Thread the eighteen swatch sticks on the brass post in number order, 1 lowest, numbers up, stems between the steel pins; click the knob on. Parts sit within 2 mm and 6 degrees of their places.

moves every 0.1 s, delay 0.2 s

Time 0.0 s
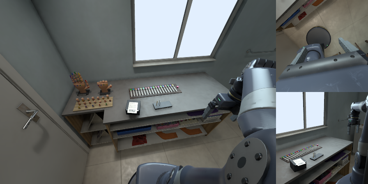C542 R590596311501600500600499492110e535530247 E505542

hold
B502498500
B509493500
B517486500
B526479500
B534473500
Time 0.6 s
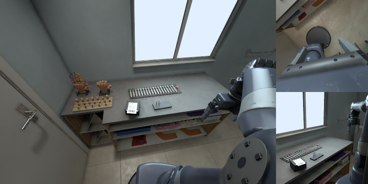C542 R590595311501600500600499492110e536530248 E505542

B540468500
B545463500
B548461500
B551459500
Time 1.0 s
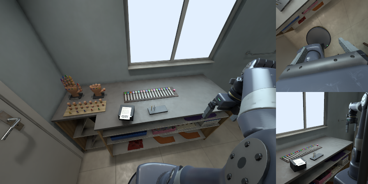C542 R590596311501600500600499492110e535530247 E505542

B551459500
B551459500
B549460501
B545464501
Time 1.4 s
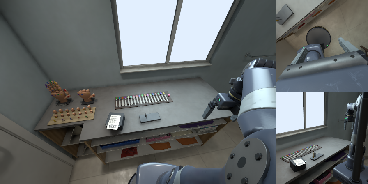C542 R590596311501600500600499492110e535530247 E505542

B540468500
B534473500
B526478500
B518485500
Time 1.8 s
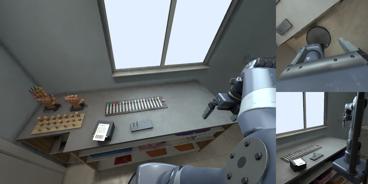C542 R590596311501600500600499492110e535530247 E505542

B510492500
hold
hold
hold
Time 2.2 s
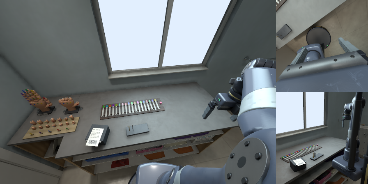C542 R590596311501600500600499492110e535530247 E505542

hold
hold
E503508
E512527
E521548
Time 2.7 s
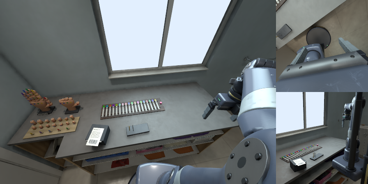C542 R590595311501600500600499492110e535530247 E505542

E524555
E518541
hold
hold
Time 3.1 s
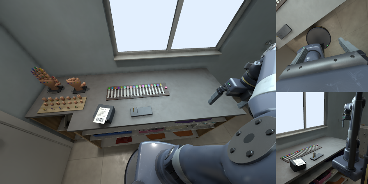C552 R596592306501600500599499484110e537526247 E510552

hold
hold
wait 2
R492506509500498500460
R483513520500496500460
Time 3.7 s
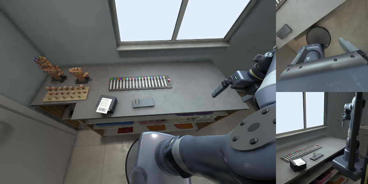C555 R598591304501600500598499482110e537525246 E511555

R474520530500494500460
R468524537500493500460
R465526542500492500460
R465527542500492501460
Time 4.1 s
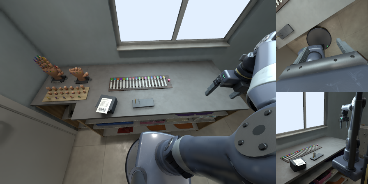C555 R590597314501600500599499489087e540525248 E511555

R464527542500492501460
R464527542501492500460
R464527542501491500464
R464527542501491501500
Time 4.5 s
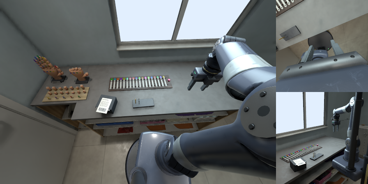C555 R574609333501600499600499501051e546525259 E511555

R464528543501492501500
R465527543500492501500
R464527543500492501500
R464527543501492501500
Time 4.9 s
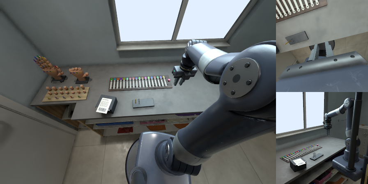C555 R558621351501600499599499514019e547528278 E511555

R464527543501491500500
R465527544501491500500
R466527542501492501500
R467526540501492501500
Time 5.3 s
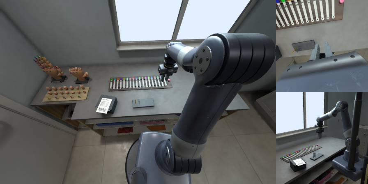C555 R542633369501600499596499526019e542536297 E511555

R473520532501494501500
R482513522501496500500
R492506511
R498502503
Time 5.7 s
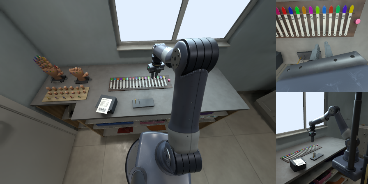C555 R529643384500600499593500536019e537546311 E511555

hold
R501499499
hold
hold
R501498499
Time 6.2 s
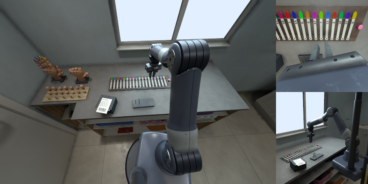C555 R527644386501600500593499537019e537547312 E511555

R502498498
hold
hold
hold
hold
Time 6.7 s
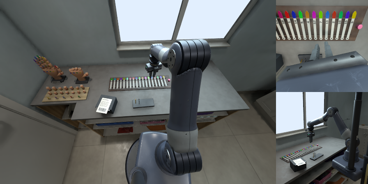C555 R528644386501600500593499537019e537547311 E511555

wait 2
R487499499
R471499498
R454500496
R445500495
R440500496
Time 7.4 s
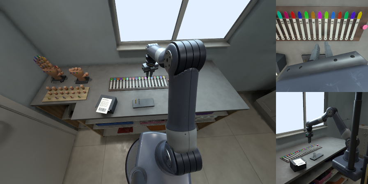C555 R516644386501600500593499537019e532547311 E511555

R442499496500499501500
R454499497
R469499497
R485499498
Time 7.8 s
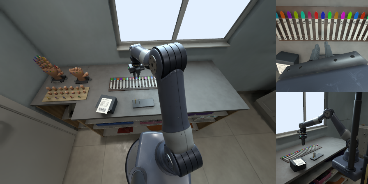C555 R492644384500600500593500538019e521551312 E511555

R496500499
hold
R501499499
hold
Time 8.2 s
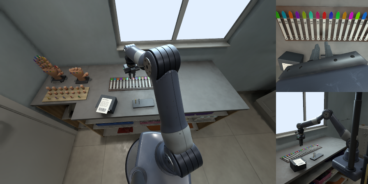C555 R488644384500600500593500538019e519552312 E511555

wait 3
R501502503500504500500
R502509507500510500500
R504530514500517500500
R506548517500522500500
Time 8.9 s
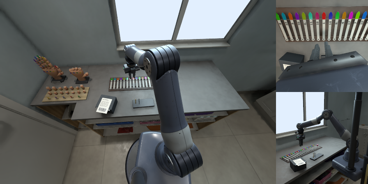C555 R488646385500600500595500531019e519553314 E511555

R505547513500516500500
R503534505500507500500
R501516501
R500505499500501500500
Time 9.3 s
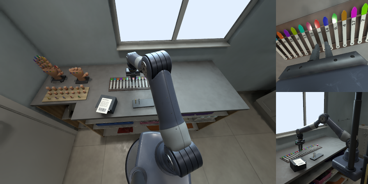C555 R489663391500600499600500510019e517563321 E511555

R500499499
hold
hold
hold
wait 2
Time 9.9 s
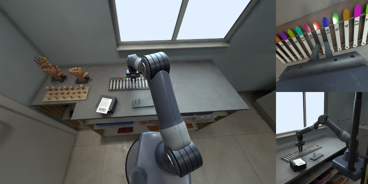C555 R489666391500600499600500508019e517565323 E511555

R501503499
R502508499501499500500
R502509499
R501507499
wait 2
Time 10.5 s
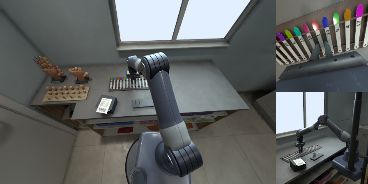C555 R490669391500600500600500509019e516566324 E511555

R500499499
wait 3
R501499499500500500495
hold
hold
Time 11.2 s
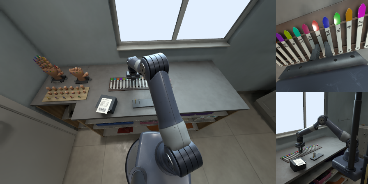C555 R490670391500600500600500509019e516567324 E511555

R501499499500500500496
hold
R500499499500500500497
hold
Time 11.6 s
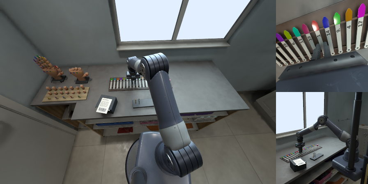C555 R490670391500600500600500509013e516567324 E511555

R500499499500500500497
R501499499500500500497
R501499499500500500497
R501499499500500500497
R501499499501500500497
R501499499501500501497
R500499499500500501497
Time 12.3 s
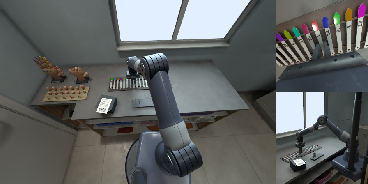C555 R490670391500600499600500509012e516567324 E511555

R501499499500500500497
R501492498500501500497
R501480497500503500497
R503472491500509500497
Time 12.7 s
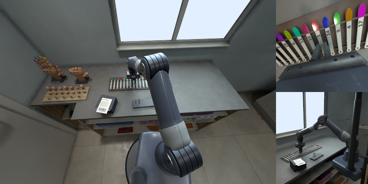C555 R490670391500600500600500509012e517566324 E511555

R507473481500520500497
R509476474500527500497
R510479472500529500497
R510482472499530499497
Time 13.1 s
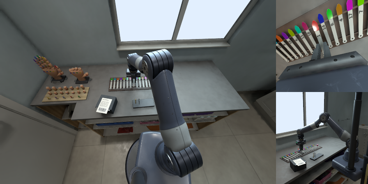C555 R492659385500600500599500488012e519556316 E511555

R511486470499530499497
R511490469500529500497
R511492468500529500497
R512495467500530500497
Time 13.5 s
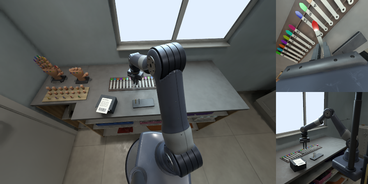C555 R496652373500600500584500446012e523546307 E511555

R512498466500530500497
R513499465500530500497
R512499467499529500497
R512499469499528500497
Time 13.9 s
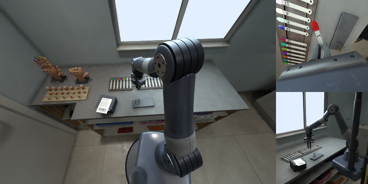C555 R500651361500600500557500418012e525540299 E511555

R511499471500525500497
R507499480500517500497
R503500491500508500505
R501500498
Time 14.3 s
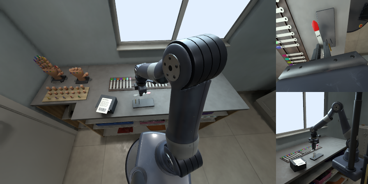C555 R505651348499600500519500402012e529534290 E511555

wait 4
R501500500
hold
hold
hold
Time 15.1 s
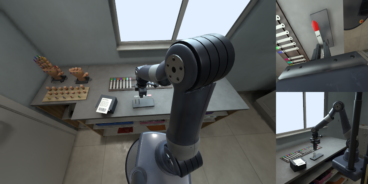C555 R506651346499600500512500401012e529534289 E511555

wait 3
R501503494
R502506489
R502507490500500499500
R502506493
R501507496
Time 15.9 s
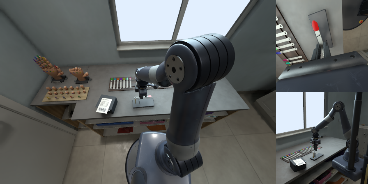C555 R506653343500600500512500401012e529534289 E511555

R501508498
R501515499
R501522499
R501526499
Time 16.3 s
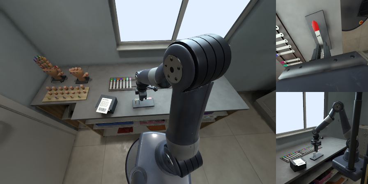C555 R506657342500600500512500401012e528535291 E511555

R501525499
R501519500
R501512500500500500510
R501505499500500500507
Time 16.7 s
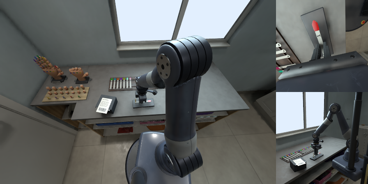C555 R506667342500600500512500401012e525539297 E511555

R500501499
hold
hold
hold
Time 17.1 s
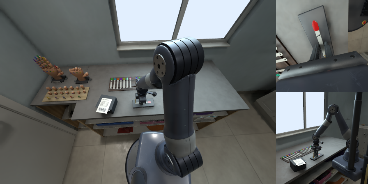C555 R506670342500600500512500401019e524540300 E511555

R501484499
R501467500
R503455504500497501500
R507454509500492501500
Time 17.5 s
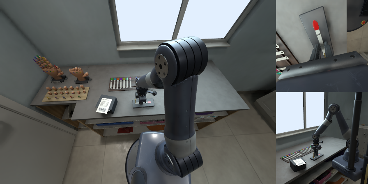C555 R506663342500600500512500401019e526537295 E511555

R515472521500483500500
R521494532500473500500
R525507538499469500500
R526508539500468500500
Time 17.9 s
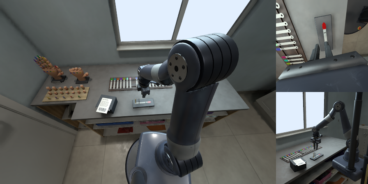C555 R512651350500600500536500407019e531535292 E511555

R525508538501468500500
R525508537501468500500
R525508537500468500500
R524507537500468500500
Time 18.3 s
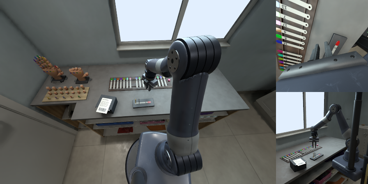C555 R523655367500600500575500434019e535541304 E511555

R525507538501467500500
R525507538501468500500
R525508537500468500500
R523509535500469500500
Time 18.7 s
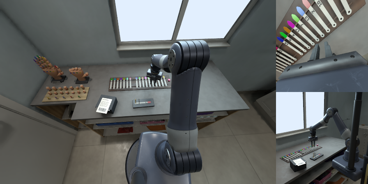C555 R532658382500600500595500470019e538548313 E511555

R516515524501479501500
R508520511501490500500
R503514502
hold
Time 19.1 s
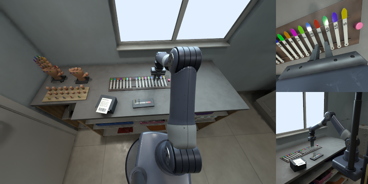C555 R540664395500600499600500507019e542558323 E511555

R500499499
hold
hold
hold
hold
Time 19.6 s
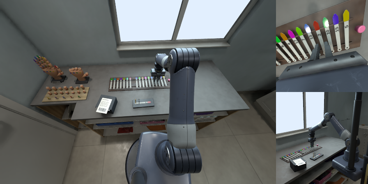C555 R540666395501600500600499508019e542560325 E511555

R500498498
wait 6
R501504499500499501500
R501508498
R501509498
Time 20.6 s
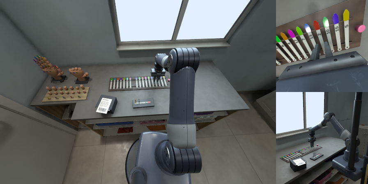C555 R540666395501600500600499508019e542560325 E511555

R501507499
R501504499
hold
hold
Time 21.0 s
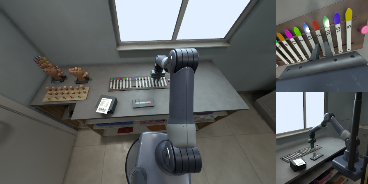C555 R540670395500600500600500509019e542562326 E511555

R500499499500500500495
hold
R500499499500500500495
hold
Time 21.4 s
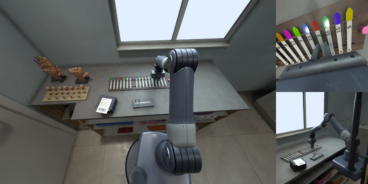C555 R540670395500600500600500509014e542562326 E511555

R501499499500500500497
hold
R501499499500500500497
R500499499501500500497
R500499499501500500497
R500499499500500500497
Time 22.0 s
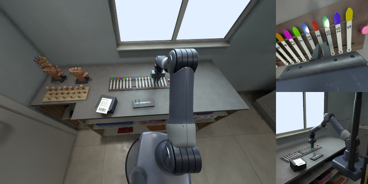C555 R540670395500600500600500509012e542562326 E511555

R500499499500500500497
R500497499500500500497
R500486498500502500497
R498475495500505500497
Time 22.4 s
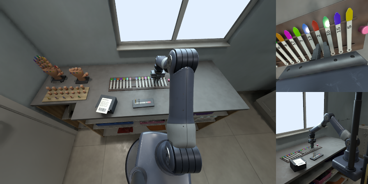C555 R540670395500600500600500509012e542562326 E511555

R490472485500514500497
R483477475500524500497
R480480470500529500497
R480482469500530500497
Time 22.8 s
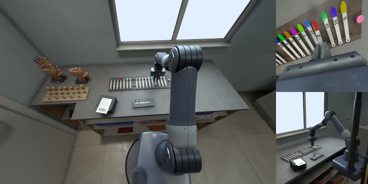C555 R537661390500600500600500493012e541556321 E511555

R479486469500530500497
R478489467499530500497
R477492466499531500497
R476495465500531500497
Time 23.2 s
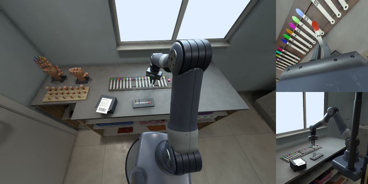C555 R527654375500600500584500446012e536544308 E511555

R476498463500530500497
R475499463500530500497
R475499463500531500497
R476499464500530500497
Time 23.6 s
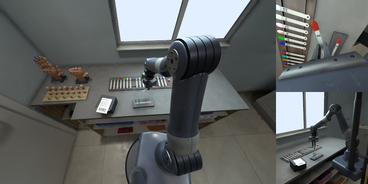C555 R516653360500600500551500414012e532538298 E511555

R479499468500526500497
R484499475499520501505
R491499486499512501500
hold
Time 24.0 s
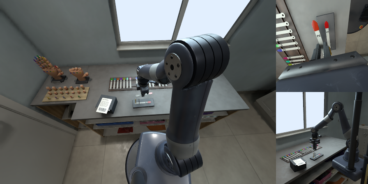C555 R507652348500600500518500402012e530535292 E511555

R501500499
hold
hold
hold
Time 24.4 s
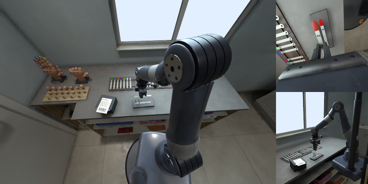C555 R506652345500600500512500401012e529534290 E511555

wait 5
R501501494
R502503489
R502504490
R501505493
R501506497
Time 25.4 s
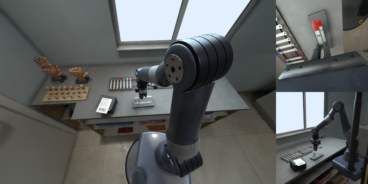C555 R506654343500600500512500401012e529534289 E511555

R501508499
R501514499
R501521499
R501525499
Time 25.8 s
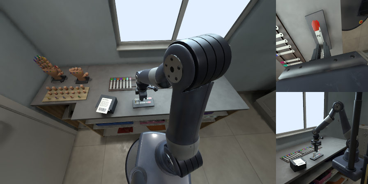C555 R506657342500600500512500401012e528535291 E511555

R501523499
R501517499
R501511499500500499510
R501505499500500499507
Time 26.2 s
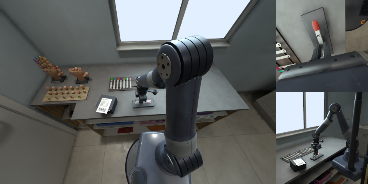C555 R506666342499600500511500401012e526538297 E511555

hold
hold
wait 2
R500484500
R499468501
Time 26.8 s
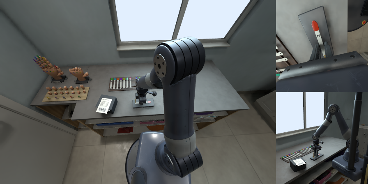C555 R506669341500600500512500401019e524540299 E511555

R496457504500497501500
R491456509500491501500
R479473518500482500500
R468495528500473500500
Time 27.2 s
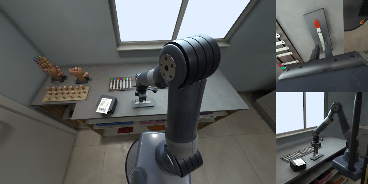C555 R505655343500600500515500401019e528534289 E511555

R464508533500469500500
R463509534500468500500
R463508533500468501500
R463507533500469501500
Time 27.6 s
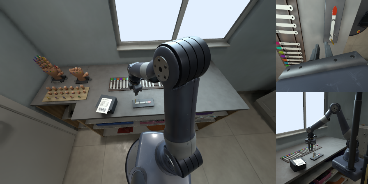C555 R491653355500600500553500415019e520541299 E511555

R463507533501469501500
R463507533501468501500
R463507533500468501500
R463507533500468500500
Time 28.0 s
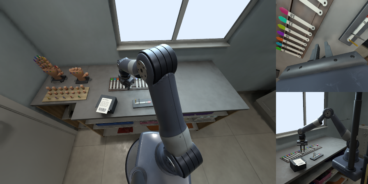C555 R474656369500600500586500449019e510553310 E511555

R463507534501468501500
R465509532501470501500
R477515521500480501500
R489519510501490501500
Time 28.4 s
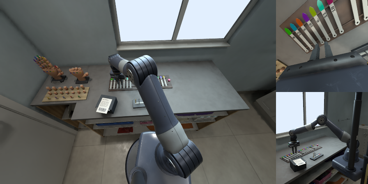C555 R458659384500600499600500494019e500572319 E511555

R497512503
hold
R501499499500500500500
hold
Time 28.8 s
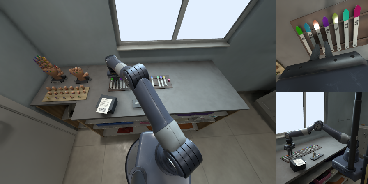C555 R453666388500600500600500508019e498578322 E511555

hold
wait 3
R501504499
R501508500
R501509500
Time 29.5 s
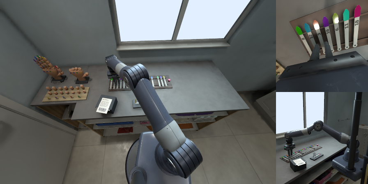C555 R453666388500600500600500509019e498579322 E511555

R501508499
R501504499
hold
hold
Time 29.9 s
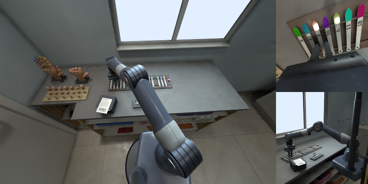C555 R453670388500600499600500509019e498581323 E511555

hold
R500499499500500500495
hold
hold
R501499499501500500496
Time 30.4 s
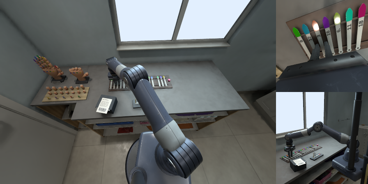C555 R453670388500600499600500508014e498581323 E511555

hold
R501499499500500500497
hold
R501499499500500500497
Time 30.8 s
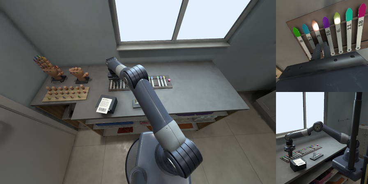C555 R453670388500600500600500508012e498581323 E511555

R500499499500500500497
R500499499500500500497
R501499499500500500497
R501499499500500500497
R501499499500500500497
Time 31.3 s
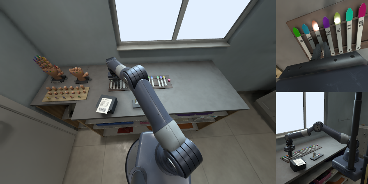C555 R453670388500600500600500508012e498581323 E511555

R501492499500501500497
R503479497500502501497
R510472491501509501497
R522474482501520500497
R530478476500528499497
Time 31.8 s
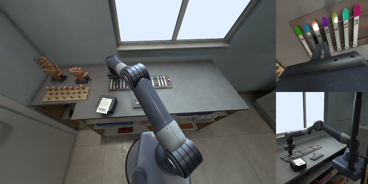C555 R455663387499600500600501502012e500575321 E511555

R533481473500530500497
R533484472500530500497
R534486470500531500497
R536490470499531499497
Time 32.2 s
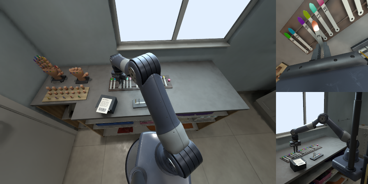C555 R469655376499600501592501460012e508557312 E511555

R538494468499530499497
R539496467500531500497
R539498467500531500497
R539499467500530500505
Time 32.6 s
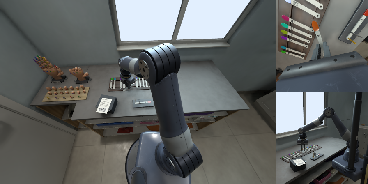C555 R483653365500600500568500427012e515547305 E511555

R540499467500531499500
R536499470499528499500
R529499476499522500500
R519499484500514500500
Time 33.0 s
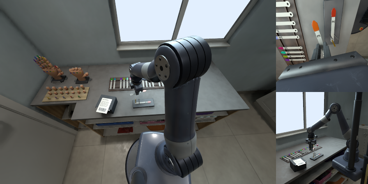C555 R499652351500600501529501404012e524538295 E511555

R509499492500506500500
hold
hold
hold
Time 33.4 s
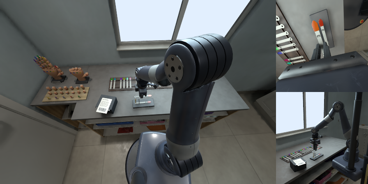C555 R506652345500600500511500401012e529534290 E511555

hold
R501501494
R501503489
R501504490
R501505494
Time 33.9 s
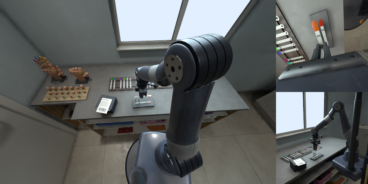C555 R506653344500600500511500401012e529534289 E511555

R501506497
R501508498
R501513499
R501520499
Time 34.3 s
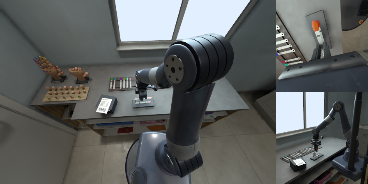C555 R506656342500600500511500401012e528534290 E511555

R501524500
R501522500
R501517500
R501510499500500500510
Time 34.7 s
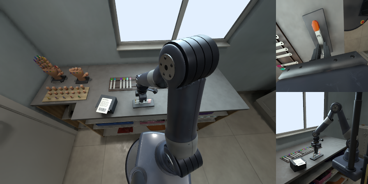C555 R506664342500600500512500401012e526538296 E511555

R501505499500500500507
hold
hold
hold
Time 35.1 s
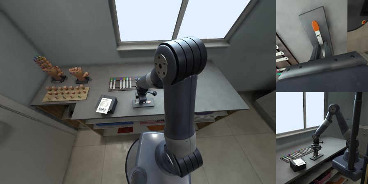C555 R506669342500600500512500401019e525540299 E511555

hold
R500484499
R500468500
R501458504500496500500
R502458511500491500500
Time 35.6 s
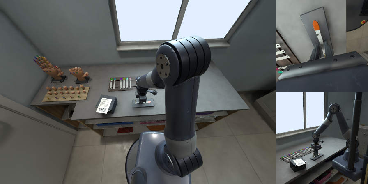C555 R506664342500600500512500401019e526538297 E511555

R503475522500481500500
R504496531500473500500
R504508536500469500500
R504508537500468500500
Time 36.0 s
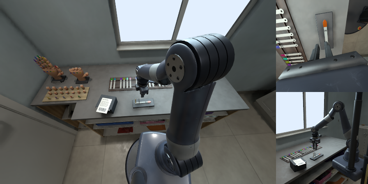C555 R507651351500600500537500407019e529535292 E511555

R504507536500469500500
R505508535501469500500
R504508536501468501500
R504507535500469501500
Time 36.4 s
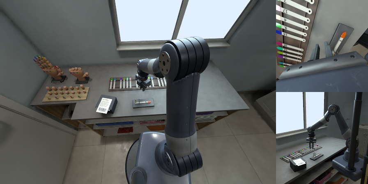C555 R508654365500600500571500430019e528541301 E511555

R504507536500469500500
R504507535501468500500
R505508535501468500500
R504509533501471500500
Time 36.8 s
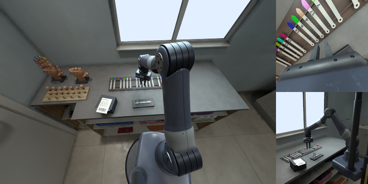C555 R510658382500600500597500476019e528552315 E511555

R503515523500480500500
R502519511500490501500
R501513503501496501500
R501504500501499500500
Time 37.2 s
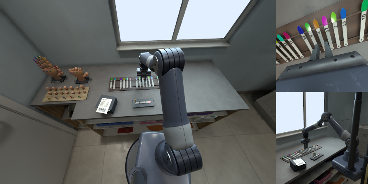C555 R511665393500600499600500507019e528561323 E511555

hold
R500499499
hold
hold
hold
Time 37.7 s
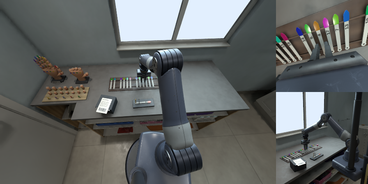C555 R511666393500600500600500508019e528561324 E511555

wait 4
R501503498
R502507498500499500500
R502509498
R501507498
hold
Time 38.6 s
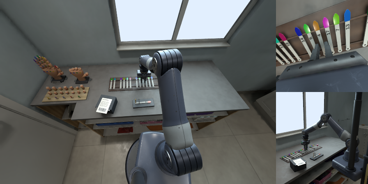C555 R511669393500600500600500509019e528563325 E511555

R500500499
hold
hold
R501499499500500500495
hold
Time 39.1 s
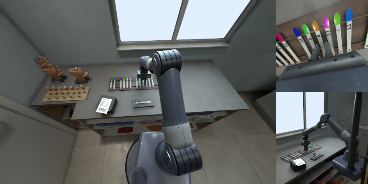C555 R511670393500600500600500509019e527563325 E511555

R501499499500500500495
hold
R501499499500500500497
hold
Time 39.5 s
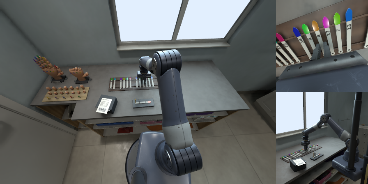C555 R511670393500600500600500509012e527563325 E511555

R500499499500500500497
R500499499500500500497
R501499499501500500497
R501499499501500500497
R501499499500500500497
R500492498500501500497
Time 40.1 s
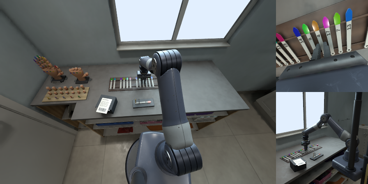C555 R511670393500600500600500509012e527563325 E511555

R500480497500503500497
R500473490500509500497
R499474480500519500497
R497478473500527500497
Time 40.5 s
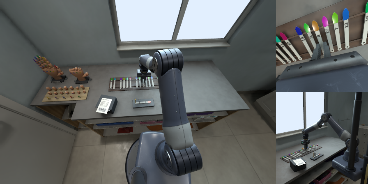C555 R511663391500600500600500502012e528559322 E511555

R497481471500530500497
R497485470500530500497
R497487469500530500497
R497490468500530500497
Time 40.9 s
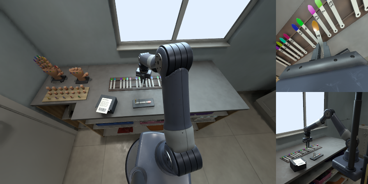C555 R510655379500600500592500461012e528548312 E511555

R497493467499530500497
R497496466499530500497
R497498465500530500497
R497499465500530500497
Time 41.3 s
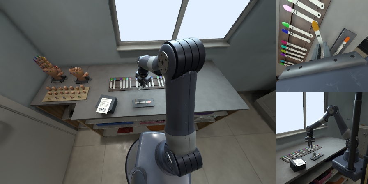C555 R508652365500600500566500425012e528541302 E511555

R497499465500530500497
R497499467500528500497
R497499470500525500497
R499500479500518500505
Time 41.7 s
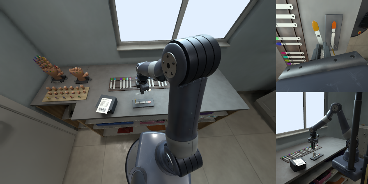C555 R507652351500600500527500404012e529536293 E511555

R500500491500508500500
hold
hold
R501499499
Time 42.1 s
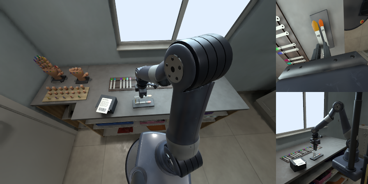C555 R506652345500600500511500401012e529534290 E511555

R501500496
R501502491
R502504490
R502504491
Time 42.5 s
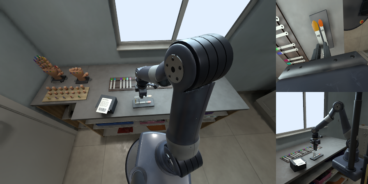C555 R506653344500600500511500401012e529534289 E511555

R501505495
R501506498
R501510499
R501516499
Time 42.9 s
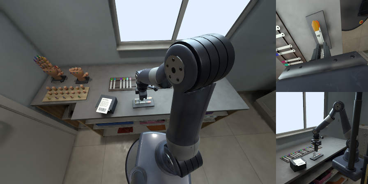C555 R506655342500600501511500401012e529534289 E511555

R501521499
R501523499
R501520499
R501513499
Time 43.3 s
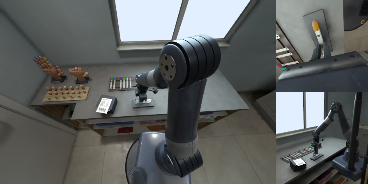C555 R506664342500600500511500401012e526537295 E511555

R501507499500500500510
R501502499500500500507
hold
hold
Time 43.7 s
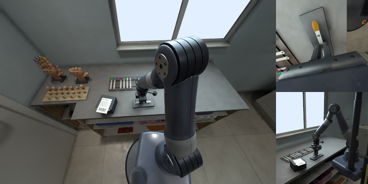C555 R506668341500600500511500401019e525539298 E511555

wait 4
R501500500
hold
hold
hold
R500484500
R501468501500499500500
R506460505500495500500
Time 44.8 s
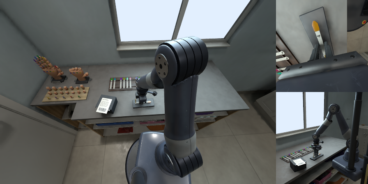C555 R507667341500600500511500401019e526538296 E511555

R513460512500490500500
R525478523499481501500
R535498534499473501500
R540508539500469500500
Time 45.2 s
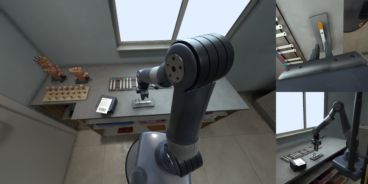C555 R509652344500600501519501402019e530533289 E511555

R540508539501468500500
R540507538501468500500
R541508539500468500500
R540508538500468500500
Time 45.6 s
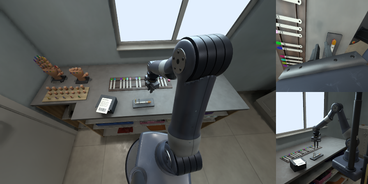C555 R527654362499600500564500423019e538539302 E511555

R540507538501468500500
R540507538501468500500
R539508538501469499500
R539508538501469499500
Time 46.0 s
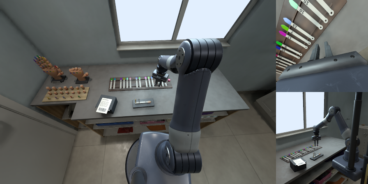C555 R545657380499600499592500461019e546549314 E511555

R537509535501470500500
R525515523500480500500
R511519510500491500500
R503513502501497500500
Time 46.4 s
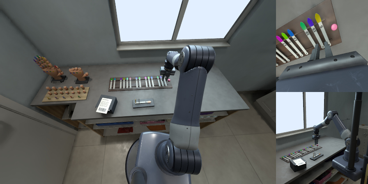C555 R560661395500600499600500504019e553560324 E511555

R501504500
hold
hold
hold
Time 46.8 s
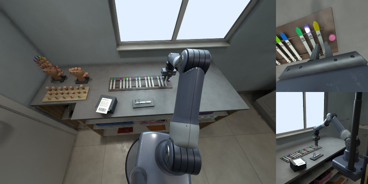C555 R562666397500600500600500509019e553562326 E511555

hold
R499499499
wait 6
R501504498
R501508497
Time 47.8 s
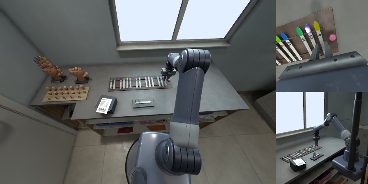C555 R562666397500600500600500509019e553562326 E511555

R501509497
R501506498
R500503499
hold
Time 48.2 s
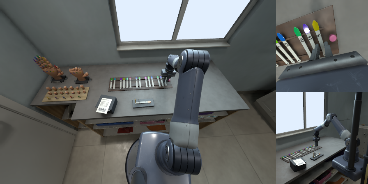C555 R562670396500600500600500509019e554564327 E511555

hold
hold
R501499499500500500495
hold
R500499499500500500495
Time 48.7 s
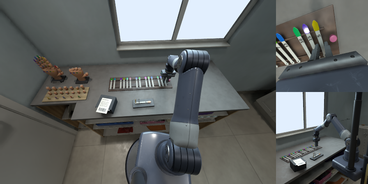C555 R562670396500600500600500509016e553564327 E511555

hold
R500499499500500500497
hold
R500499499500500500497
R500500499500500500497
R500500499500500500497
R501499499500500500497
R501499499500500500497
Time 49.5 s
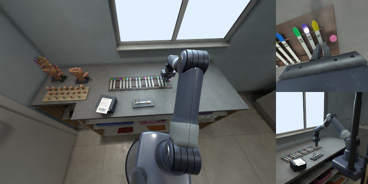C555 R562670396500600500600500509012e553564327 E511555

R500492499500500500497
R498480497500502500497
R490472490501509500497
R477474479500520500497
R468479471500528500497
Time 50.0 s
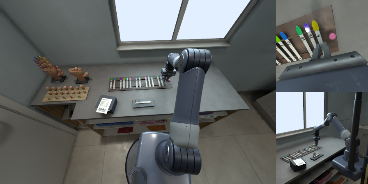C555 R560663394500600500600500503012e552559323 E511555

R466482468500531500497
R465484467500531500497
R463487466499531500497
R462491465499531500497
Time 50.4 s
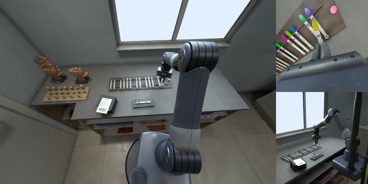C555 R546655382500600500592500460012e545547312 E511555

R460494463500531500497
R460496462500531500497
R459498461500531500497
R459499462500531500497
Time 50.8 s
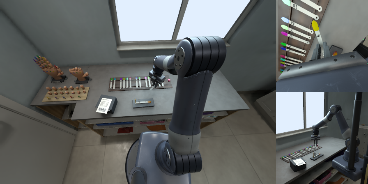C555 R528652366501600500564500423012e537539302 E511555

R459500462499531501497
R464500466499528501497
R472499473500522500497
R482499483500514500505
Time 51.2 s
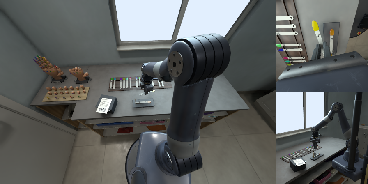C555 R512653352500600500529500404012e532536294 E511555

R492499492
R499500498500502501500
hold
R501499500500500500500
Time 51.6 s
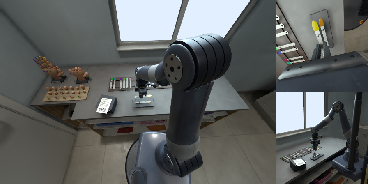C555 R506652345500600500512500401012e529534290 E511555

R501499500
hold
hold
hold
hold
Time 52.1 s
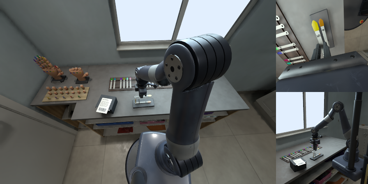C555 R506652346500600500512500401012e529534290 E511555

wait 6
R502501494
R502503489
R502504490
R502504493
R501505496
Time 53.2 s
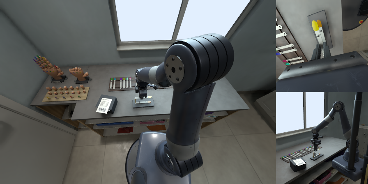C555 R506654343500600500511500401012e529534289 E511555

R500506498
R501512499
R501518500
R501522500
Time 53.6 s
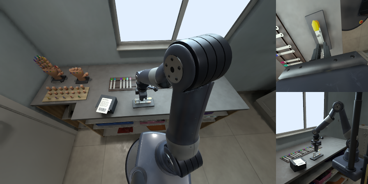C555 R506656342500600500511500401012e529534290 E511555

R501521499
R501516499
R501510499500500500510
R501504500500500500507
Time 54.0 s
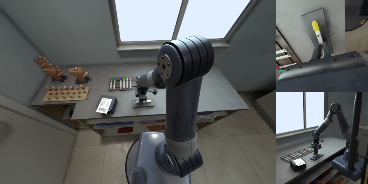C555 R506665342500600500511500401012e526538296 E511555

hold
hold
hold
hold
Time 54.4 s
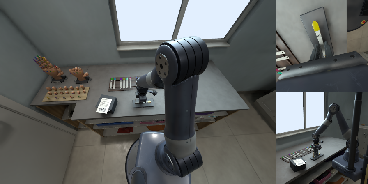C555 R506667342500600500511500401019e525539298 E511555

R501485499
R500469500500499500500
R496461505500495500500
R490463512500489500500
R483480521500480500500
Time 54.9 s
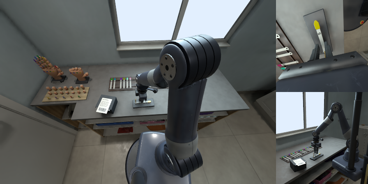C555 R506656343500600500515500401019e528535291 E511555

R477498529500473500500
R474507534500469500500
R473508534500469501500
R474508533500469501500
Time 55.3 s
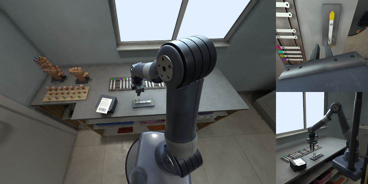C555 R496652354501600500550499413019e524539296 E511555

R474508534500469501500
R474507534501469501500
R474507533501469501500
R474507533501468500500
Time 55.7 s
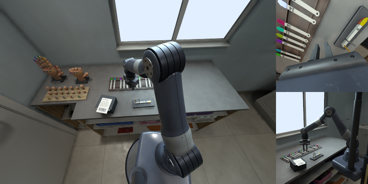C555 R484656369500600499583500445019e516549307 E511555

R474507533500469500500
R474507533500470501500
R475509531500471501500
R484515520501480501500
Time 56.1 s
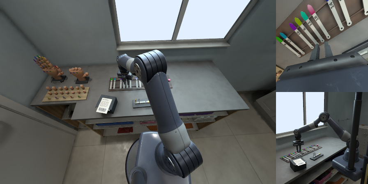C555 R473659384500600499599500489019e509563318 E511555

R493519509501490501500
R498513503
hold
hold
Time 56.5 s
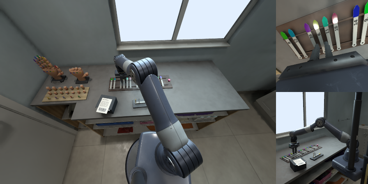C555 R468666389500600500600500509019e506572322 E511555

hold
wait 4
R501503499
R502507498500499499500
R502509498
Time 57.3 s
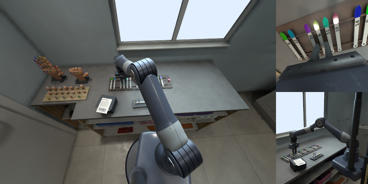C555 R468667390500600500600500508019e506572323 E511555

R501507499
hold
hold
hold
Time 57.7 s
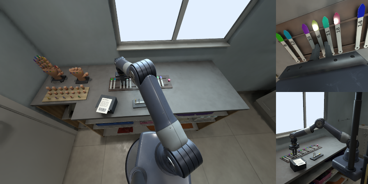C555 R468670389501600500600499509019e505574323 E511555

R500499499
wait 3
R500499499500500500495
hold
hold
R501498499500500501496
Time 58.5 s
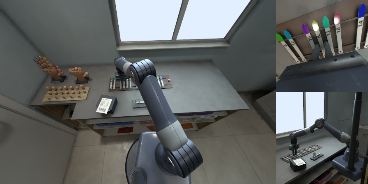C555 R468670389501600500600499509015e505574323 E511555

hold
R501499499501500500497
hold
R500499499500500500497
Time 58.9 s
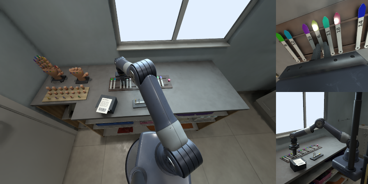C555 R468670389500600500600500509012e505573323 E511555

R501499499500500500497
R501499499500500500497
R501499499500500500497
R501499499500500500497
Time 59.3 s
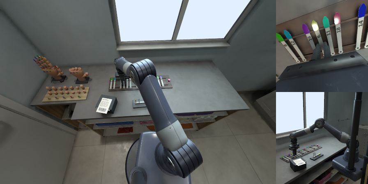C555 R468670389500600500600500509012e505573323 E511555

R501499499500500500497
R500499499500500500497
R500497499500501500497
R502486497500502500497
R505474495500505500497
R512472487500515500497
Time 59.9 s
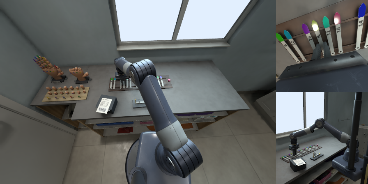C555 R468669389501600500600499508012e505572322 E511555

R518476478500524500497
R522479472500529500497
R523482472500530500497
R525486471500531500497
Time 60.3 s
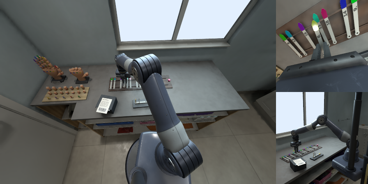C555 R473658383500600500598500483012e510559315 E511555

R526489470500530500497
R527492469500530500497
R527495468500531499497
R527497468500530499497
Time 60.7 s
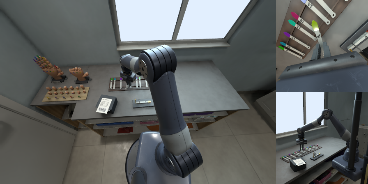C555 R484653370500600500580500440012e518547306 E511555

R528498467499530500497
R529499466499530500497
R528499467500530500497
R524499472500526500497
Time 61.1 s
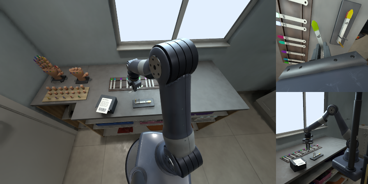C555 R495652358500600500551500414012e523540299 E511555

R520499477500521500497
R511500487500512499497
R504500495500504499497
R501500499499500500505
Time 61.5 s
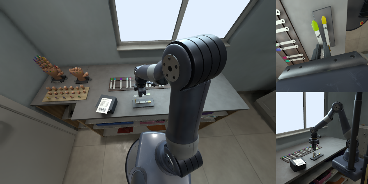C555 R505652346499600500514500401012e529534290 E511555

hold
R501499500500500500500
hold
hold
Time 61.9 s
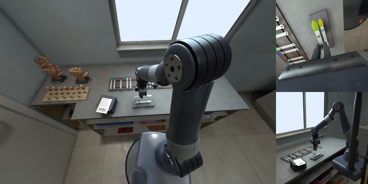C555 R506652345500600500510500401012e529534290 E511555

hold
hold
hold
R501500500
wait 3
R501501493
R502503488500499500500
R501504490
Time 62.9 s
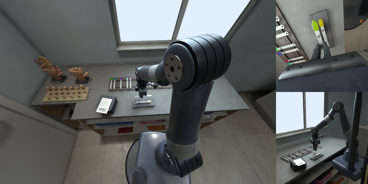C555 R506653345500600500510500401012e529534290 E511555

R501506494
R501509497
R501513499
R501519500
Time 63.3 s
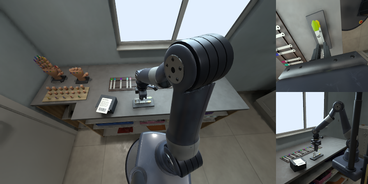C555 R506655342500600500511500401012e528534290 E511555

R501524499
R501520499
R501513499500500500510
R501506500500500500507
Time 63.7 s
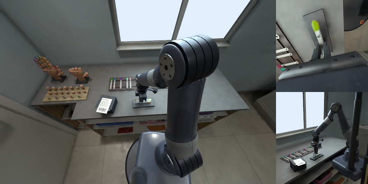C555 R506664342500600499511499401012e526538296 E511555

hold
hold
R500499499
hold
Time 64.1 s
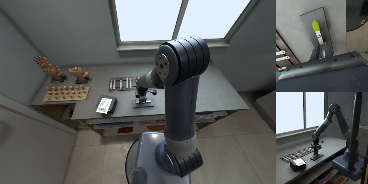C555 R506667342500600500511499401019e525539297 E511555

hold
hold
R501501499501499500503
R501502499501499500495
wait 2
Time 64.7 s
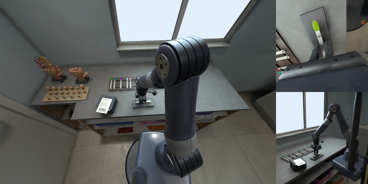C555 R506667342500600500512500401019e525539297 E511555

hold
hold
hold
R501500500500500500505
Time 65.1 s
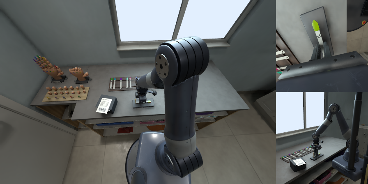C555 R506667342500600500512500401014e525539297 E511555

hold
hold
R501499499
hold
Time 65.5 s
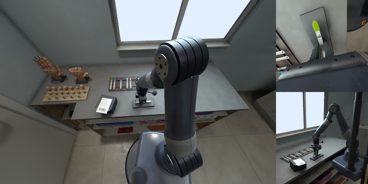C555 R506667342500600500512500401019e525539298 E511555

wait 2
R501499500500500501503
R500499500500500501495
R500500500500500500495
R501500499500500500495
R501499499500500500496
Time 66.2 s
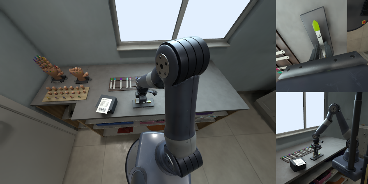C555 R506667342500600500512500401017e525539298 E511555

hold
R501500500500500500506
hold
hold
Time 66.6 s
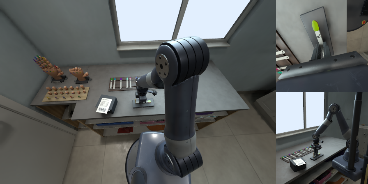C555 R506667342500600500512500401016e525539298 E511555

R500499499
hold
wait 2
R501485500
R501469501500499500500
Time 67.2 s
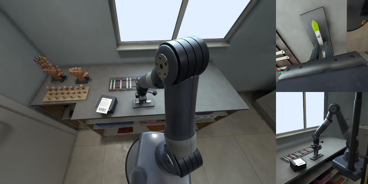C555 R506667342500600500512500401019e525539298 E511555

R503461505500494500500
R505462512500489500500
R509479523500481501500
R513497532500473501500
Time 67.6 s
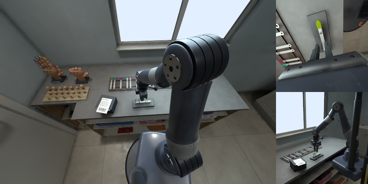C555 R507652344500600500520500402019e530534289 E511555

R515508536500470500500
R514508537500469500500
R514508536500468500500
R515508536500468500500
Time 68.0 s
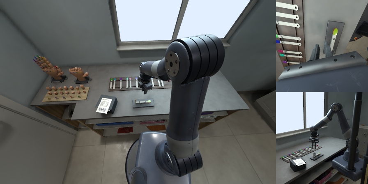C555 R513653359499600499559500419019e531538299 E511555

R515507536501469500500
R514507536501469500500
R514507537501468500500
R514507536500469500500
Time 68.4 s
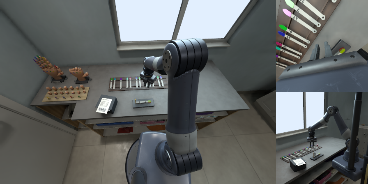C555 R519657376500600499590500456019e532546310 E511555

R514507536500469500500
R514509534501471501500
R510515522501480501500
R505520510500490500500
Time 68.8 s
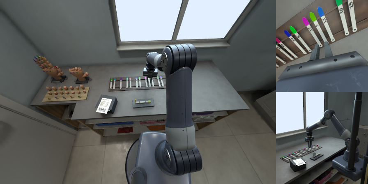C555 R524660391500600499600500499019e535556321 E511555

R501514502
R500504500501499500500
hold
hold
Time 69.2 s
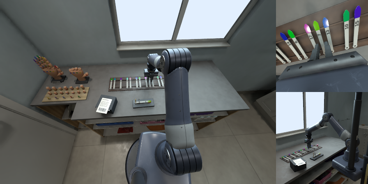C555 R526666394500600499600500509019e535561324 E511555

hold
hold
R501498498
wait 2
R500499499
hold
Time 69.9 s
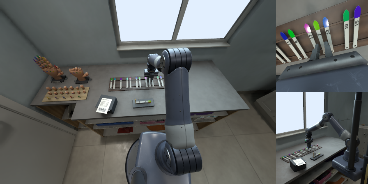C555 R526666394500600500600500509019e535560324 E511555

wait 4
R501504499
R501508498
R501509498
R501506499
R501504499
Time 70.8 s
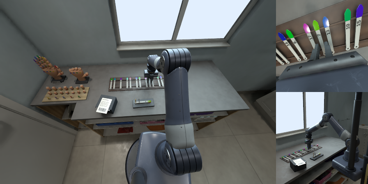C555 R526669394500600499600500509019e535562325 E511555

hold
hold
hold
R500499499500500500495
hold
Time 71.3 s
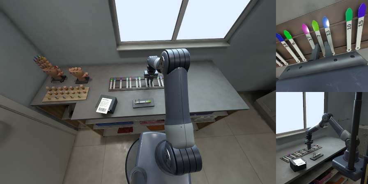C555 R526670394500600500600500509019e535562326 E511555

R501499499500500500495
R501499499500500500496
R501499499500500500497
hold
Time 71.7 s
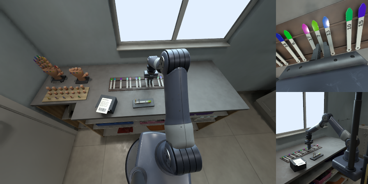C555 R526670394500600499600500509012e535562326 E511555

R500499499501500500497
R500499499501500500497
R500499499500500500497
R501499499500500500497
R501499499500500500497
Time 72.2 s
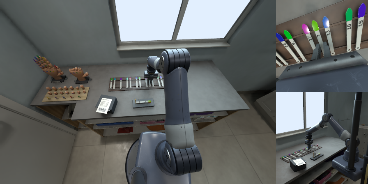C555 R526670394500600500600500509012e535562325 E511555

R500492498500501500497
R500479497500502500497
R497472490500509500497
R493474480500520500497
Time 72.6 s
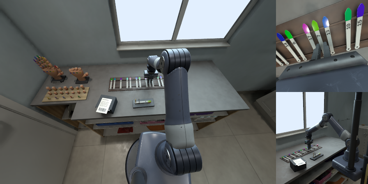C555 R526666393500600500600500507012e535560324 E511555

R489479473500527500497
R488481470500530500497
R488484470500530500497
R488487469500530500497
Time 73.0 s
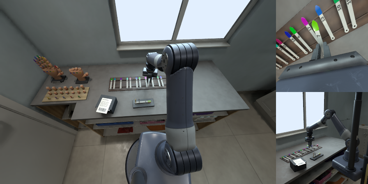C555 R521657383500600500596500472012e533550315 E511555

R488491467500530500497
R487494466500530500497
R486496465499531500497
R486498464499531500497
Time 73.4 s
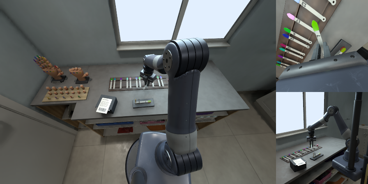C555 R516653369500600500574500432012e532542304 E511555

R486499464500530500497
R486499464500530500497
R487499467500528500497
R489499472500524500497
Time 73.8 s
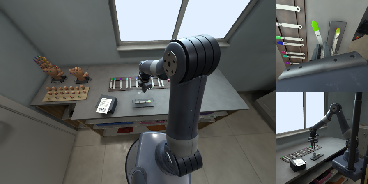C555 R509652354500600500536500407012e530537295 E511555

R493499479500517500497
R497499490500508500497
R500500498499502500505
R501500500
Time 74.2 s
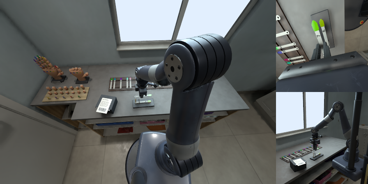C555 R506652345500600500512500401012e529534290 E511555

R501500499500500501500
R501499499
hold
R501500497
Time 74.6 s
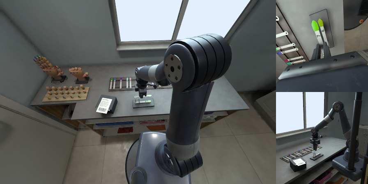C555 R506652345500600500511500401012e529534290 E511555

R501503491
R501504489
R502505492
R501507496
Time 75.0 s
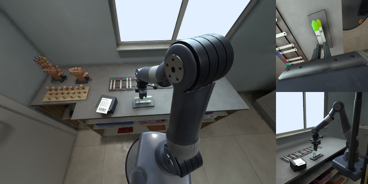C555 R506653343500600500511500401012e529534289 E511555

R501509498
R501514499
R501521499
R501522499
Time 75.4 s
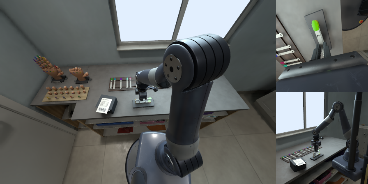C555 R506658342500600500511500401012e528535291 E511555

R501516499
R501509500500500500510
R501503500500500500507
R500500500
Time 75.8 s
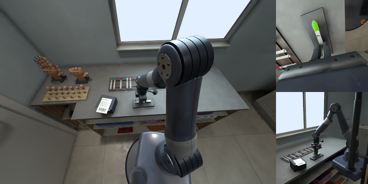C555 R506666342500600500511500401018e526538297 E511555

hold
hold
hold
R501501499500499500503
R502502499500498499495
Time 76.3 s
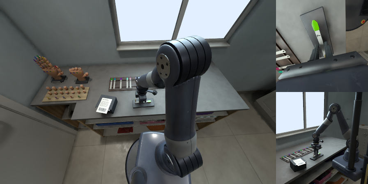C555 R506666342499600500511500401019e526538297 E511555

R502501500500499499495
R501500500500500500495
R500500499500500501497
R500500499501500500504
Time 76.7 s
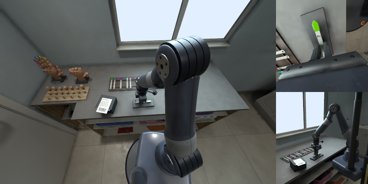C555 R506666342500600500513500401017e525539297 E511555

hold
R501499499500500500500
hold
hold
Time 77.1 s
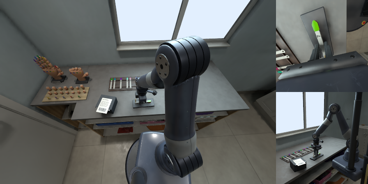C555 R506667342500600500512500401019e525538297 E511555

hold
R500484500
R499469501500499500500
R492462505500495500500
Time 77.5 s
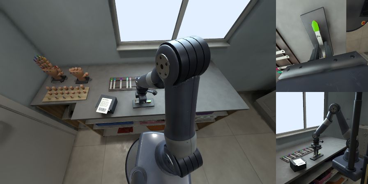C555 R506664342500600500513500401019e526537295 E511555

R483466512500489500500
R469481522500479500500
R459499529500472500500
R454508532499469500500
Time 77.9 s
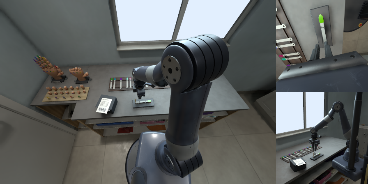C555 R498651347500600501530500405019e526535291 E511555

R454508532500469501500
R453507532500469501500
R453507532500469501500
R453507532500469501500
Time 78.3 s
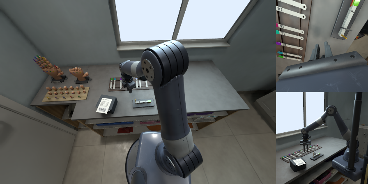C555 R478654361501600500570499428019e514546303 E511555

R453507532500469501500
R454507532501470501500
R454506531501470501500
R458506529500472501500
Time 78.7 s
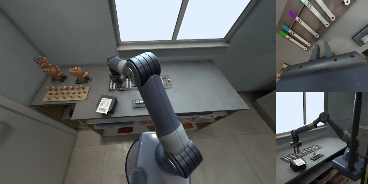C555 R460657373501600499593499462019e505558310 E511555

R462506527500475501500
R471509521501481501500
R483516511501489501500
R493516504501495501500
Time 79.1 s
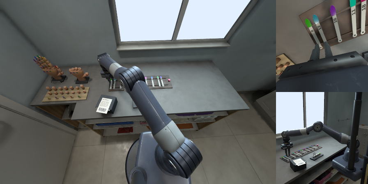C555 R441661386501600499600499504019e492585321 E511555

R498508501
hold
hold
hold
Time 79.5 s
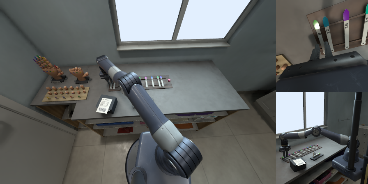C555 R439666387500600500600500508019e490591322 E511555

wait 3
R501504500
R502509500
R502510500
R501507499
R500504499
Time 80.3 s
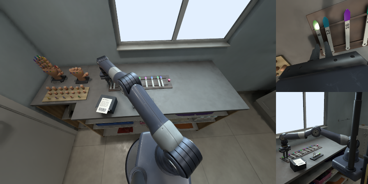C555 R439668387500600500600500508019e490592322 E511555

hold
hold
hold
R501499499500500500495
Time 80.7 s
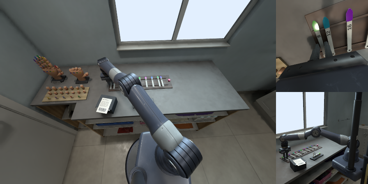C555 R439670387500600500600500508019e490593322 E511555

hold
hold
R501499499500500500496
hold
hold
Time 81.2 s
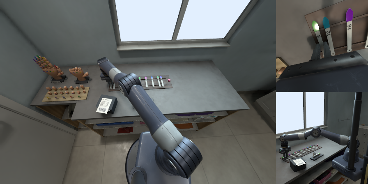C555 R439670387500600500600500508013e490593322 E511555

hold
R501499499500500500497
R501499499500500500497
R501499499500500500497
R501499499500500500497
R502491498500500500497
R503479497500502500497
R511472492500509500497
R525474484500518500497
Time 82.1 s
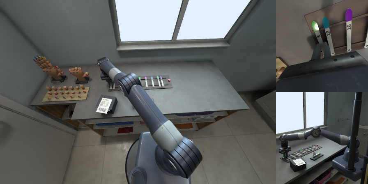C555 R439668387500600499600500508012e491590322 E511555

R536478476501526500497
R541481473501530500497
R543483472500530500497
R545486471499531500497
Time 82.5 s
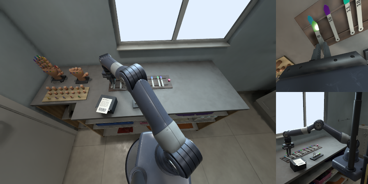C555 R448659381500600500599500484012e497572317 E511555

R547490470499531499497
R548494469499531499497
R550497467500531499497
R550498467500531499497
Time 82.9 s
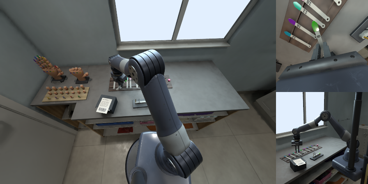C555 R470653368500600500577500436012e511549305 E511555

R551499467499531500497
R552499467499531500497
R547499470500528499497
R537499476500522499497
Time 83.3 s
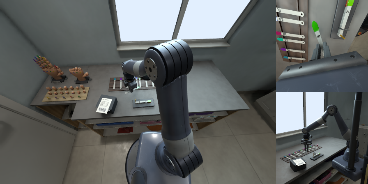C555 R489652356500600500545500411012e520540298 E511555

R524500484500515500497
R512500492500507500505
hold
hold
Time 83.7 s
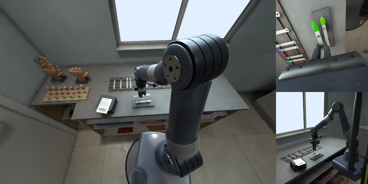C555 R506652346499600500511500401012e529534290 E511555

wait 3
R501500500
hold
hold
R501501494
R502503488
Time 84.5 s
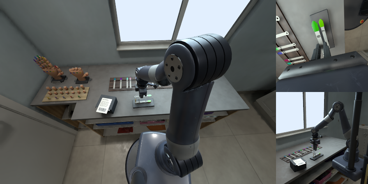C555 R506653346500600500511500401012e529534290 E511555

R502504489500499500500
R501505494
R501507498
R501510499
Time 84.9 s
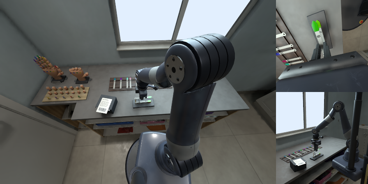C555 R506654342500600500512500401012e529534289 E511555

R501516499
R501522499
R501519499
R500512499500500500510
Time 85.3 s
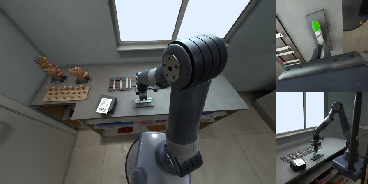C555 R506660342500600500512500401012e527536294 E511555

R500505500500500500507
hold
hold
R501499499
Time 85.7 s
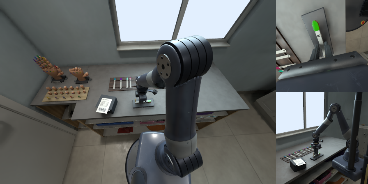C555 R506665342500600500512500401019e526538296 E511555

hold
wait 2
R501485500
R500471501500499500500
R500465507500494500500
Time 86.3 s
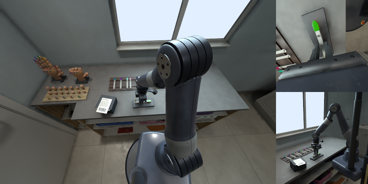C555 R506665342500600499512499401019e526538296 E511555

R500470515500487500500
R500484525500478500500
R499499531500472500500
R499507534500470501500
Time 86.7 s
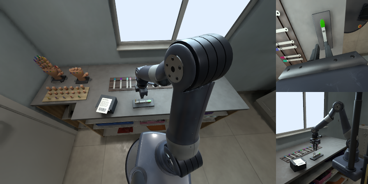C555 R506651349500600500531500405019e529535291 E511555

R499508534500470501500
R499507535500469500500
R499507534501470500500
R499507534501470501500
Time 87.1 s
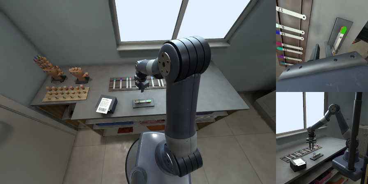C555 R505654361500600499565499424019e527540300 E511555

R499507534500469501500
R499507534500469500500
R499507534501469500500
R500507534501470500500
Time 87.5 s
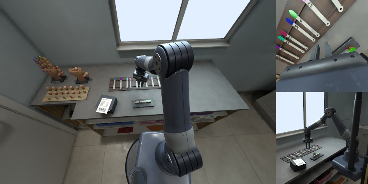C555 R504657377500600499592500462019e526548310 E511555

R500508531500472501500
R500514521500481501500
R500519510501490500500
R500513502
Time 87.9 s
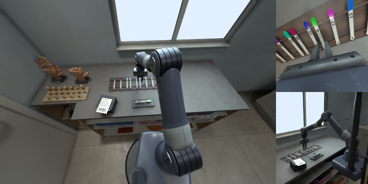C555 R504662391500600499600500505019e524560322 E511555

R500504500
hold
hold
hold
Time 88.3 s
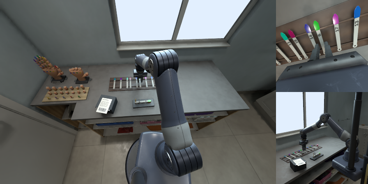C555 R504666392500600500600500508019e524562324 E511555

hold
R501498498
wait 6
R501503499
R501508498500499500500
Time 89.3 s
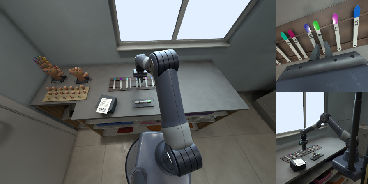C555 R504666392500600500600500508019e524562323 E511555

R501509498
R501507499
R501504499
R501501499
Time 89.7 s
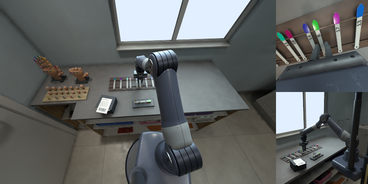C555 R504669392500600500600500509019e524564324 E511555

hold
hold
R501499499500500500495
hold
R500499499500500501495
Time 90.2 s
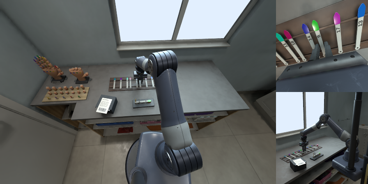C555 R504670392500600500600500509017e524564325 E511555

R500499499500500501496
R501499499500500500497
hold
R501499499500500500497
R501499499500500500497
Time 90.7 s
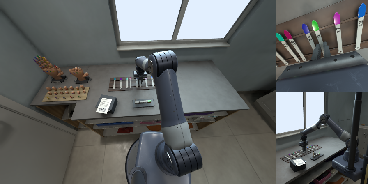C555 R504670392500600499600500509012e524564325 E511555

R501499499500500500497
R500499499501500500497
R500499499501500500497
R501499499500500500497
R501492498500501500497
R501479497500503500497
R501472491500509500497
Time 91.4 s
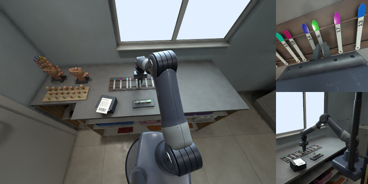C555 R504670392500600500600500509012e524563324 E511555

R501475481500520500497
R501479473500527500497
R501481471500529500497
R502484471500529500497
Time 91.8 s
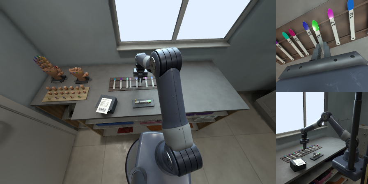C555 R504660386500600500599500487012e525554317 E511555

R502487470500530500497
R502490468500530500497
R502493467500530500497
R502496466499530500497
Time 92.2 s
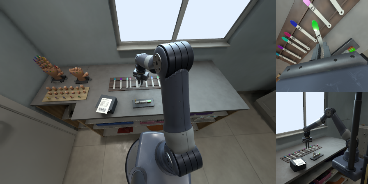C555 R505653374500600500584500446012e526545307 E511555

R502498466499530500497
R502499466500530500497
R502499465500530500497
R502499467500528500497
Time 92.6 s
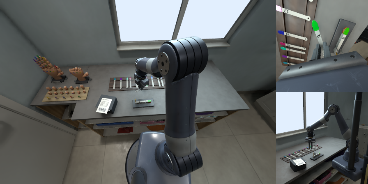C555 R505652362500600500557500418012e527540300 E511555

R502500471500525500497
R501500479500518500505
R501499490499508500500
R501499498
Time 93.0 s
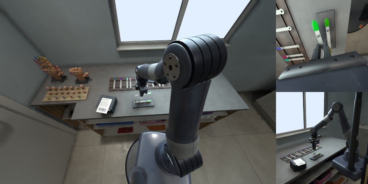C555 R506652347500600501515501401012e529534290 E511555

hold
hold
hold
hold
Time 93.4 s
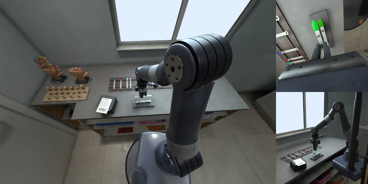C555 R506652346500600500512500401012e529534290 E511555

R501500500
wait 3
R501502493500501500500
R501503488
R501504490
R501505494
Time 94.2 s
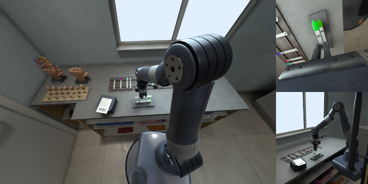C555 R506653343500600500511500401012e529534289 E511555

R501506497
R501509498
R501515499
R501520499
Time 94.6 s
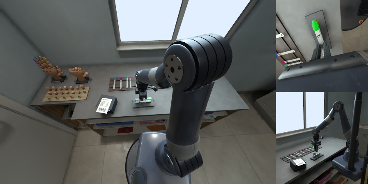C555 R506656342500600500511500401012e529534290 E511555

R501518499
R501512499501501500510
R501505499500500500507
hold
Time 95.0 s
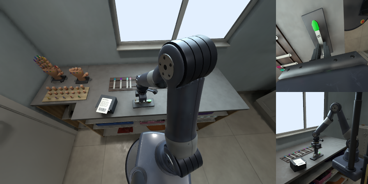C555 R506663341500600500510500401012e527537294 E511555

R501500500500500500500
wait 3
R501500500500499500503
R501501500500498500495
R501501500500498500495
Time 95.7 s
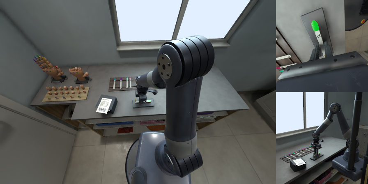C555 R506664342500600500510500401019e526538296 E511555

hold
hold
R500500499500500500504
hold
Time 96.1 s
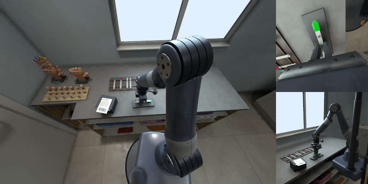C555 R506665342500600500513500401016e526538296 E511555

hold
R501499500
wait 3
R500499499500501500503
R500500499500501500495
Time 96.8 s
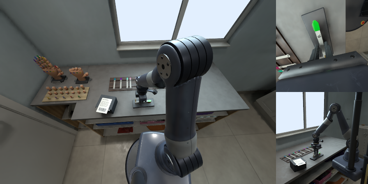C555 R506665342500600500513500401020e526538296 E511555

R501500500
R501500500501500500496
hold
R500499499500500500506
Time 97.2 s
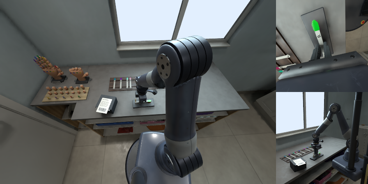C555 R506665342500600500512500401013e526538296 E511555

hold
hold
hold
hold
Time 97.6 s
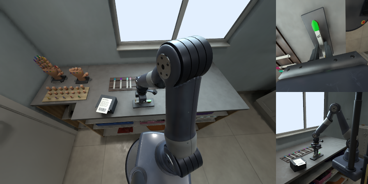C555 R506665342500600500512500401019e526538296 E511555

hold
R501485500
R502470501500498500500
R507465507500493500500
R514471516500487500500
R521485526500479500500
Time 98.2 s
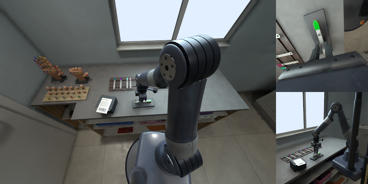C555 R507657342500600500514500401019e529534290 E511555

R526499533500472501500
R529507536500470500500
R530508537500469500500
R529508536500469500500
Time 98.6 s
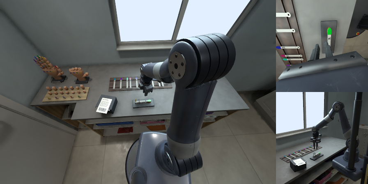C555 R516652355500600500547500412019e533537296 E511555

R529507536500469500500
R529507536501469500500
R529507536501469500500
R529507537501469500500
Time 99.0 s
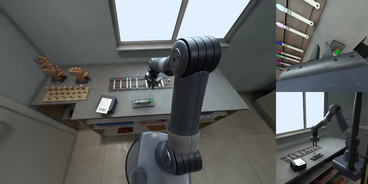C555 R529655371500600499581500442019e538544308 E511555

R529507537501469500500
R528508536500469500500
R527509534500471500500
R519515522501481500500
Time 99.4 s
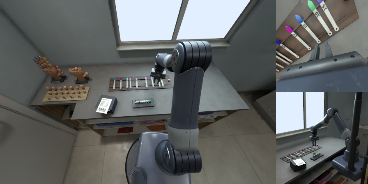C555 R541659387500600500599500484019e543554319 E511555

R508519509501491500500
R502513502
hold
hold
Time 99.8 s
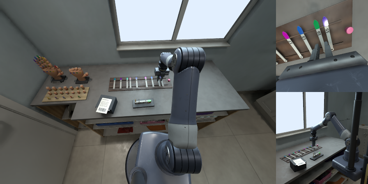C555 R547666395500600500600500509019e546561325 E511555

R500499499
hold
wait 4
R501504498
R501508498
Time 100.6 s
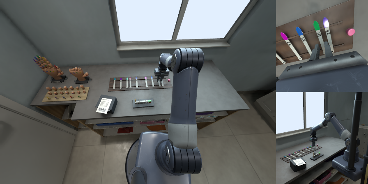C555 R547666396500600500600500509019e546561325 E511555

R501509498
R500506499
R500503499
hold
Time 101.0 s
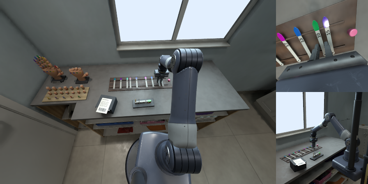C555 R548670395500600500600500509019e546562326 E511555

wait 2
R501499499500500500495
hold
R500499499500500500495
hold
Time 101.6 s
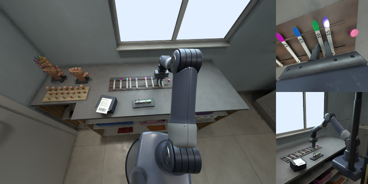C555 R548670395500600500600500509015e546562326 E511555

R500499499500500500497
hold
R501500499500500500497
R501500499500500500497
R501500499500500500497
R500499499500500500497
R500499499500500500497
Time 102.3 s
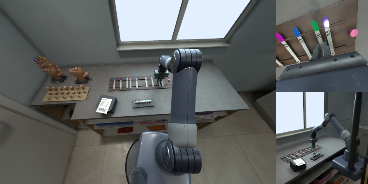C555 R548670395500600500600500509012e546562326 E511555

R499492498500501500497
R498480497500502500497
R493473490500509500497
R484474479500520500497
R477478471500528500497
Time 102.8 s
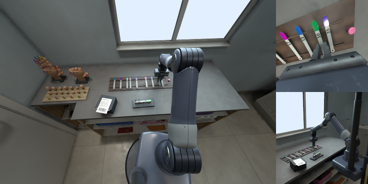C555 R546663393500600500600500503012e545558323 E511555

R475481469500530500497
R475484469500530500497
R473487467500530500497
R472491465500531500497
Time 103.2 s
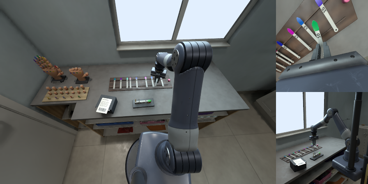C555 R536655381500600500592500460012e540547312 E511555

R471494464500531500497
R471497464499531500497
R470498463499531500497
R470499463500530500497
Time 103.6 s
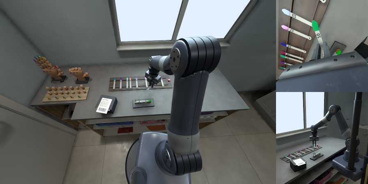C555 R523653366500600500564500423012e535540302 E511555

R470499462500531500497
R473499466500528501497
R478499472500523501497
R486500481500516500505
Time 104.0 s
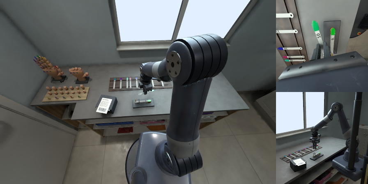C555 R510652350500600500525500403012e530535293 E511555

R494500491
hold
hold
hold
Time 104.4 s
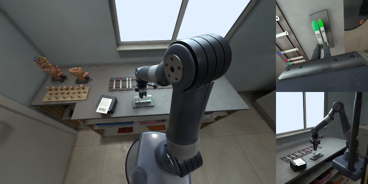C555 R506653345500600500512500401012e529534290 E511555

hold
R502501494
R502503489
R501504490
R501505493
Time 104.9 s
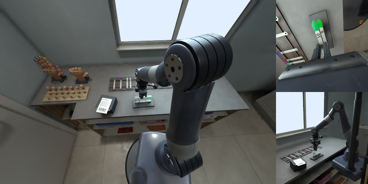C555 R506653343500600500512500401012e529534289 E511555

R501506497
R501508499
R501514499
R501519499
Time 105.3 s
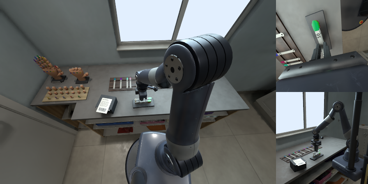C555 R506656342500600500512500401012e528534290 E511555

R501516499
R501510499500499500510
R501505499500500500507
hold
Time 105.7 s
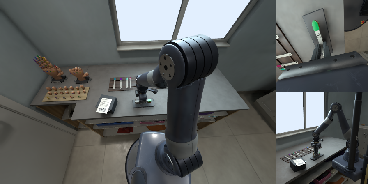C555 R506663342500600500512500401012e526537294 E511555

hold
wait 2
R500485500
R499472502500498500500
R495468509500492500500
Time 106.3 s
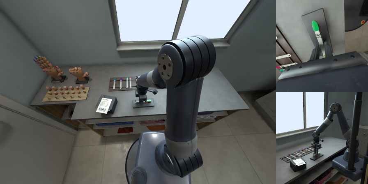C555 R506663341500600500512500401019e527536293 E511555

R490475517500485500500
R484488525500477501500
R481501530500472501500
R480507533500470500500
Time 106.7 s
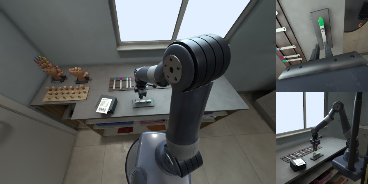C555 R503651347500600500528500404019e527535292 E511555

R480508533500470500500
R480507532500470500500
R479507533500470501500
R479507533500470501500
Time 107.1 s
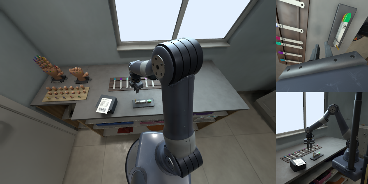C555 R494654361500600500567500425019e521543303 E511555

R480507533501470501500
R480506532501470500500
R480506532500469500500
R479507532500470501500
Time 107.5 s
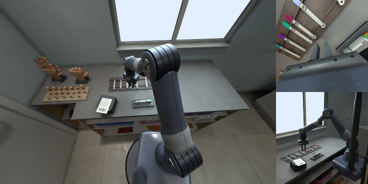C555 R484657376500600500593500463019e515554313 E511555

R481509531501472501500
R488515520501481500500
R494519509500491500500
R498513502500497501500
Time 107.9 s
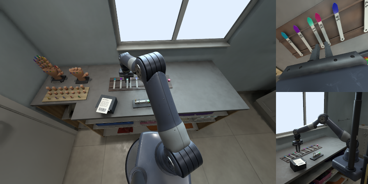C555 R476661389500600500600500504019e510567321 E511555

hold
R501499499501500500500
R501499499
hold
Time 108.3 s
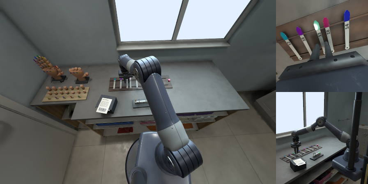C555 R475666390500600499600500509019e509569323 E511555

hold
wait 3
R501503498
R501507498
R501509498
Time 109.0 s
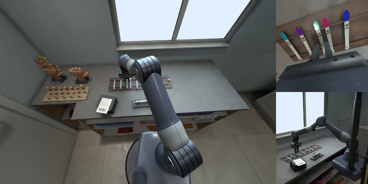C555 R475667390500600500600500509019e509569323 E511555

R501507499
R501503499
hold
R501499499
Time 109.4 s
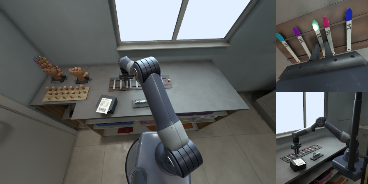C555 R475670390500600500600500509019e509571323 E511555

hold
R500499499500500500495
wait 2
R501499499500500500496
hold
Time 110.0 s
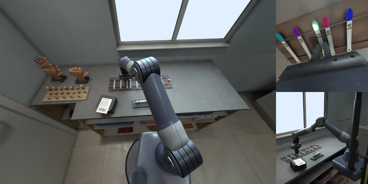C555 R475670390500600500600500509014e509571324 E511555

R501499499500500501497
hold
R501499499500500500497
R501499500500500500497
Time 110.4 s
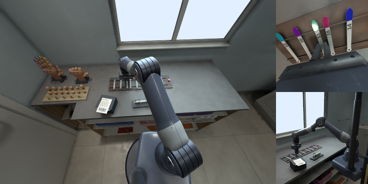C555 R475670390500600500600500509012e509571324 E511555

R500499500500500500497
R501499499500500500497
R501499499500500500497
R501499499501500500497
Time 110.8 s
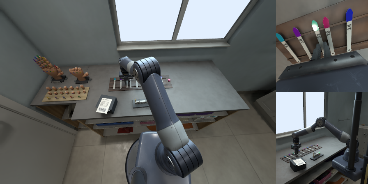C555 R475670390500600499600500509012e509571324 E511555

R500499499501500500497
R500499499500500500505
hold
R501499499
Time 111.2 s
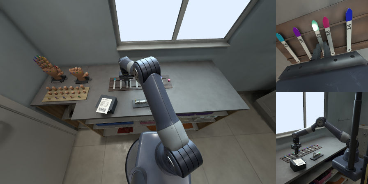C555 R475670390500600500600500509012e509571324 E511555

R501497498
R502486497500502500500
R504475495500505500500
R510472487500515500500
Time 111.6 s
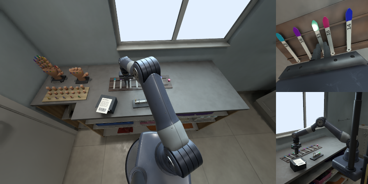C555 R475668389500600500600500508012e509569323 E511555

R515476478500524500500
R518480473500529500500
R519483472500530499500
R520486471500530499500
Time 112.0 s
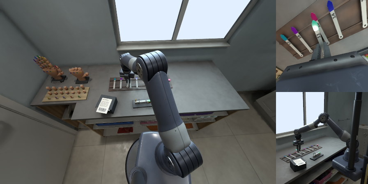C555 R480658383500600500598500482012e512561318 E511555

R521489470500530500500
R522492469500530500500
R522495468499530500500
R522497467499530500500
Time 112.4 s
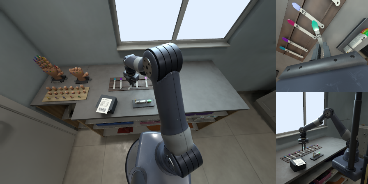C555 R488653371500600501580500440012e518549308 E511555

R522498467500530500500
R523499466500530499500
R523499467500529499500
R521499470500526500500
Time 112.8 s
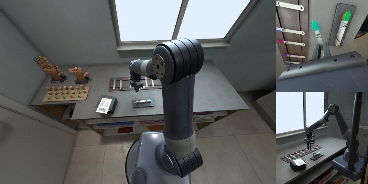C555 R498652357500600500546500411012e524540299 E511555

R516499476500521500500
R509500487499512500500
R504500496
R501500499500501500500
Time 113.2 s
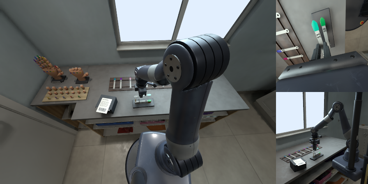C555 R506652346500600500512500401012e529534290 E511555

hold
hold
R501501494
R502502489500499500500
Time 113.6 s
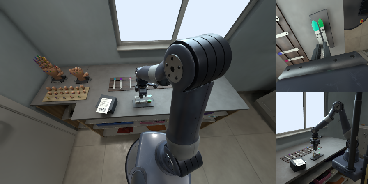C555 R506653345500600500510500401012e529534290 E511555

R502503490
R501505493
R501506497
R501507499
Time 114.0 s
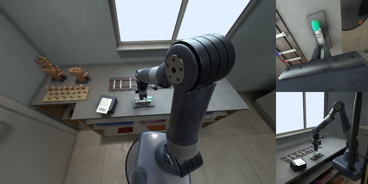C555 R506654342500600500511500401012e529534289 E511555

R501512499
R501518499
R501516499
R501510499500500500510
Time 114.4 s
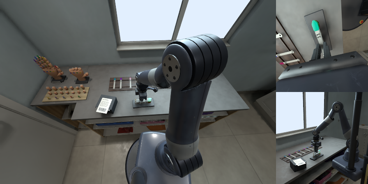C555 R506660342500600500511500401012e527536292 E511555

R501505499500500500507
hold
hold
hold
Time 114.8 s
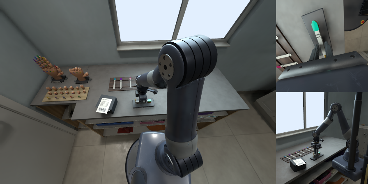C555 R506663341500600500511500401019e527537295 E511555

hold
R500485500
R498471502500499500500
R490470508500492500500
R479478517500483500500
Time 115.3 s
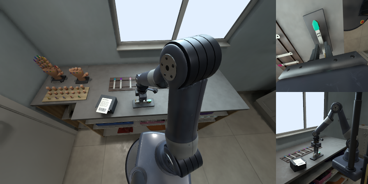C555 R506657342500600500512500401019e528535291 E511555

R468491525500476500500
R463502529500472500500
R460507531500470500500
R460507531500470501500
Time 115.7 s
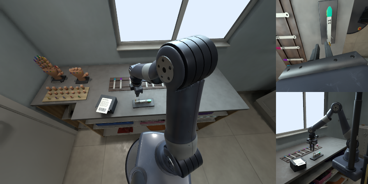C555 R493652352500600500544500410019e523538295 E511555

R460507531500470501500
R460507532500470501500
R460507532500470501500
R460507532501470501500
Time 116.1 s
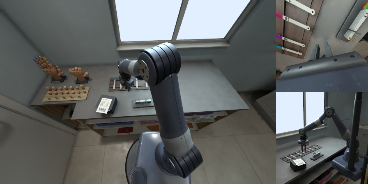C555 R477655364500600500575499434019e515546303 E511555

R461507531501470501500
R460506531500470500500
R459507532500470500500
R462508529501472501500
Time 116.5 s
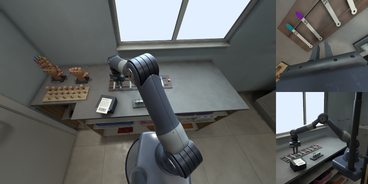C555 R457658379501600499598499480019e501566316 E511555

R476514520501481501500
R490518509501492501500
R497512502
hold
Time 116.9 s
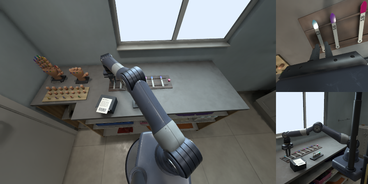C555 R446665388501600499600499508019e494584322 E511555

hold
hold
hold
hold
R501498499
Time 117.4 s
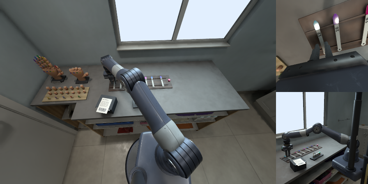C555 R446666388500600500600500508019e494584322 E511555

hold
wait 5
R501504499500499500500
R501508498
R501509498
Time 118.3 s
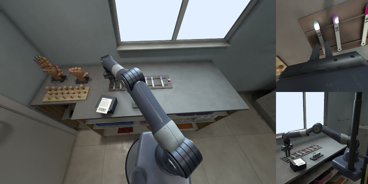C555 R446666388500600500600500509019e494584322 E511555

R501507499
R501504499
hold
hold
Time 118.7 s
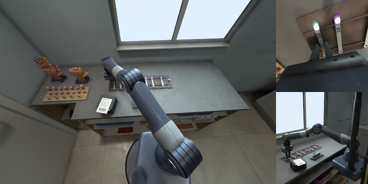C555 R446670388500600500600500509019e494586322 E511555

R501499499500500500495
hold
R501499499500500500495
hold
R500499499500500501497
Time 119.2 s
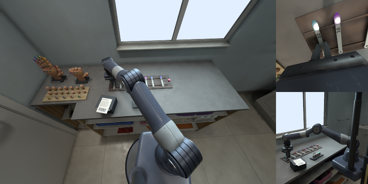C555 R446670388500600500600500509014e494586322 E511555

hold
R501498499500500500497
R501499499500500500497
R501499500500500500497
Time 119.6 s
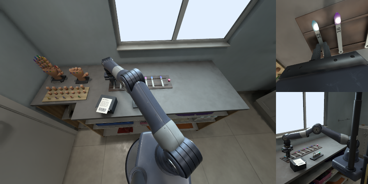C555 R446670388500600500600500509012e494586322 E511555

R501499500500500500497
R501499499501500500497
R500499499501500500497
R500499499500500500505
hold
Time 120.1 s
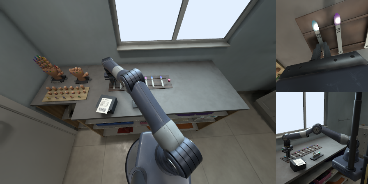C555 R446670388500600500600500509012e494585322 E511555

R501496498
R503485497500502500500
R506474495500505500500
R518472487500515500500
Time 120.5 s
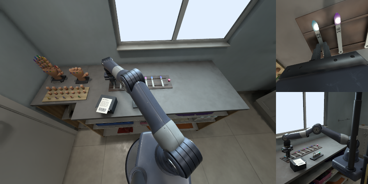C555 R446669387500600500600500509012e494584322 E511555

R530477478500524500500
R537479473500529500500
R539482472500531499500
R539486472499531499500
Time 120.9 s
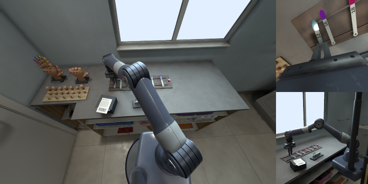C555 R453659383500600500599500488012e499571318 E511555

R540489471499531500500
R543492469500531500500
R544495467500531499500
R545497467500531499500
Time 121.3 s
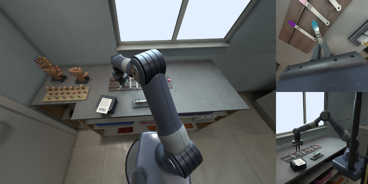C555 R472653369499600500580501440012e512549306 E511555

R545499467499531499500
R545499467499531500500
R544499468500530500500
R537499473500525499500
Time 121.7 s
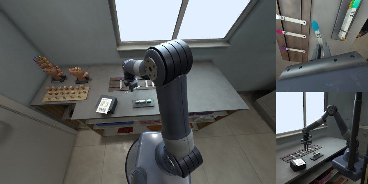C555 R492652356500600500544500410012e523539296 E511555

R527500480500518499500
R515500489500509500500
R506499496500503500500
hold
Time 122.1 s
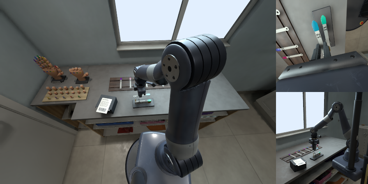C555 R505652346500600500514500401012e528535291 E511555

hold
hold
hold
R500500500
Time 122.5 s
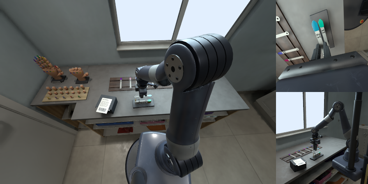C555 R506652346500600500511500401012e529534290 E511555

hold
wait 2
R501502494
R502504489500499500500
R502504490
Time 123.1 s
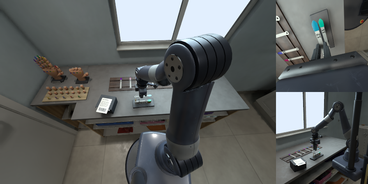C555 R506653345500600500511500401012e529534290 E511555

R501504493
R500505496
R501507498
R501511499
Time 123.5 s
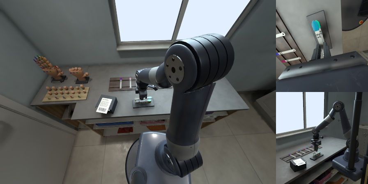C555 R506655342500600500512500401012e529534289 E511555

R501516499
R501515500
R501510500500500500510
R501504499500500500507
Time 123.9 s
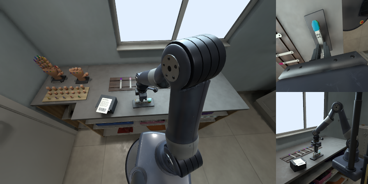C555 R506660342500600500512500401012e527536293 E511555

hold
hold
hold
hold
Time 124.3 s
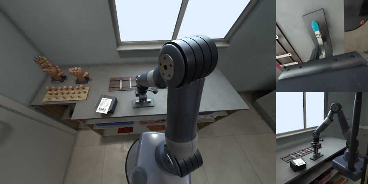C555 R506662342500600500512500401019e527537294 E511555

R500485500
R501472502500498500500
R506472510500491500500
R511480520500483500500
R515492528500476500500
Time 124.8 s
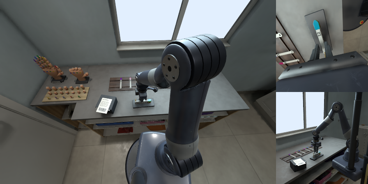C555 R507655343500600500515500401019e529534290 E511555

R517502532500472500500
R518507535500471501500
R519507535500470501500
R519507536500470500500
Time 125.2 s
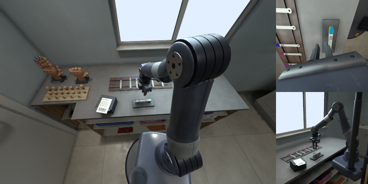C555 R512652353500600500545500411019e531536294 E511555

R519507535500470500500
R519507535501470500500
R519506535501470500500
R518506534501470500500
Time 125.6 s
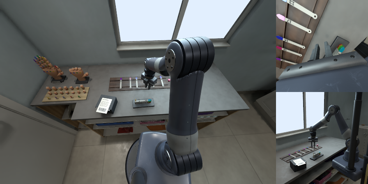C555 R520655369500600499579500439019e533543306 E511555

R518507534500470500500
R519508535500470500500
R517509532501472500500
R512514521501481500500
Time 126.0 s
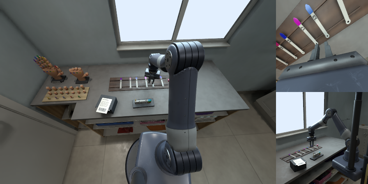C555 R528658385500600499598500480019e536551316 E511555

R505518509501491500500
R502513502
hold
hold
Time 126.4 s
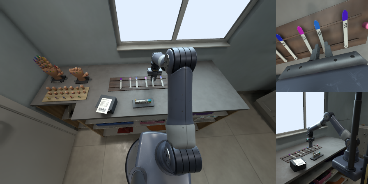C555 R533665394500600499600500509019e538560324 E511555

hold
hold
hold
R500499498
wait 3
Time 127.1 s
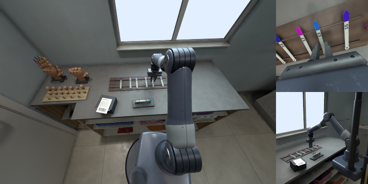C555 R533666394500600500600500509019e538560324 E511555

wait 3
R501503498
R501508498
R501509498
R501507499
R501503499
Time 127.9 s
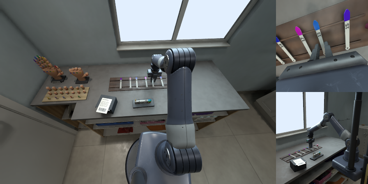C555 R533668394500600500600500509019e538561325 E511555

hold
R500499499
hold
R500499499500500500495
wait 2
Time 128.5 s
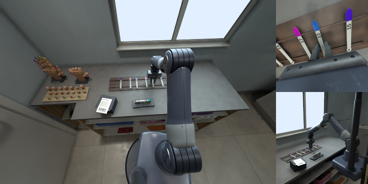C555 R533670394500600500600500509019e538562326 E511555

R501499499500500500496
hold
R500499499500500501497
hold
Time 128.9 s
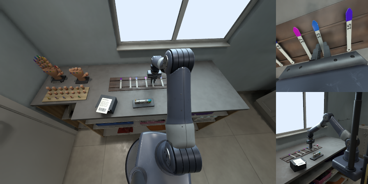C555 R533670394500600500600500509013e538562326 E511555

R501499499500500500497
R501499499500500500497
R500499499500500500497
R500499499500500500497
R501500499500500500497
R501500499500500500497
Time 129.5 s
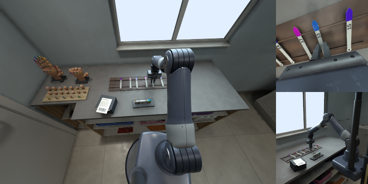C555 R533670394500600500600500509012e539562326 E511555

R501499499500500500505
hold
R500492498500501500500
R499480497500502500500
R495473490500509500500
R489475479500520500500
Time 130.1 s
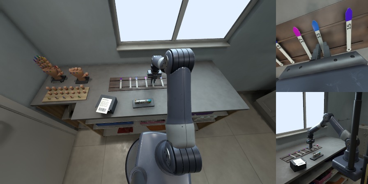C555 R533668394500600499600500508012e539560324 E511555

R485478473500527500500
R484481470500529500500
R484485469500530500500
R483488468500530500500
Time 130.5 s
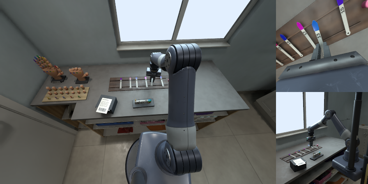C555 R528657385500600500597500477012e536550315 E511555

R483491467499530500500
R482494466499530500500
R481496464500531500500
R481498464500531500500
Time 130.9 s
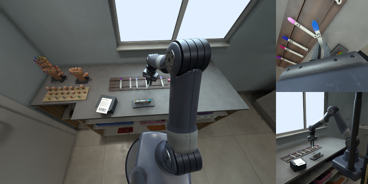C555 R520653372500600500578500437012e533542305 E511555

R481499464500530500500
R481499464499530500500
R482499466500528500500
R485499471500524500500
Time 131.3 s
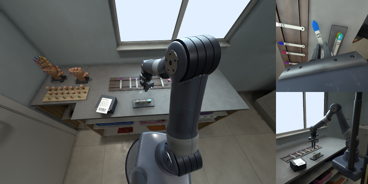C555 R513653358500600500547500412012e531538297 E511555

R490499479500517500500
R496499490499508500500
hold
hold
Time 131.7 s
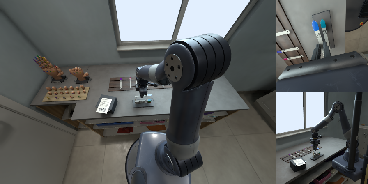C555 R506652345500600500512500401012e529534290 E511555

R501500500
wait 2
R501500500
hold
R501500500
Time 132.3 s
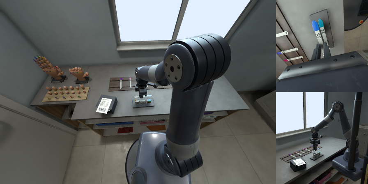C555 R506653346500600499512499401012e529534290 E511555

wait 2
R501501494
R502503489
R502504489
R501504493
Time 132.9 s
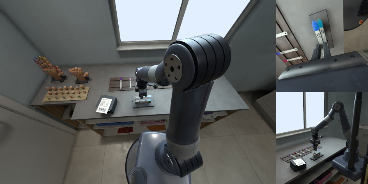C555 R506654343500600499512499401012e529534290 E511555

R500505496
R500506499
R501510500
R501514499
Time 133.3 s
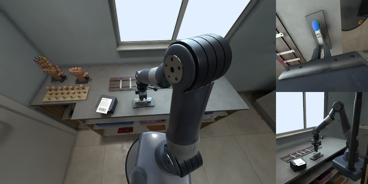C555 R506656342500600499512499401012e528534290 E511555

R501513499
R501509499501500500510
R501504499501500500507
hold
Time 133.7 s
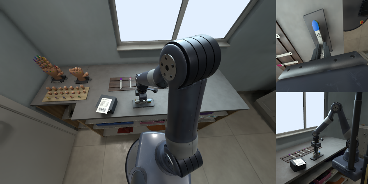C555 R506661342500600500512500401013e527536293 E511555

hold
hold
hold
R501486500
R500473502500499500500
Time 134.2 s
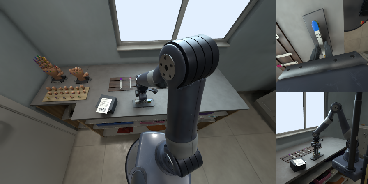C555 R506662342500600500512500401019e527536294 E511555

R499474510500491500500
R497483520499482500500
R495493528499476501500
R495502532500472501500
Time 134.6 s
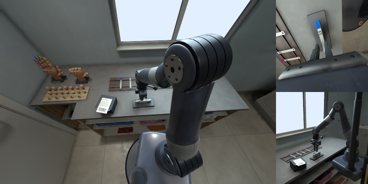C555 R506653344500600500517500402019e529534290 E511555

R495507533501471500500
R494507533501470500500
R494506532500470500500
R495506533500471500500
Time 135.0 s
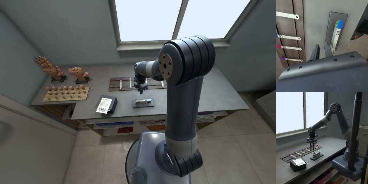C555 R503653357500600500555500416019e527539298 E511555

R495507533500471501500
R494507533500470501500
R494506533501470500500
R495506533501470500500
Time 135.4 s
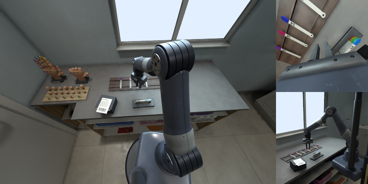C555 R500657373500600499588500453019e523549311 E511555

R495507533500471501500
R495509530500473501500
R497515520501482500500
R499519509501491500500
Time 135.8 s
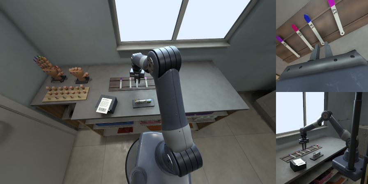C555 R497660388500600499600500495019e521559320 E511555

R500512502
hold
hold
hold
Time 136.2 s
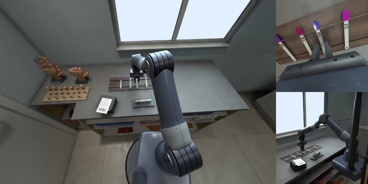C555 R497666392500600499600500508019e520564323 E511555

hold
hold
hold
R500498498
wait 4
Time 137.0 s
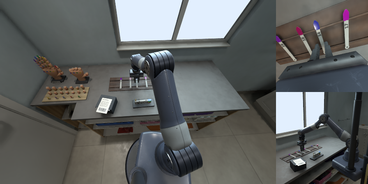C555 R496666392500600500600500508019e520563323 E511555

hold
hold
R501504499500499500500
R502509499
R502510499
R501508499
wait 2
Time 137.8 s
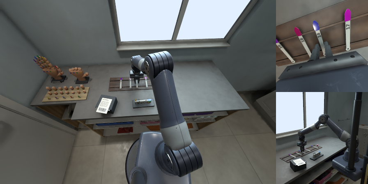C555 R497669392500600500600500509019e520565324 E511555

R501499499
hold
hold
hold
R501499499500500500495
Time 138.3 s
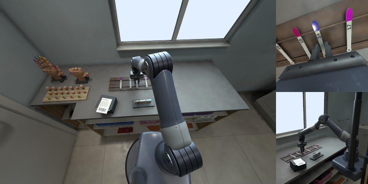C555 R497670392500600500600500509019e520566325 E511555

hold
R500499499500500500495
R500498499500500500496
R501498499501500501497
hold
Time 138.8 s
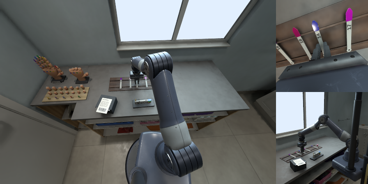C555 R497670392501600499600499509013e520566325 E511555

R501499499500500500497
R500500499500500500497
R500500499500500500497
R501499499500500500497
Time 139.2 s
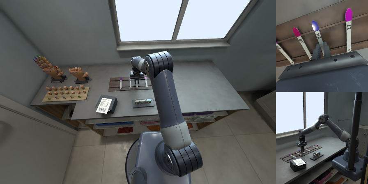C555 R497670392500600500600500509012e520565324 E511555

R501499499500500500497
R501492498500501500497
R501479497500502500497
R502472491500509500497
R504474481500520500497
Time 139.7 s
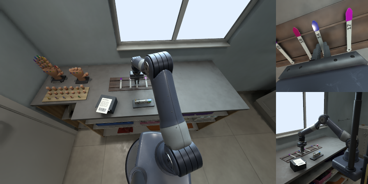C555 R497668391500600500600500508012e520563323 E511555

R506479474500527500497
R506482472500529500497
R506484471500529500497
R506487470500529500497
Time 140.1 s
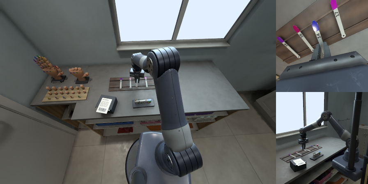C555 R499658383500600500597500477012e523552314 E511555

R507490468500530499497
R507494467499530499497
R507496466499530500497
R507498466500530500497
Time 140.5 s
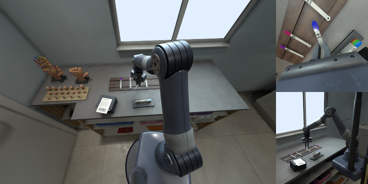C555 R501653370500600500578500437012e525544305 E511555

R507499466500529500497
R507499466500530500497
R507499469500528500497
R507499471500525500497
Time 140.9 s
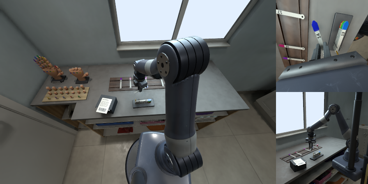C555 R504653356500600500543500410012e527537296 E511555

R505499479500518500497
R502499491500508500497
R501500498499502500505
hold
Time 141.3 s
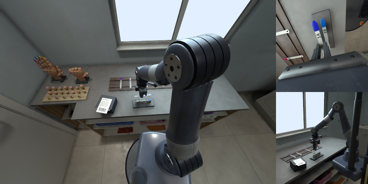C555 R506652346500600500512500401012e529534290 E511555

hold
hold
R501501494
R502503489500499500500
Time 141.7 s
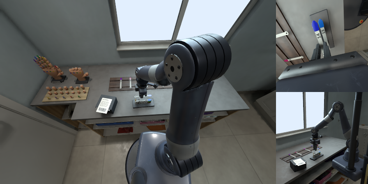C555 R506653346500600500511500401012e529534290 E511555

R502503490
R501504493
R500505496
R501506498
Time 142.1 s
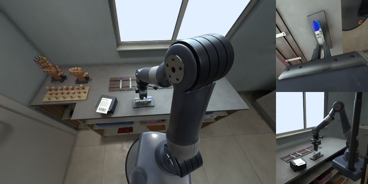C555 R506654343500600500512500401012e529534289 E511555

R501509499
R501512499
R501511499
R501508499500500500510
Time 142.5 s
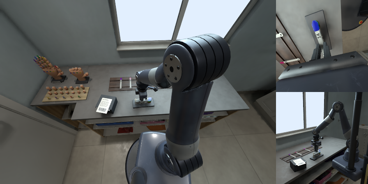C555 R506658342500600500512500401012e528535292 E511555

R501504499500500500507
hold
hold
hold
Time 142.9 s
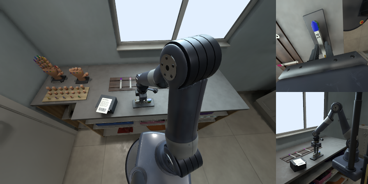C555 R506661341500600499512500401019e527536293 E511555

hold
R501486500
R502473502500498500500
R511474512500490500500
R521485522500481500500
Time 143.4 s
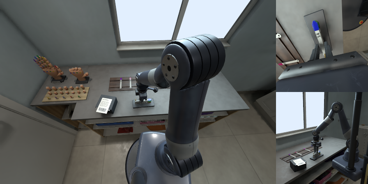C555 R506657342500600500512500401019e528535292 E511555

R528496530500475500500
R531504534500472500500
R533507536500471501500
R533507536501470501500
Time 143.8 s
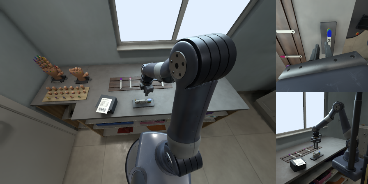C555 R517652354500600499546499411019e533536295 E511555

R533506536501470500500
R533506535501470500500
R533507535501470500500
R533507536501470500500
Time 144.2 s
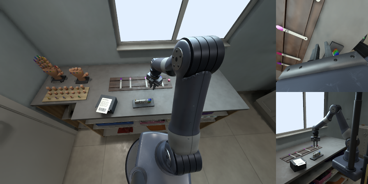C555 R532655370499600499580500440019e539542306 E511555

R533507536500470500500
R533506535500470500500
R532507535501471500500
R530509533501472500500
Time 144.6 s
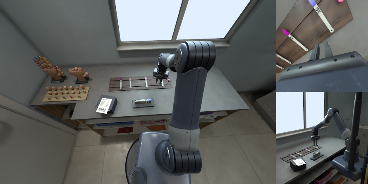C555 R546658386499600499598500481019e545551317 E511555

R520515521501481500500
R509518508501492500500
R502512501
hold
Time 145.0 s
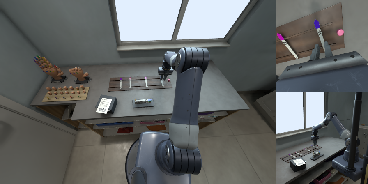C555 R555665396499600499600501509019e550561325 E511555

hold
hold
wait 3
R501504499
R501509499
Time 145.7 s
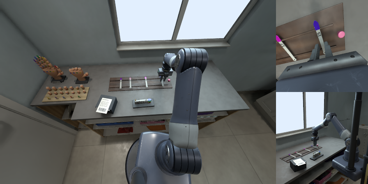C555 R555666396500600500600500509019e550561325 E511555

R501510499
R500507498500500499500
R500504498
hold
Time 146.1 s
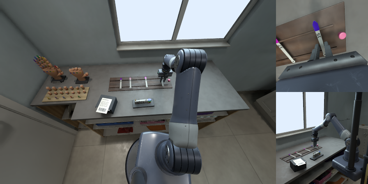C555 R555669396500600500600500509019e550563326 E511555

hold
hold
R500499499500500500495
hold
R500499499500500500496
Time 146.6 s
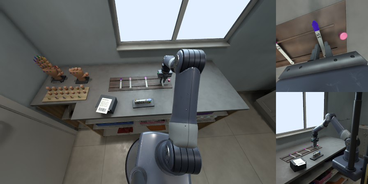C555 R555670396501600500600499509018e550563327 E511555

hold
R501499499500500501497
hold
R501499499501500500497
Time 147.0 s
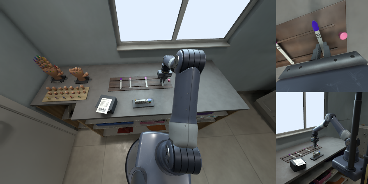C555 R555670396500600500600500509012e550563327 E511555

R500499499501500500497
R500499499500500500497
R500499499500500500497
R500499499500500500497
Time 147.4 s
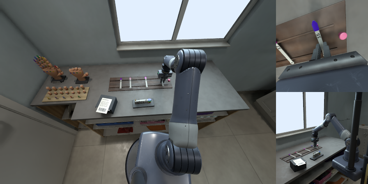C555 R555670396500600500600500509012e550563327 E511555

R499492498500501500497
R498480497500502500497
R491472490500509500497
R481474479500520500497
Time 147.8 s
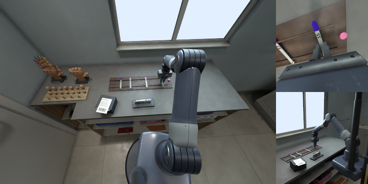C555 R554668395500600500600500508012e549561325 E511555

R473479472500527500497
R471482469500530500497
R470484467499531500497
R469487466499531500497
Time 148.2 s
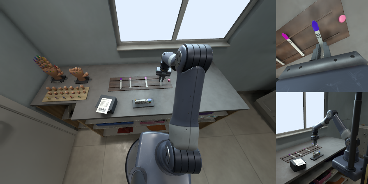C555 R546658387500600500597500477012e544550315 E511555

R467491466500531500497
R465494464500531500497
R465497462499531500497
R465498462499531500497
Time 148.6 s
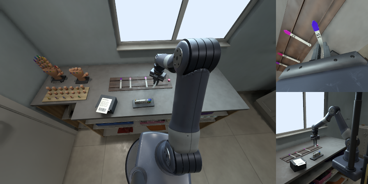C555 R532653372500600500577500436012e538541304 E511555

R465499462500531500497
R464499462500531500497
R468499465500528500497
R474499473500523500497
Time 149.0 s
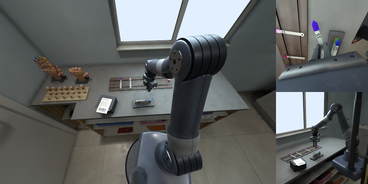C555 R516653356500600500540500408012e532536295 E511555

R483500482500515501505
R493500492499507501500
hold
R502499500500500500500
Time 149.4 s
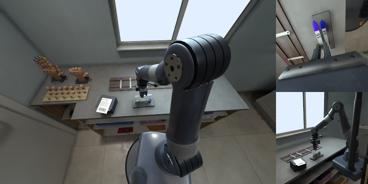C555 R506653346500600500513500401012e529534290 E511555

hold
hold
R501502493
R501504488500499500500
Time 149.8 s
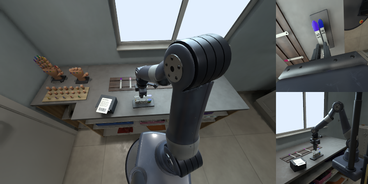C555 R506653346500600500511500401012e529534290 E511555

R501504489
R501505494
R501508497
R501511499
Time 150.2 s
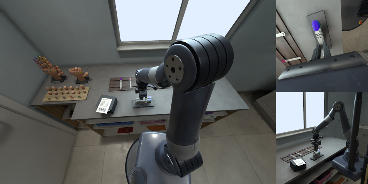C555 R506654342500600500512500401012e529534289 E511555

R501512499
R501510499500499500510
R501506499500499500507
R501502500500500500500
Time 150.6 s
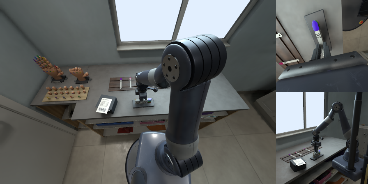C555 R506659342500600500512500401012e528535292 E511555

R500499500
hold
hold
hold
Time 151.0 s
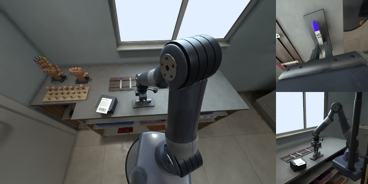C555 R506660342500600500513500401019e527536293 E511555

hold
hold
R501500500
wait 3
R501486499
R499475501500498500500
R491477510500490500500
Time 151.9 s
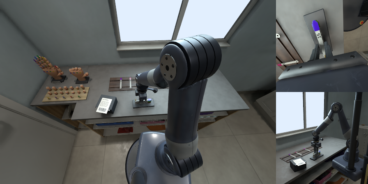C555 R506658342500600500513500401019e528535291 E511555

R481487521500481500500
R474497528500475500500
R471504531500472501500
R470507531500471501500
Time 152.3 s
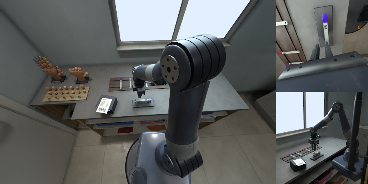C555 R500651348500600500532500405019e527535291 E511555

R471507531500471500500
R471507531500470500500
R470507531501470501500
R470506532501471501500
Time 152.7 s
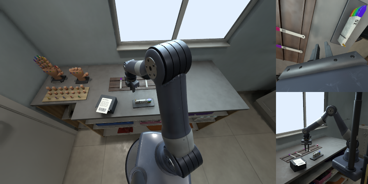C555 R486655363501600499573499432019e517545304 E511555

R470506532500471501500
R471507531500471501500
R471507531501471501500
R471507531501471501500
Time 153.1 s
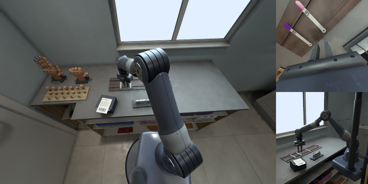C555 R472658377500600499595499470019e509558314 E511555

R472509529500473500500
R482514518500482500500
R492518508501492501500
R499512502
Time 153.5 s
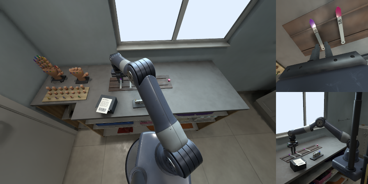C555 R461663388501600499600499507019e502573321 E511555

hold
hold
hold
hold
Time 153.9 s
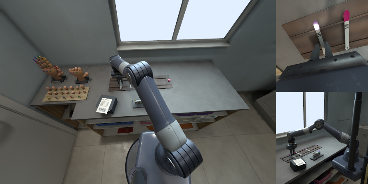C555 R461666389500600500600500508019e502575322 E511555

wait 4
R501504499
R501508498
R501509498
R501506499500499500500
R501503499
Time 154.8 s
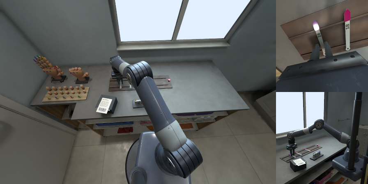C555 R461669389500600500600500508019e502576323 E511555

R500501499500500500500
hold
hold
R501498499500500500495
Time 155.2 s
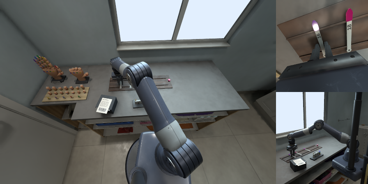C555 R460670389500600500600500509019e501577323 E511555

hold
hold
R501499499500500500496
hold
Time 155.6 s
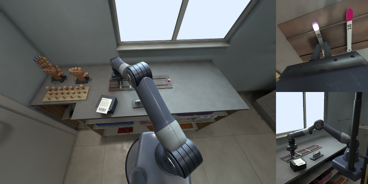C555 R461670389500600500600500509014e501577323 E511555

R501499499500500500497
hold
R501499499500500500497
R500499499500500500497
R500499499500500500497
R501500499501500500497
R501500499501500500497
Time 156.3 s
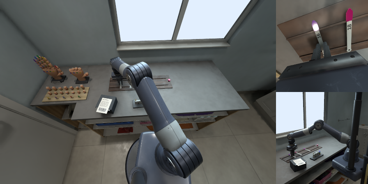C555 R460670389500600499600500509012e501577323 E511555

R501500499500500500497
R500500499500500500497
R501497499500500500497
R502486498500502500497
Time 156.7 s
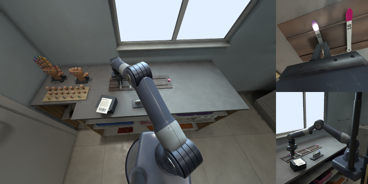C555 R461670389501600500600500509012e501577323 E511555

R505475496500505501497
R514472487500514500497
R523476478500524500497
R527480473500529500497
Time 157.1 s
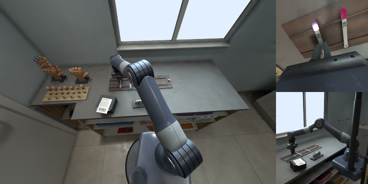C555 R462663387500600500600500503012e502573322 E511555

R528482472500531500497
R529485471500531500497
R530488470500530500497
R532492469500530499497
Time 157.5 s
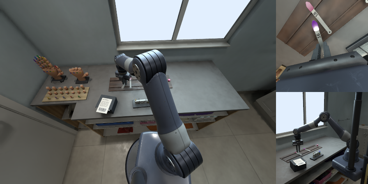C555 R474655377500600500592500460012e510557313 E511555

R532495468500530499497
R534498467500531500497
R534499467499531500497
R534499467499530500505
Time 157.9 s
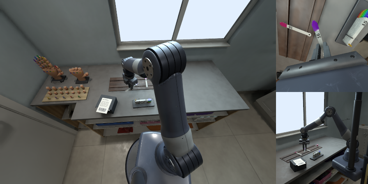C555 R489653362499600501560501420012e520543301 E511555

R534499468500530499500
R529499472500525499500
R522499478500519500500
R512499487500511500500
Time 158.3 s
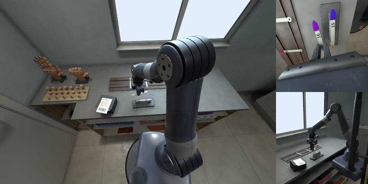C555 R503653349500600500521500402012e527536292 E511555

hold
hold
R501499500500500500500
hold
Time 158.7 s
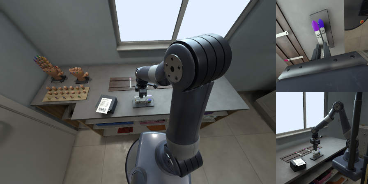C555 R506653346500600500512500401012e529534290 E511555

hold
R501502494
R501503488500499500500
R501504489
R501505494
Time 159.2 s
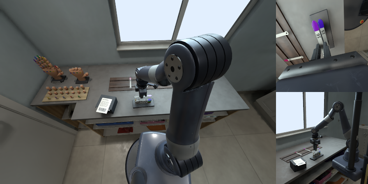C555 R506653344500600500512500401012e529534289 E511555

R501507498
R501509499
R501510499
R501509499500500500510
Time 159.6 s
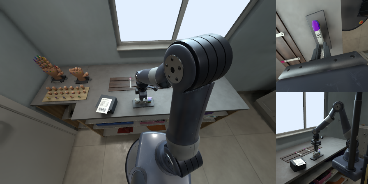C555 R506656342500600500512500401012e529534290 E511555

R501505499500500500507
hold
hold
hold
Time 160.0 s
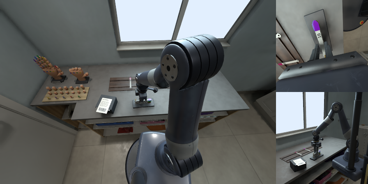C555 R506659342500600500512500401019e528535292 E511555

hold
R501501500500500500503
R501503500500500500495
R501502500500500500495
R500500499500500500497
hold
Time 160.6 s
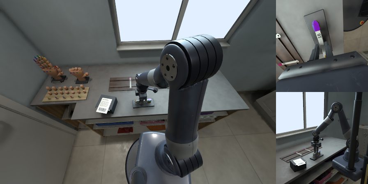C555 R506660342500600500512500401014e527536293 E511555

hold
R501500500500500501506
hold
hold
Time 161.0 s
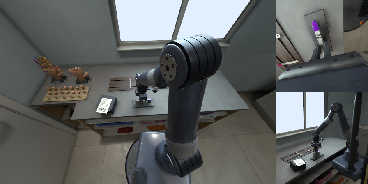C555 R506660342500600500512500401014e527536293 E511555

R501499499
hold
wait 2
R500486500
R501474502500498500500
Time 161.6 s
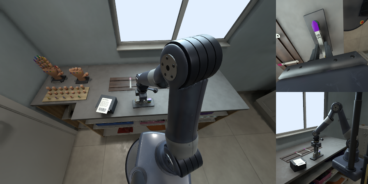C555 R506660342499600500512500401019e527536293 E511555

R504477511500490500500
R506488522500481500500
R507498530500475500500
R508504533500472500500
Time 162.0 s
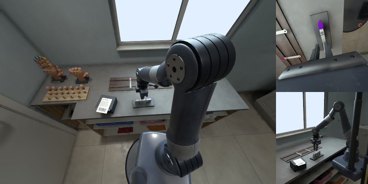C555 R507652347500600500527500404019e530534290 E511555

R509507534500470500500
R509507534500470500500
R509506534501471500500
R509506534501471500500
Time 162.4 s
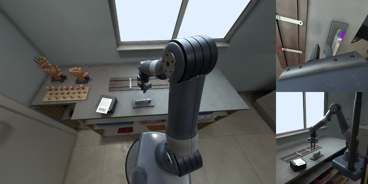C555 R511654362500600499565499424019e530540301 E511555

R508507533500471501500
R509507534500470501500
R509507534501470500500
R509507534501471500500
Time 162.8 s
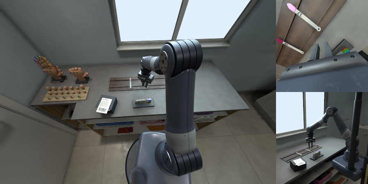C555 R514657377500600499591500459019e530548311 E511555

R508507533500471500500
R508509531501473500500
R506515520501482500500
R503518508500491500500
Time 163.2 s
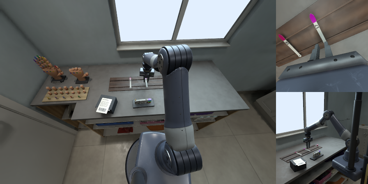C555 R518661391500600500600500500019e531557321 E511555

R501512502
hold
hold
hold
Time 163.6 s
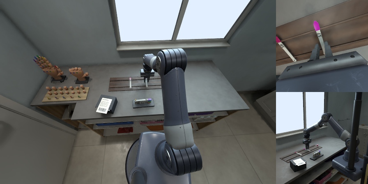C555 R518666394500600499600500508019e531561324 E511555

hold
hold
hold
R500499498
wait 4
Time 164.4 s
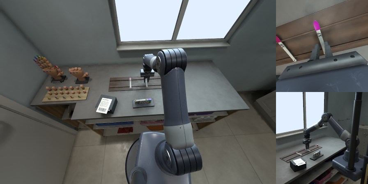C555 R518666393500600499600500508019e531561324 E511555

hold
hold
R501503499
R502507498501499501500
R502509498
R501507498500500500500
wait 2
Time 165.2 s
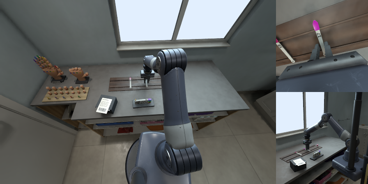C555 R518669393500600500600500509019e531562325 E511555

hold
R501499499500500500495
hold
hold
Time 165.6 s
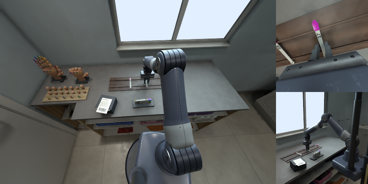C555 R518670393500600500600500509018e531562325 E511555

R500499499501500500496
hold
R501499499500500500497
hold
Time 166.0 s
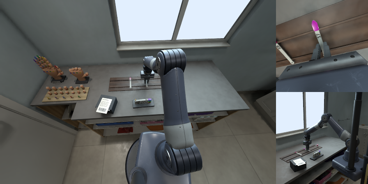C555 R518670393500600500600500509013e531562325 E511555

R501499499500500500497
R500499499500500500497
R500499499500500500497
R500499499500500500497
R501499499500500500497
R501499499500500501497
R501499499500500501497
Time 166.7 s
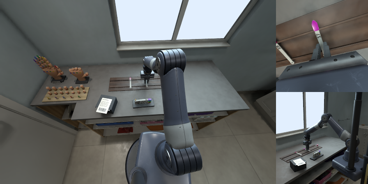C555 R518670393500600500600500509012e531562325 E511555

R501499499500500500497
R500492499501501500497
R500480497501503500497
R498473490500509500497
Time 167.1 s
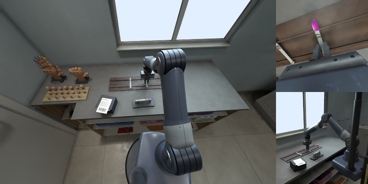C555 R519670393500600500600500509012e531562325 E511555

R495474480500520500497
R494479473500527500497
R493481471500529500497
R493484470499530500497
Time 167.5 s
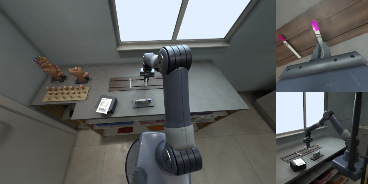C555 R517659386500600501598500482012e531553317 E511555

R493487469499530500497
R492491467500530499497
R492494466500530499497
R491496466500530500497
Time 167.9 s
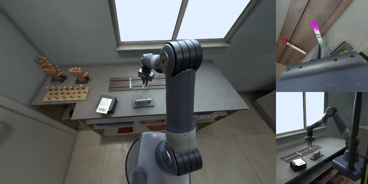C555 R514654375500600500584500446012e531546309 E511555

R492498465500530500497
R492499465500530500497
R492499465500530500497
R492499467499528500497
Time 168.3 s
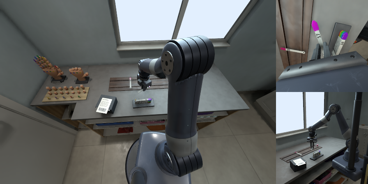C555 R509653358501600501547500412012e529538298 E511555

R493499470499525500497
R495499479500518500497
R498499490500508501497
R500500498500502501505
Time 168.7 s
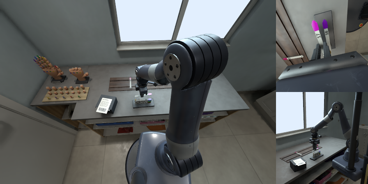C555 R506652346501600500513500401012e529534290 E511555

R501500500
hold
R501500497
R502502491
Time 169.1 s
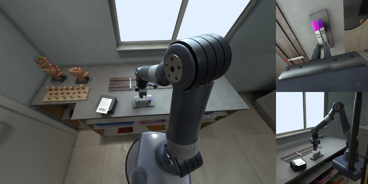C555 R506653345500600500511500401012e529534290 E511555

R502503489
R501504491
R501506495
R501507498
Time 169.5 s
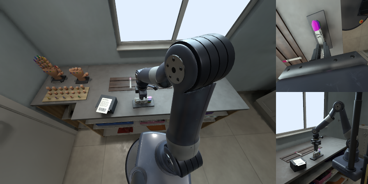C555 R506654342500600500511500401012e529534289 E511555

R501508499
R501508499
R501507499500499500510
R501503499500499499507
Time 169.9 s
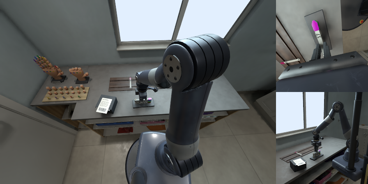C555 R506657342500600500511500401012e528534290 E511555

hold
R500499500500500500500
hold
hold
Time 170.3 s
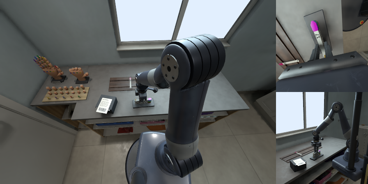C555 R506659341501600500511500401019e528535291 E511555

hold
hold
hold
R501500500
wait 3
R500487500
R499476503500498500500
R495480513500488500500
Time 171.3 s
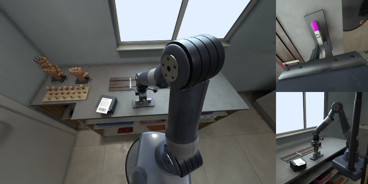C555 R506658342501600500511500401019e528535290 E511555

R490492523500478500500
R486501529499474500500
R485505531500472501500
R485507532500471501500
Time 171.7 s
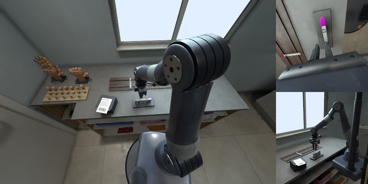C555 R503652349501600500533500406019e527536293 E511555

R485506532500471500500
R485506532500471500500
R485506531500471501500
R485507532501471501500
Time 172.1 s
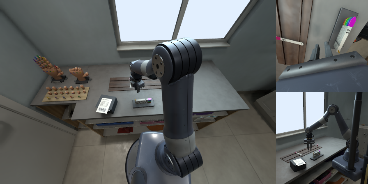C555 R496654363501600499570499428019e522544304 E511555

R486507532501471501500
R486506531500471500500
R486506531500471500500
R485507531501471501500
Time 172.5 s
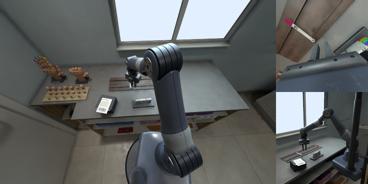C555 R489658377500600500594500465019e517554314 E511555

R486509529501473501500
R491514519500482501500
R497518508500492500500
R500512502
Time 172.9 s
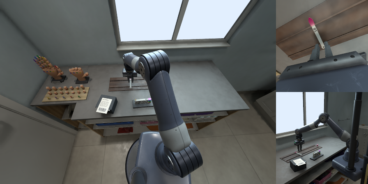C555 R483661388500600500600500501019e514563320 E511555

R500503500
hold
hold
hold
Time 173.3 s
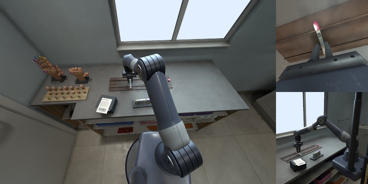C555 R482666391500600500600500508019e513567323 E511555

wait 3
R501504498
R501508498
R501509498
R501507499
R501504499
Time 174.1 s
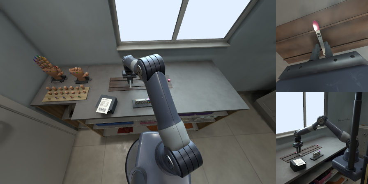C555 R482668391500600500600500508019e513568323 E511555

hold
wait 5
R500498498
hold
R501499499
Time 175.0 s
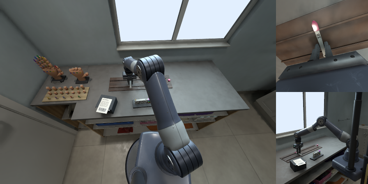C555 R482670391500600500600500508019e512569324 E511555

hold
R501499499500500501495
hold
R501499499500500500496
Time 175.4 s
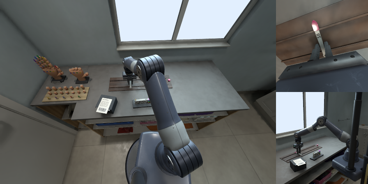C555 R482670390500600500600500508018e513569324 E511555

hold
R500499499500500500497
hold
R500499499500500500497
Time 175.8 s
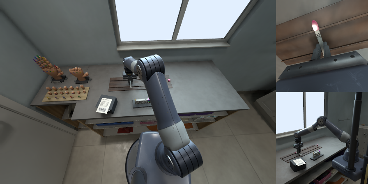C555 R482670390500600500600500508012e513569324 E511555

R501499499501500500497
R501499499501500500497
R501499499500500500497
R500499500500500500497
R501499499500500500497
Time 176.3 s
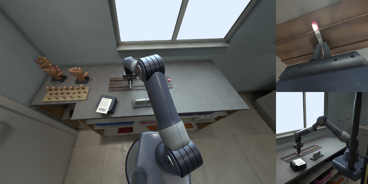C555 R482670390500600500600500508012e513568324 E511555

R501492498500500500497
R502480497500502500497
R505473491500509500497
R510474482500520500497
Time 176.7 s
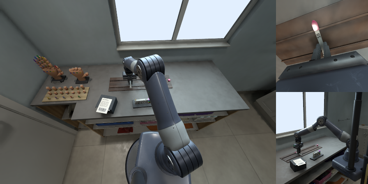C555 R482668390500600500600500508012e513566322 E511555

R513478475500527500497
R514481472500530500497
R515484471500530500497
R516487470500530500497
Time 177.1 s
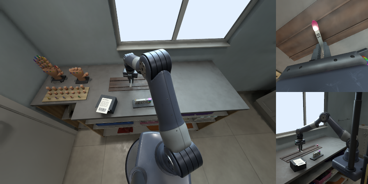C555 R487658382500600500597500477012e517554314 E511555

R516491469500530500497
R516494468500530500497
R517496467499530499497
R518498466499530499497
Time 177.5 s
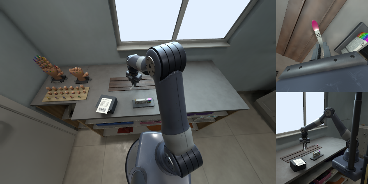C555 R492653371500600501581501441012e521547307 E511555

R518499466500530500497
R518499466500530500497
R516499469500528500497
R514499472500525500497
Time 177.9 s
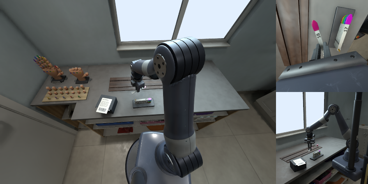C555 R500653357500600500547500412012e525539298 E511555

R511499480500517500505
R506499491500508500500
hold
hold
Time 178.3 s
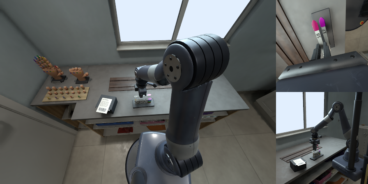C555 R505653346500600501513501401012e529534290 E511555

hold
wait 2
R500500500
hold
hold
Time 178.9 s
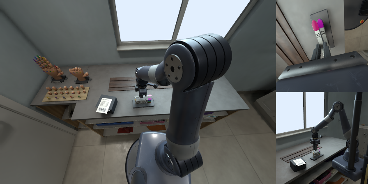C555 R506653346500600500511500401012e529534290 E511555

hold
R502501494
R502503488
R501504489
R501504493
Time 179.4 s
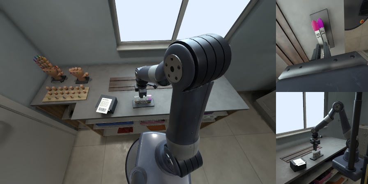C555 R506653344500600500511500401012e529534289 E511555

R501505497
R501506498
R501507499
R501507499500501500510
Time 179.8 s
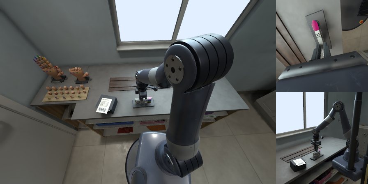C555 R506656342500600500511500401012e528534290 E511555

R501504499500501500507
hold
hold
hold
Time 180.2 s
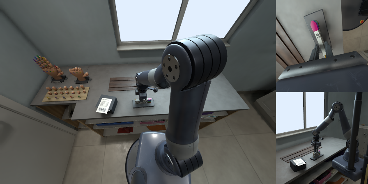C555 R506658341500600500511500401019e528535291 E511555

hold
R502503500500499500507
R503506501500498500500
R503509500
R502512500
R501515500
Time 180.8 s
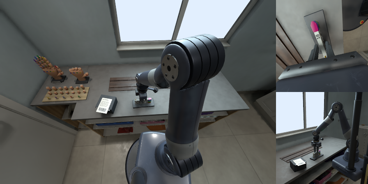C555 R507660342500600500512500401026e527536293 E511555

R501517500
R501517499
R501516499
R501509499
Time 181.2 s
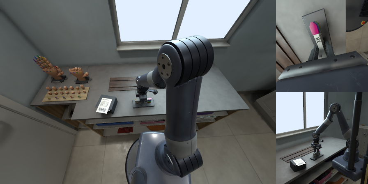C555 R507667342500600500512500401026e525539298 E511555

R501502499
hold
R501500499500500500495
hold
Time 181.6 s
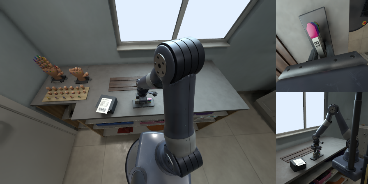C555 R507670342500600500512500401026e525540300 E511555

R500499500500500500495
hold
R501499499500500500497
R501500499
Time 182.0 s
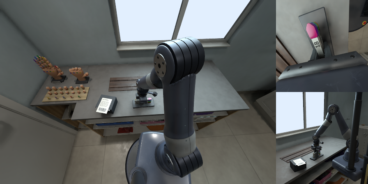C555 R507670342500600500512500401016e525540300 E511555

R501500499500500500510
hold
hold
hold
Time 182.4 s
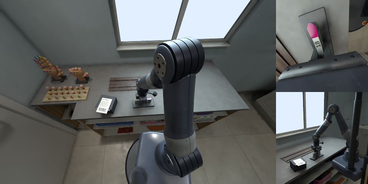C555 R507670342500600500512500401023e525540300 E511555

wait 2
R500486500
R500470500
R501454500
R503448502500498500509
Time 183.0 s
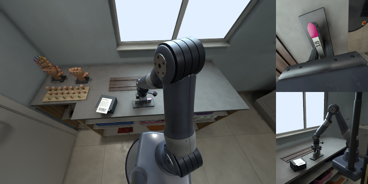C555 R507668342500600500512500401024e525539298 E511555

R516461514502489499500
R530484526503480497500
R539500534504475496500
R542506538506473496500
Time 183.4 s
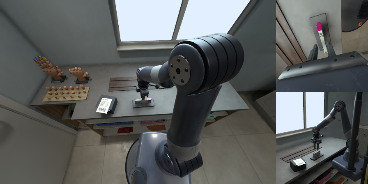C555 R511649346501600502523502403033e532533288 E511555

R543508538506472495500
R543509538506471495500
R543509539506471495500
R543509539506471495500
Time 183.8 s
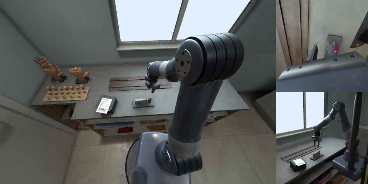C555 R529651362505599511560506420033e538536296 E511555

R543509539507471496500
R542509539507471496500
R542508538507472495500
R542508538506472495500
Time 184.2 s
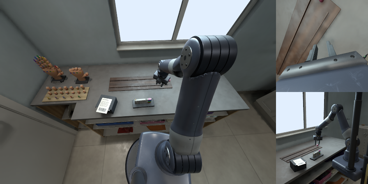C555 R548655379504597522588507454033e546542305 E511555

R542508539506471495500
R539509536506473495500
R527513524505481497500
R514515512503490498500
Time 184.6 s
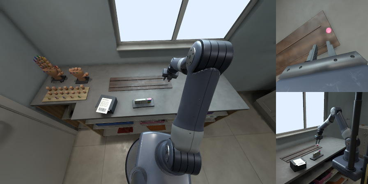C555 R565659396500595531600502495033e556550315 E511555

R505510504501496499500
hold
hold
hold
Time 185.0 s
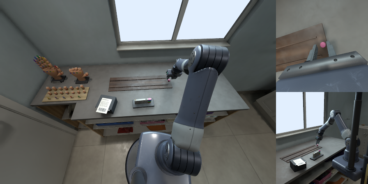C555 R571664402497594534600500509033e559555318 E511555

hold
hold
R499499498
hold
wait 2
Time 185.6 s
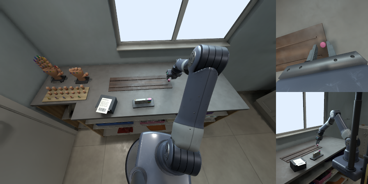C555 R571664401497594534600500509033e559554318 E511555

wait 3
R501504498
R503510498
R502513498
R501512499
R500507499
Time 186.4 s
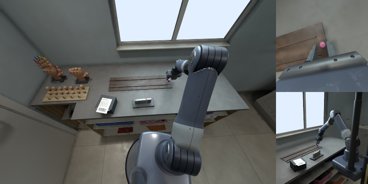C555 R571667401497594534600500509033e559556320 E511555

hold
hold
R500499499500500500467
hold
hold
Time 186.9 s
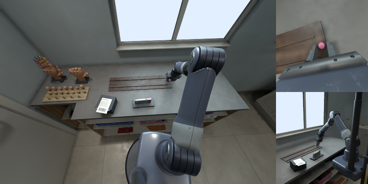C555 R571670401497594534600500509033e559557320 E511555

hold
hold
hold
hold
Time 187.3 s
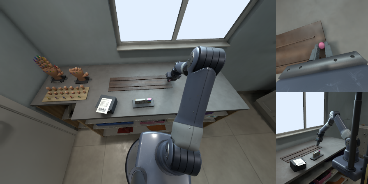C555 R571670401497594534600500509020e559557320 E511555

hold
R499486498
R495474495
R481469484
R467472473
R459474466
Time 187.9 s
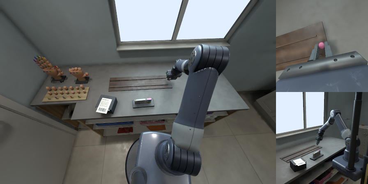C555 R569663399497594534600500509020e558554318 E511555

R456476464500499501500
R454479463
R453484462500499500500
R452490461
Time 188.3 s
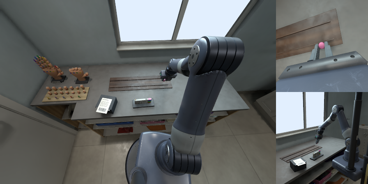C555 R549651383497594534600500509020e547539301 E511555

R452495461
R452498461
R452499461500499501500
R451500461
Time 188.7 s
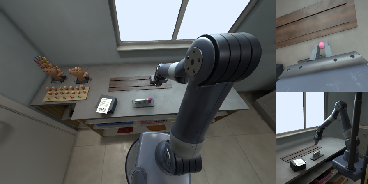C555 R528648366497594535600499510020e539532288 E511555

R452501462499499501500
R453501462499499500500
R455501463
R465500471500499501500
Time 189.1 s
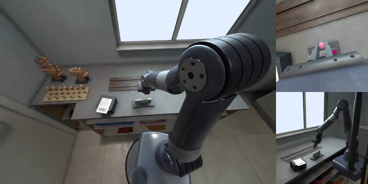C555 R509649352497594534599500511020e534530281 E511555

R475501480
R487500490
hold
hold
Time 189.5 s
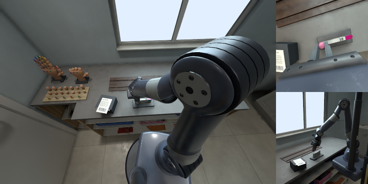C555 R495649340496594534599500512020e529529275 E511555

hold
R501500500
hold
R501500500
R502500501
hold
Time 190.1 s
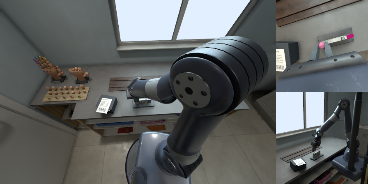C555 R495649340496594534599500512020e529529275 E511555

R501500500
hold
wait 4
R500504500
R500509500
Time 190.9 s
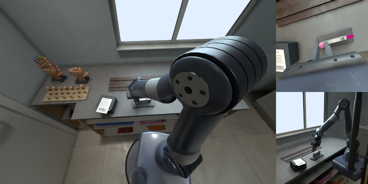C555 R495649341496594534599500512020e529529276 E511555

R500508500
R500504500
R501502500
R501501501
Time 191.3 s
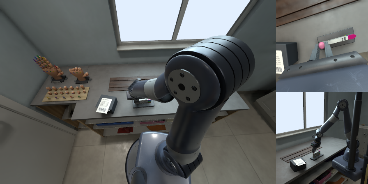C555 R495652341496594534599500512020e527530278 E511555

R501501501
R501502502
R501503501500500500500
R501503500
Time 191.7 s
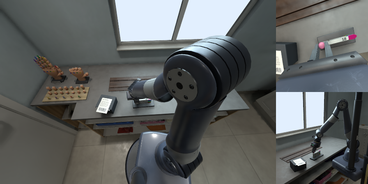C555 R495653341496594534599500512020e527530279 E511555

R501502499
hold
hold
R501504500
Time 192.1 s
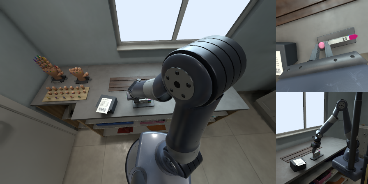C555 R495654341496594534599500512020e526531280 E511555

R501507500
R501507500
hold
hold
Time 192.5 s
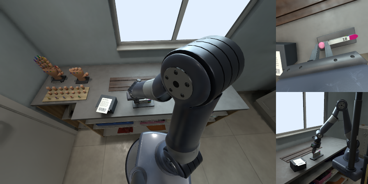C555 R495654341496594535599500512020e526531280 E511555

R501508500
hold
R501508500
hold
hold
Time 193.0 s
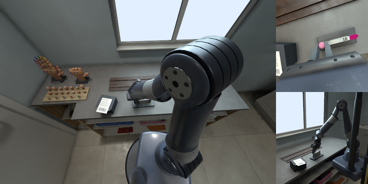C555 R495655341496594535599500512020e525531280 E511555

R501502500
R501498500
R501497500
hold
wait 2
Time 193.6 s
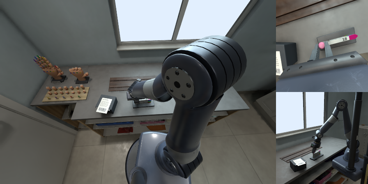C555 R495654341496594534599500512020e526531280 E511555

R501501500
R501502500500500500510
R501502500500500500508
hold
hold
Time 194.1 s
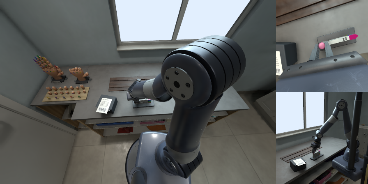C555 R495654341496594534599500512030e526531280 E511555

hold
hold
R501500500500500500472
hold
hold
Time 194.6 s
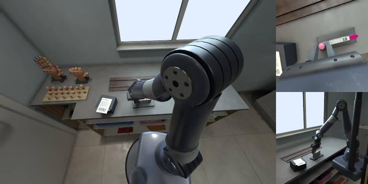C555 R495655341496594534599500512021e526531280 E511555

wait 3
R501498499
R501497499
hold
hold
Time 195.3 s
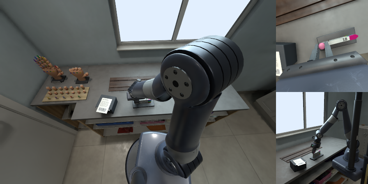C555 R495654341496594534599500512020e526531280 E511555

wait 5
R501497500
hold
R501502499
R501507499
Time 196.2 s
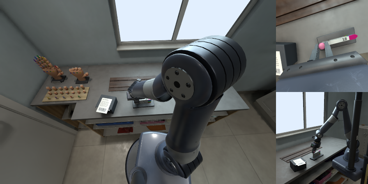C555 R495653341496594534599500512020e526531279 E511555

hold
R501502499
hold
hold
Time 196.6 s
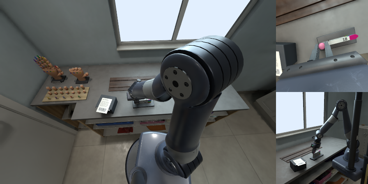C555 R495655341496594534599500512020e526531280 E511555

R501506499
R501509499
hold
hold
R502506499
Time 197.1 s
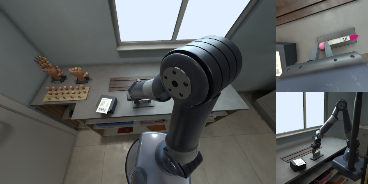C555 R495655341496593535599500512020e525531281 E511555

R502503499
R502500499
R501497499
hold
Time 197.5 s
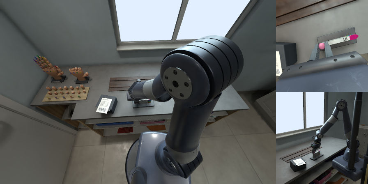C555 R495655341495594535599500512020e526531280 E511555

hold
hold
R501500500
R501502500500500500510
R501502499500500500508
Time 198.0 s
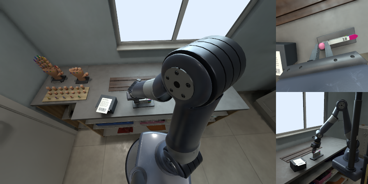C555 R495654341496594534599500512020e526531280 E511555

R501500499
hold
hold
hold
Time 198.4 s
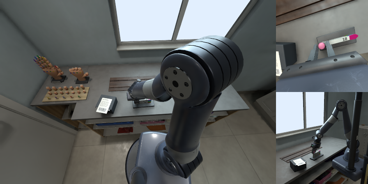C555 R495655341496594534599500512028e526531280 E511555

R501493500
R501488501
R500488504
R500493506
R500497505
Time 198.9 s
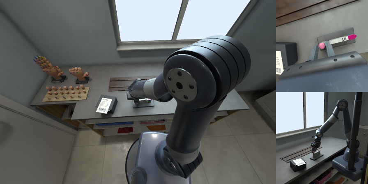C555 R495651341496594534599500512028e527530278 E511555

hold
hold
R501499499500500500472
hold
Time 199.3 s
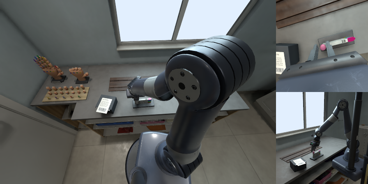C555 R495650343496594534599500512028e527530278 E511555

hold
R501500500
hold
hold
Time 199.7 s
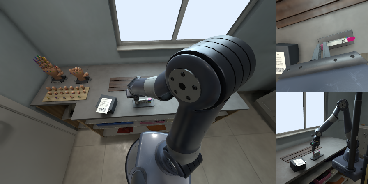C555 R495650343496594534599500512001e527530278 E511555

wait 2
R501503499
R501507499
R500509500
R501513499
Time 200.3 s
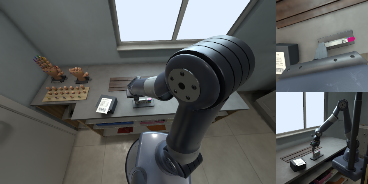C555 R495651343496594534599500512000e527530279 E511555

R501516499
R501519499
hold
hold
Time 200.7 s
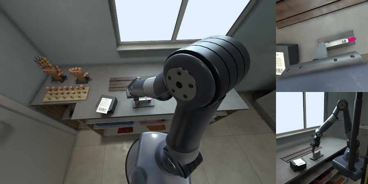C555 R494651344496593535599500512000e526531280 E511555

hold
R501513499
R501508499
R501502499
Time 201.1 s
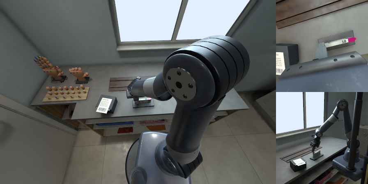C555 R494651344496594535599500512000e526530279 E511555

R501496499
R501495500
hold
hold
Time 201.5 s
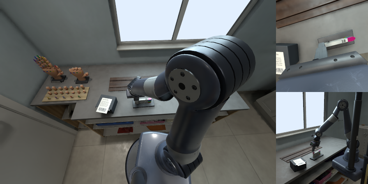C555 R495650343496594534599500512000e527530278 E511555

hold
R501500495
R501501492500500500530
R501501494
hold
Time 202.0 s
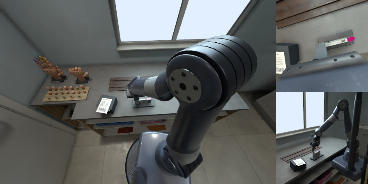C555 R495650342496594534599500512000e528530277 E511555

hold
hold
hold
hold
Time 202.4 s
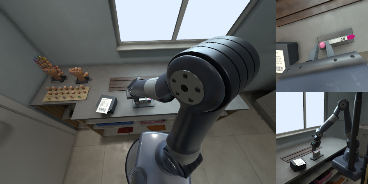C555 R495650341496594534599500512030e528530277 E511555

hold
R501504500
R501508499
R501510499
R501510499
hold
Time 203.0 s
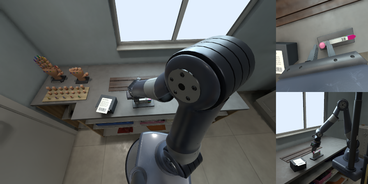C555 R495652341496594534599500512030e526531279 E511555

hold
hold
R501500499500500500470
hold
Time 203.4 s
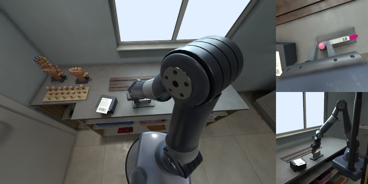C555 R495655341496594534599500512030e526531280 E511555

hold
R501500500
hold
hold
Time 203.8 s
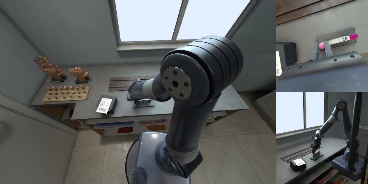C555 R495655341496594534599500512020e526531280 E511555

hold
hold
R501498500
R501497500
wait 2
R501497500500500500510
R501497500500500500508
hold
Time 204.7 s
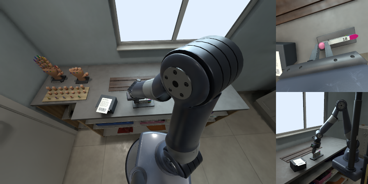C555 R495655341496594533599500512020e526531280 E511555

hold
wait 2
R501486499
R502473498
R506468488
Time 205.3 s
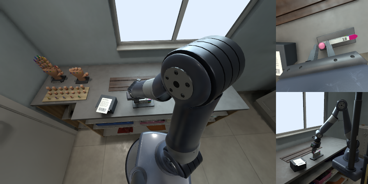C555 R495654341496594533599499512028e527530278 E511555

R511470475500500501532
R518476459
R524484448500500500500
R526488443
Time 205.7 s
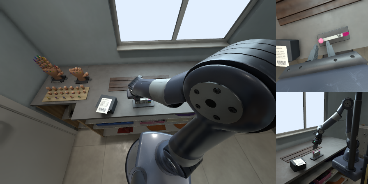C555 R498640333495594534599500512038e538525261 E511555

R525489446
R520492457
R514495470
R507498485
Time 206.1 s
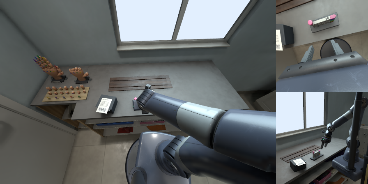C555 R509635311495594534599500512060e556527239 E511555

R503499495
hold
hold
hold
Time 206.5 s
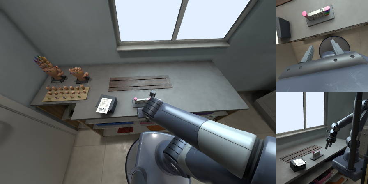C555 R511634305496594534599500512060e560528235 E511555

hold
R500500501
hold
R500500500
hold
R500500500
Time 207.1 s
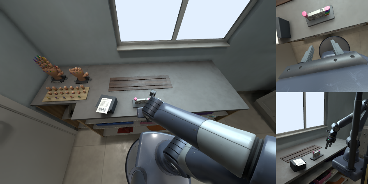C555 R511634305496594534599500512060e560528236 E511555

hold
hold
hold
hold
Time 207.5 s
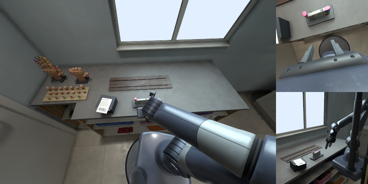C555 R511634305496594534599500512060e560528236 E511555

hold
hold
hold
hold
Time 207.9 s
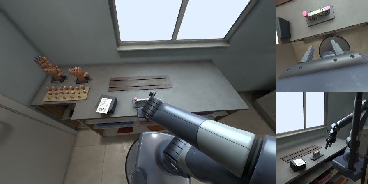C555 R511634305496594534599500512060e560528236 E511555

done
